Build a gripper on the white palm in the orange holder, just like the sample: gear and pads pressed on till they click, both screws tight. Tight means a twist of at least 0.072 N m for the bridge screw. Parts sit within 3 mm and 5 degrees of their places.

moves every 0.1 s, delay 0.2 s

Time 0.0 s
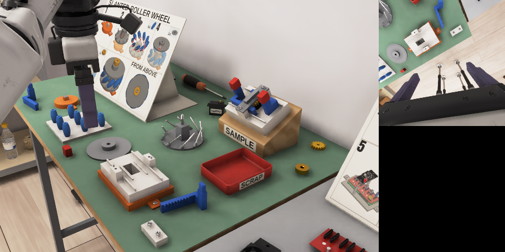C528 R457575399499600500531500405110e449542313

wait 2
R500501500e500498499
Re501496499
Re501494498
Re501493498
Re501492497
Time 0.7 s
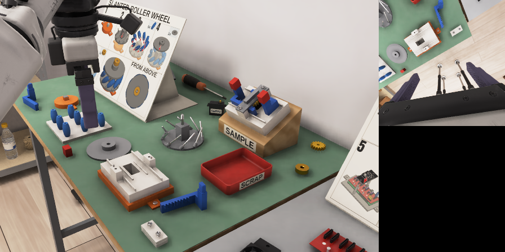C528 R457575399499600499531500405110e449542313

Re502490497
Re502489497
Re502489497
R501501500e502489497
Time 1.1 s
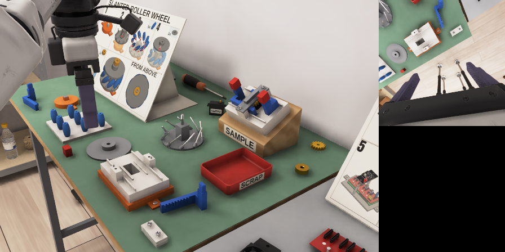C528 R457575399499600499531500405110e449538312

R501500500e502487497
Re502487497
Re501489498
Re501491498
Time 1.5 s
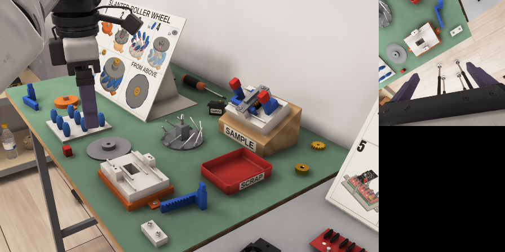C528 R457575399499600500531500405110e450534310

Re501493499
R500499500e501493499
R500499500
hold
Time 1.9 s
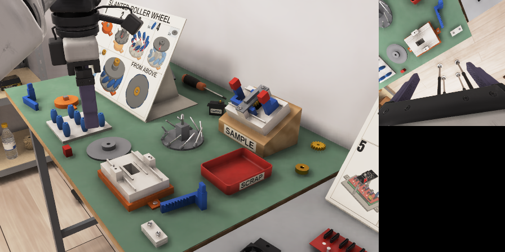C528 R457575399499600500531500405110e451530310

hold
B501501500
B503506501
B507514503
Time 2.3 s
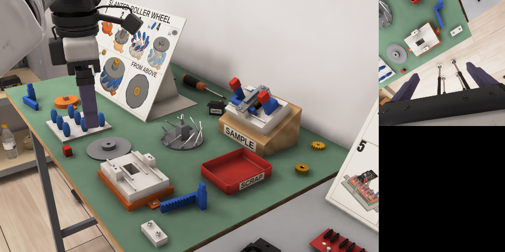C528 R457575399499600500531500405110e451529310

B512524505
B516531506
B519537506
B520539507
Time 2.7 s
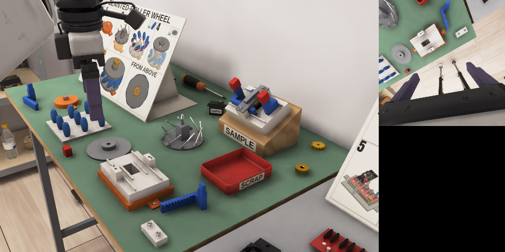C528 R458575407499600500532500405110e452529316

B520539507
B519537507
B517532506
B513525505
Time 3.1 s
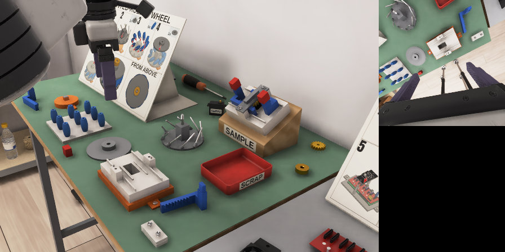C528 R460575427499600499534500406110e455529335

B508516503
B504507501
hold
hold
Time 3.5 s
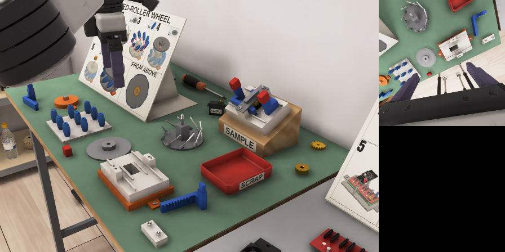C528 R460575439499600499535500406110e457529349

hold
hold
hold
hold
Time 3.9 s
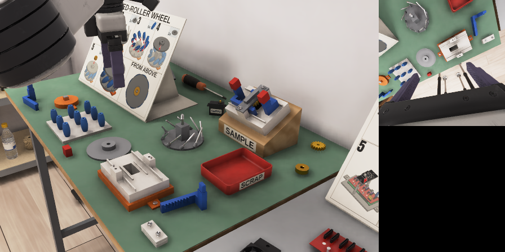C528 R461575439499600499535500406110e458529349

R508502509500491500500
R516505519500482500500
R525508530500472500500
R530509536500466500460
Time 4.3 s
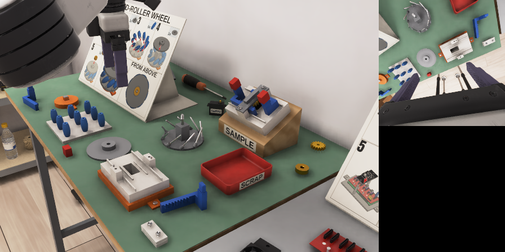C528 R462576441499600500542500409110e459529350

R534509540500462500460e527513540
R535510541500461499460e524512542
R535510541501461499500e520510540
R534510541501461499500
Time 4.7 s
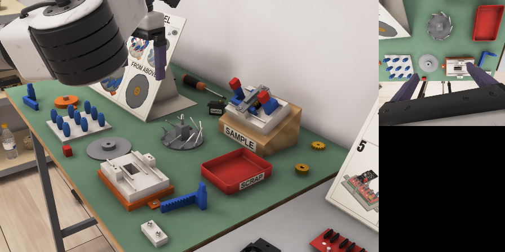C528 R474579456498600499579501438110e469535365

R535510541501461499460
R535511541500461499460
R535510541500461499468e510506543
R535510541501461499500e508505544
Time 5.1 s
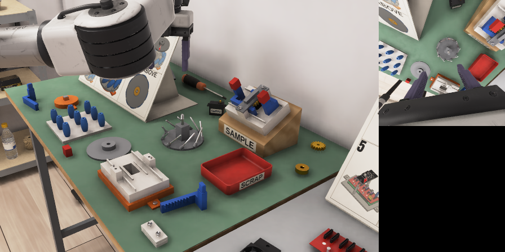C528 R488583472499600500599501488063e476539382

R535510541501461499500e506506546
R535511541501461499500e504505548
R534513540501461499500e501505548
R534517539501461499500e498506548
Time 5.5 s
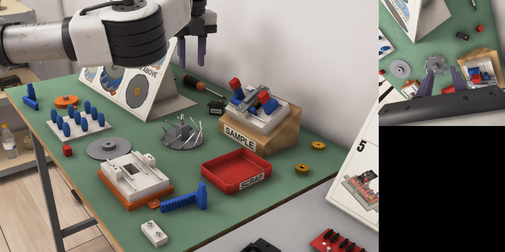C528 R501588489499600499591502541038e480542400

R531525536501461499500e496510546
R527532531501461499500
R519538522501464498500
R512539514501469498500
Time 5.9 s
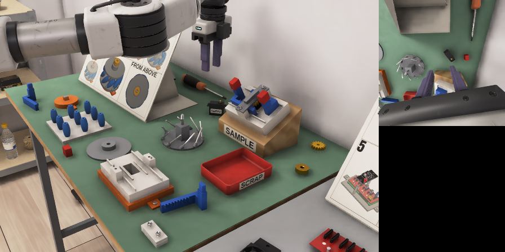C528 R513596504498600499556501582038e479545420

R506534506501479499500
R503526502500490499500
R501515500500497499500
hold
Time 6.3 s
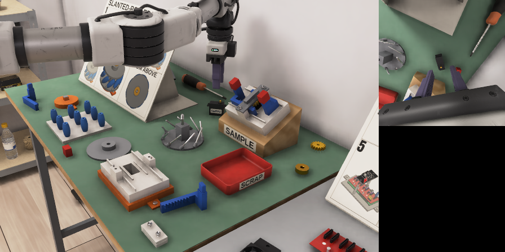C528 R518610509499600500522500598038e477552429

hold
hold
hold
R498512498
R496523496500501500500e501509493
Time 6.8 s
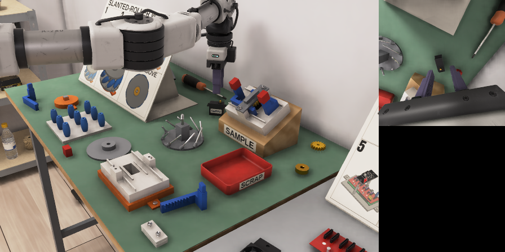C528 R518613509500600500521500598038e477554429

R497527497e500510494
R499519499
R500512500
R500507500
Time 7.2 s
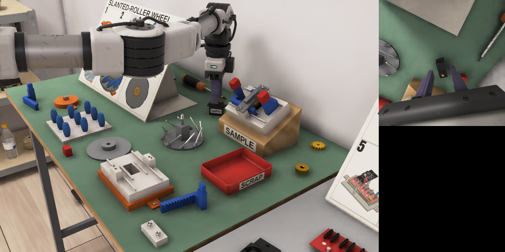C528 R517621508500600500522500598038e477557427

hold
hold
hold
R500500500500500500462
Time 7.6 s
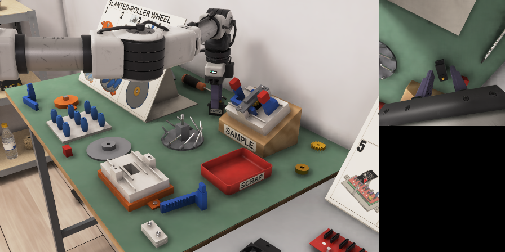C528 R517623508500600500522500598038e477559427

hold
R500500500
hold
hold
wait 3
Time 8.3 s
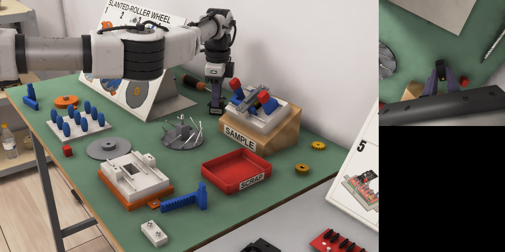C528 R517623508500600500522500598019e477559427

R500487500
R499472499
R497456495500504500500
R494450489500507500500e504475484
R486454476500510500500
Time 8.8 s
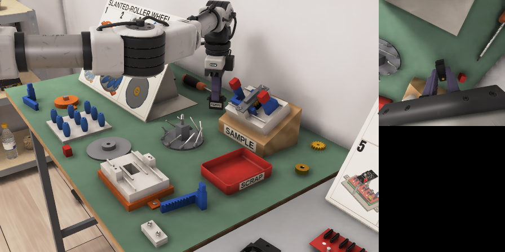C528 R516616508500600500522500598019e477557427

R477464462500511500500
R471479451500512501500e504492440
R468490446500512501500e500498437
R467498445500512501500e496502438
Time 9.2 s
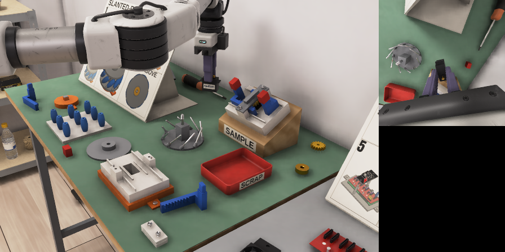C528 R510599497501600500536499593019e480549414

R466501445500512501500e491504438
R466500445500512501500e488503441
R466501444499512501500e484504444
R467500445499512501500e480503444
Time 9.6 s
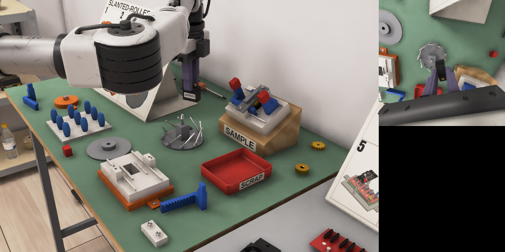C528 R497598475501600501551499586019e479548389

R466502445500512501500e476504445
R466501445500512501500e472503445
R466501445500512501500e467504447
R467504445500512501500e462505448
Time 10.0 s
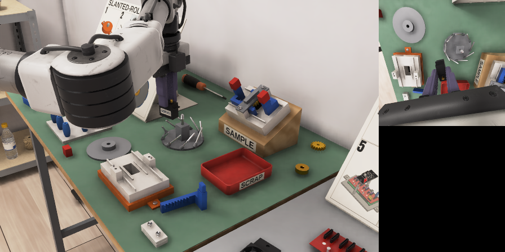C528 R484598452501600501564499577019e471550366

R468510447500512501500e458509450
R473519456499511501500e462512460
R480526467499509501500e468515470
R490528482500506500500e480514485
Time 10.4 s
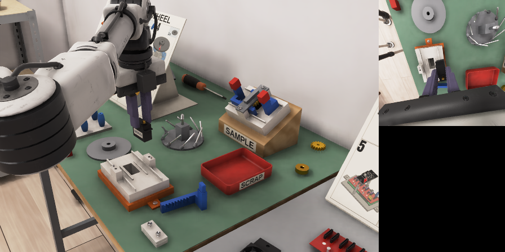C528 R472601431501600501576499565019e457552344

R496526493500503500500
R499516499
hold
R500500500
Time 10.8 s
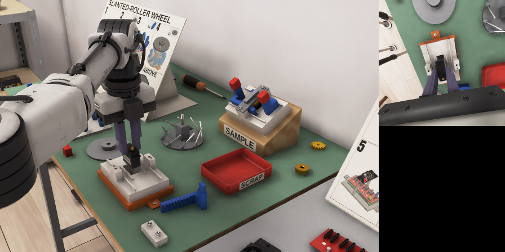C528 R468611424500600500581500559019e448558336

hold
hold
R499503503500501500500
R498506505500501501500
R498506505
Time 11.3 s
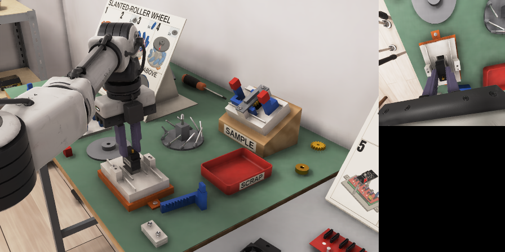C528 R468612424500600500581500559019e448559336

R499504502
R500503500
R500503499
R500503500
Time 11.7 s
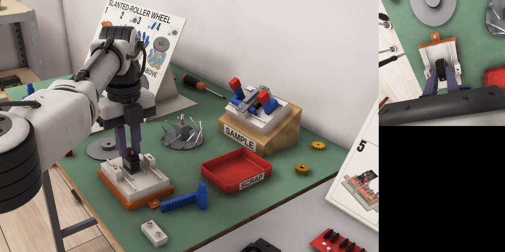C528 R467614426500600500581500558019e449560337

R500503500
hold
hold
hold
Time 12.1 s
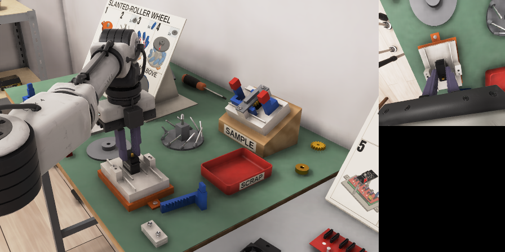C528 R467615426500600500581500558019e449561337

R500504500
R500507500
R500510500
R500509500
R500508500
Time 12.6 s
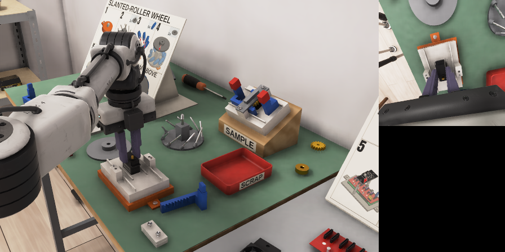C528 R467616426500600500581500558019e448561337

R500507500
R500506500
R500504500
R500502500
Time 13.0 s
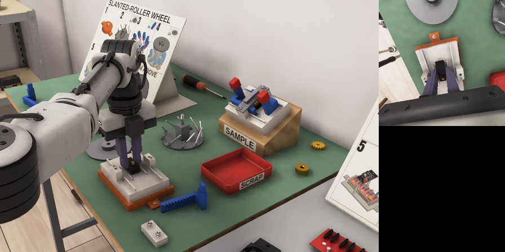C528 R467620426500600500581500558019e448563337

hold
hold
R500501500500500500515
R500501500500500500509
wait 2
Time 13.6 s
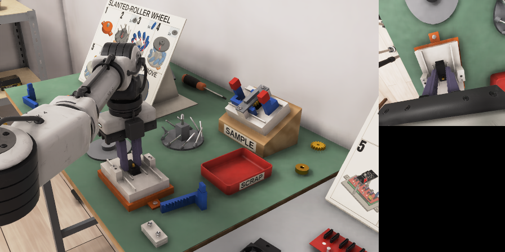C528 R467621426500600500581500558019e448564337

hold
hold
hold
hold
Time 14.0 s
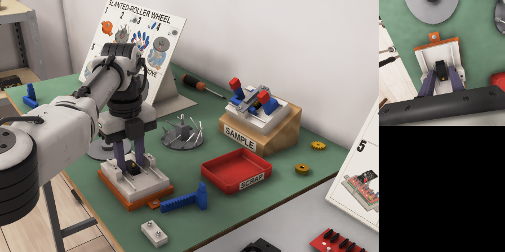C528 R467621426500600500581500558028e448564337

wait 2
R500489500
R500477500
R500465500
R499460500e504479501
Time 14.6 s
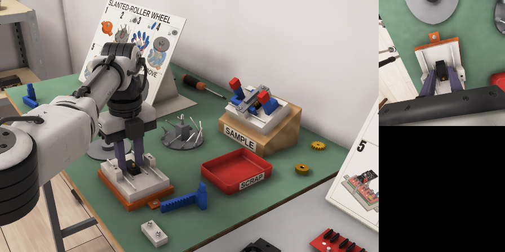C528 R467620426499600500581500558028e448563337

R500460500e504477501
R500466500e503480501
R500480500
R500492500
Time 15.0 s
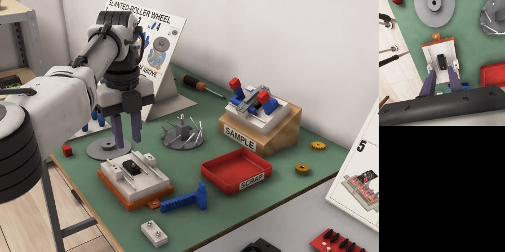C528 R467605425500600500581500558028e449555337

hold
hold
hold
B503502500
B513509500
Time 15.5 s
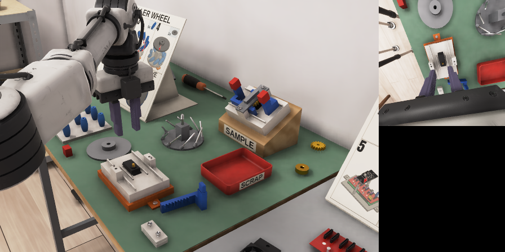C528 R467600425500600500581500558028e450553337

B527519500
B538528500
B544532501
B542530501
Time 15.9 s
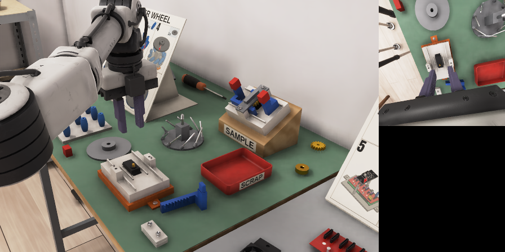C528 R470599430500600500581500558028e453553342

B533523500
B519513499
hold
hold
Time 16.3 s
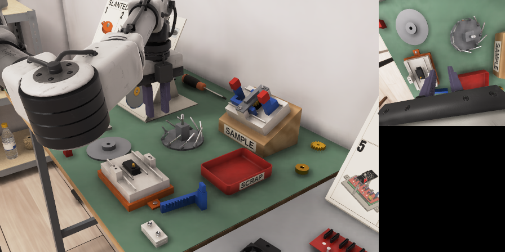C528 R482600447499600500581501558028e464553359

hold
hold
hold
hold
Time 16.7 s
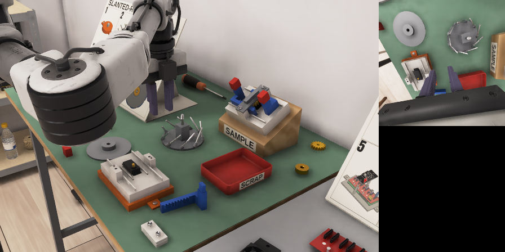C528 R483600448500600500581500558028e465553360

hold
R513500498501502500500
R528500495503505500518
R544500492505508500500
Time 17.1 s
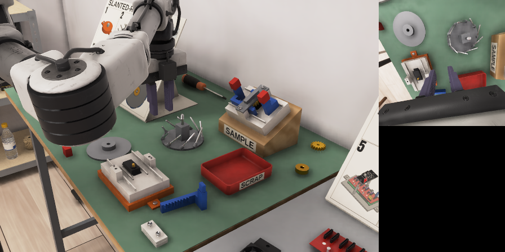C528 R483600448500600500581500558028e465553360

R553500491506510500500
R560499492506512500500e504505503
R563499493507512500500e508503507
R564499495507512500500e512503511
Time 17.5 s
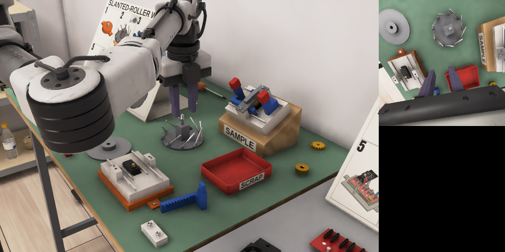C528 R498600446499600506586498550038e465556360

R564500497507512500500e517505517
R564500501507512500500e521504522
R565500504507512501500e523501525
R565499507507512501500e527498531
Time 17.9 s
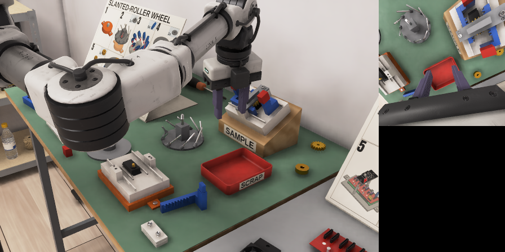C528 R524599445500599515594495535046e470557365

R564500511507512501500e528499536
R563502515507512501500e528499541
R562506518507511502500e528499548
R557516520507511502500e526503551
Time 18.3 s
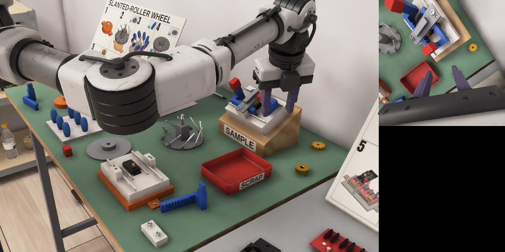C528 R550599448500597524598495518046e480557377

R550527521507511502500
R535538517506511502500
R521541512505509502500
R509536509503506501500
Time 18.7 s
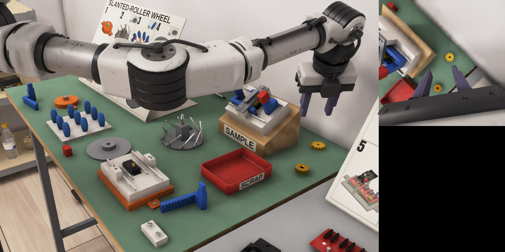C528 R572605455501594534600498503046e490558397

R503527508
R501515506
hold
hold
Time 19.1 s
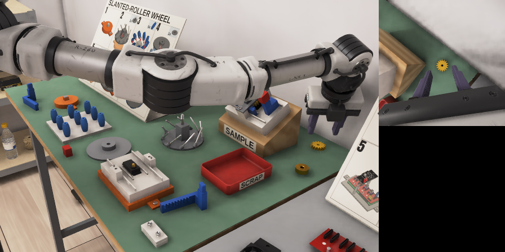C528 R578619460502593538600501494046e492565406

hold
hold
hold
R500512504
R500523507
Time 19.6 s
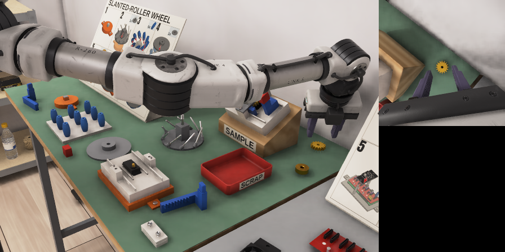C528 R578621460502593538600500494046e492566407

R500524508501500500500
R501515505
R501507503
R500505503
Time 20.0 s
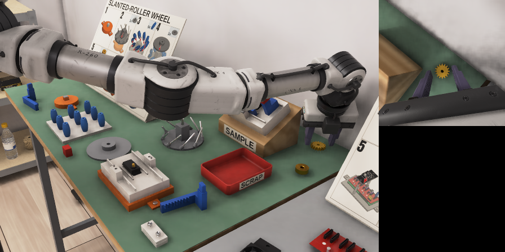C528 R578628463502592539600500494046e491569409

hold
R500502500
Re500497498
hold
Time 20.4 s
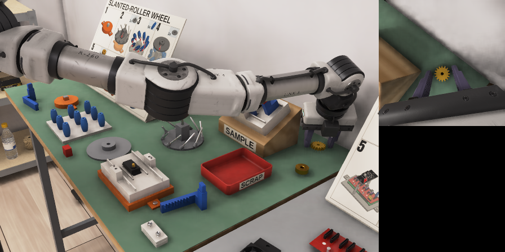C528 R578630464502592539600500494046e491570410

R500500500
hold
R500500500500500500460
R500500500500500500460
R500500500500500500460
hold
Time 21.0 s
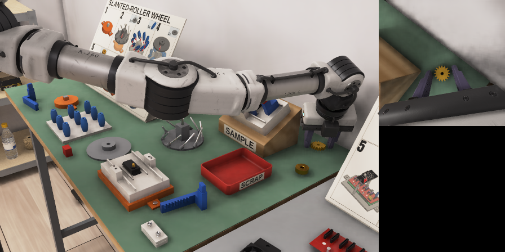C528 R578630463502592539600500494046e492569410

R500500500500500500460
R500500500500500500490
R500500500500500500490
R500500500500500500490
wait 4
R499488495
R499474491
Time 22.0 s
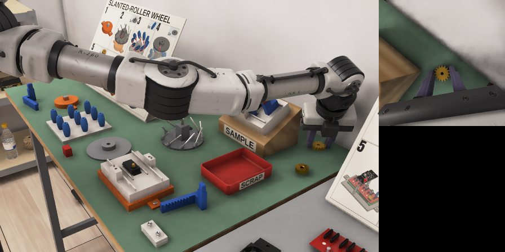C528 R578630463502592539600500494034e492569410

R497457489500502500500
R493449491500503500500e497479476
R482447487500504500500e491479462
R470453481500504500500
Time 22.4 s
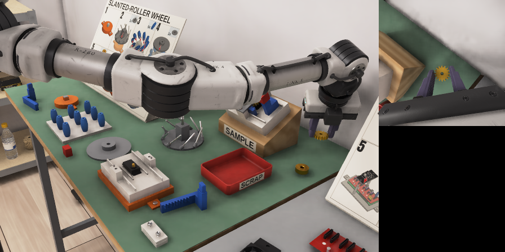C528 R577618460503592539600500492034e491566405

R458466474500505500500
R451480471500505501500
R447492469500505501500e462509445
R445498468500504501500e459509449
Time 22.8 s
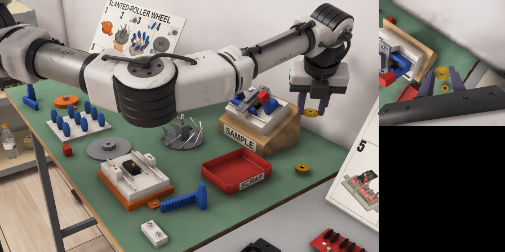C528 R564602452507592538599499485034e485560387

R444501467500504501500e455512453
R445501467500504501500e453512458
R445501467501505501500e451510462
R445501467501505501500e447511465
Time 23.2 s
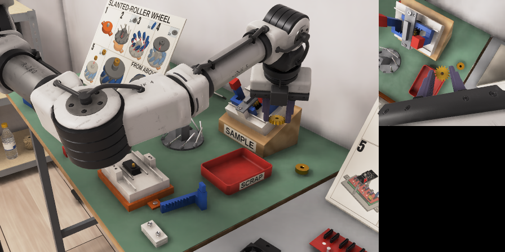C528 R543600439509593537598499479034e469564365

R445501467500504501500e445511469
R445501468500504501500e444511474
R446501468500504501500e442510478
R449501469500504501500e440509481
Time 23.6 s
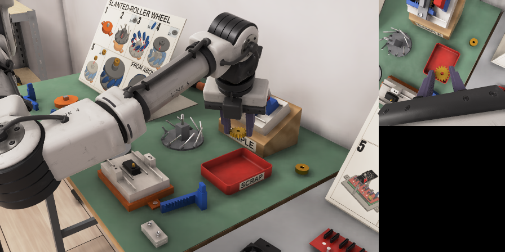C528 R521600425512592537596499473034e448569351

R456501473501504501500e446508487
R464501479500503501500
R479501488
hold
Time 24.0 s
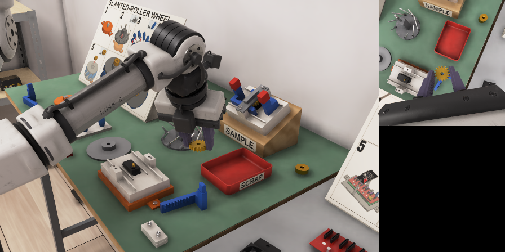C528 R502600413513592537594500466034e425572342

R500500500
hold
hold
hold
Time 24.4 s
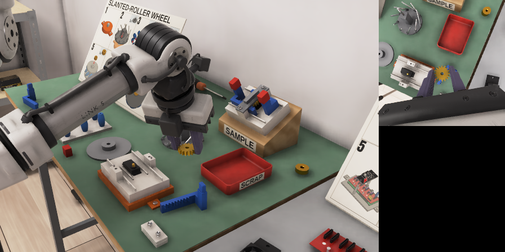C528 R499600411513592536594500466034e419573341

B499500500
B494505500
B485514499
B475524499
B467532498
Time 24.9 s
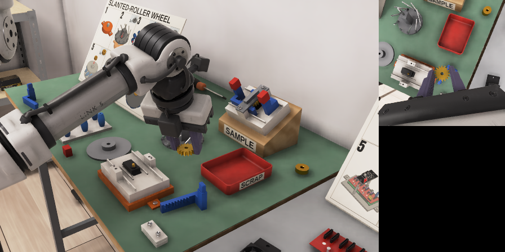C528 R497601411513592536594500466034e419573342

B463536498
B462536498
B465533498
B472526499
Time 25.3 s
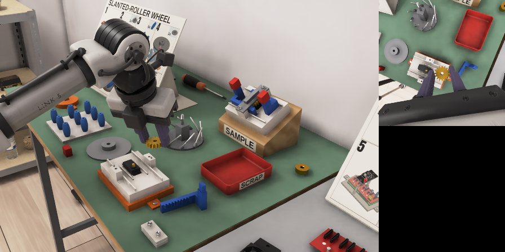C528 R480600418513592536594500466034e403573348

B482517499
B493507500
hold
hold
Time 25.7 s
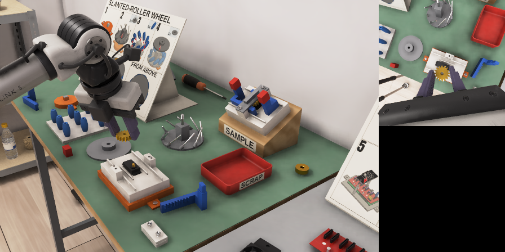C528 R467600424514592536594500465034e388573354

hold
hold
hold
hold
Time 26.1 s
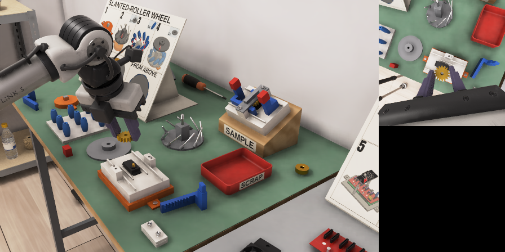C528 R468600423513592536594500465034e388573354

R502509499
R505518498
R505527499
R504529499500501500500
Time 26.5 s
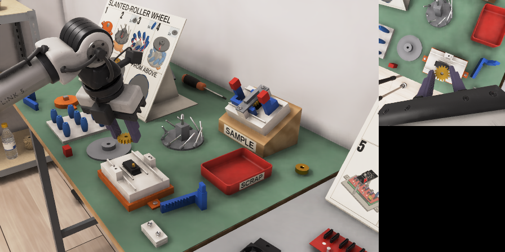C528 R468603423513592536594500466034e388574354

R502526499
R501520499
R500511500
hold
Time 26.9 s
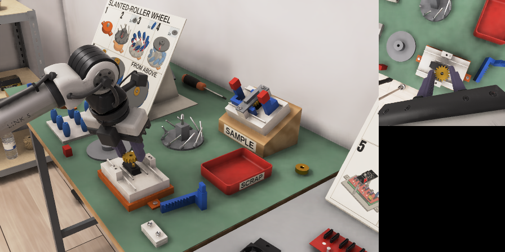C528 R470613423513592536594500465034e386580356

hold
R500501504e502498499
R501502508501499500500e504499500
R501503507
R500502503
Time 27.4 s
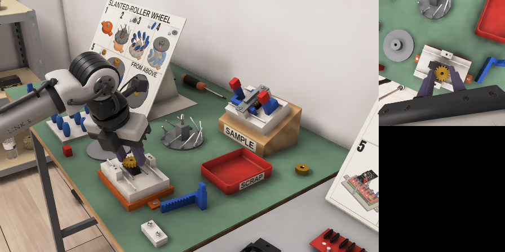C528 R470615423514592536594500465034e386581357

R500503500
R500503500
R500503500
R500503500
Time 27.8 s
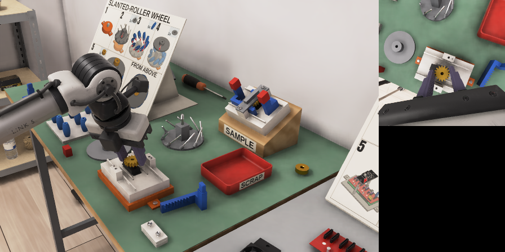C528 R470616425513592537594500466034e387582357

R500504500
R500505500
R500504500
R500504500
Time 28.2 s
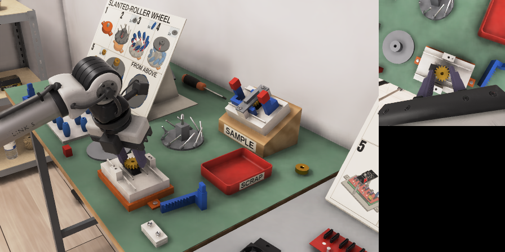C528 R470617425513592537594500465034e386582357

R500504500
hold
R500502500
R500500500
R500499500
R500498500
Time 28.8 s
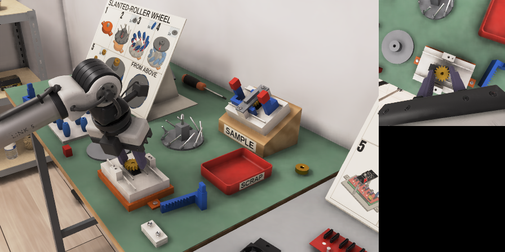C528 R470618425513592537594500465034e386583357

hold
hold
hold
R500501500
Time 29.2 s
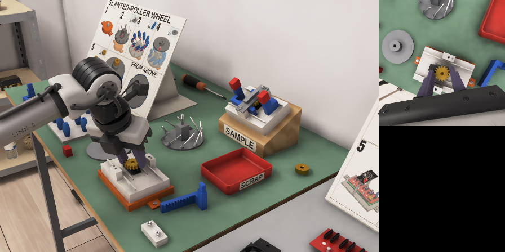C528 R470618425513592537594500466034e386582357

R500502500500500500514
R500502500500500500510
hold
hold
hold
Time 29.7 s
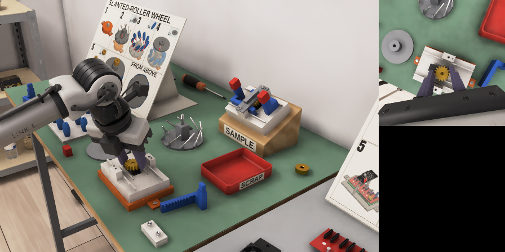C528 R470618425513592537594500466038e386583357

hold
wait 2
R500487500
R499473503499501501500
R497462513498502501500
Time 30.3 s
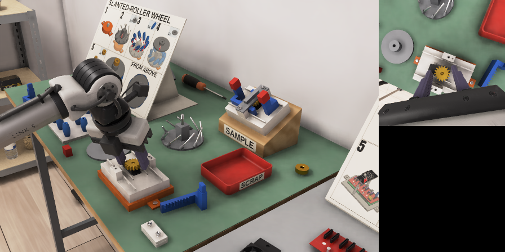C528 R470618425513592537594500466044e386583357

R493460526497503502486e526473496
R489467542497504503500e534474499
R486478553497504503500e542478505
R483490559497504503500e546484510
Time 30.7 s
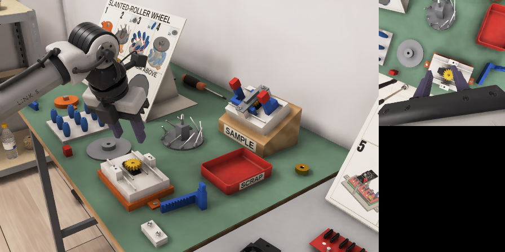C528 R468603432513593533593501462044e392576356

R481496560497504503500e550486515
R479500559497504503500e553488521
R477500559498504503500e555488527
R475500558498505503500e556487533
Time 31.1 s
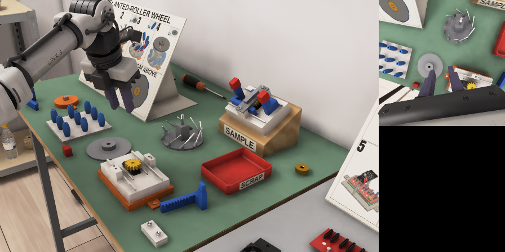C528 R460599455510596528590503457030e411567360

R473500557497505503500e558487540
R471500556497505503500e558487549
R468501555497504503500e555487555
R465501553497504503500e550487560
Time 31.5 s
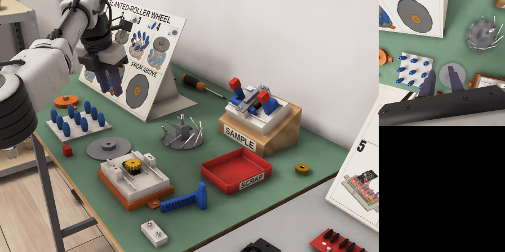C528 R449599477508597522587504451030e433562373

R462500551497504503500e545487567
R459500549497505503500
R457500547497505503500
R455499544497504502500
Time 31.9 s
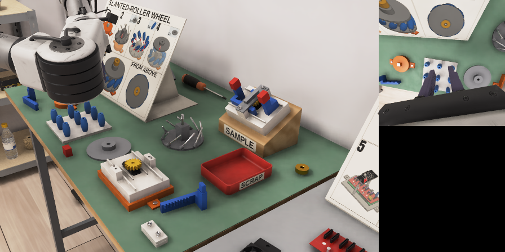C528 R434600498506598517584504446030e454556398

R452500541497504502500
R449500538497504502500e510491579
R447500535496505503500e503490578
R445501532496505503500
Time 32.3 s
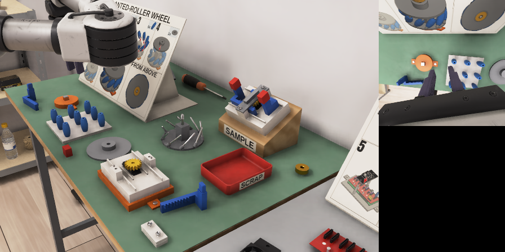C528 R416600514505599511580503440030e464553430

R443502529497505503500
R442506525497504502500
R444511522497504502500
R454520516497504502500e480506551
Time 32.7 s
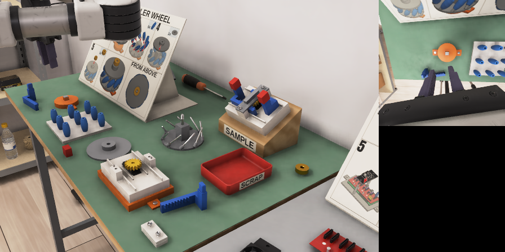C528 R393600526502600505576502435030e462550462

R466527510497503502500
R482528505498502502500
R493524502
R499515501
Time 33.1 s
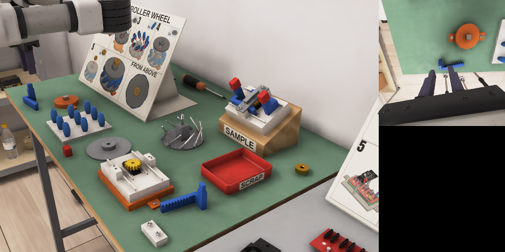C528 R376609532501600500572499431030e454552484

R500506500
hold
hold
hold
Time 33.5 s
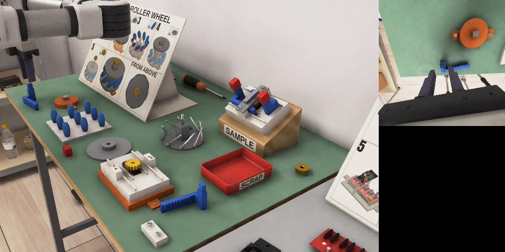C528 R375614532500600500572500431030e453556485

R500502498
R499506497
R499512498
R499517500
R500520500
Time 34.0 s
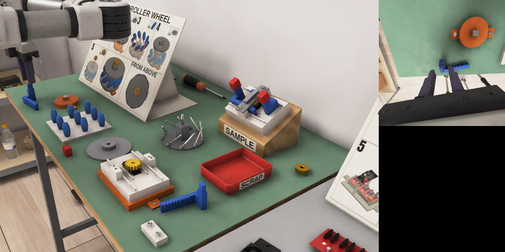C528 R375615531500600500572500431030e453557485

R500519500
R500514500
R500508500
R500503500
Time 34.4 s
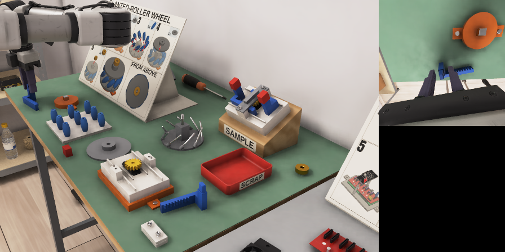C528 R375623531500600500572500431030e453561484

hold
hold
R500500500500500500470
hold
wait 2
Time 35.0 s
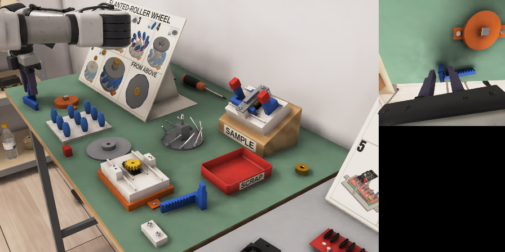C528 R375624531500600500572500431030e453562484

hold
hold
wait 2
R500487500
R500472500e500484502
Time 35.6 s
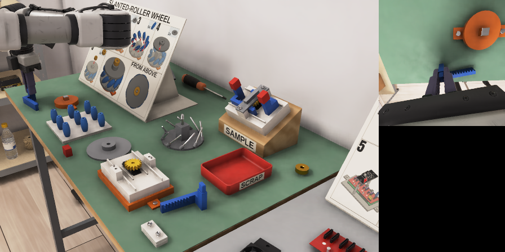C528 R375624531500600500572500431011e453562484

R500457499e501474502
R503451497
R516454486500501500500
R530464474500502500500
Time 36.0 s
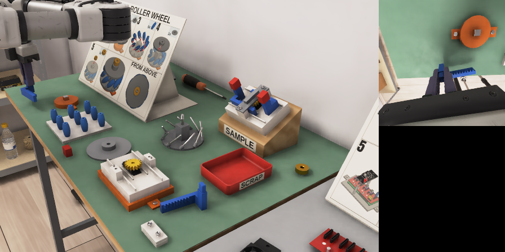C528 R375615531500600500572500431011e453556485

R542479464500503500500
R547490460
R549498459499502500500e517504424
R549500459499502500500e509504422
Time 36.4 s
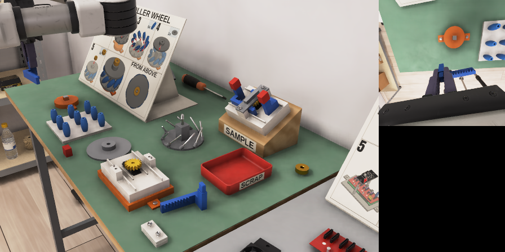C528 R385600523500600501571501429011e460550471

R549501459499503499500
R549500459500503499500
R548501458e488494417
R548500457500502500500e479487418
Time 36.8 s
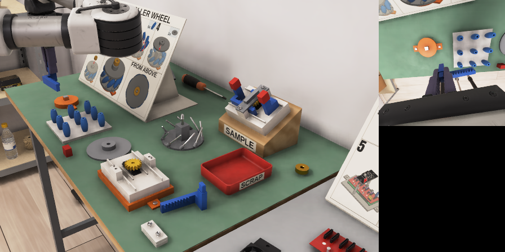C528 R405599507499600501568501427011e465553439

R546500456499502500500e474493424
R545500455499503500500e469505432
R543500454e465507436
R542500452500503499500
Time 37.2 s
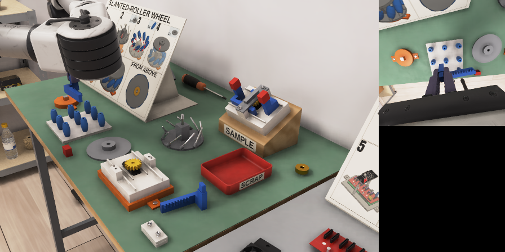C528 R424599491499600501566501425011e458551406

R539500451e458499448
R537501450499502500500e457488451
R535500448499502500500e457489458
R533499446499503500500e456497463
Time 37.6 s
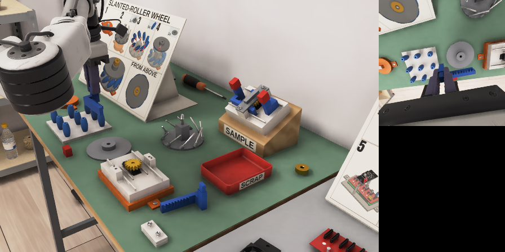C528 R441599472499600502564502423011e443554382

R529502444500503500500e456506469
R526505445e457508472
R520511450500502500500e463510480
R514516460499502500500e470510484
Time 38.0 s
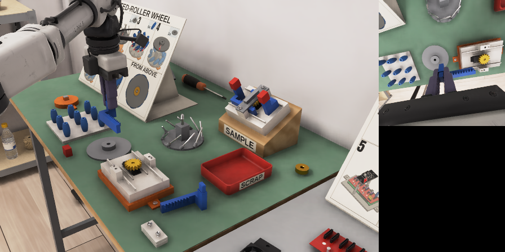C528 R455599451499600502561502421011e425552366

R508520475
R503522489
R501514497
hold
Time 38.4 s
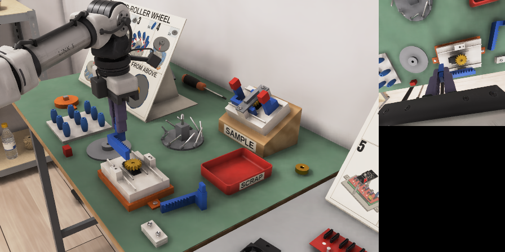C528 R462605435499600502559502420011e413556359

R500500500
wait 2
R500501499
R499503498
R499504498500501500500
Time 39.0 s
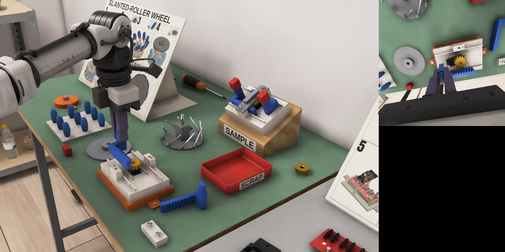C528 R462609434499600501559502420011e412558359

R500505499
R500505500
R500506501
R500507501
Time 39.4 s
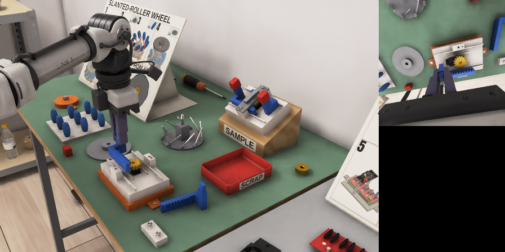C528 R462610434499600501559502419011e411559358

R501507500
R501506500
R500504500
R499502500
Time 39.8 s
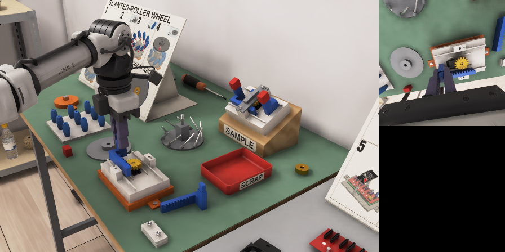C528 R462613434499600501559502419011e411561359

R499501499
R500502499
R500503500
R500503500
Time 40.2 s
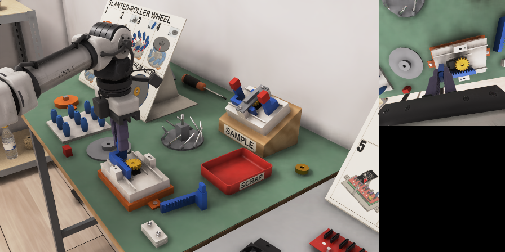C528 R462614434499600501559502419011e411561359

R500503501
hold
hold
R501501500
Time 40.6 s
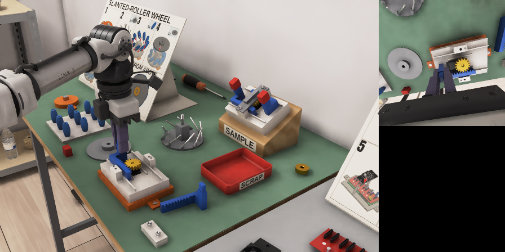C528 R462615434499600501559502419011e411562359

hold
hold
R500501500501500500515
R500501500501500500509
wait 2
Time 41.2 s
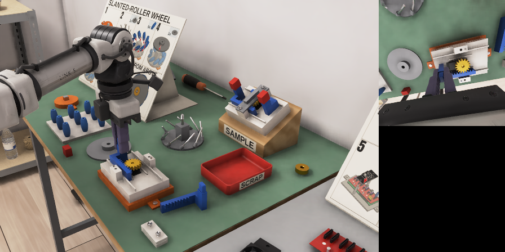C528 R462615434499600501559501419011e411562359

hold
R500500500500500500500
hold
hold
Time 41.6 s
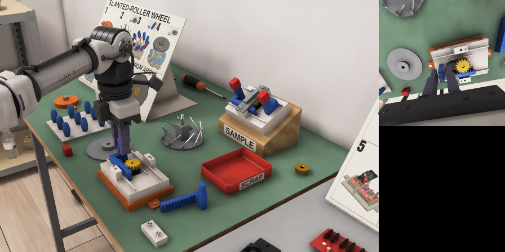C528 R462616434499600502559502419020e411562359

R500486500
R501472499500497500500
R511463492500486500500e504478500
R524465483500473500510
R538475474500464499500
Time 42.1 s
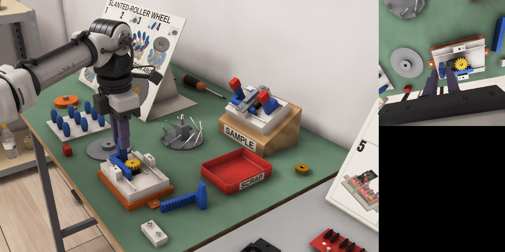C528 R462610434499600501560502420020e412560359

R545487468499459499500
R549496465499457499500e511497505
R550499464499457499500e513496506
R550504464499457499500e516496508
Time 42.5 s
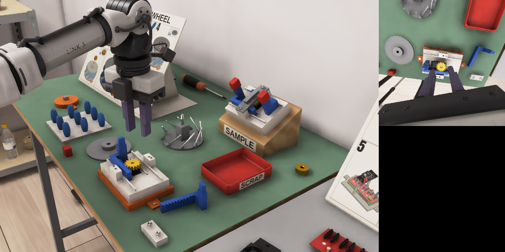C528 R476600425499600501589501453030e414554359

R549509466499458499500
R542519471499460499500
R533528477499464499500
R519532486499475499500e507511505
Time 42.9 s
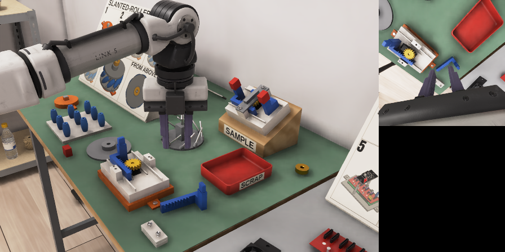C528 R496601411499600501599501511030e420553363

R508528494499487499500
R501518499
hold
hold
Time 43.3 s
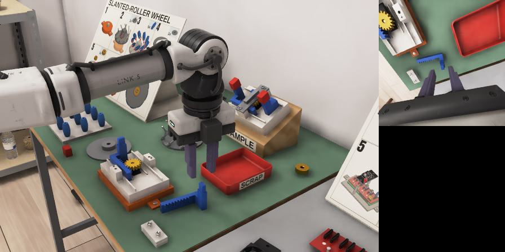C528 R505612405499600500589501546030e424558365

hold
R501503499
R501507499
R501513499
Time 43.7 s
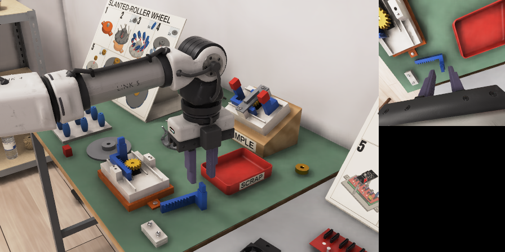C528 R505614405500600500589500546030e424559365

R501517500
R501520500
R500519500
R500514500
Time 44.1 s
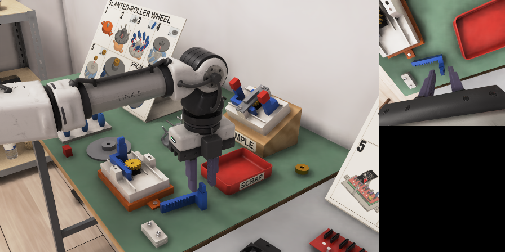C528 R505619405500600500589500546030e424561365

R500508499
hold
hold
R500500500
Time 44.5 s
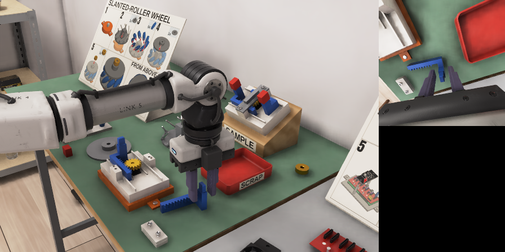C528 R505624405500600500589500547030e424564366

hold
hold
R500500500500500500470
hold
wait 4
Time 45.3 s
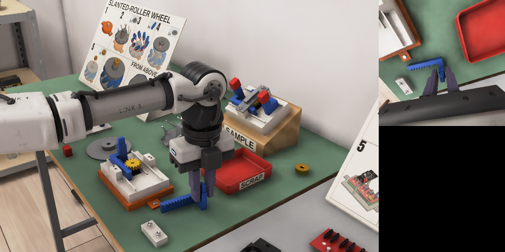C528 R505624405500600500589500546012e423565366

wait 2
R500486500
R500471500500501500500e501483498
R500456500500504500500e502475498
R498451501500509500500e500476498
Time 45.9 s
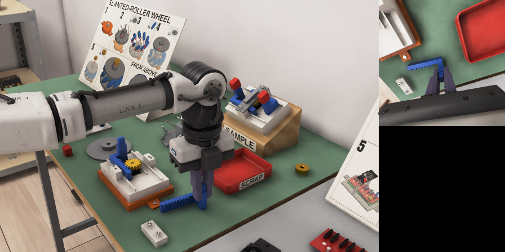C528 R505623405500600500589500546011e423564366

R493453503500522500500e497480497
R486462505500534500500e493483495
R476474508501541501500e488488492
R470482510501542501500e483492490
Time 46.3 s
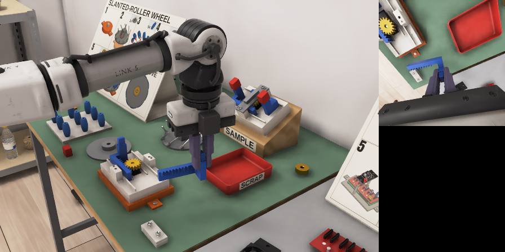C528 R504605405501600500594500533011e423555365

R465491511500542501500e480497489
R463496512500542500500e479499489
R462502512500542500500e478501489
R464506512501541501500
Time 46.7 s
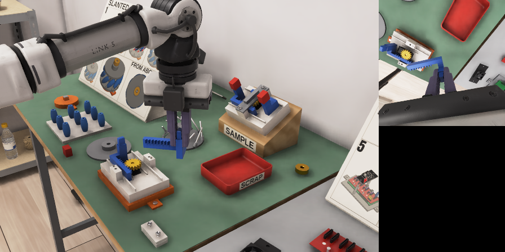C528 R493596408500600500597500476011e417551361

R471516510501536501500
R480526507500529501500
R490530503500517501500
R497526501e496511499
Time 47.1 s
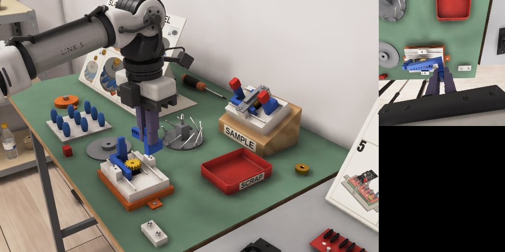C528 R479599413500600499570500429011e409553357

R500516500
R500506500
hold
hold
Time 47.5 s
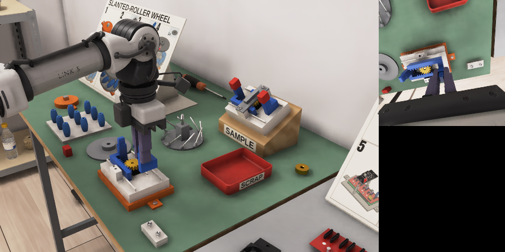C528 R476609414499600499558500419011e407558357

R501501500
R501502500
R501504501
R500504500
R500506500
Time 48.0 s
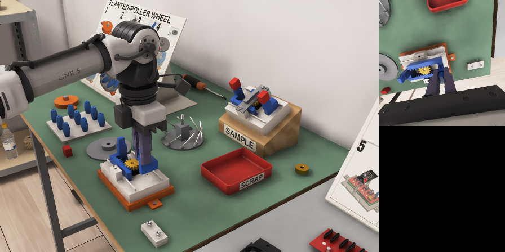C528 R477609414499600499559500419011e407558357

R499507500
R499507500
R499506500
R500505499
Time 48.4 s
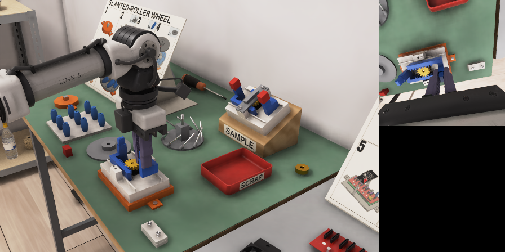C528 R477612414499600499559500419011e407559357

R500504500
R500503500
hold
R501502500
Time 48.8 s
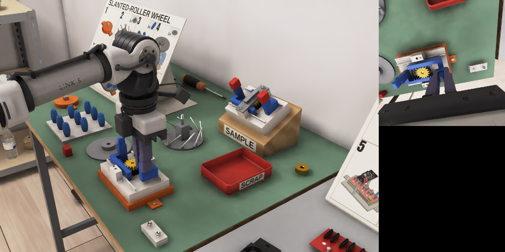C528 R476614413499600499559500419011e407560357

R501502500
R500503500
R499503500
hold
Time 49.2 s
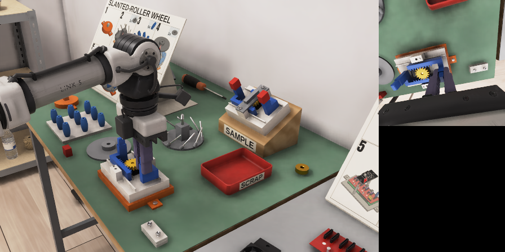C528 R477615414499600499559500419011e407561357

R500501500
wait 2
R500500500500500500514
R500500500500500500509
hold
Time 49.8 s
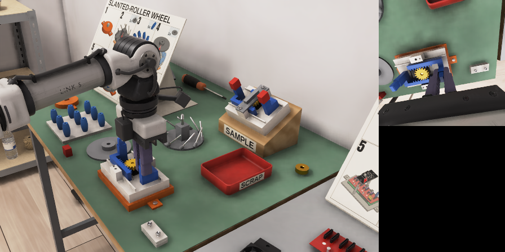C528 R476616414499600500559500419011e407561357

hold
hold
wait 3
R500492500
R500483500
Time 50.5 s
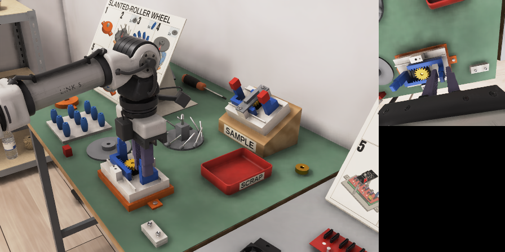C528 R476616414499600500559500419020e407561357

R500475500
R500471500e503483500
R499471500e501483499
R499474500e502485500
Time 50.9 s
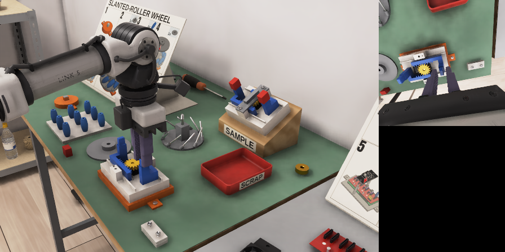C528 R476608414499600500559500419020e407559357

R500484500e501491500
hold
hold
hold
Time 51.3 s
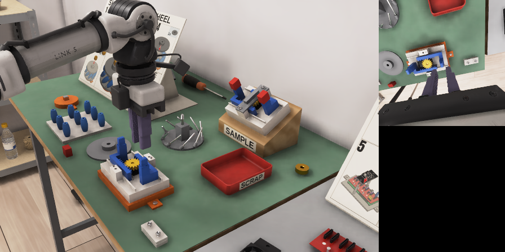C528 R476600413499600499559500419020e408553356

hold
B503502500
B509509500
B518519501
B526528501
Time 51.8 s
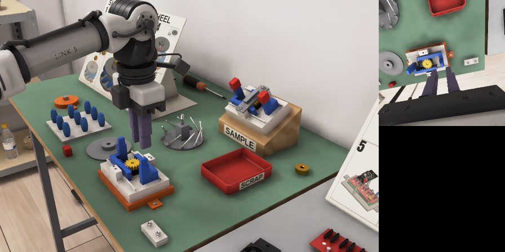C528 R477600414499600500559500419020e408553357

B531534501
B533537501
B532536502
B528530501
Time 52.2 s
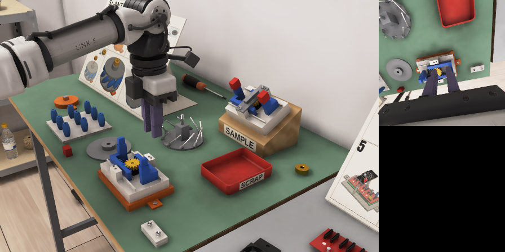C528 R482600426499600500559500419020e413553369

B521522501
B511512500
hold
hold
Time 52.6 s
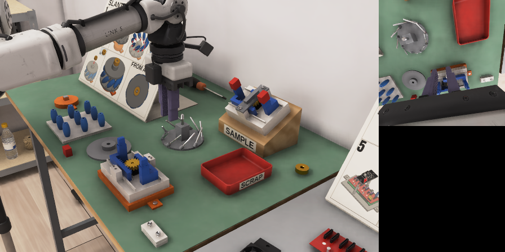C528 R489600443499600499559500419020e420553385

hold
hold
hold
hold
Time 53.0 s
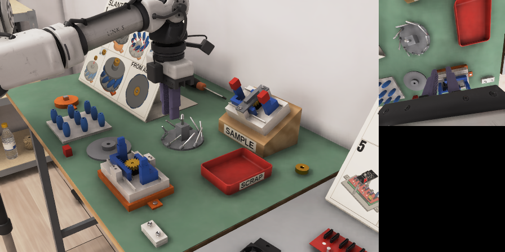C528 R489600443499600500559500419020e420553386

hold
R500484501500501500500
R500467502500502500540e499466500
R500449504500503500540e500453502
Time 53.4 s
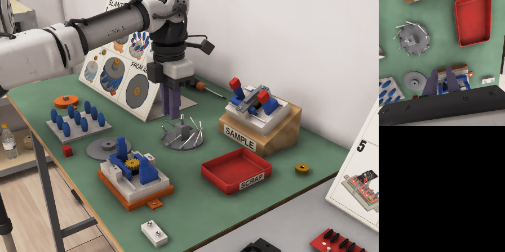C528 R489600444499600500559500419020e420553386

R500441508500503500540e502445507
R500438516500503500540e505446512
R500440524500504500534e509452515
R499449536500504500500e518464519
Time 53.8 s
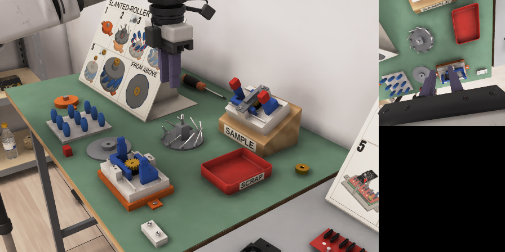C528 R489579446499600500556500417035e421537388

R499460548501504500500e525472522
R499477558500504500500e533481525
R499490563500504500500e538488528
R498498566501504500500e539491531
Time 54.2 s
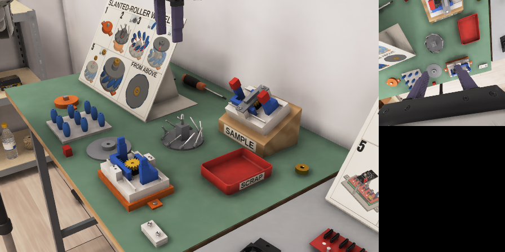C528 R488560461499600500551500414062e427521395

R498500567501504500500e536487535
R497500567501504500500e535485539
R497500567500503500500e537492542
R497500566501503500500e537497545
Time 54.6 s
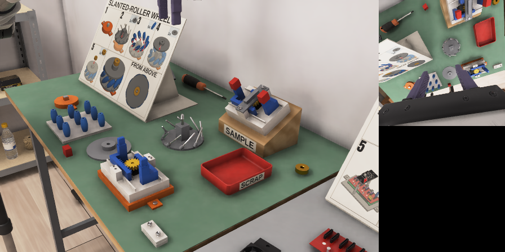C528 R487559488499600499546500411062e442515408

R496501566501504500500e539508548
R496500566501504500500e535506551
R496500567501504500500
R496500566501504499500
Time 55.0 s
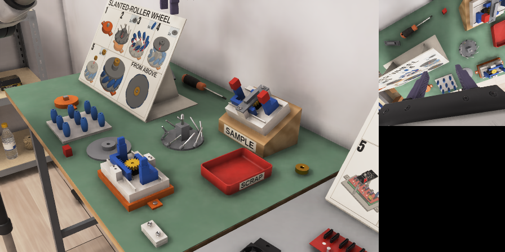C528 R485558514499600499541500409062e457514427

R496500566501504499500e521503559
R496500566500503500500e520509562
R496500566500503500500e514507563
R495501566501504500500e507502563
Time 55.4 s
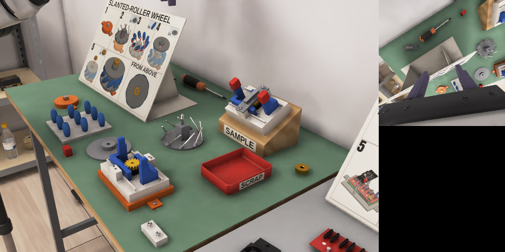C528 R482558541499600500536500407062e467514450

R495503565501504499500e501502562
R496512562501504499500e499506559
R497525557501504499500e499513555
R499541546501504500500e501521541
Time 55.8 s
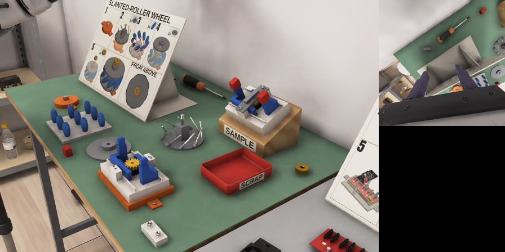C528 R480559567500600499531499405062e470516476

R499554535501504500500e502525529
R501562522501504500500e505530517
R501563514500503499500e505529510
R501558507500503499500e505526504
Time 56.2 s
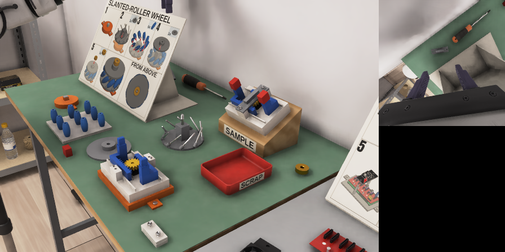C528 R478576585499600500526500403062e469523494

R500550503501503500500
R501539501501502500500
R501529500
R500517500
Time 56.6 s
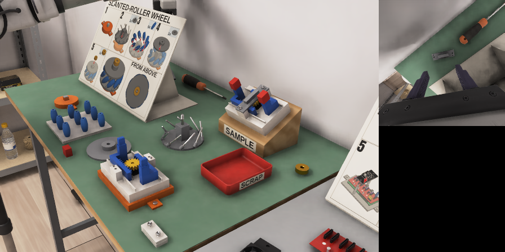C528 R478599588500600500522500402062e471534498

hold
hold
hold
hold
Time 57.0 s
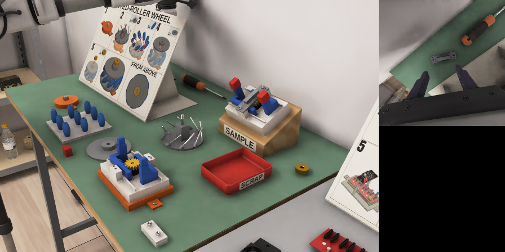C528 R478605588500600500522500402062e472539498

Re499494500
Re496481502
Re493470505
R499499500e489462507
Re487462509
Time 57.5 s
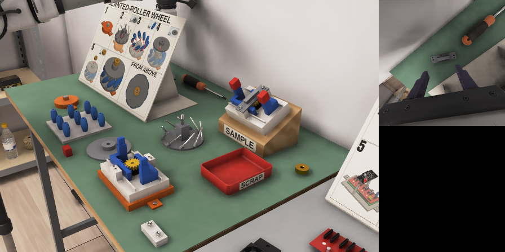C528 R479605588500600500522500402062e471536498

R499500500e485465511
Re483468513
R500500501e481469514
Re481472515
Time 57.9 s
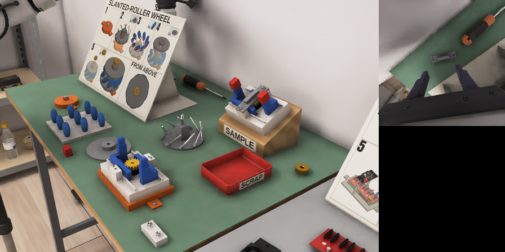C528 R478605588500600500521500402062e466521501

Re480475516
Re481479515
hold
hold
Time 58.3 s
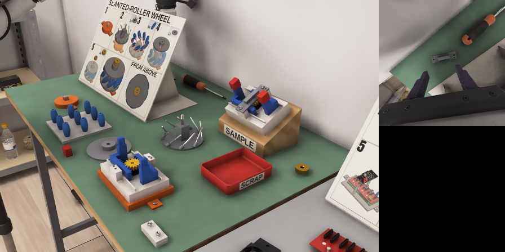C528 R479605588500600500521500402062e459510507

hold
hold
hold
R500519499e509514499
R500538497e519531496
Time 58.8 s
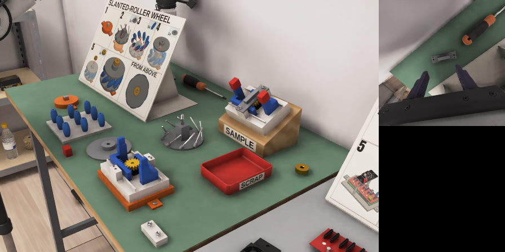C528 R479604588500600500521500402062e456507509

R501551496e525544493
R502546497e522544493
R501529498e513528495
R500511499e505511498
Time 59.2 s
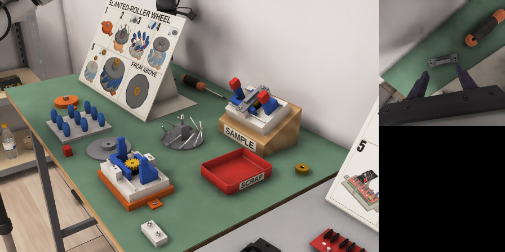C528 R478617587500600500521500402062e462517508

hold
hold
hold
R501504500
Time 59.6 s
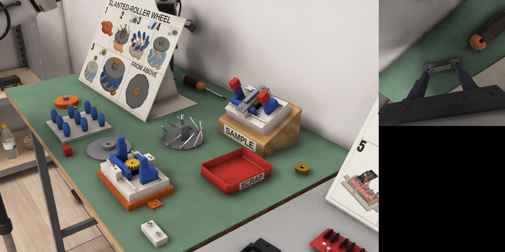C528 R479624586500600500521500402062e465524506

R501508499e504510498
R501512499e505513497
R501512499e505513496
R501509500e504512498
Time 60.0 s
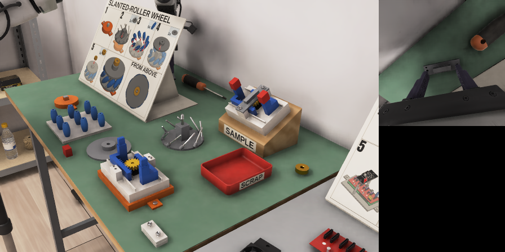C528 R479626586500600500521500402062e466526506

R500506500e504511498
R500503500
hold
hold
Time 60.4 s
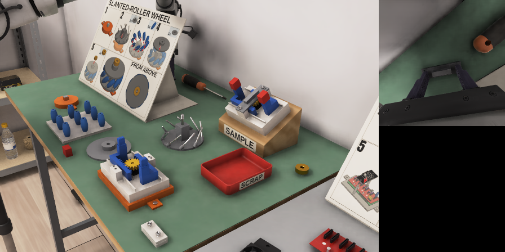C528 R479629586500600500521500402062e468531505

hold
R500500500500500500460
R500500500500500500460
R500500500500500500460
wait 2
R500500500500500500460
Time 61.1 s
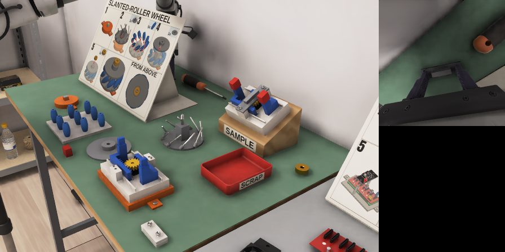C528 R479630586500600500521500402057e468531505

R500500500500500500490
R500500500500500500490
R500500500500500500490
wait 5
R500486500
R500471500e501491492
R500454500500502500500e501486488
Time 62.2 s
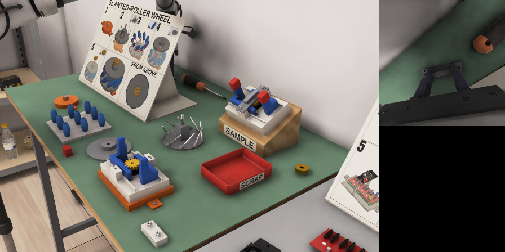C528 R479630586500600500521500402043e468531505

R500446499500504500500
R500438499500506500500e499480486
R499436497499507500500e500486485
R499436494499508500500e503494484
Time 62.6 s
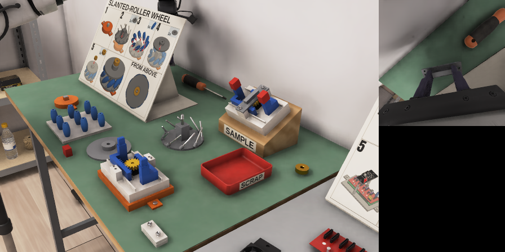C528 R479614586500600500519500402043e468526501

R500437491500509501500e503496484
R500437487500509501500e503496484
R500438483500509500500e502494483
R500441475499509500500e499485478
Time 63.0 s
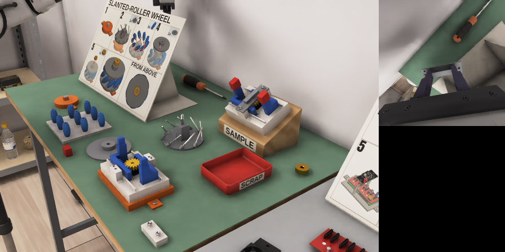C528 R479588584500600500508500400043e469521494

R500448466499509500500e497480471
R500462453500508500500e502491458
R500477443500508500500
R502491437500509501500
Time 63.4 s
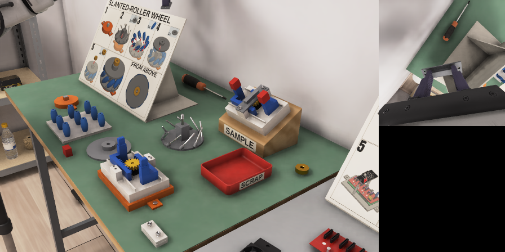C528 R479564575500600500496500400043e469516485

R501497435499509501500e495497438
R501500434499509501500e490497438
R501501434499508500500e486499438
R502501434500509501500e483503439
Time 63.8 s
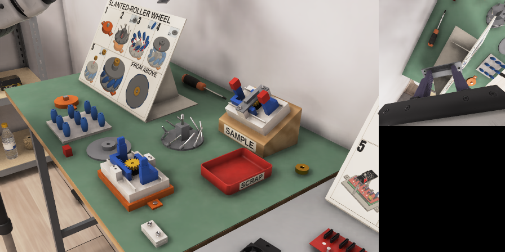C528 R480558551501600501484501401043e469515462

R502501435500509501500e479505441
R503501434500509501500e475506443
R502501434499508500500e472507446
R503501434499508500500e469508448
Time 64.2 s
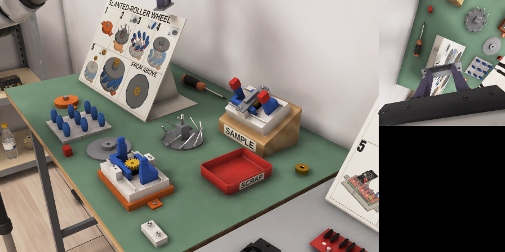C528 R481558525500600501472501404043e463515437

R503501434499508500500e463503451
R503501434500509501500e459502454
R503500434500509501500e459506458
R503500435500509500500e460510463
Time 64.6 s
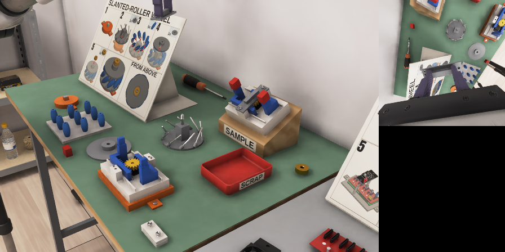C528 R483558499501600500462501408043e451518415

R503501435499508500500e461511467
R503503435499508500500e462512471
R503507436499509500500e458504475
R502520442500509500500e458502479
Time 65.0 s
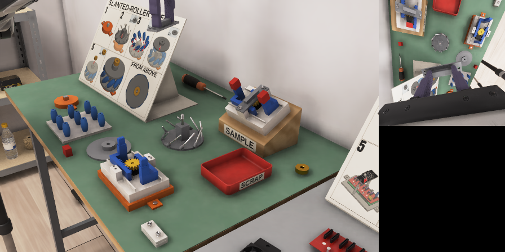C528 R484558472501600501451501413043e434521399

R502534450499509500500e465509482
R502549462500508500500e477522485
R502557473500508500500e485529487
R501560483500508500500e492528491
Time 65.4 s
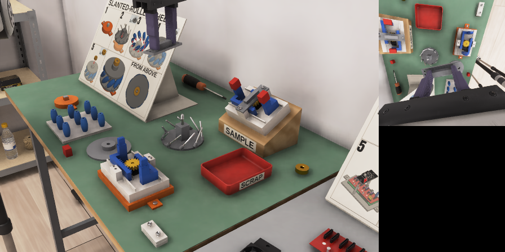C528 R486565449500600500440501420043e419524390

R500557490499508500500e495526493
R500550495500507500500e497523495
R501539498500505500500e498518496
R501522499500503499500
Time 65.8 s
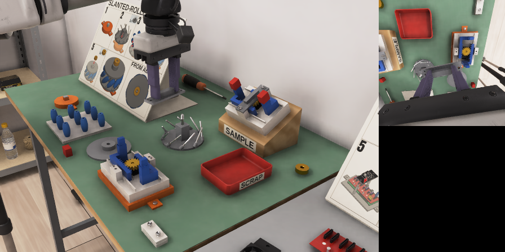C528 R486589441500600500432500427043e415536386

R500508500
hold
hold
hold
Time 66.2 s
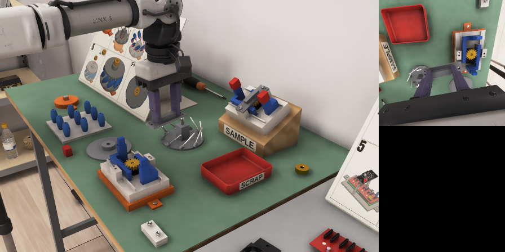C528 R486599440501600500428501430043e414541385

B496502495
B487509481
B476518464
B468525453
B469524455
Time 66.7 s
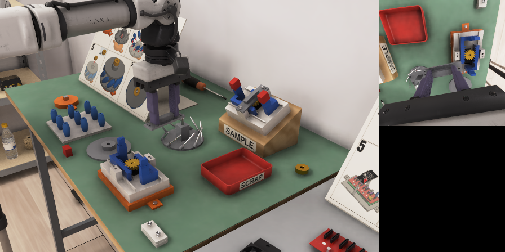C528 R485600438500600500427500432043e411540384

B478517468
hold
R503502500500500501500
hold
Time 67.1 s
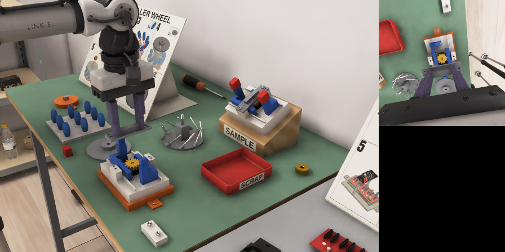C528 R467599425501600500419501441043e389541379

R500500500
hold
hold
hold
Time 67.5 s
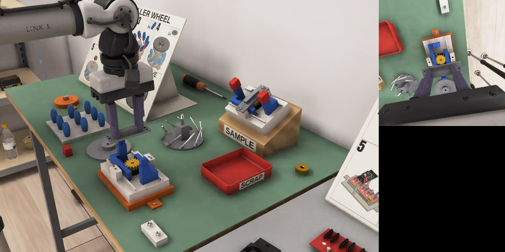C528 R468599424500600500419500441043e389540379

R503508498
R505517497
R505525497
R503526499
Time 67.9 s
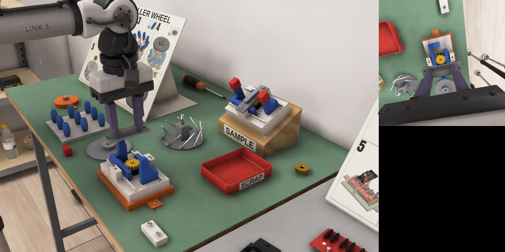C528 R468600424500600500419500441043e389541379

R501523500
R500518500
R500511500e500503500
Re500498500
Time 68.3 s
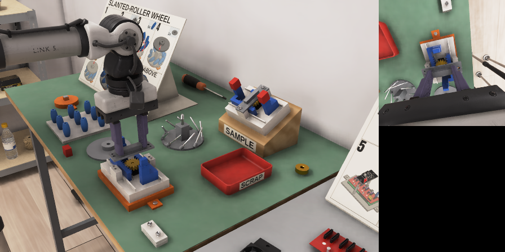C528 R469610424500600500419500441043e390547379

hold
hold
hold
R500502500
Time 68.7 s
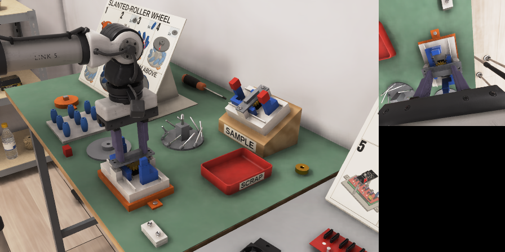C528 R469613424500600500419500441043e390547379

R500504501
R500504501
R500504501
R500503500
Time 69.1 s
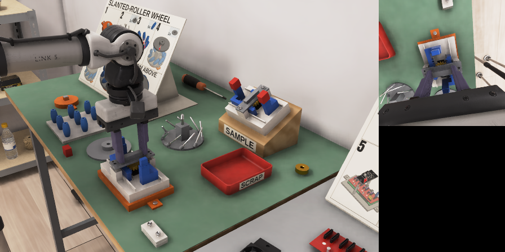C528 R469614424500600500419500441043e390548379

R500503500
R500503500
R500504500
hold
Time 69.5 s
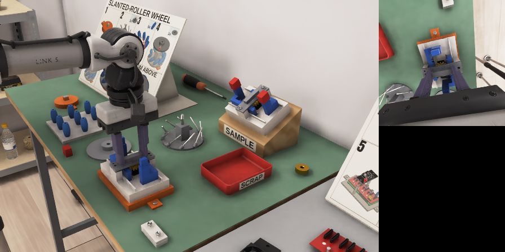C528 R469615424500600500419500441043e391548379

hold
R500501500500500500514
R500501500500500500509
hold
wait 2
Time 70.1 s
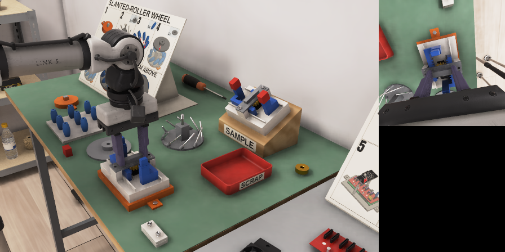C528 R469615424500600500419500441043e391549379

hold
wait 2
R500487500500498500500
R501474497500494500500
R505465485499482500500
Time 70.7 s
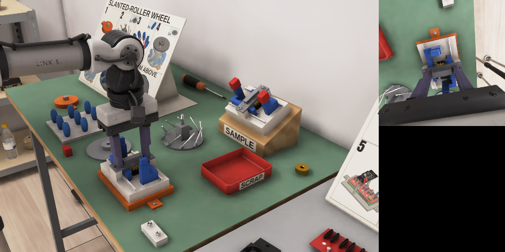C528 R469616424500600500419500441052e391549379

R510466470499471500469
R516474456500463501500e497490500
R519485447500460501500e502494501
R521496443499459500500e506502501
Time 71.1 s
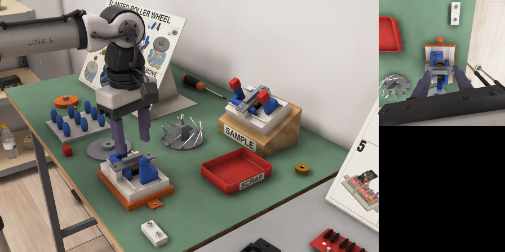C528 R472602416501600500439500420052e389544379

R521505443499459500500e508507501
R519518447499459500500e510513501
R516530453499460500500e511518501
R511540468499463500500e509521501
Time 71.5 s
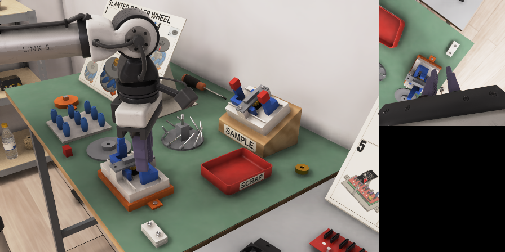C528 R481601394500600501491501400021e391544379

R507543482499468500500
R503539493499480500500
R502528498
R500516500
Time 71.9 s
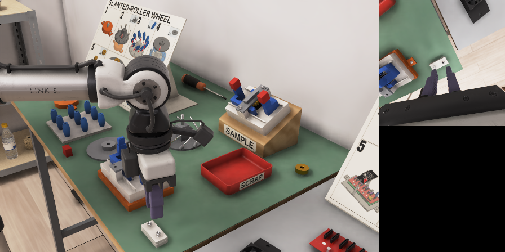C528 R485617382499600501539501408021e395552380

R500506500
hold
hold
hold
R501505499
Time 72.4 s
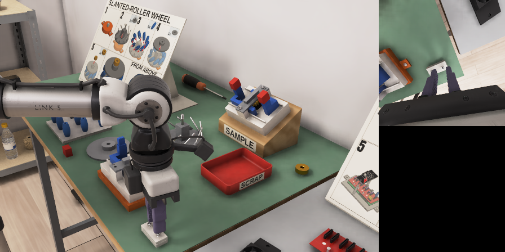C528 R486622382500600500541500409021e395556380

R501509499
R501510499
R500507500
R500505500
R500505500e500499500
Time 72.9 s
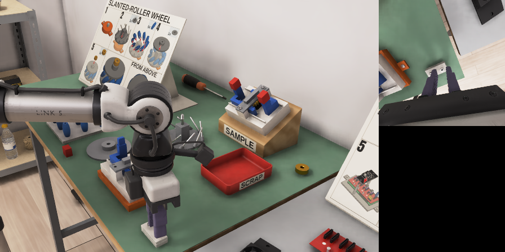C528 R486625382500600500541500409021e396558381

hold
hold
hold
R500500500500500500479
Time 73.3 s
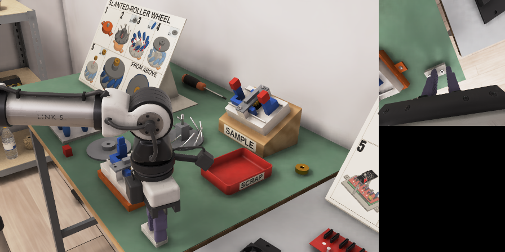C528 R486627382500600500541500409021e396558381

hold
hold
hold
hold
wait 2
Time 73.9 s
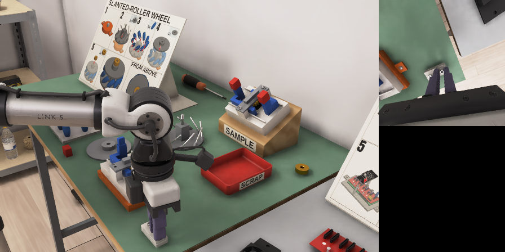C528 R486627382500600500541500409008e396558381

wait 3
R500487500500499500500
R500475500500495500500
R499468502500482500500
R497471504500469500500
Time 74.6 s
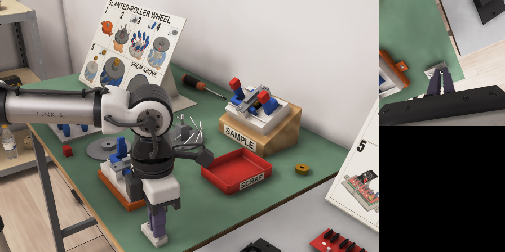C528 R486624382500600500542500409007e396557381

R496473507500461500500e494484498
R493475511500459500500
R491478515500458500500
R488482518500458501500e489491498
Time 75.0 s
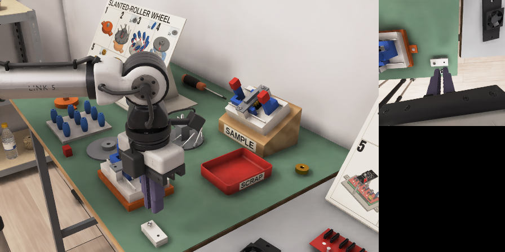C528 R485612384500600500576500435007e394552380

R487487521500458501500e490491499
R486490523500459500500e488494498
R485495524500459500500e487500498
R486494524500459500500e490496499
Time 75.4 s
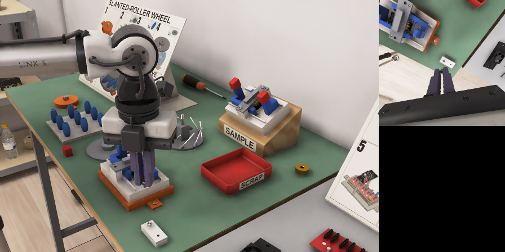C528 R480606391500600500599500488007e390547379

R484500524500459501500e491501499
R485500524500459501500e492501499
R485500524500458500500e492501499
R484503524500458500500e491502499
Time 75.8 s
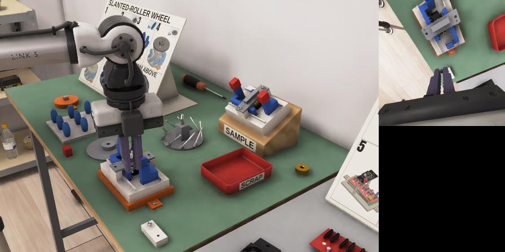C528 R473604401500600500590500544007e386547378

R485503524500459500500
R485505524500459501500
R485508523500459501500
R486511521500460501500e495507499
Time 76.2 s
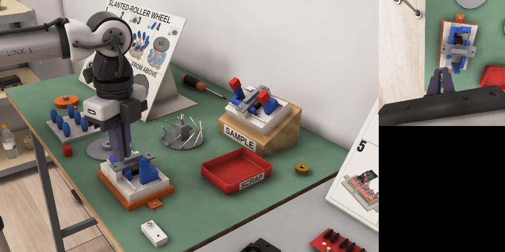C528 R467605410500600500551500586007e382547378

R491516515500466500500e497506499
R495518509501473500500
R498514504501485500500
R499505501500494500500
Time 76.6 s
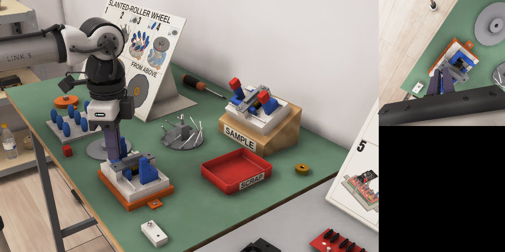C528 R462610418500600500502500600007e381550378

hold
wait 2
R501501500
R501502500
R501503500
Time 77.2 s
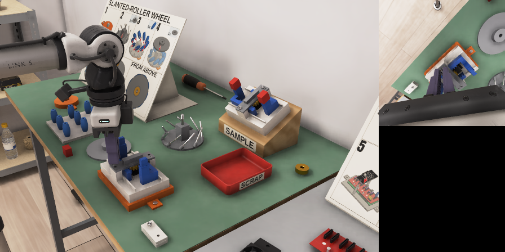C528 R461612418500600500492500600007e380552378

R500504500
R500504500
R500503500
hold
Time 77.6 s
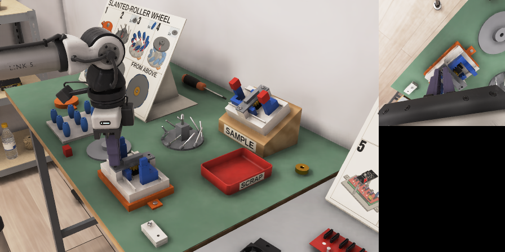C528 R462613418500600500493500600007e381553378

hold
hold
R500501500
R500502500
R500503500
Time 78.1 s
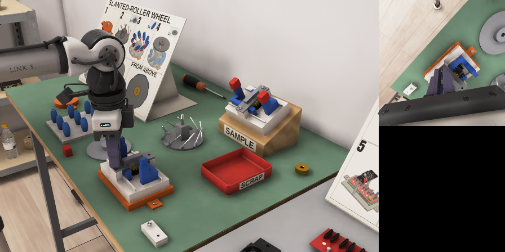C528 R462614418500600500493500600007e381553378

R500502500500504500500
R500502500500523500500
R500502500500544500500e500502500
R500502500500556500500
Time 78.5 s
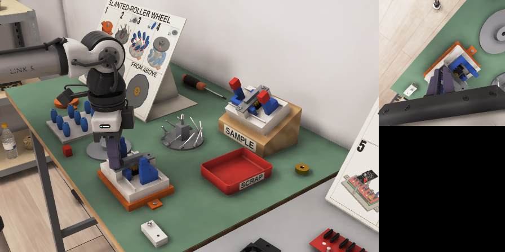C528 R462615418500600500497500600007e381554378

R500502500500559500500e500502500
R500502500501560499500
R500502500501560499500e497505500
R500502500501560499500
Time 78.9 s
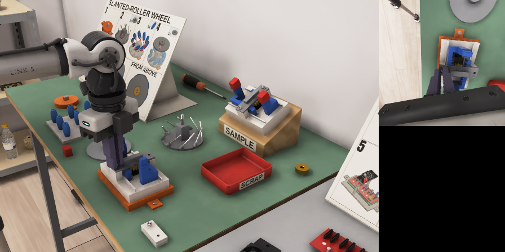C528 R462615418500600500566500575007e381555378

R500502500500560500500e500503500
R500502500501560500500
R500502500501560500500
R500501500501560500500e499505500
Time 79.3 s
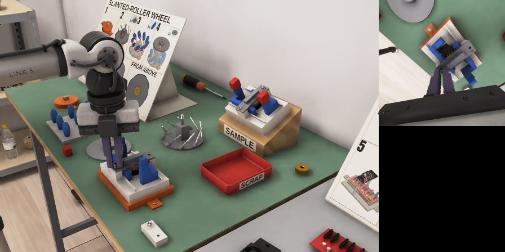C528 R462615418500600500600500502007e380556378

R500501500500560500500
R500501500500560499500
R500501500500560499500e500507501
R500501500501560499500
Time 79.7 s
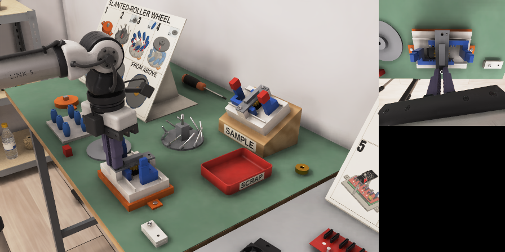C528 R461615418500600500569500428007e380558378

R500502500501560500500e499504500
R500501500501559500500
R500501500500559500500
R500501500500560500500e501508501
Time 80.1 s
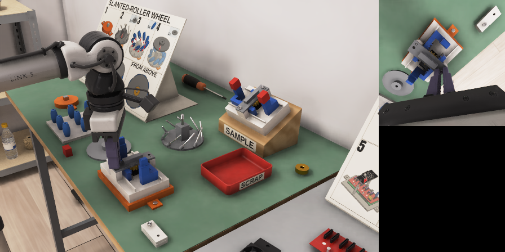C528 R461615418500600500494500400007e380561378

R500501500501560499500
R500501500501559499500e499507501
R500501500501559499500
R500501500500559500500
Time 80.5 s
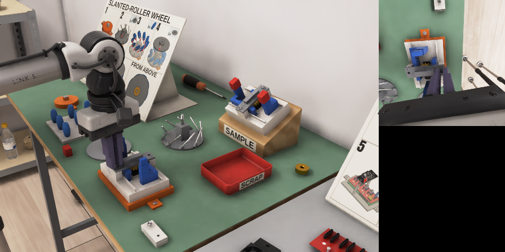C528 R462615418500600500422500437007e381564379

R500501500500560500500e500509501
R500502500501560500500
R500502500501556500500e501509502
R500501500500536500500
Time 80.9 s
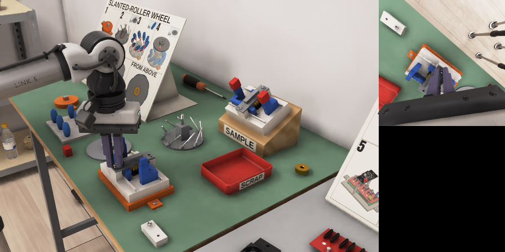C528 R462615418500600499401500514007e381567379

R500501500500515500500
hold
hold
R500501500500499500514
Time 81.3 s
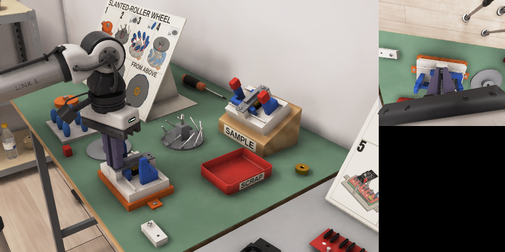C528 R462615418499600500416500554007e381569380

R500501500500499500505
hold
R500501500500500500500
hold
R500497500500499500500
R500494500500496499500
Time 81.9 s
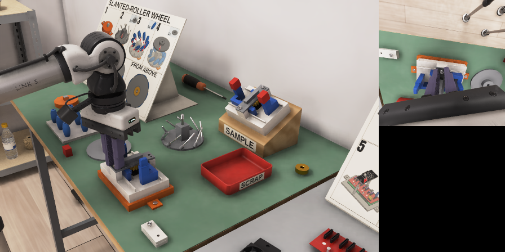C528 R462615418499600500416500554012e381570380

R500493500500487499500
R500495500500476500500
R500497500500461501500e500490498
R500499500499448501500
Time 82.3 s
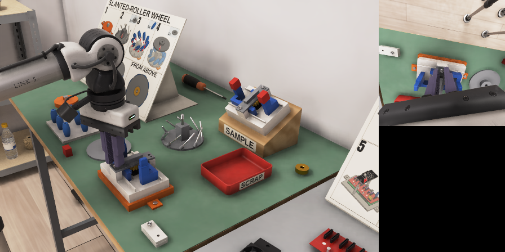C528 R462613418500600500412500548012e381569380

R500500500499442500500
R500500500500440500500e500492499
R500500500500440500500
R500500500500440500500
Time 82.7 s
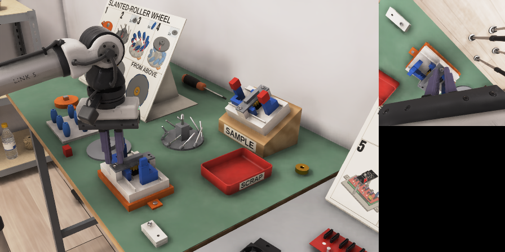C528 R462613418500600499401500485012e381566379

R500500500500440500500e499493499
R500500500499440501500
R500500500499440501500
R500500501500440500500e501494500
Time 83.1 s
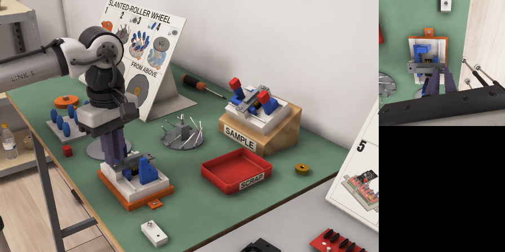C528 R462613418500600500444501417012e380563378

R500500500500440500500
R500500500499440500500
R500500500499440500500e499494499
R500500500499440500500
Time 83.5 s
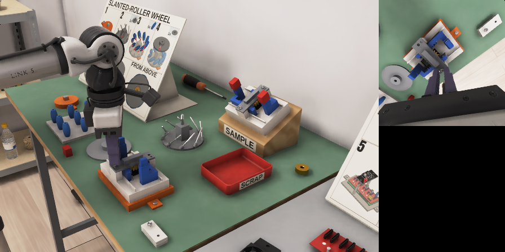C528 R462613418500600500524500403012e380560378

R500500499499440501500
R500500500499440501500e502496500
R500500500500440501500
R500500500500440500500e500494500
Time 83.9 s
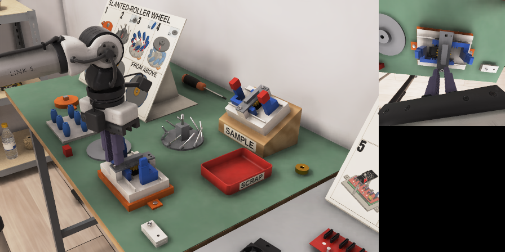C528 R462613418500600500588500452012e381559378

R500500500500440500500
R500500500499440500500
R500500500500440500500e500495500
R500500500500440500500
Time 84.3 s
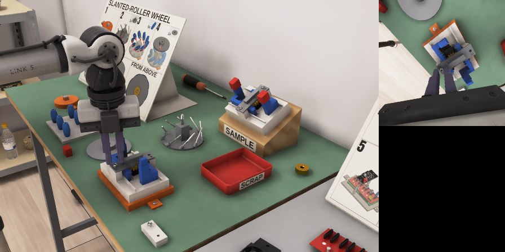C528 R462613418500600500594500533012e381557378

R500500500500440500500
R500500500499442500500e500498500
R500501500499453500500
R500503500500467500500
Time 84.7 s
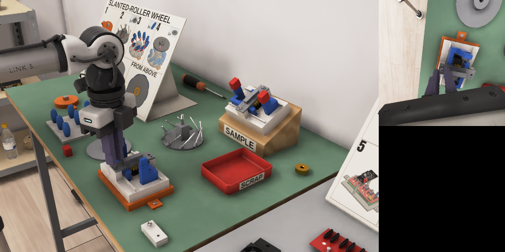C528 R462613418500600500539500592012e380555378

R500506500500482500500
R500506500500493500488
R500504500
R500502500
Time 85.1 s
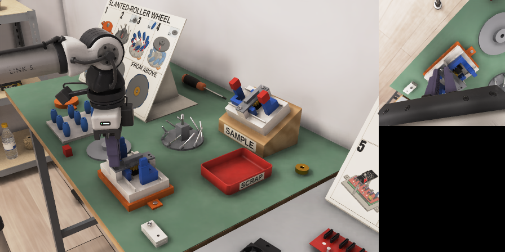C528 R462614418500600500489500599012e380556378

hold
R500501500500504500500
R500501500500523500500e501498500
R500501500500545500500
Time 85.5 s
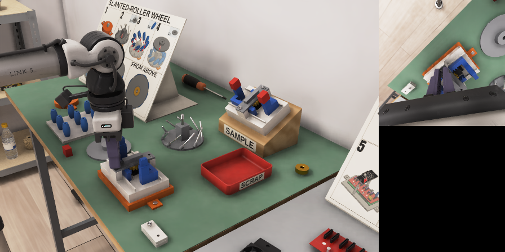C528 R462615418500600500488500599007e380556378

R500501500501558500500
R500501500501560500500e499504500
R500501500501560500500
R500501500500560500500
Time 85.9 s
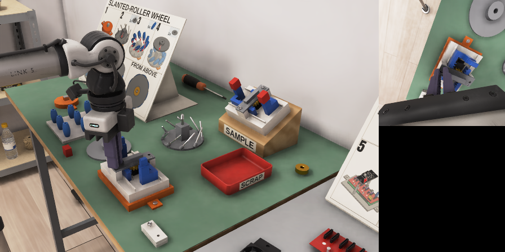C528 R462615418500600500537500593007e381557378

R500501500500560500500e499507500
R500501500500560499500
R500501500501560499500e500505501
R500501500501560499500
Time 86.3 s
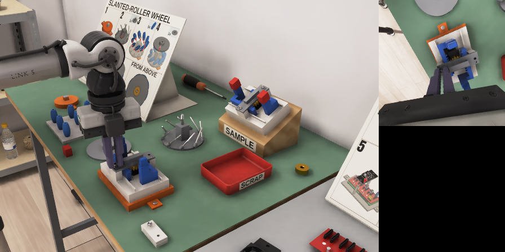C528 R462615418500600500594500535007e381559378

R500501500501560500500
R501501500500560500500e502507501
R501501500500560500500
R500501500501560499500e499506501
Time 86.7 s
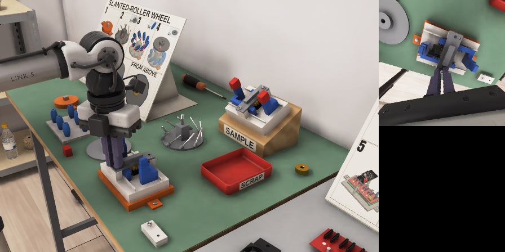C528 R462615418500600500589500454007e380561378

R500501500501560499500
R500501500501560499500
R500501500500560500500e501508501
R500501500501559500500
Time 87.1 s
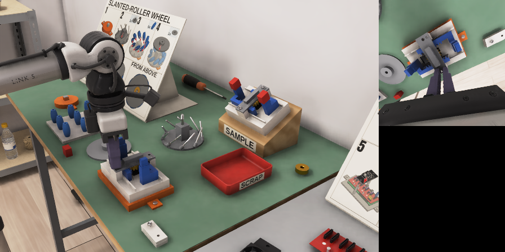C528 R462615418500600500526500403007e380564379

R500501500501559500500e501509502
R500501500501560500500
R500501500500560500500e499497499
R500501500500560499500e500487498
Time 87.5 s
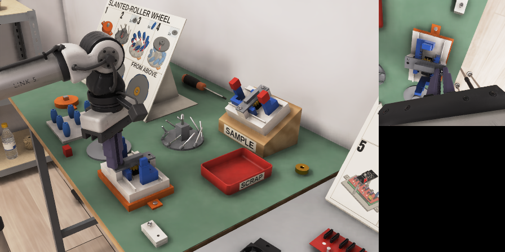C528 R462615418500600500447500415007e381567379

R500501500500560499500
R500501500501560499500e499504501
R500501500501560500500
R500501500501556500500
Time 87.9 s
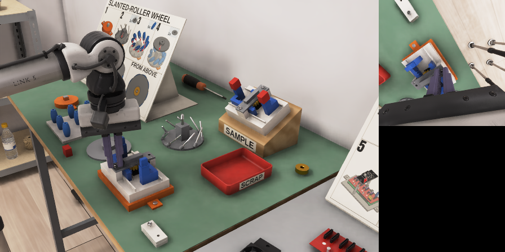C528 R462615418500600499401500483007e381566379

R500501500500536500500
R500501500500515500500
hold
hold
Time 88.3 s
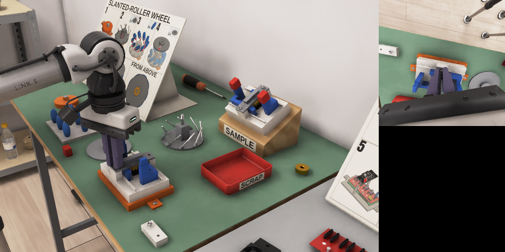C528 R462615418500600500414500552007e381569380

R500501500500500500515
R500501500500500500506
hold
R500501500500499500500
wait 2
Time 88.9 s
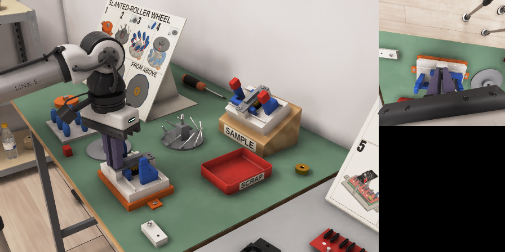C528 R462615418500600500416500555013e381570380

R500499500
R500497500500499500500e498495498
R500495500500497500500
R500494500500490500500
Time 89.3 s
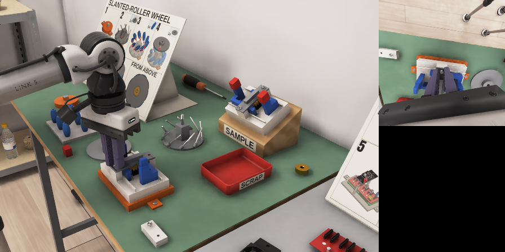C528 R462615418500600500416500554013e381570380

R500494500500480500500
R500496500500463500500
R500499500500449500500e498491498
R500500500500441500500
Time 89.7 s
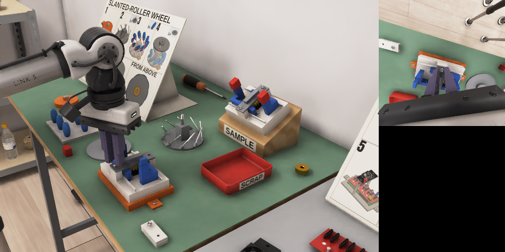C528 R462613418500600500407500537013e381568379

R500500500499439500500
R500500500499439500500e500492499
R500500500499439501500
R500500500500439501500
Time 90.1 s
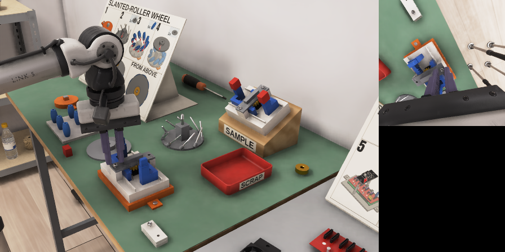C528 R462613418500600500409500458013e381565379

R500500500500439501500e500494499
R500500500500439500500
R500500500499439500500e499492499
R500500500499439500500
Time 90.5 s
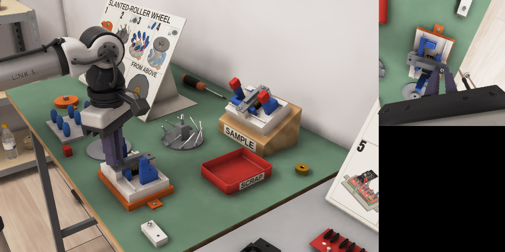C528 R462613418500600500471500404013e381562378

R500500500499439500500
R500500500500439501500e500493499
R500500500500440501500
R500500500499440500500
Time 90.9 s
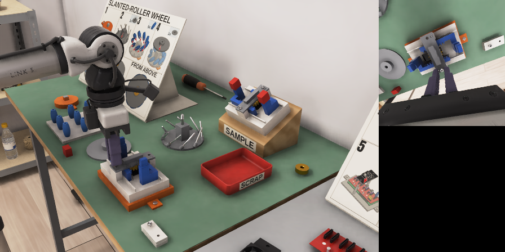C528 R462613418500600500553500415013e380560378

R500500500499439500500e500497500
R500500500499439500500
R500500500500439501500e499493499
R500500500500439501500
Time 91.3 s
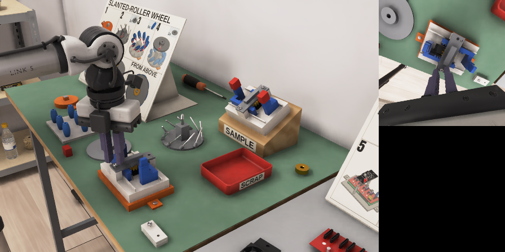C528 R462613418500600500599500483013e380558378

R500500500500439500500
R500500501500439500500e500498500
R500500500499439500500
R501500500499439500500e499494499
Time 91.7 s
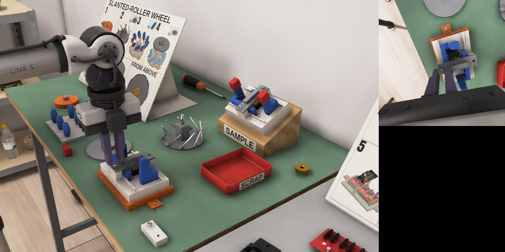C528 R462613418500600500578500562013e381556378

R500501500500442500500
R500502500500455500500
R500503500500470500500
R500505500500485500500
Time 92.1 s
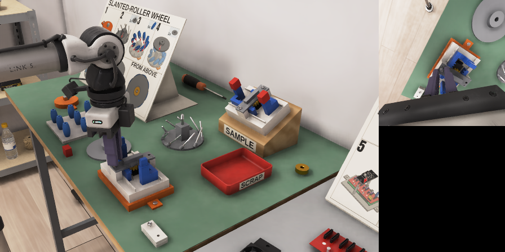C528 R462613418500600500508500600013e381555378

R500506500500495500487
R500505500
R500502500500500500500
hold
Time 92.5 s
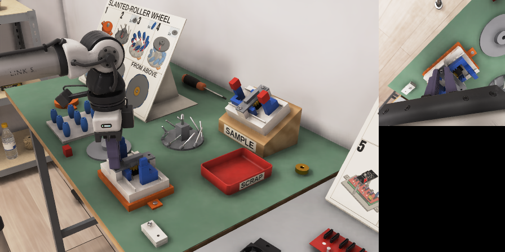C528 R462615418500600500489500599013e380556378

hold
hold
R500500500500504500500
R500500500500523500500e501498500
R500500500500545500500
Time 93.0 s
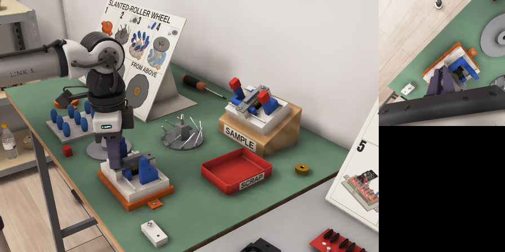C528 R462615418500600500489500599007e380556378

R500500500500557500500
R500500500500559500500e500504500
R500500500501559499500
R500500500501560499500e498503500
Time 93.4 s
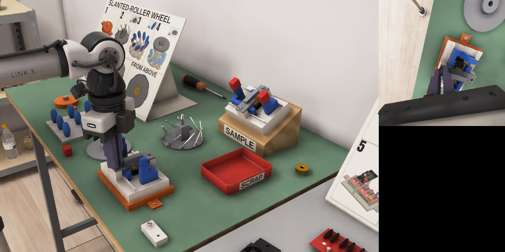C528 R462615418500600500547500588007e381557378

R500500500501560499500
R500500500500560500500
R500500500501560500500e501506501
R500500500501560500500
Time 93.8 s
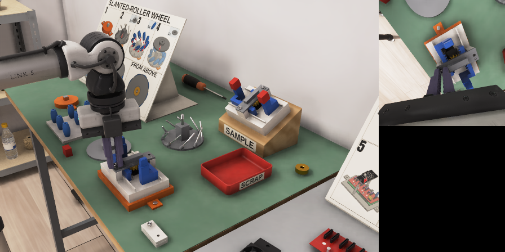C528 R462615418500600500597500525007e380558378

R500500500501560500500
R500500500500559500500e499506500
R500500500500559499500
R500500500500560499500
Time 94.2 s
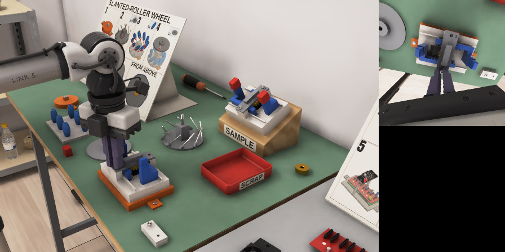C528 R462615418500600500583500445007e380561378

R500500500501560499500e501508502
R500501500501560500500
R500501500501560500500e500506501
R500501500501560500500
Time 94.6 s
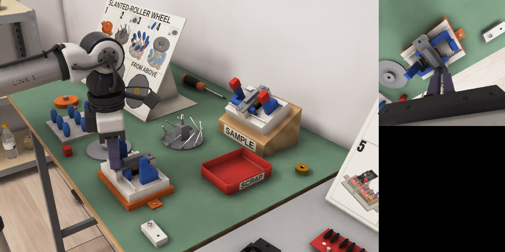C528 R462615418500600500516500401007e380564379

R500501500500560500500
R500501500500560499500e500510502
R500501500500559499500e499496499
R500500500501559499500e499489498
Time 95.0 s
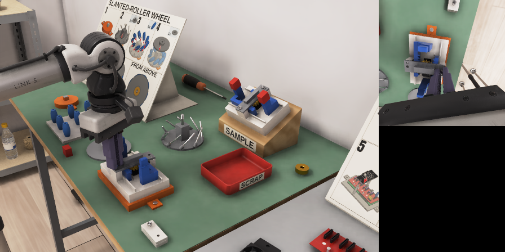C528 R462615418500600500438499422007e381568379

R500501500501560500500
R500501500501560500500e500505501
R500501500500560499500
R500501500500556499500e500508502
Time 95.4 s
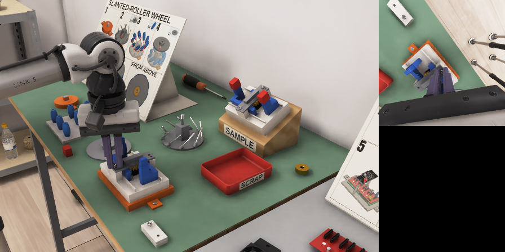C528 R462615418500600500400500493007e381566379

R500501500500537500500
hold
hold
R500500500500500500500
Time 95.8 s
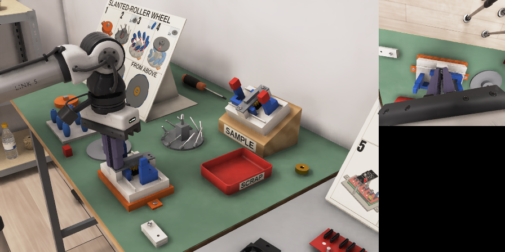C528 R462615418500600500416500554007e381569380

hold
hold
R500500500500500500515
R500500500500500500506
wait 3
R500501500
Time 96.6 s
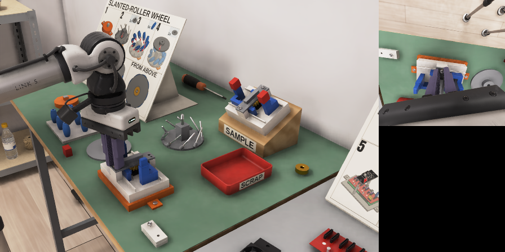C528 R462615418500600500416500554013e381569380

R500499500500499500500
R500496500500498500500
R500493500500495500500
R500493500500489500500
R500495500500475500500
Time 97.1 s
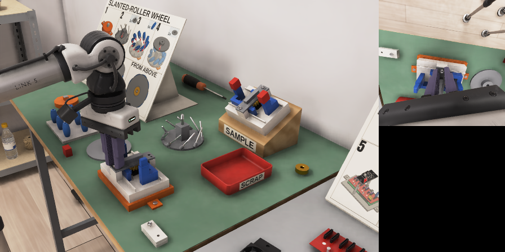C528 R462614418500600500415500553013e381569380

R500498500500457500500e498492498
R500499500500444500500
R500500500500439500500e498490498
R500500500500439500500
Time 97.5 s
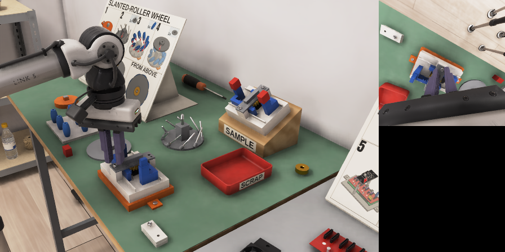C528 R462613418500600500401500512013e381567379

R500500500499439501500
R500500500499438501500e501493499
R500500500499438500500
R500500499500438500500e499491499
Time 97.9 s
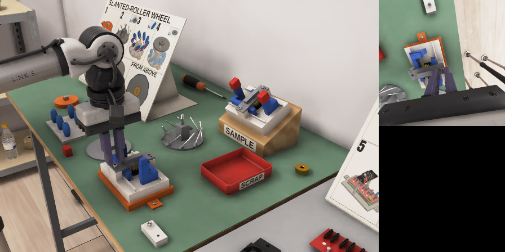C528 R462613418500600500425500434013e381564379

R500500500500438500500
R500500500500438501500
R500500500499438501500e500494499
R500500500499438500500
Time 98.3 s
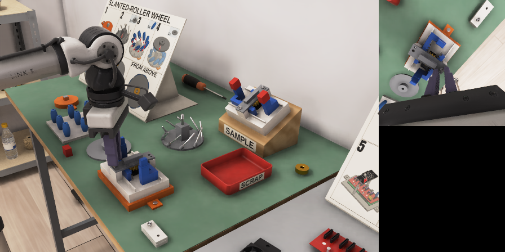C528 R462613418500600500502500400013e380561378

R500500500499438500500e499492499
R500500500500439500500
R500500500500439500500
R500500500500438500500e500495500
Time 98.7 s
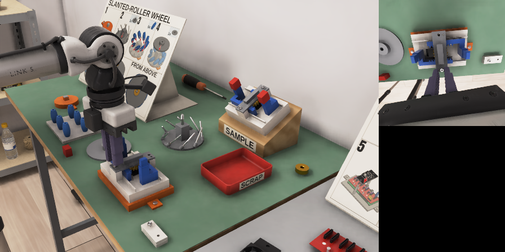C528 R462613418500600500577500436013e380559378

R500500500499438500500
R500500500499438500500
R500500500499438500500e500497500
R500500500499438501500
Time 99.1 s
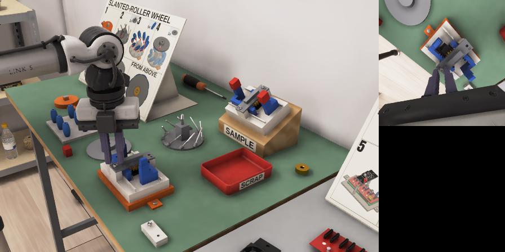C528 R462613418500600500599500516013e380557378

R500499500499438501500e500494499
R500500501500438500500
R500500500500439500500e499497500
R500501500500448500500
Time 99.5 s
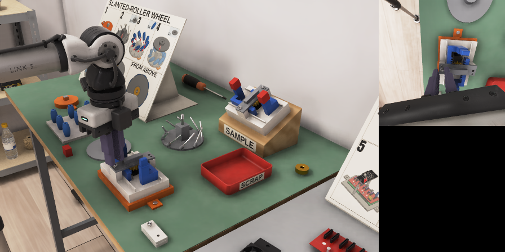C528 R462613418500600500552500585013e381556378

R500503500499465500500
R500506500500482500500
R500507500500493500500
R500506500500498500487
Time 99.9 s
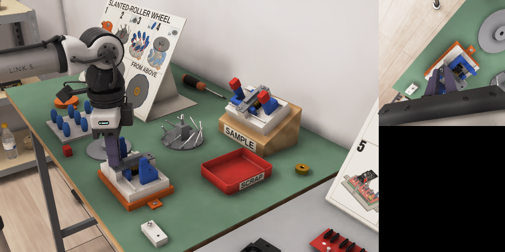C528 R462613418500600500492500600013e380555378

hold
hold
hold
hold
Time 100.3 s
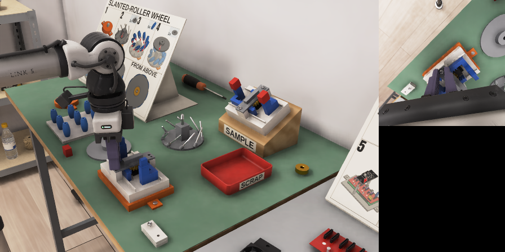C528 R462615418500600500489500599009e380556378

hold
R500500500500513500500e501498500
R500500500500535500500
R500500500501552500500e500502500
R500500500501558500500
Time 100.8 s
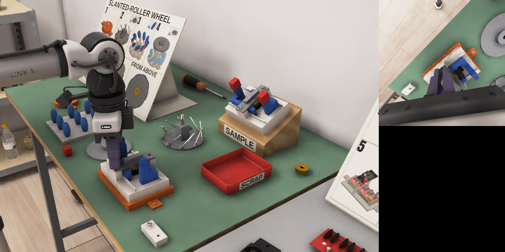C528 R462615418500600500494500600007e380556378

R500500500501559499500
R500500500500560499500e501505501
R500500500500560500500
R500500500501560500500
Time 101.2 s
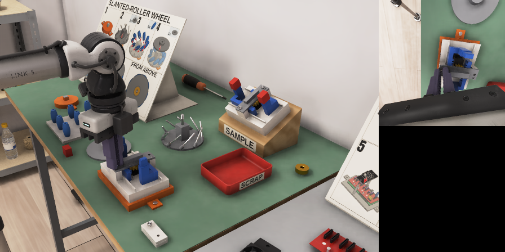C528 R462615418500600500564500577007e380558378

R500500500501560500500e499504500
R500500500500560500500
R500500500500560500500
R500500500500560499500
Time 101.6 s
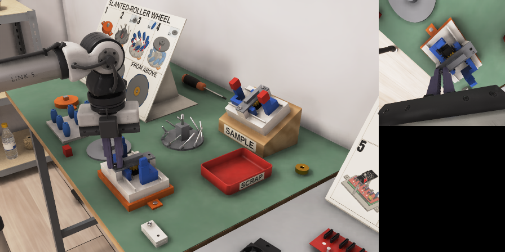C528 R462615418500600500600500504007e380560378

R500500500501559499500e499506501
R500500500501559499500
R500500500501560500500
R500500500500560500500e501508501
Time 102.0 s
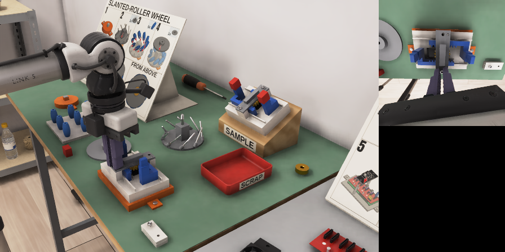C528 R462615418500600500570500429007e380563378

R500500500501560500500
R500500500501560500500e500507501
R500500500500560499500
R500501500500560499500
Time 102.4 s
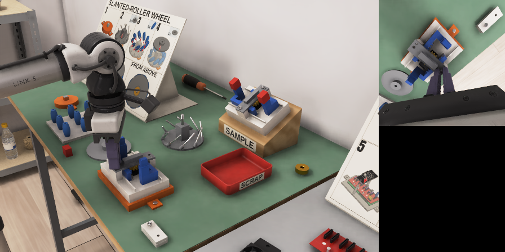C528 R462615418500600500495500400007e381566379

R500500500500559499500e499501500
R500500500501559500500e500489498
R500501500501560500500e499491498
R500501500501560499500
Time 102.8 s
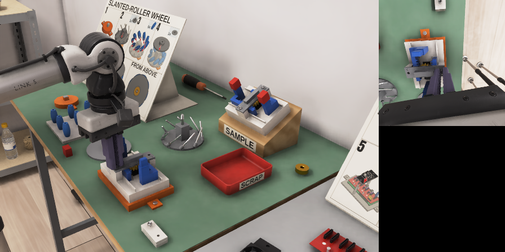C528 R462615418500600499423500436007e381569379

R500501500500560499500e501508502
R500501500500560500500
R500501500500547500500
R500501500501525500500
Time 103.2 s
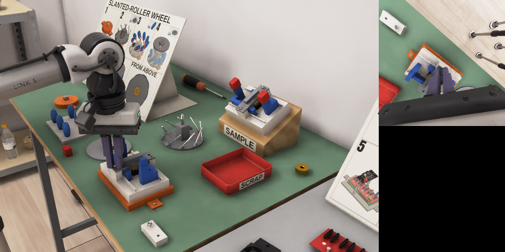C528 R462615418500600500401500514007e381568379

hold
R500501500500501500500
hold
hold
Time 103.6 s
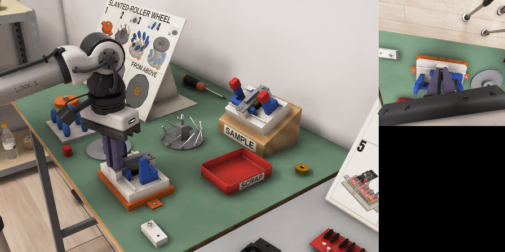C528 R462615418500600500416500554007e381571380

R500501500500499500515
R500501500500499500505
hold
hold
hold
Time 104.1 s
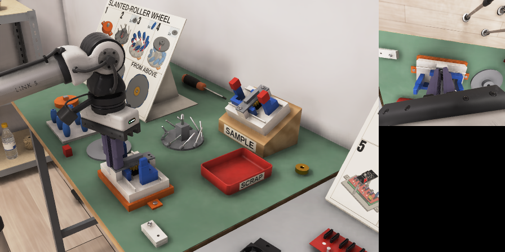C528 R462615418500600500416500554014e381571380

hold
R500499500
R500497500
R500494500500498500500e499493498
R500493500500494500500
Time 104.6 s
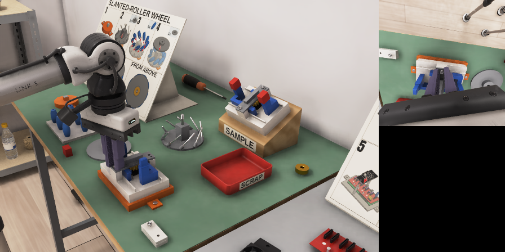C528 R462616418500600500416500554012e381571380

R500493500500488500500
R500496500500470500500
R500498500500451500500e500493499
R500500500500440500500
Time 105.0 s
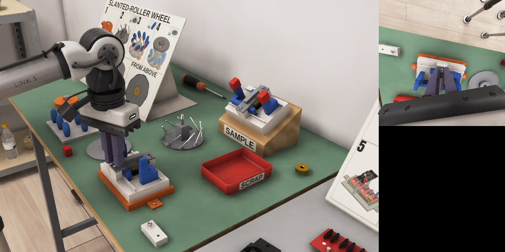C528 R462613418500600500412500547012e381568379

R500500500499438500500e498491498
R500500500499438500500
R500500500499438501500e500490498
R500500500500438501500
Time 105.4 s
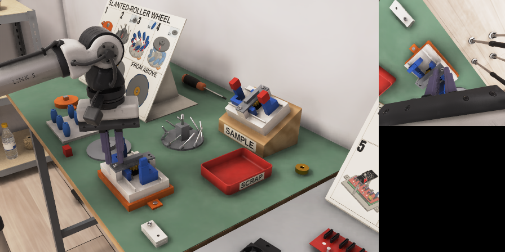C528 R462613418500600500403500474012e381566379

R500500500500438501500e500492499
R500500500500438500500
R500500500500438500500e499492499
R500500501500438500500
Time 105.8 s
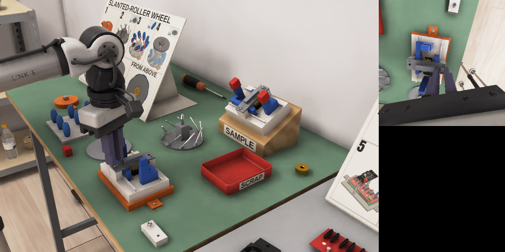C528 R462613418500600500457500410012e381562378

R500500500499438500500
R500500500499437500500e501495500
R500500500499437500500
R500500500499438501500e500493499
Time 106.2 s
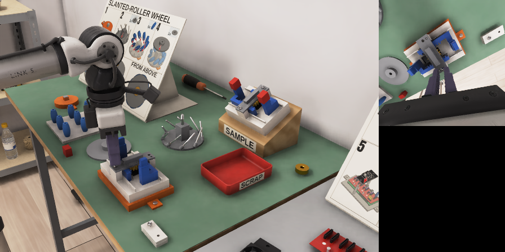C528 R462613418500600500540500408012e380560378

R500500500499438501500
R501500500500438500500e501494500
R501500500500438500500
R500500500500438500500
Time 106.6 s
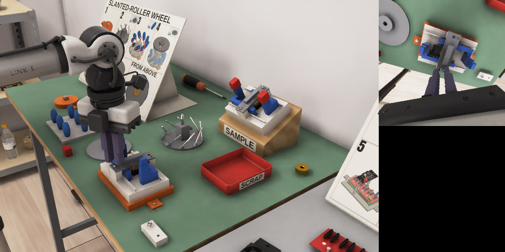C528 R462613418500600500596500471012e381558378

R500500500499438500500e501495500
R500500500499438500500
R500500500499438500500
R500500500500438501500e501497500
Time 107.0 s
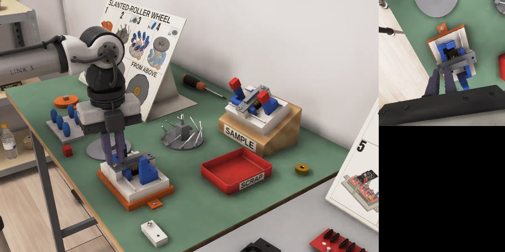C528 R462613418500600500584500554012e381557378

R500500500500441501500
R500502500500458500500
R500505500500478500500
R500507500500492500500
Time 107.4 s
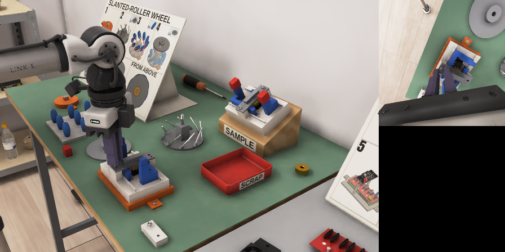C528 R462613418500600500515500599012e381555378

R500507500500498500488
Re500498500
R500502500
hold
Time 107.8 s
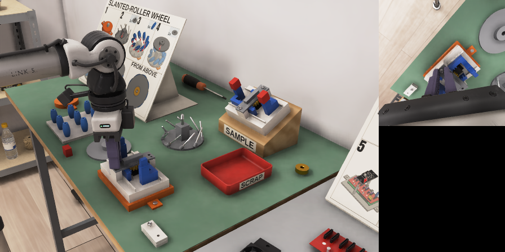C528 R462615418500600500495500600012e381556378

R500500500500503500500
R500500500500522500500
R500500500500544500500
R500501500500557500500e500504500
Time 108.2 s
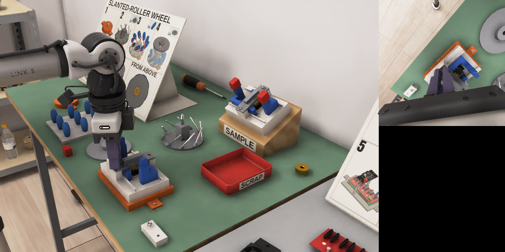C528 R462615418500600500496500600007e381556378

R500501500500559499500
R500501500500559499500
R500501500501559499500e499507501
R500501500501559500500
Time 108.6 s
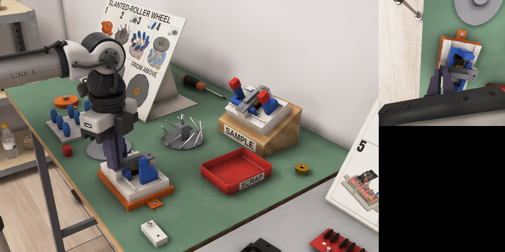C528 R462615418500600500561500579007e381557378

R500501500501559500500e499504500
R500501501501559500500
R500501500500559499500
R500501500500559499500e500506501
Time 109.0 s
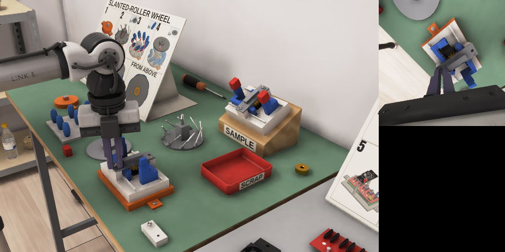C528 R462615418500600500600500510007e380560378

R501501500501559499500
R501501500501559500500
R501501500501559500500e500509501
R500501500500559500500
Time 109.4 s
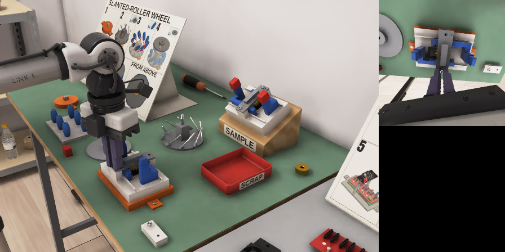C528 R461615418500600500575500434007e380562378

R500501500500559499500
R500501500500559499500e500510502
R500501500501559499500
R500501500501559500500e499508501
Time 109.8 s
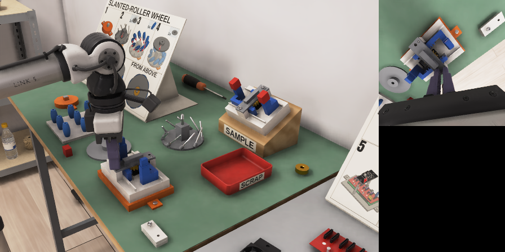C528 R462615418500600500503500400007e381566379

R500501500501559500500e499497499
R500501500500560500500e501488498
R500501499500560500500
R500501500500559499500e500504501
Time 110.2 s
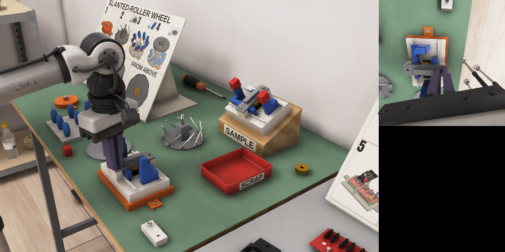C528 R462615418500600500430500429007e381568379

R500501499500559499500
R500501500500560499500e500509502
R500501500501556500500
R500501500501537500500
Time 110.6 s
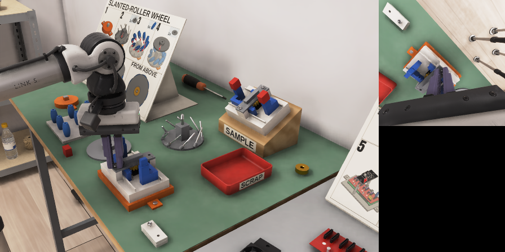C528 R462615418500600499400500503008e381568379

hold
hold
hold
R500501500500500500514
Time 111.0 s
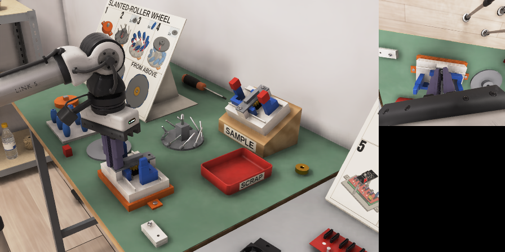C528 R462615418500600500416500554007e381571380

R500501500500500500506
hold
hold
hold
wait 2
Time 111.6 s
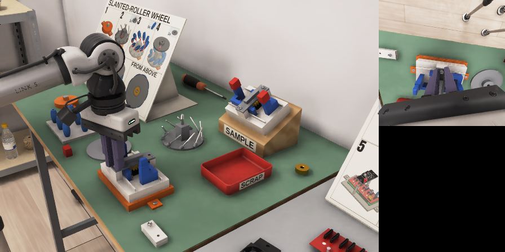C528 R462616418500600500416500554013e381571380

hold
R500488500499496500500e502479496
R501476499499490500508e501464493
R503469495500478500500e503466495
R506472490500467500500e504478498
R510478484500460500500e504486499
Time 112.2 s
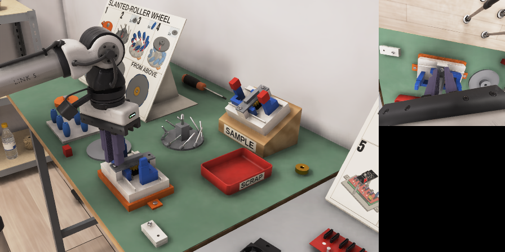C528 R462611418500600499413500549013e381564379

R513483479500459500500e504487499
R515489476500459500500
R516493474500459500500
R517497473500458500500
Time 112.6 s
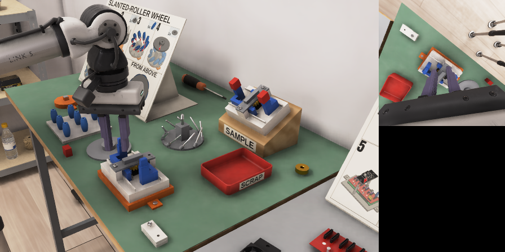C528 R465602412500600500400500501021e383557378

R517500473499458500500e509497501
R516503473499459500500e509496501
R516506474499459500500e508498501
R515512476499459500500e508501501
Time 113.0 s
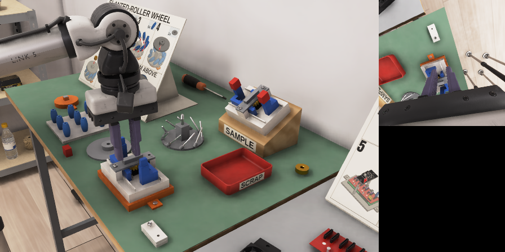C528 R472600402500600501416500446021e386556378

R514517478499459500500e510505502
R511522482499459500500e508508502
R508525487500459500500e506510502
R505530491499459500500e501511501
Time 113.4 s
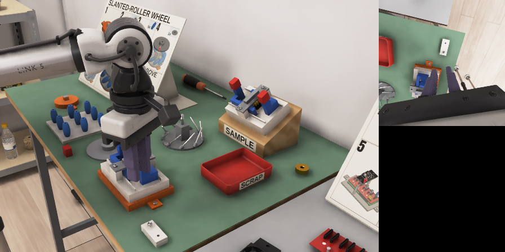C528 R479604392500600500458500409021e390556379

R504530494499461500500e501510501
R501529498499474500500
R500525499500489500500
R500515500
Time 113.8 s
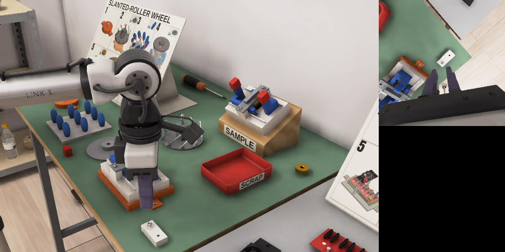C528 R481616388500600500513500401021e391560380

R500506500
hold
hold
hold
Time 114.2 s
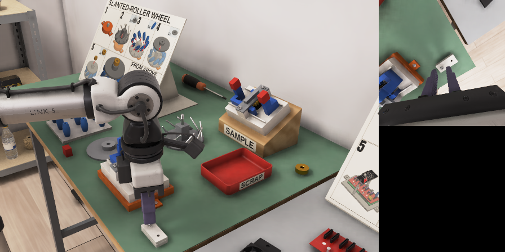C528 R482622388500600500523500403021e391564380

R500504499
R501509499
R501510500
R501507501
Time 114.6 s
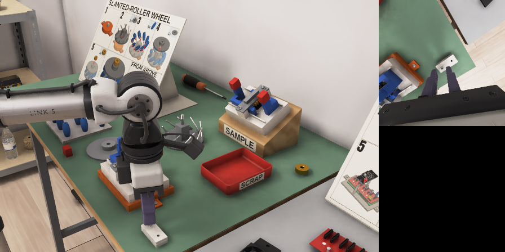C528 R481623388500600500523500403021e391564380

R500505500
R500505500
hold
hold
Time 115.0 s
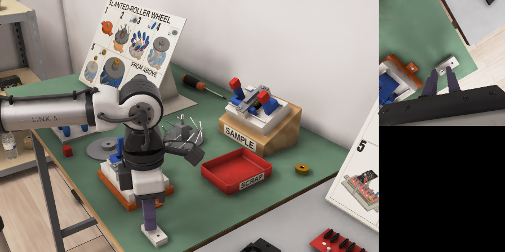C528 R482626388500600500523500403021e391566380

hold
R500500500500499500479
hold
hold
hold
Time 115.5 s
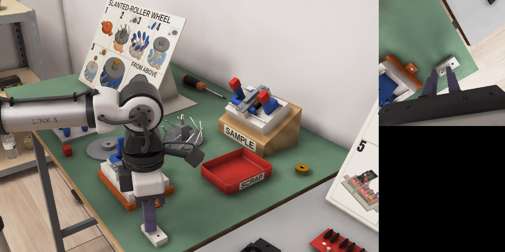C528 R482627388500600500523500403021e391566381

hold
hold
hold
hold
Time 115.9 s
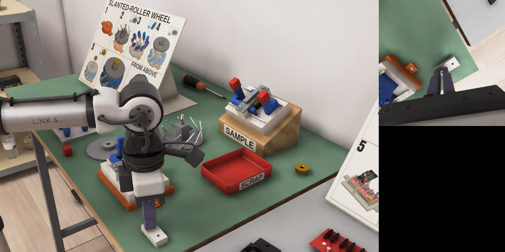C528 R482627388500600500523500403007e391566381

R499487500
R499475500500496500500e500486498
R500469501500482500500e499479497
R500473503500468500500
R500476507500460500500
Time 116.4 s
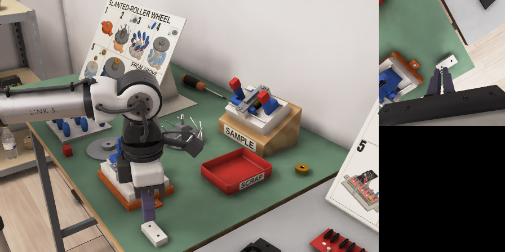C528 R482620388500600500527500404007e391564380

R499477510500459500500
R499479514500458501500e503487500
R499482517499458501500e503488500
R499486520500458500500e503491500
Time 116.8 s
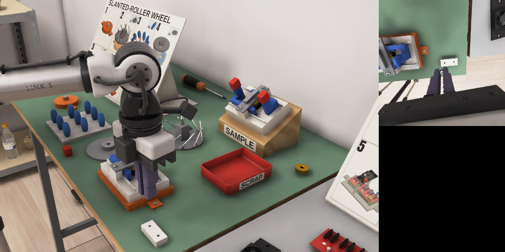C528 R481611391500600500573500432007e391558379

R498490523500459500500e502496500
R498491523500459500500e502493500
R498494524500459500500
R498497525500458500500
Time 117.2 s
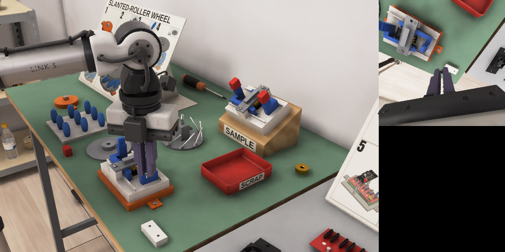C528 R481605399500600500599500483007e392554379

R499499526500458500500
R499500525500459501500e506498501
R498501525500459501500
R498501525500458500500
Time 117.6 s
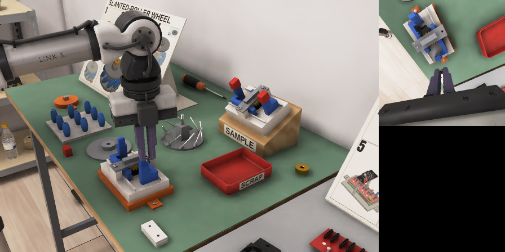C528 R480604409500600500591500541007e394553380

R498502525500458500500e507502502
R498503525500459500500e507501502
R498505525500459500500e508501502
R499509524500459500500e508504502
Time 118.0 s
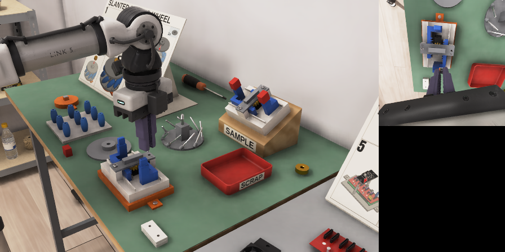C528 R478604419500600500554500584007e397553380

R499511521500459500500e507506502
R499514515500465500500e505506502
R499518509500473500500
R500513504500484500500
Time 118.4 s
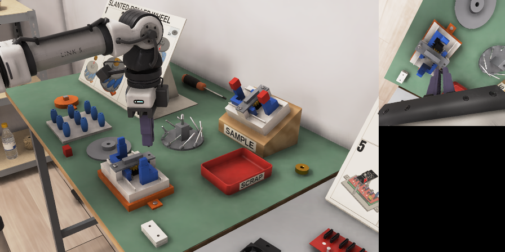C528 R478608428500600500500500600007e400554381

hold
hold
hold
R500501499
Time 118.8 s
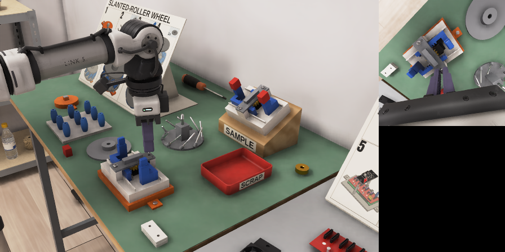C528 R477612430500600500481500598007e401557382

R500502498
R500503498
R500503499
R500503500
R500503500
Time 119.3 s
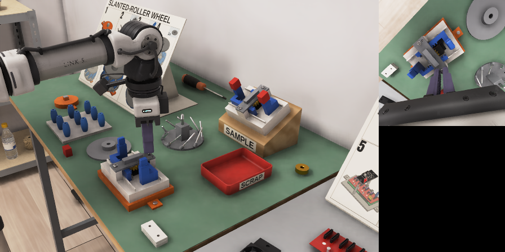C528 R477613429500600500481500598007e400557382

hold
hold
hold
R501501500
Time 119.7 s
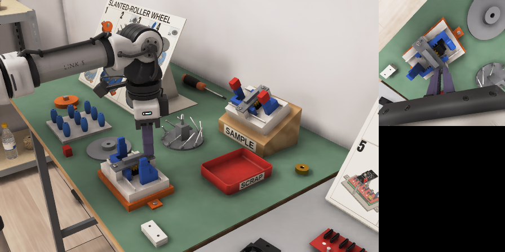C528 R477614429500600500481500598007e400558382

R500502500
R500503500
R500502500500504500500
R500501500500523500500
R500501500500544500500e500503500
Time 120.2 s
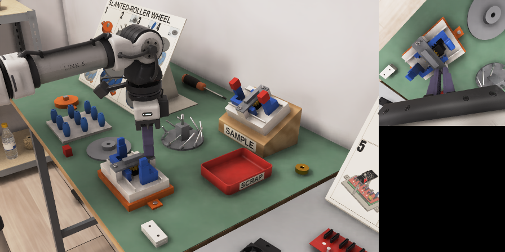C528 R477615429500600500481500598007e400558382

R500501500501557500500
R500501500501560500500e499505500
R500501500501560500500
R500501500500560500500e501505501
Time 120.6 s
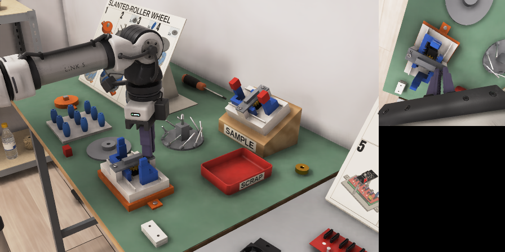C528 R477615429500600500530500595007e400559382

R500501500500560500500
R500501500500560500500e501505501
R501501500501559500500
R501501500501559500500
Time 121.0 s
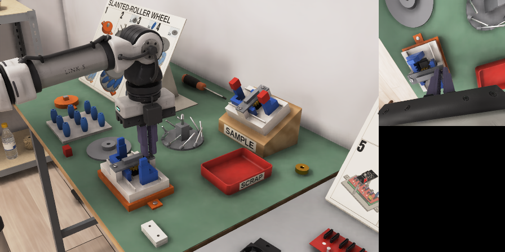C528 R477615429500600500591500541007e400562382

R501501500500560499500e500506501
R500501500500560499500
R500501499500560500500
R500501499501560500500e500510502
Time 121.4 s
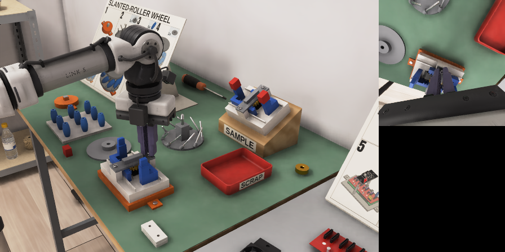C528 R477615429500600500592500461007e400565383

R500501499501560500500
R500501499501559500500e500508502
R500501499500559500500e499498499
R500501499500560500500e500490498
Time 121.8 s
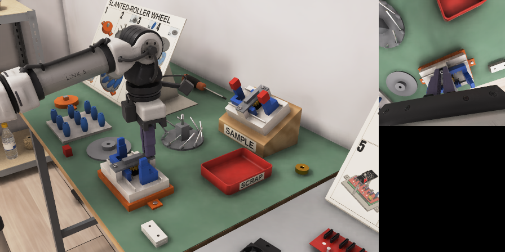C528 R477615429500600500533500406007e400568383

R500501499500560500500
R500501499500560500500e501503501
R500501499500560500500
R500501499500560499500e499497499
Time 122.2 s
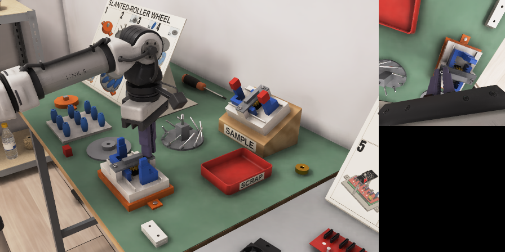C528 R477615429500600500453500412007e400567383

R500501499501559499500e499490498
R500501499501559499500
R500501499500560500500e500505501
R500501499500556500500
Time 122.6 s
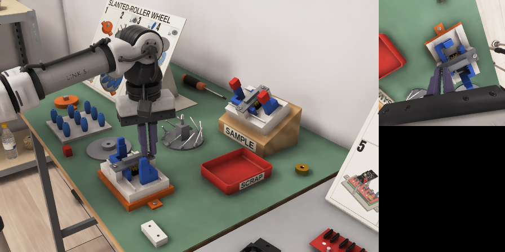C528 R477615429500600500403500475007e400567383

R500501499500537500500e500504501
hold
R500501499500503500500
hold
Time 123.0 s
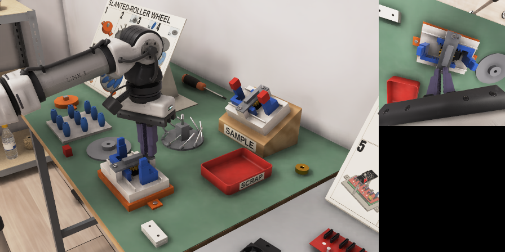C528 R477615429500600500410500544007e400569384

hold
R500501499500499500515
R500501499500499500506
hold
hold
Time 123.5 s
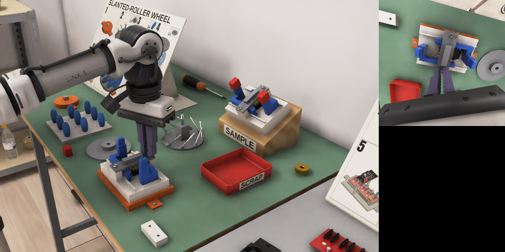C528 R477615429500600500412500547007e400569384

R500499501
R500495501
R500493501500495500500
R500494500500485500500
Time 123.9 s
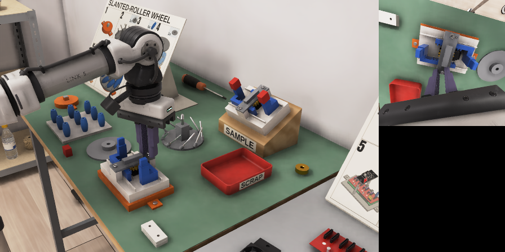C528 R477615429500600500411500547013e400569383

R500496500500470500500e501492499
R501498500499455500500e500491498
R501499500499445500500
R500500500500441500500e500493499
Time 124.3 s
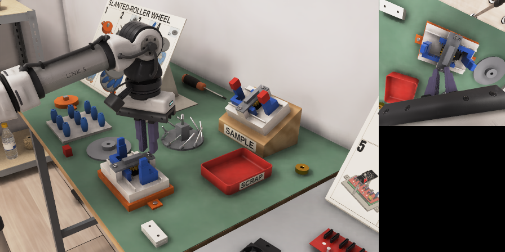C528 R477613429500600500404500528013e400567383

R500500500500440500500
R500500500500440500500e498493498
R500500501499440500500
R500500500499440500500e500493499
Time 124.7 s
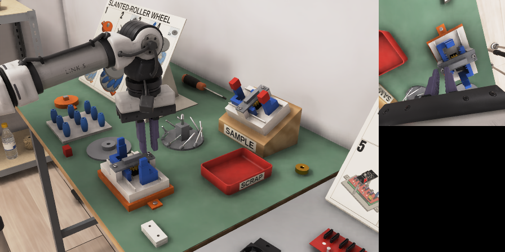C528 R478613429500600500413500451013e400564383

R500500500499440500500
R500500499499440501500e500493499
R500500500499440501500
R500500500500440501500e500493499
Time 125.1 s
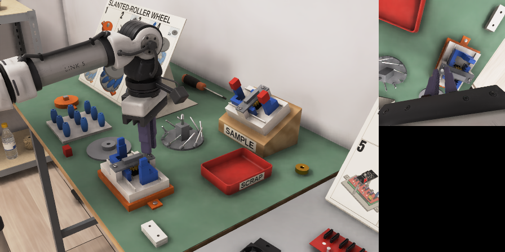C528 R478613429500600500477500403013e400562382

R500500500500440500500
R500500500500440500500e499494499
R500500501499440500500
R500500500499440500500e501494500
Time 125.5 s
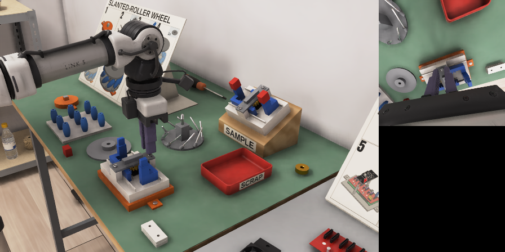C528 R478613429500600500557500418013e400559382

R500500500499440500500
R500500499500440500500e500496500
R500500500500440500500
R500500500499440500500e501494500
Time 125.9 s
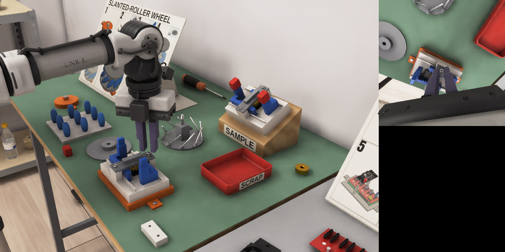C528 R478613429500600500599500487013e400557382

R500500501499440500500
R500500500499440500500
R500500500500440500500e500495500
R500500500500440501500
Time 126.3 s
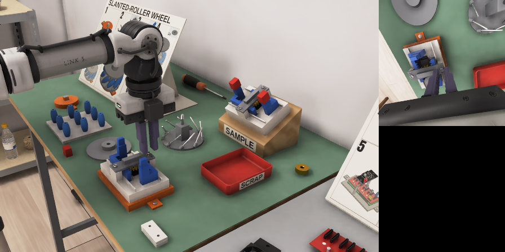C528 R478613429500600500576500565013e400556382

R500500500499447501500
R500502500500458500500
R500505500500473500500
R500506499500486500500
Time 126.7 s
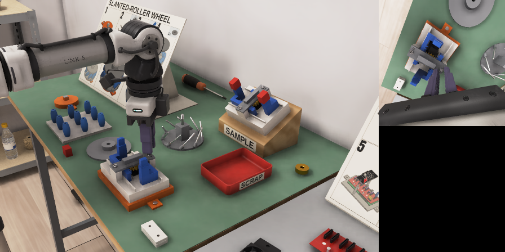C528 R478613429500600500506500600013e401555382

R500505500500494500487
R500503500
hold
hold
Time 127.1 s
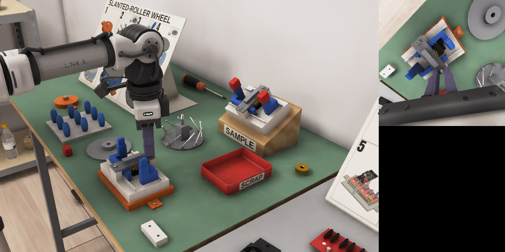C528 R478615429500600500480500598013e400556382

hold
hold
R500500500500513500500e500497500
R500500500500535500500
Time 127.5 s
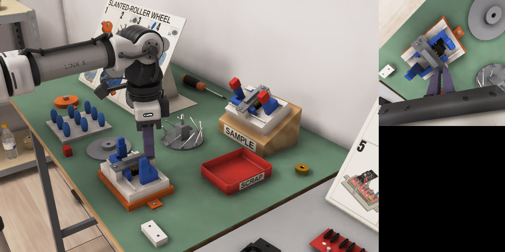C528 R478615429500600500480500598007e400556382

R500500500500552500500e500501500
R500500500500558500500
R500500500500559499500e499505500
R500500500501560499500e498505500
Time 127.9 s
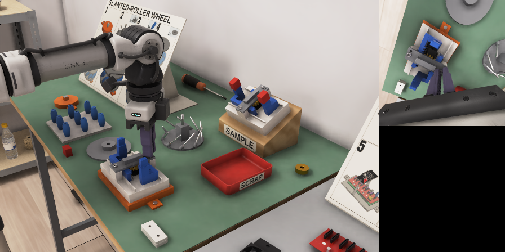C528 R478615429500600500530500595007e401556382

R500500500501560499500
R500500500501560500500e499505500
R500500500501560500500
R500500500501560500500e500502500
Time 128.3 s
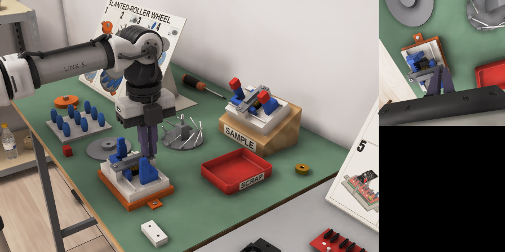C528 R477615429500600500590500543007e400558382

R500500500500560500500
R500500500500560500500
R500500500500560500500e500508501
R500500500501560499500
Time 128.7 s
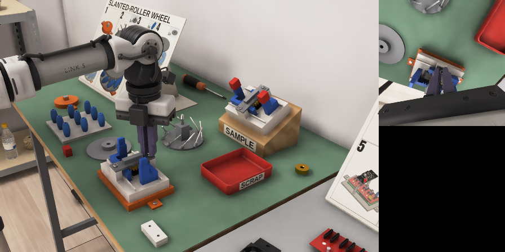C528 R477615429500600500592500462007e400560382

R501500500501560499500e500505501
R501501500501560500500
R501501500500560500500
R501500500500560500500e500508501
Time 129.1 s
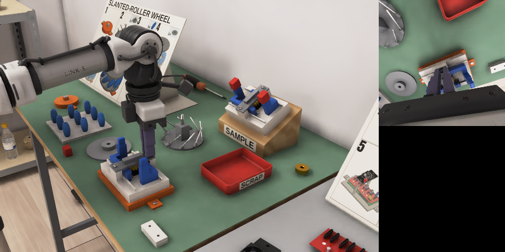C528 R477615429500600500534500406007e400563382

R501501500500559499500
R501501499501559499500e499507501
R500501499501560499500
R500501499501560500500e499507501
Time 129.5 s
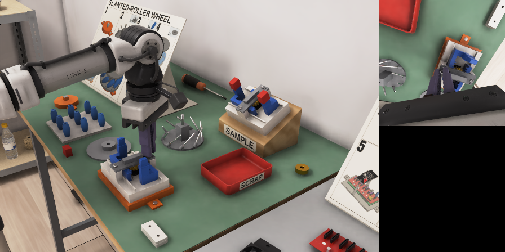C528 R477615430500600500454499411007e401566383

R500501499500560500500
R500501499500560500500e500494499
R500501499500560500500e500490498
R500501499500560500500
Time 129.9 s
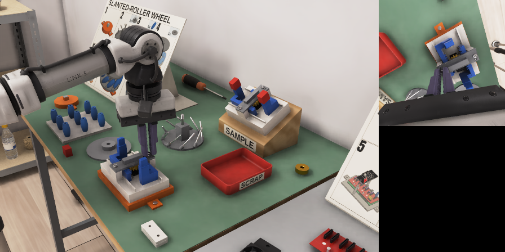C528 R477615430500600500403500474007e400569384

R500501499500548500500
R500501499500525500500
hold
R500501499500501500500
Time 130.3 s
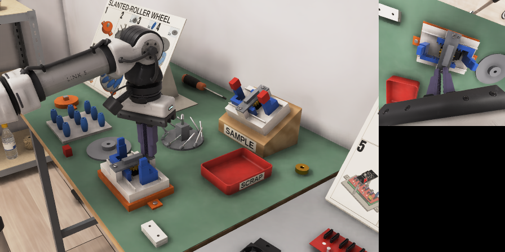C528 R477615430500600500410500544007e400568383

hold
hold
R500501499500499500514
R500501499500499500506
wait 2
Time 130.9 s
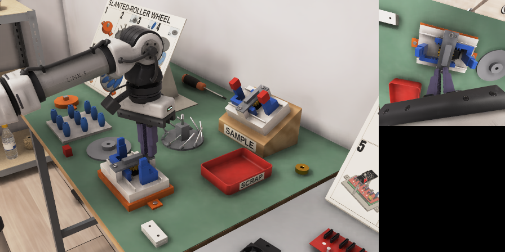C528 R477615430500600500411500546007e400569384

hold
hold
R500499501
R500497501e501493499
R500494500500499500500e501493499
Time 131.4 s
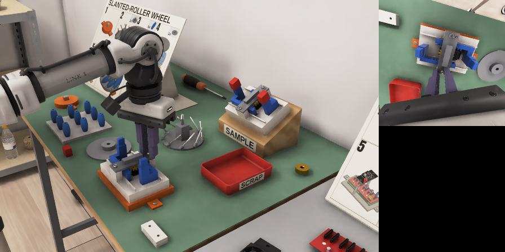C528 R477615429500600500411500546013e400569383

R500493500500492500500
R500495500500482500500
R500497500499465500500
R500499500499450500500e499491498
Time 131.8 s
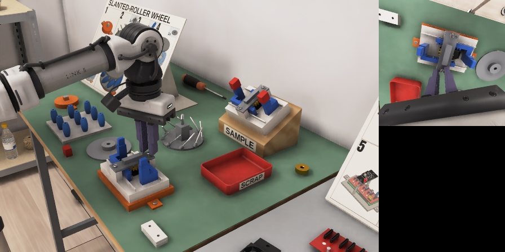C528 R477613429500600500410500543013e400567383

R500500500500441500500
R500500500500439500500
R500500500500439500500e500493499
R500500500499439500500
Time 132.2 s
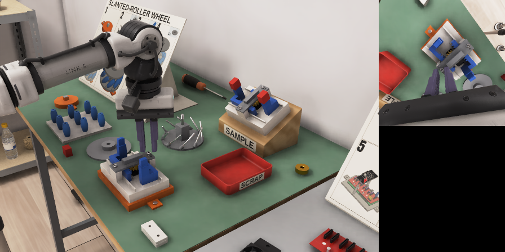C528 R477613429500600500402500483013e400564383

R500500500499439500500e500492499
R500500500499439500500
R500500500499439501500e500493499
R500500500500439501500
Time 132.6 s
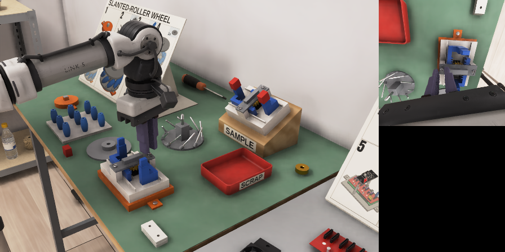C528 R477613429500600500448500415013e400562382

R500500500500440501500e500493499
R500500500500440500500
R500499500499439500500e500492499
R500499500499439500500
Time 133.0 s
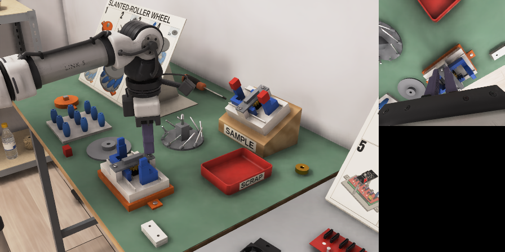C528 R477613429500600500529500404013e400560382

R500500500499439500500
R500501500500439500500e500496500
R500500500500439500500
R500500500499439500500
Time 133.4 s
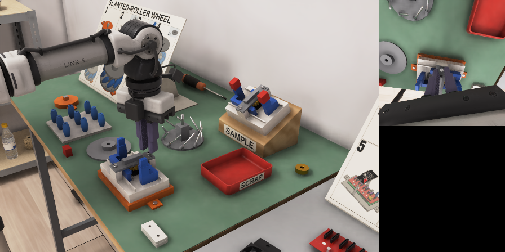C528 R477613429500600500591500458013e400558382

R500500500499439500500e500497500
R500500500499439500500
R500500500500440500500e500495500
R500500501500439501500
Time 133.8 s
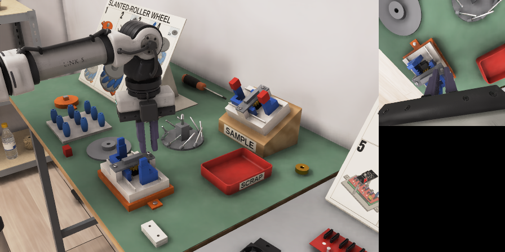C528 R477613429500600500592500540013e400557382

R500500500499439501500
R500500500499442500500e501495500
R500502500500454500500
R500503500500469500500
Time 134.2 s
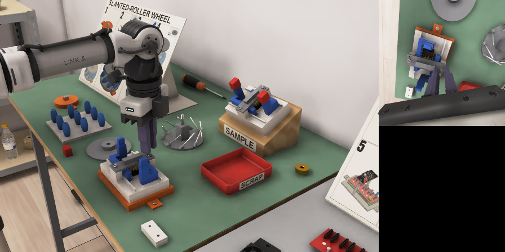C528 R477613429500600500531500595013e401555382

R500505500500483500500
R500507500500492500487
hold
hold
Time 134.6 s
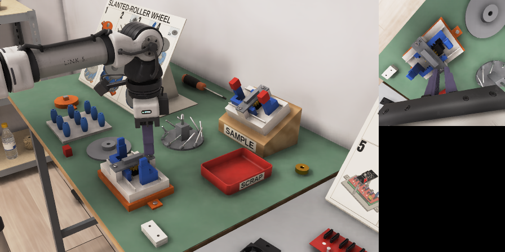C528 R477614429500600500483500598013e400555382

R500500500
hold
hold
R500500500500503500500
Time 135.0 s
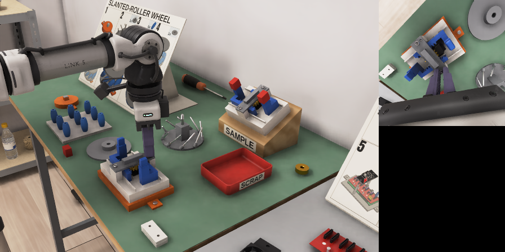C528 R477615429500600500480500598008e400556382

R500500500500523500500
R500500500501544500500e499503500
R500500500501557500500
R500500500501559500500e499503500
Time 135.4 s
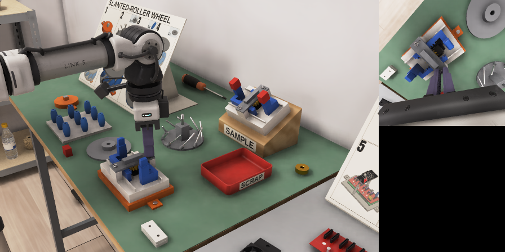C528 R477615429500600500491500600007e400556382

R500501500500560500500
R500500500500560500500e500502500
R500500500500560499500
R500500500500560499500
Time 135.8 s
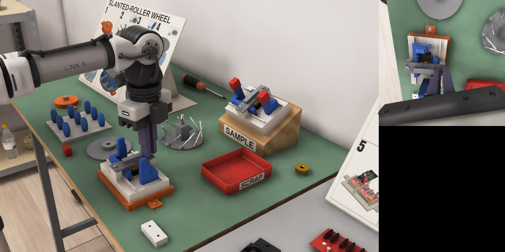C528 R477615429500600500566500575007e400557382

R500500500501560500500e499504500
R500500500501560500500
R500501500501560500500
R500500500500559500500e501506501
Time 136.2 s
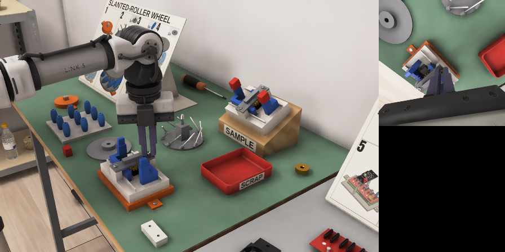C528 R477615429500600500600500502007e400559382

R500500500500559500500
R500501500500560500500e501505501
R500501500501560499500
R500501500501560499500e499507501
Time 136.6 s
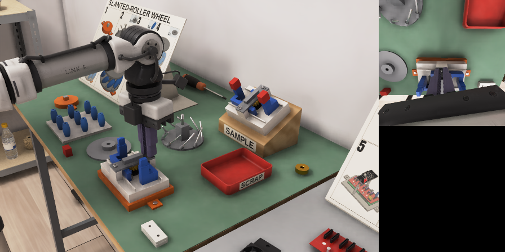C528 R477615429500600500570500428007e400561382

R500501500501560500500
R500501500500560500500
R500501499500560500500e500507501
R500501499500560500500
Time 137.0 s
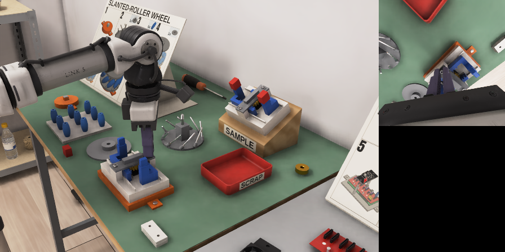C528 R477615430500600500494500400007e400564383

R500501499501560500500
R500501499501560499500e499510502
R500501499500560499500e498498499
R500501499500560500500e500489498
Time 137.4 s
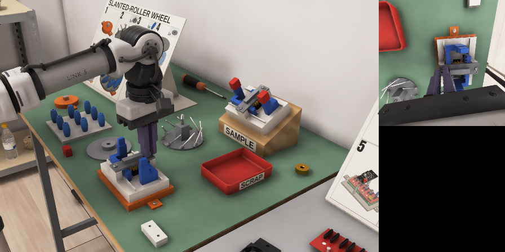C528 R477615430500600500422500437007e401568383

R500501499500559500500
R500501499500556500500e499503500
R500501499500537500500
hold
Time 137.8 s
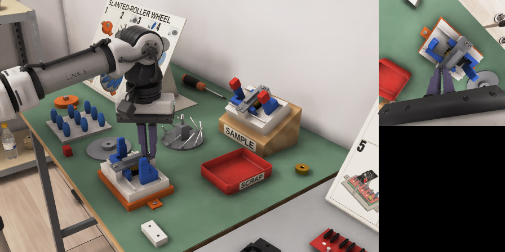C528 R477615430500600500401500515007e400567383

hold
R500501499500500500500
hold
R500501499500500500515
R500501499500500500505
hold
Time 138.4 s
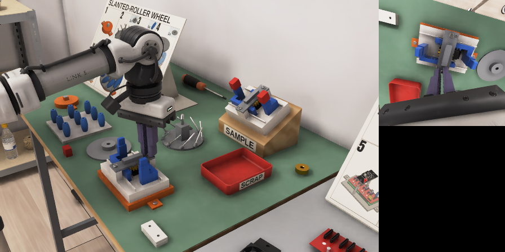C528 R478615430500600500411500546007e400568383

hold
hold
hold
R500498500
R500495500
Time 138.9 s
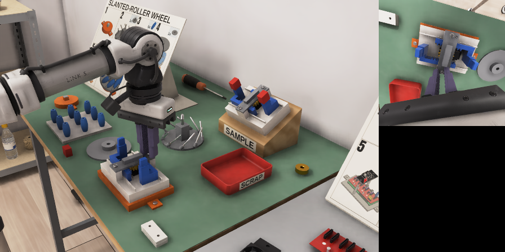C528 R478616429500600500412500547012e400568383

R500493501500496500500
R500493501500491500500
R500495500500477500500
R500498500499458500500e499492498
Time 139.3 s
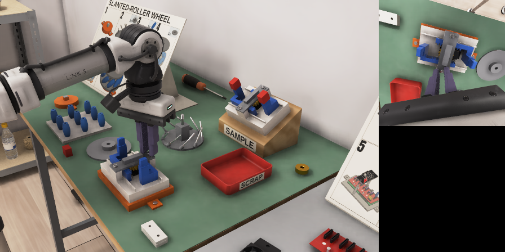C528 R478614429500600500411500545012e400568383

R500500500499444500500
R500500500499439500500e501490499
R500500500500438501500
R500500500500438501500e501490499
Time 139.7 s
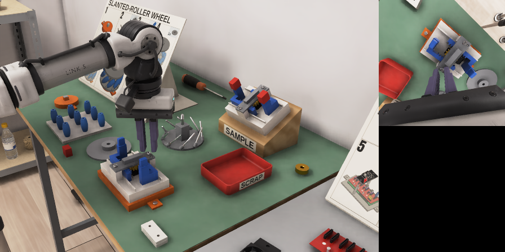C528 R478613429500600500400500496012e401565383

R500500500500438500500
R500500500500439500500
R500500500500439500500e499495499
R500500500499438500500
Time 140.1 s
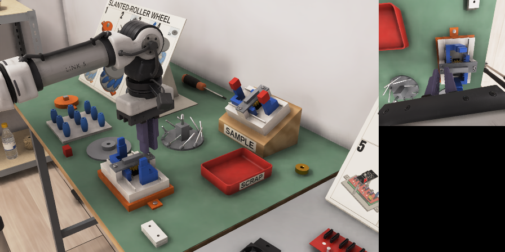C528 R478613429500600500438500422012e401562382

R500500500499438500500e500492499
R500500500499438500500
R501500500499438500500
R500500500500438500500e500496500
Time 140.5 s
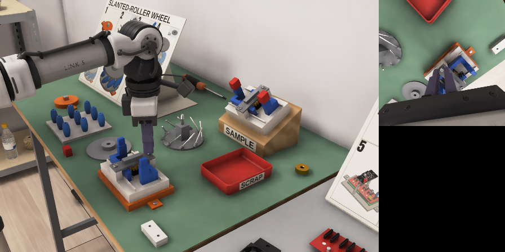C528 R477613429500600500518500402012e400560382

R500500500500438501500
R500500500499439500500e501493500
R500500500499439500500
R500500500499438500500
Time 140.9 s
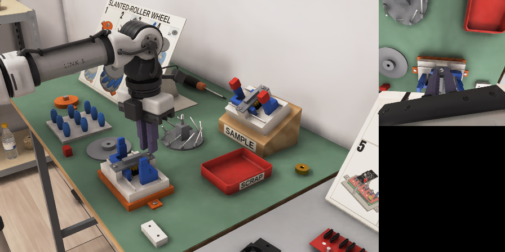C528 R478613429500600500586500450012e400558382

R500500500500438500500e500496500
R500500500500438500500
R500500500499439500500
R500500500499438500500e501495500
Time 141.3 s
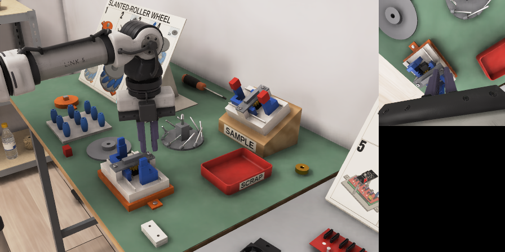C528 R478613430500600500595500532012e400557382

R500500500499438500500
R500499500500438500500
R500501500500448500500e500497500
R500503500500464500500
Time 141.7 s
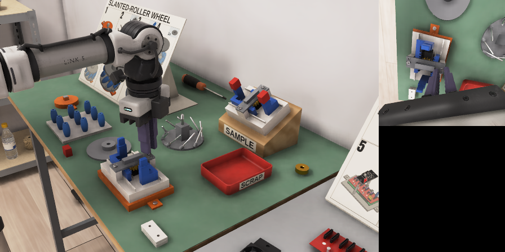C528 R478613429500600500538500593012e400555382

R500505500499480500500
R500507500500490500500
R500506500500496500488
hold
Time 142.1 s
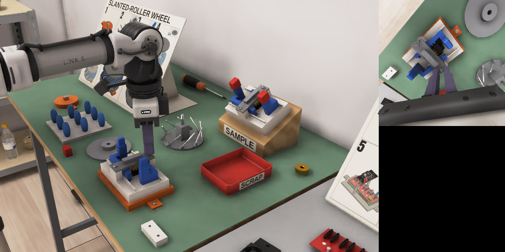C528 R478614429500600500484500599012e400554382

R500501500
hold
hold
hold
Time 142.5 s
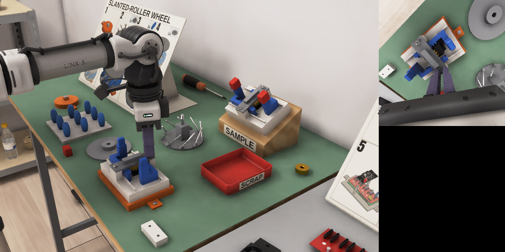C528 R478615429500600500480500598008e400555382

R500500500500512500500
R500500500500534500500
R500501500500552500500e500502500
R500501500501559500500
R500501500501560500500
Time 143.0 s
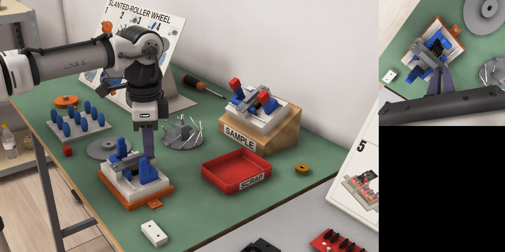C528 R478615429500600500500500600007e400556382

R500501500501560500500e499505500
R500501500500560500500
R500501501500559500500
R500501501501559499500e500507501
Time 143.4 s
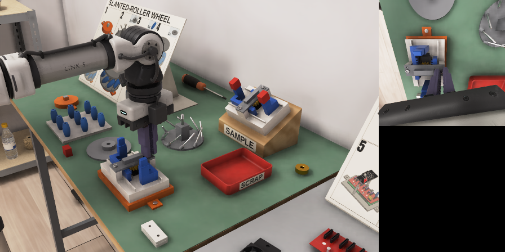C528 R478615429500600500573500568007e400558382

R500501501501560499500
R500501500501560500500e499504500
R501501500501560500500
R501501500501560500500
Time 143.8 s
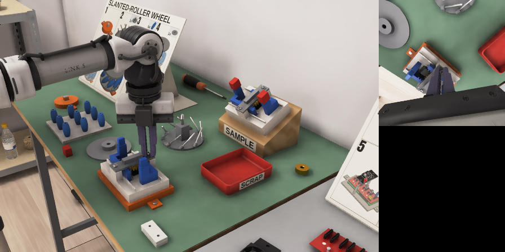C528 R477615429500600500600500492007e400560382

R501501500500560499500e500507501
R501501500500560499500
R500501500500560500500e501505501
R501501500501560500500
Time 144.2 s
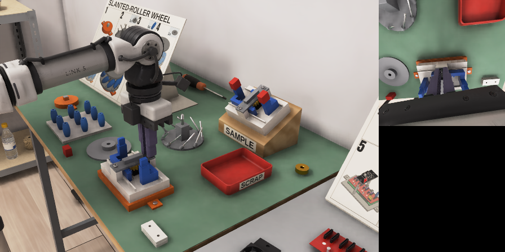C528 R477615429500600500561500421007e400562382

R501501500501559499500e499508501
R501501500501560499500
R501501499501560499500e498509501
R501501499501560500500
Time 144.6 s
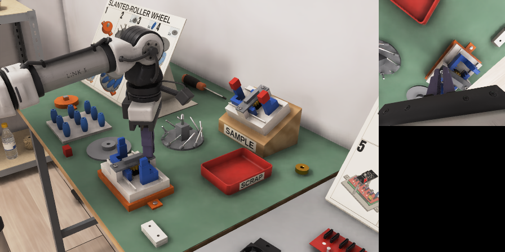C528 R477615430500600500483500401007e401565383

R500501499500560500500e499508501
R500501499500560500500e500505501
R500501499500560499500e498493498
R500501499500560499500e499491498
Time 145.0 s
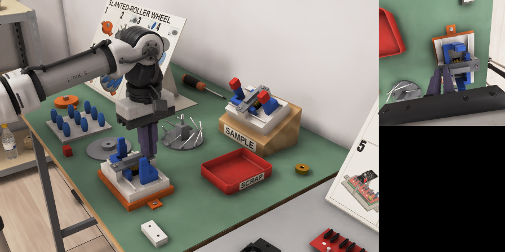C528 R477615430499600500416500446007e401569384

R500501499500560500500
R500501499500547500500
R500501499500525500500
hold
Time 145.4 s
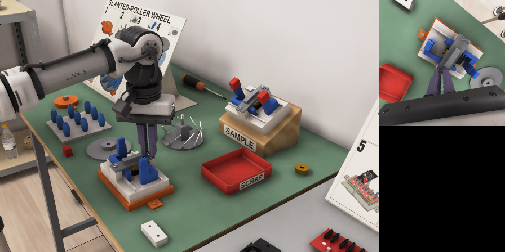C528 R477615430500600500403500525007e400567383

R500501499500501500500
hold
R500501500500500500515
R500501500500500500505
hold
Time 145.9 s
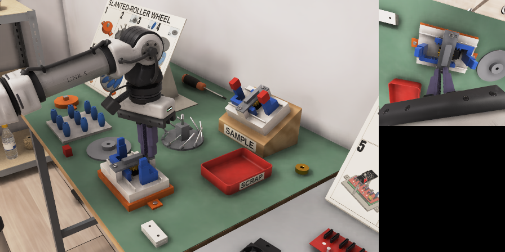C528 R477615430500600500412500547007e400569384

hold
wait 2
R500499500
R500496500
R500494499500499500500
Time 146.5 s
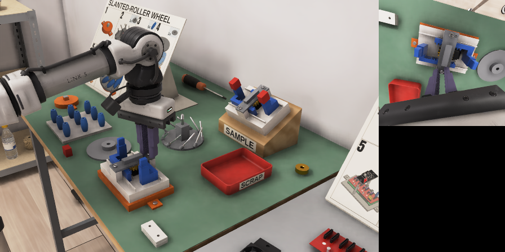C528 R477616430500600500412500547012e400569384

R500493500500496500500
R500494500500490500500e501492499
R500496500500472500500e500489498
R500498500500453500500e499491498
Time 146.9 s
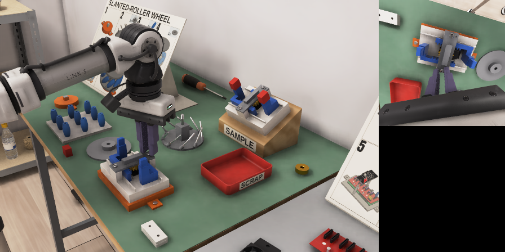C528 R477614429500600500411500545012e401568383

R500500500499441500500
R500500500499438500500e500493499
R500500500500438500500
R500500500500439500500e500492499
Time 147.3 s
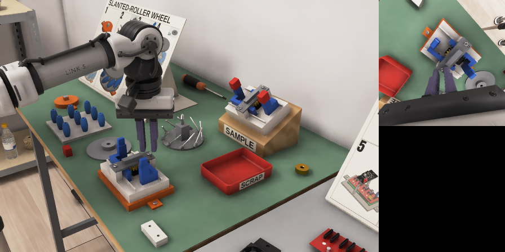C528 R478613429500600500400500491012e401565383

R500500500499439500500
R500500500499438500500
R500500500500438501500e502492500
R500500500500439501500
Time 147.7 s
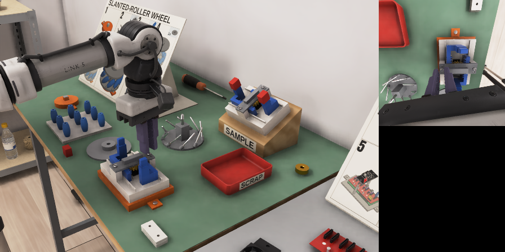C528 R477613429500600500441500419012e400562382

R500500500499439500500
R500500500499438500500e501495500
R500500500499438500500
R500499500500439500500e499492499
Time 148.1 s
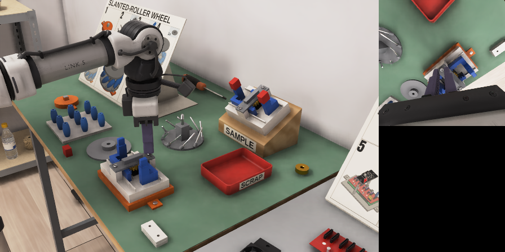C528 R477613429500600500523500403012e400560382

R500500500500439500500
R500500500499438500500
R500501500499438500500e500498500
R500500500499439500500
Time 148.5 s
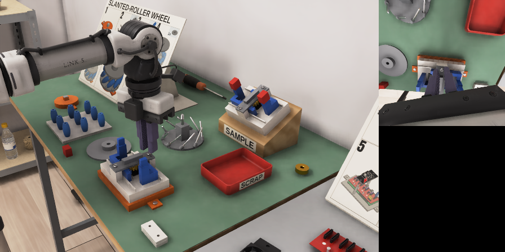C528 R477613429500600500588500453012e400557382

R500500500499439500500e501493500
R500500500500438501500
R501500500500438501500
R501499500500439500500e500498500
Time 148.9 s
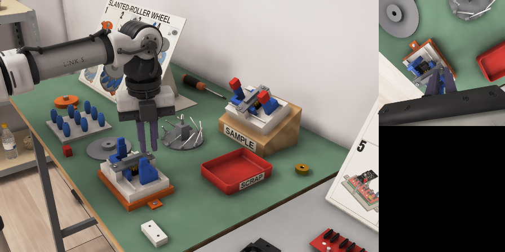C528 R477613429500600500593500536012e400556382

R500500500499439499500
R499500500499442500500e500496500
R500503500500459500500
R500505500500478500500
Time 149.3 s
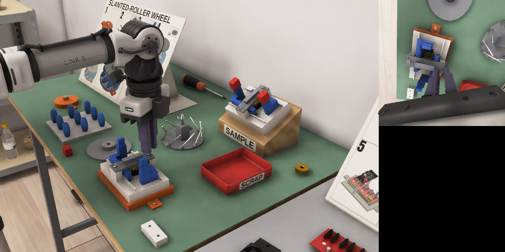C528 R478613429500600500534500594012e400555382

R500507500
R500507500500498500488
hold
R500502500
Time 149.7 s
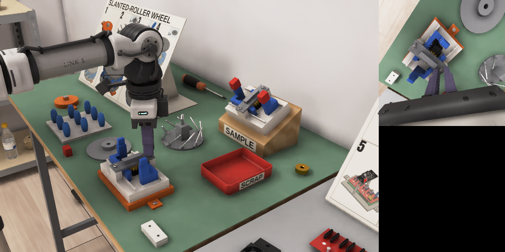C528 R477614429500600500495500600012e400556382

hold
R500500500500504500500
R500500500500524500500e501498500
R500500500500547500500
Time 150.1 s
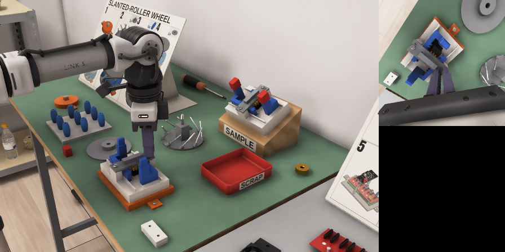C528 R478615429500600500495500600007e400556382

R500500500500560500500
R500500500501563500500e499504500
R500500500501563500500
R500500500501563500500
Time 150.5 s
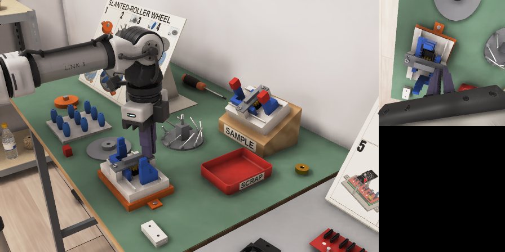C528 R478616429500600500546500589007e400557382

R500500500500563500500e499506500
R500500500500563500500
R500500500500563499500e499504500
R500500500501563499500
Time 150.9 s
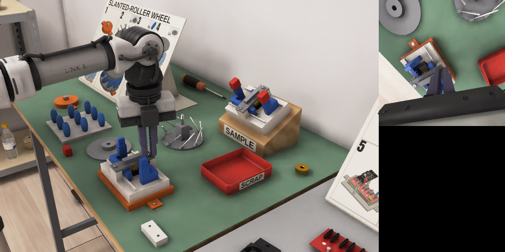C528 R477616429500600500598500521007e400559382

R500500500501563499500e500505501
R501500500501563500500
R501500500500563500500e501506501
R501500500500563500500
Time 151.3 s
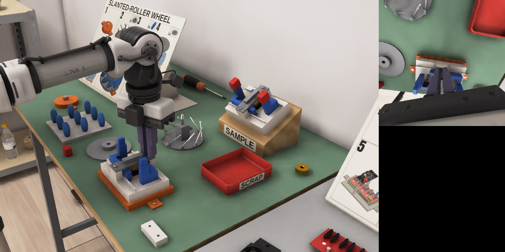C528 R477616429500600500579500439007e400562382

R501500500500563499500e500507501
R501500500501563499500
R501500500501563499500e499508501
R501500499501563499500
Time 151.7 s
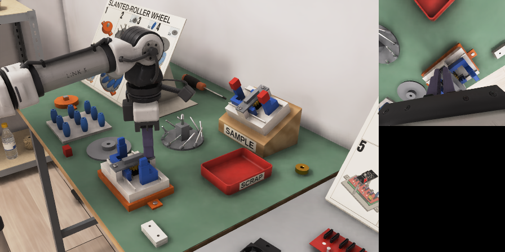C528 R477616430499600499504500400007e401565383

R501500499500563500500e499509501
R500500499500563500500
R500500500500563500500e500495499
R500500500500563499500e498489497
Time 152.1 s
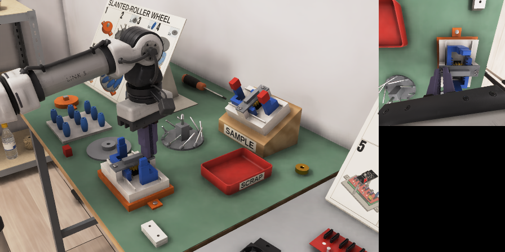C528 R478616430500600500426500433007e400568383

R500500500500563499500
R500500500501560500500e500506501
R500500500501540500500
R500500500500517500500
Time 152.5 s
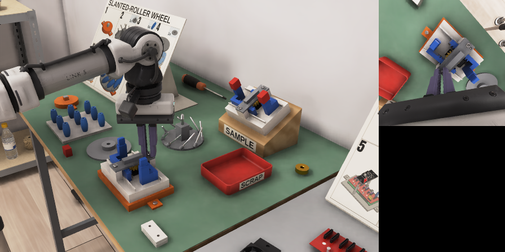C528 R477616429500600499401500512008e400567383

hold
hold
R500500500500500499514
R500500500500500499506
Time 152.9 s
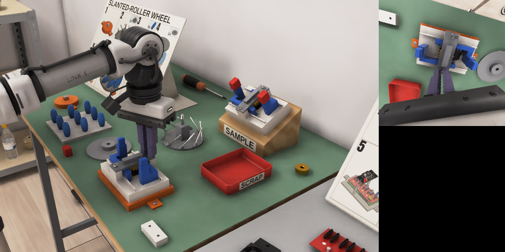C528 R477616429499600500411500546007e400568383

hold
hold
hold
hold
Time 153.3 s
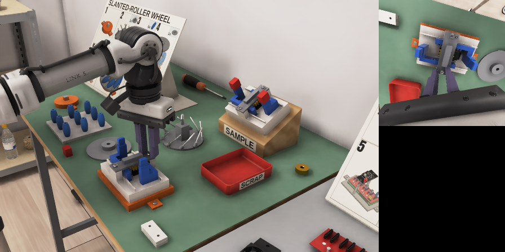C528 R477615429500600500411500546013e400569383

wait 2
R501487501500497500500
R502474503500492500527e507481499
R510465514500480500500e517463500
R519466527500468500500e530462506
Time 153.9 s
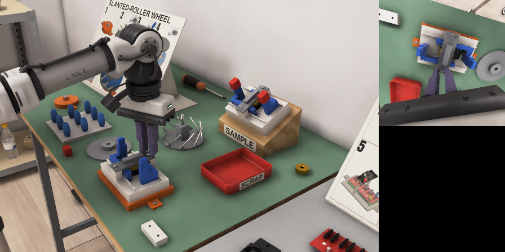C528 R478612430500600500410500544013e400568383

R527475541500461501500e542474514
R530486548500459501500e549487522
R531494551500459500500e550494527
R530498552500459500500e548496530
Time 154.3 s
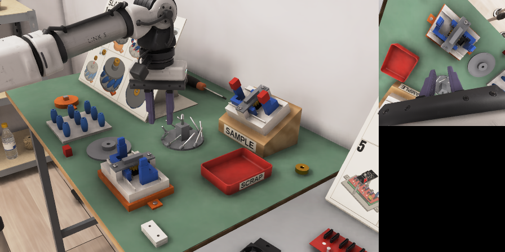C528 R485601442500600500400500501035e411555386

R529500553500459500500e546497533
R529501553500458500500e543497535
R529500553500458499500e540496537
R529500553500459499500e538496540
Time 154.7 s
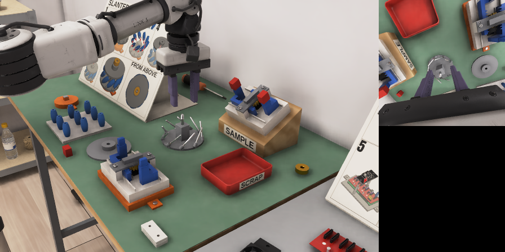C528 R497600463499600500415499447040e431553398

R530500553500459499500e535497542
R531500552500459500500e535497548
R532500551500459500500e531497549
R533500550500459499500e528496552
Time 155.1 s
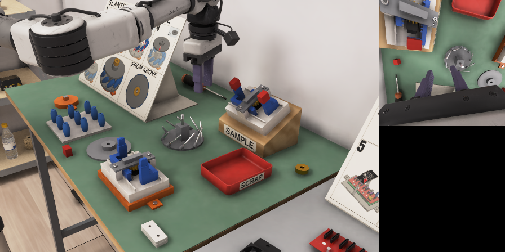C528 R508600484500600500459500409040e446551415

R534503548500458499500e525497555
R535508546500458499500e522498558
R535519542500459499500
R533529536500460499500
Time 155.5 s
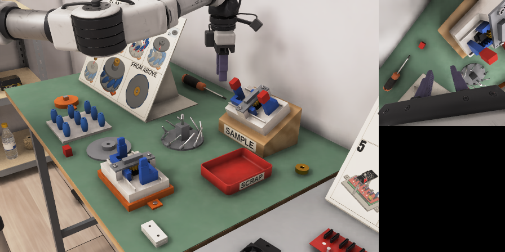C528 R521601504499600500515500401040e458550437

R523539523500462500500
R514543512500467499500
R506539503500480499500
R502529500
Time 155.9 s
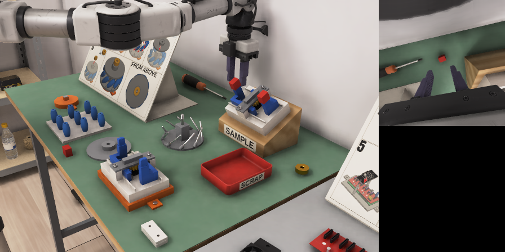C528 R532613517499600500564500424040e463554459

R501516500
hold
hold
hold
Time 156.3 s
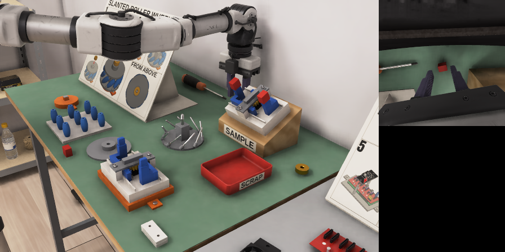C528 R533623518500600500573500432040e463560461

R501503499
R502507498
R501513499
R501516500
R500514500
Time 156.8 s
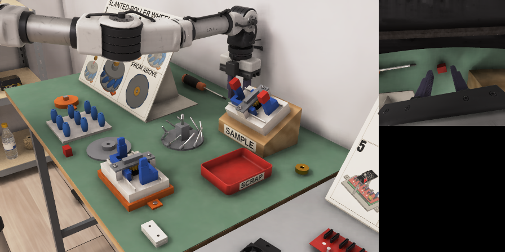C528 R533624518500600500573500432040e463561461

R500509500
hold
R500501500
hold
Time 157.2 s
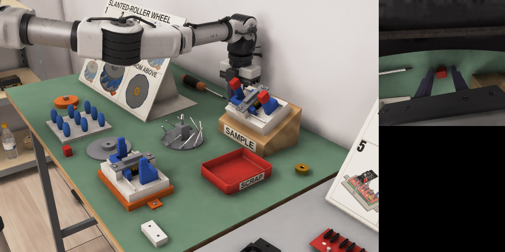C528 R533629518500600500573500432040e462564462

hold
R500500500500499500460
hold
hold
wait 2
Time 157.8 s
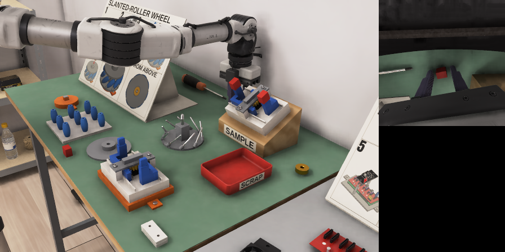C528 R533629518500600500574500432032e462564462

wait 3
R500486500
R499470499500499500500
R497453496501493500500e502476489
R492446492501487500500e501472482
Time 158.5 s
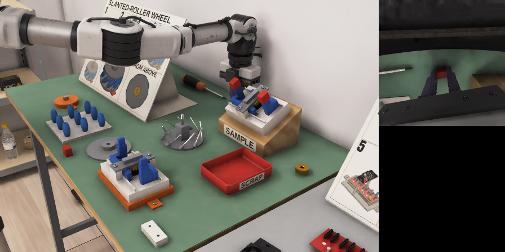C528 R533628518500600500573500432021e462563462

R482446480500482500500
R472455469500481500500
R464471457500480500500
R460485451500480501500e479496437
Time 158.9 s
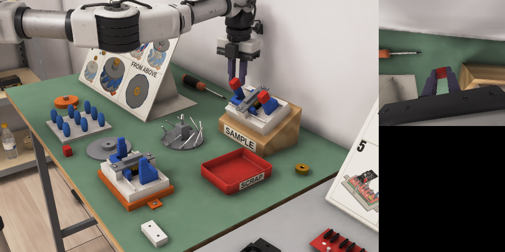C528 R530608514501600500583500444021e462554454

R458495448499480501500
R459499446499481501500
R461500445500480501500
R463501443500480501500e461503447
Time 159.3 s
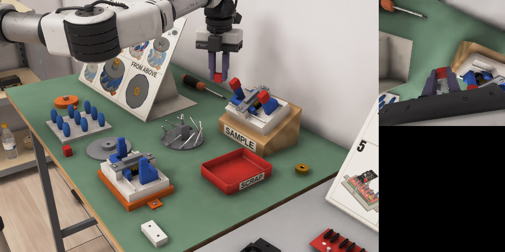C528 R515600495501600500595499469021e454551428

R464501442500480501500
R465501441499480501500
R467501441500480501500
R469501440500480501500e452503464
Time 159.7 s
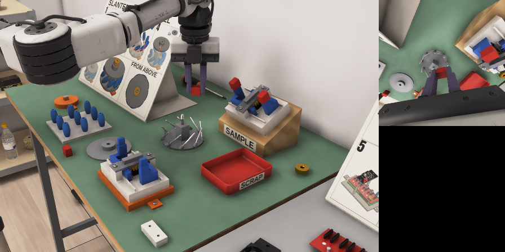C528 R501600473501600500600499496021e439553406

R471501438500481501500e448501466
R473501438499481500500e450500472
R474502437499481500500e448504475
R477501438499480500500e451502480
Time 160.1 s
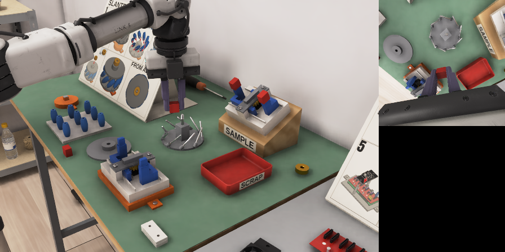C528 R489600449500600501597500524021e420555391

R480503443500482501500e457503485
R484505451500484501500e466502490
R489511465500489500500
R493514478499493500500
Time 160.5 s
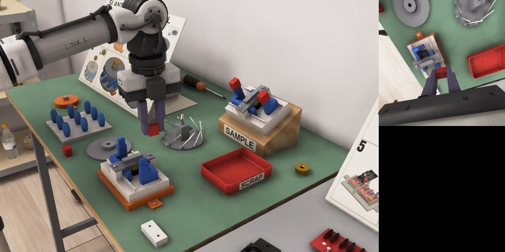C528 R480600424500600501588500548021e401556382

R497511490
hold
R500500500500500500500
hold
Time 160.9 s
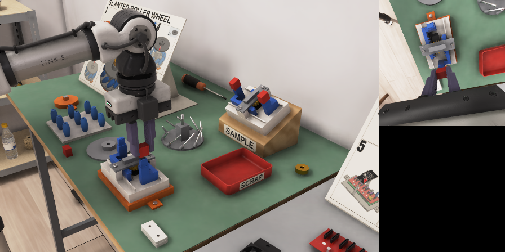C528 R477605414500600500581500558021e394558380

hold
R500501500
R500503500
R500504500
R500504500
R500504500
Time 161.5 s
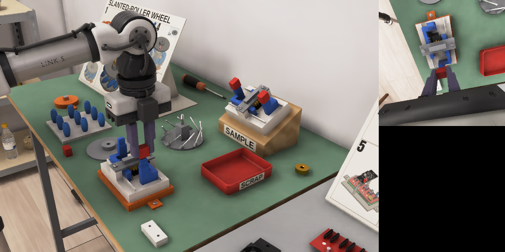C528 R477605414500600500581500558021e393559380

R500505500
R500507500
R500508500
R500508500
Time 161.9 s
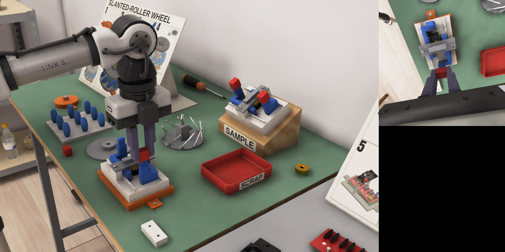C528 R477607414499600500581500558021e393560380

R500506500
R500505500
R500504500
hold
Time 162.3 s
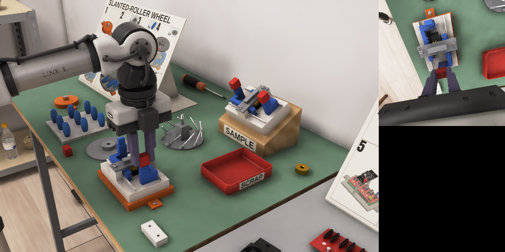C528 R477610414500600501581500558021e393561380

hold
R500501500
R500500500
R500498500
hold
R500498500
hold
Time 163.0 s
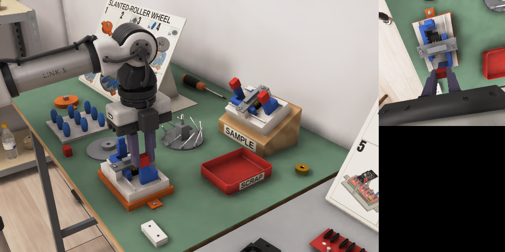C528 R477610414500600501581500558021e393562380

hold
R500500500
R500501500501500500515
R500501500501500500509
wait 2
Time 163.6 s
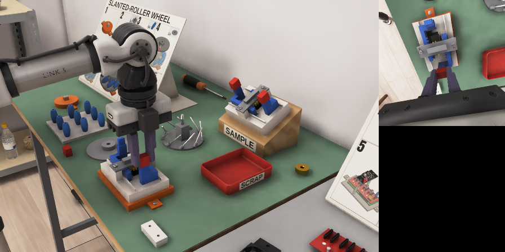C528 R477610414500600501581500558021e393562380

hold
hold
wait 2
R500491500
R500482500
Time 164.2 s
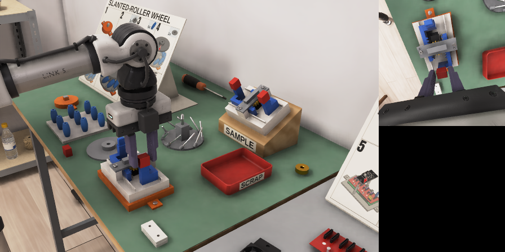C528 R477610414500600501581500558030e393562380

R500474500e502484499
R499474500
R500482500
hold
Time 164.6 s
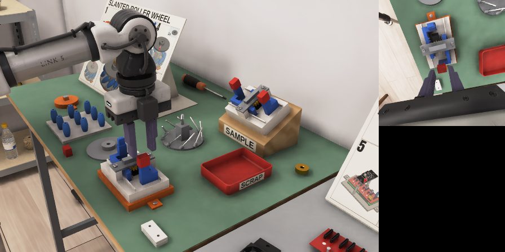C528 R477603414500600501581500558030e393559380

hold
hold
hold
B497501500
B486504500
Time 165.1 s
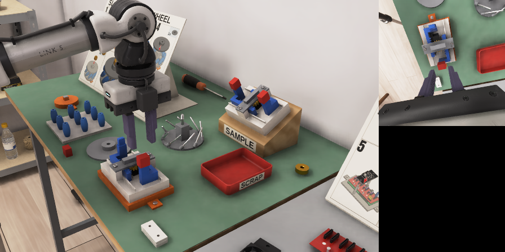C528 R477600414500600501581500558030e394556380

B470509500
B454513500
R497497500 B445516501
B443517501
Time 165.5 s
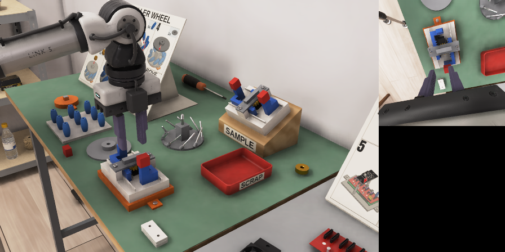C528 R470600414499600501581500558030e389556380

B448516500
B458513500
B472508500
hold
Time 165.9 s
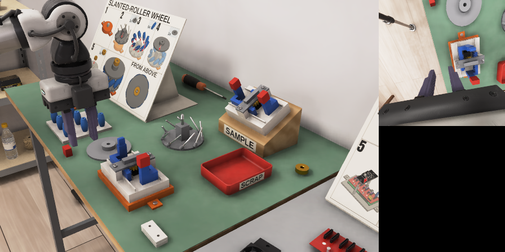C528 R446600416500600501581500558030e366556382

hold
hold
hold
hold
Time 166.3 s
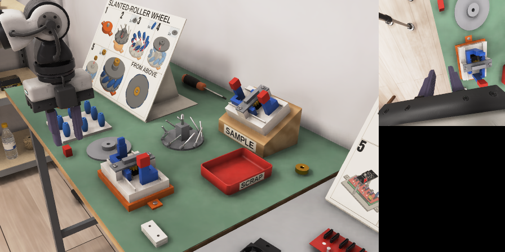C528 R441600416500600501581500558030e358556383

hold
hold
R496500511e498495499
R490500524e498484499
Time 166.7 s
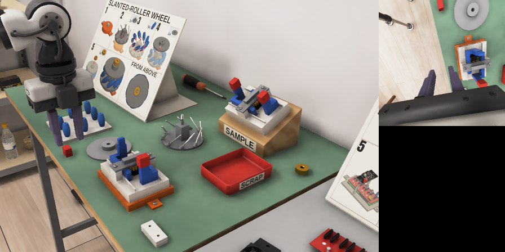C528 R441600416500600501581500558030e359556383

R484500539e501484500
R481501547500500500496e504491500
R479504553500500500500
R478508554
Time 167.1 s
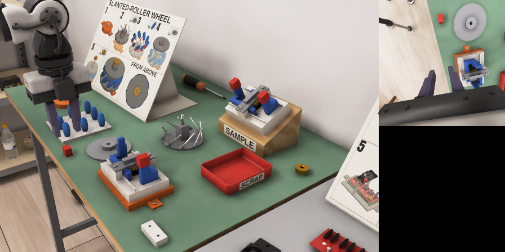C528 R437600427500600501581500558030e358551382

R480519550
R483533542500500500500e515515505
R490540527e510516504
R494541514
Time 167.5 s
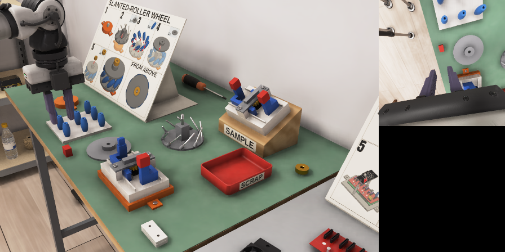C528 R428605447500600500581500558026e363553384

R498535505
R500526502
R500514500
R500506499
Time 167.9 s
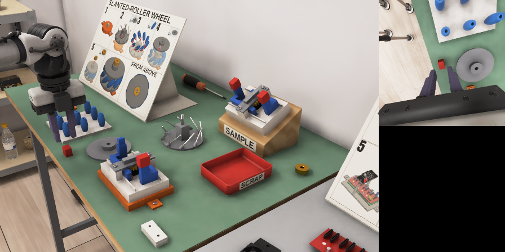C528 R425620453500600500581500558026e365561385

hold
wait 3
R499502502
R498506503500499500500
R498512503
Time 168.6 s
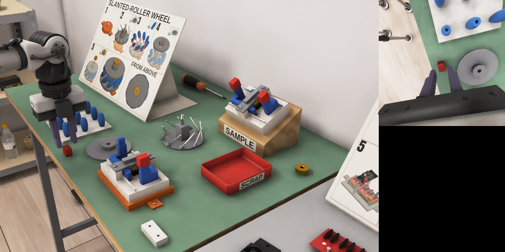C528 R425623453500600500581500558026e365563385

R500516501
R500514500
R500509500
hold
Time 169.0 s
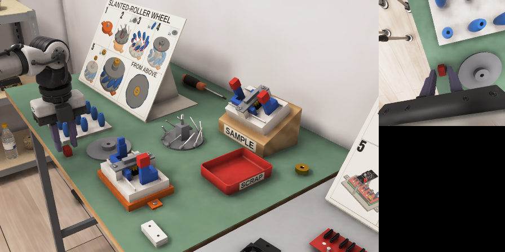C528 R425627454500600500581500559026e365565385

hold
hold
R500500500500500500474
hold
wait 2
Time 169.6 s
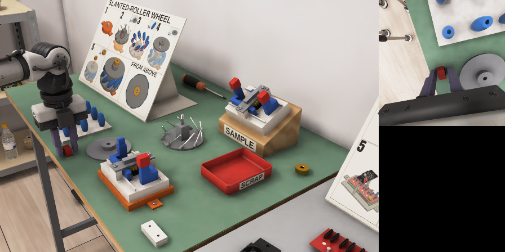C528 R425629454500600500581500559026e365566386

hold
hold
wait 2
R500488500
R500476500500502500500
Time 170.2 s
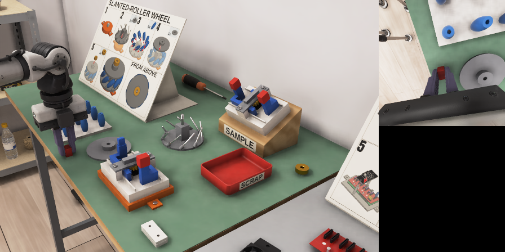C528 R425629454500600500581500559015e365566386

R501463499500512500500
R503458498500523500500e504481499
R509456495500532500500e508479501
R515459492500536500500e509480501
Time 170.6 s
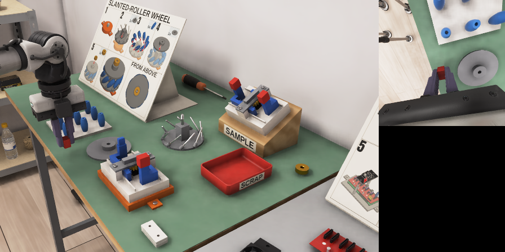C528 R425621454500600500584500554015e365563385

R524466487501538500500e511483503
R531473483501538500500e513485504
R536483480501538500500e516489506
R539491478500537500500e516492506
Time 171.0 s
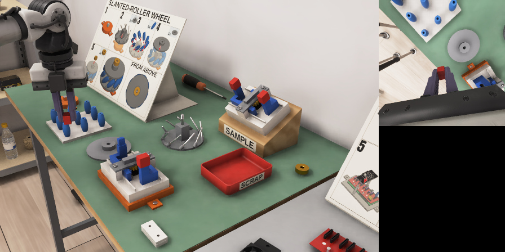C528 R431605451500600500600500509015e368555385

R540497477500537500500e517494506
R540500477500537500500
R538504478500536500500
R535505481500533499500
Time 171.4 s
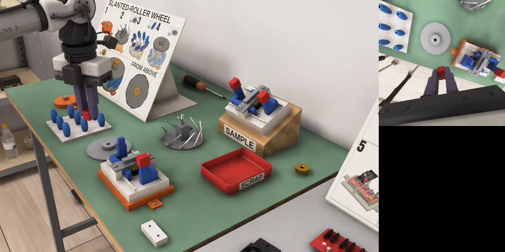C528 R446600442499600500591501458015e375551388

R525510486499525499500
R516513491499516499500
R507510496500508500500
hold
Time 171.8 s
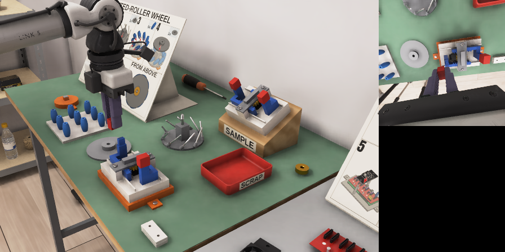C528 R460602435500600500563501422015e381552391

hold
hold
R501502499
R502503498
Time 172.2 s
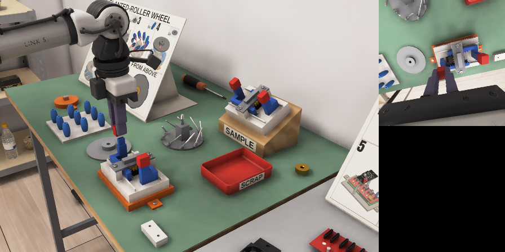C528 R462604434500600500557500418015e382554392

R502504499
R501503500e500498500
R500503500
R500503500
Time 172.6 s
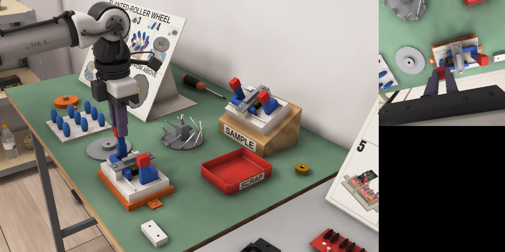C528 R462606434500600500558501418015e382554392

R500505500
R500506500
R500507500
R500507500
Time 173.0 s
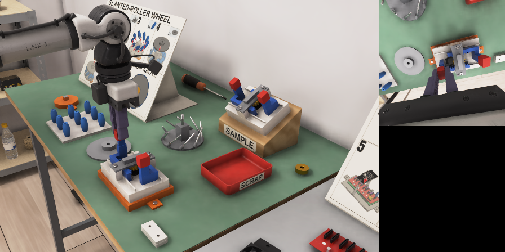C528 R462607434499600500558501418015e382554392

R500507500
R500507500
R500506500
R500504500
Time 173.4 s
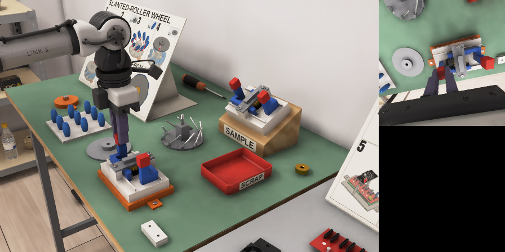C528 R462610434500600500558500418015e382556392

R500504500
hold
R500502500
R500500500
R500499500
R500498500
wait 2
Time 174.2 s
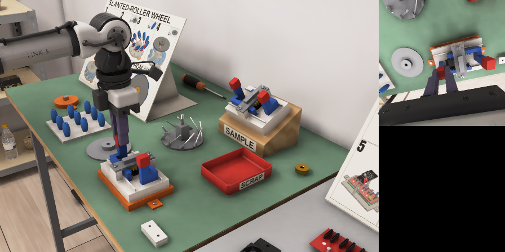C528 R462610434500600500557500418015e382556392

R500500500
R500501500500500500515
R500502500500500500509
hold
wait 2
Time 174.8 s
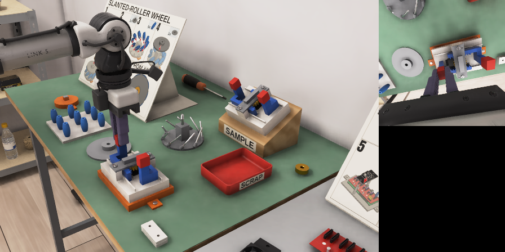C528 R462610434500600500558500418016e382556392

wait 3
R500489500
R500477500e501486500
R500463500e501478499
R499457499500500500540e500475500
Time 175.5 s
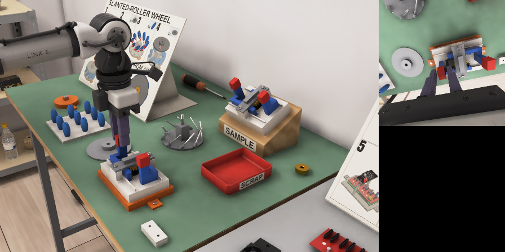C528 R462609434499600501558501418024e382556392

R497457498500500500540
R495461497499500500540
R491474494499500500540
R489487492500500500540
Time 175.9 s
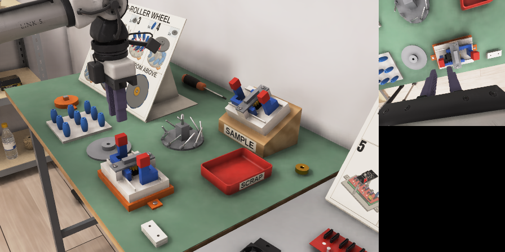C528 R462594433500600500557501418030e382547392

R492496493500500500540
R496499498500500500537
hold
hold
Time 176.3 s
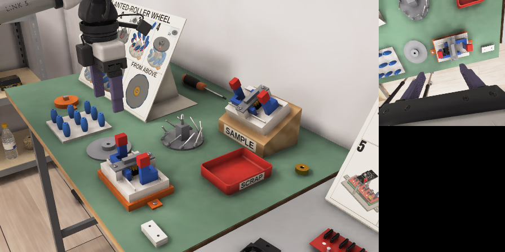C528 R459586431500600500557500418088e379544390

hold
hold
hold
hold
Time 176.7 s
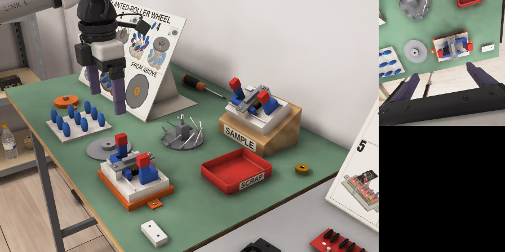C528 R458586431500600500557500418110e379544390

hold
hold
hold
hold
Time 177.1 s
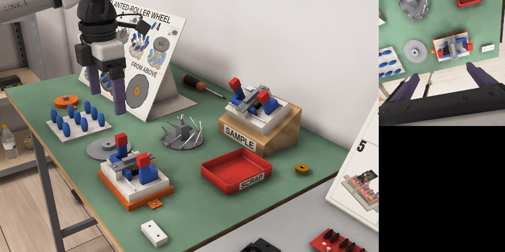C528 R458586431500600500557500418110e379544390

hold
hold
hold
hold
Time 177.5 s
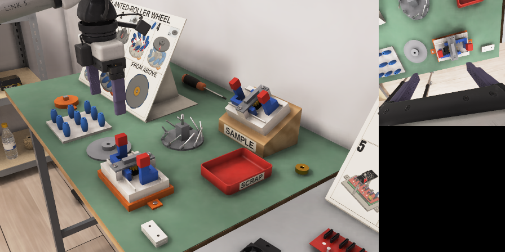C528 R458586431500600500557500418110e379544390

done
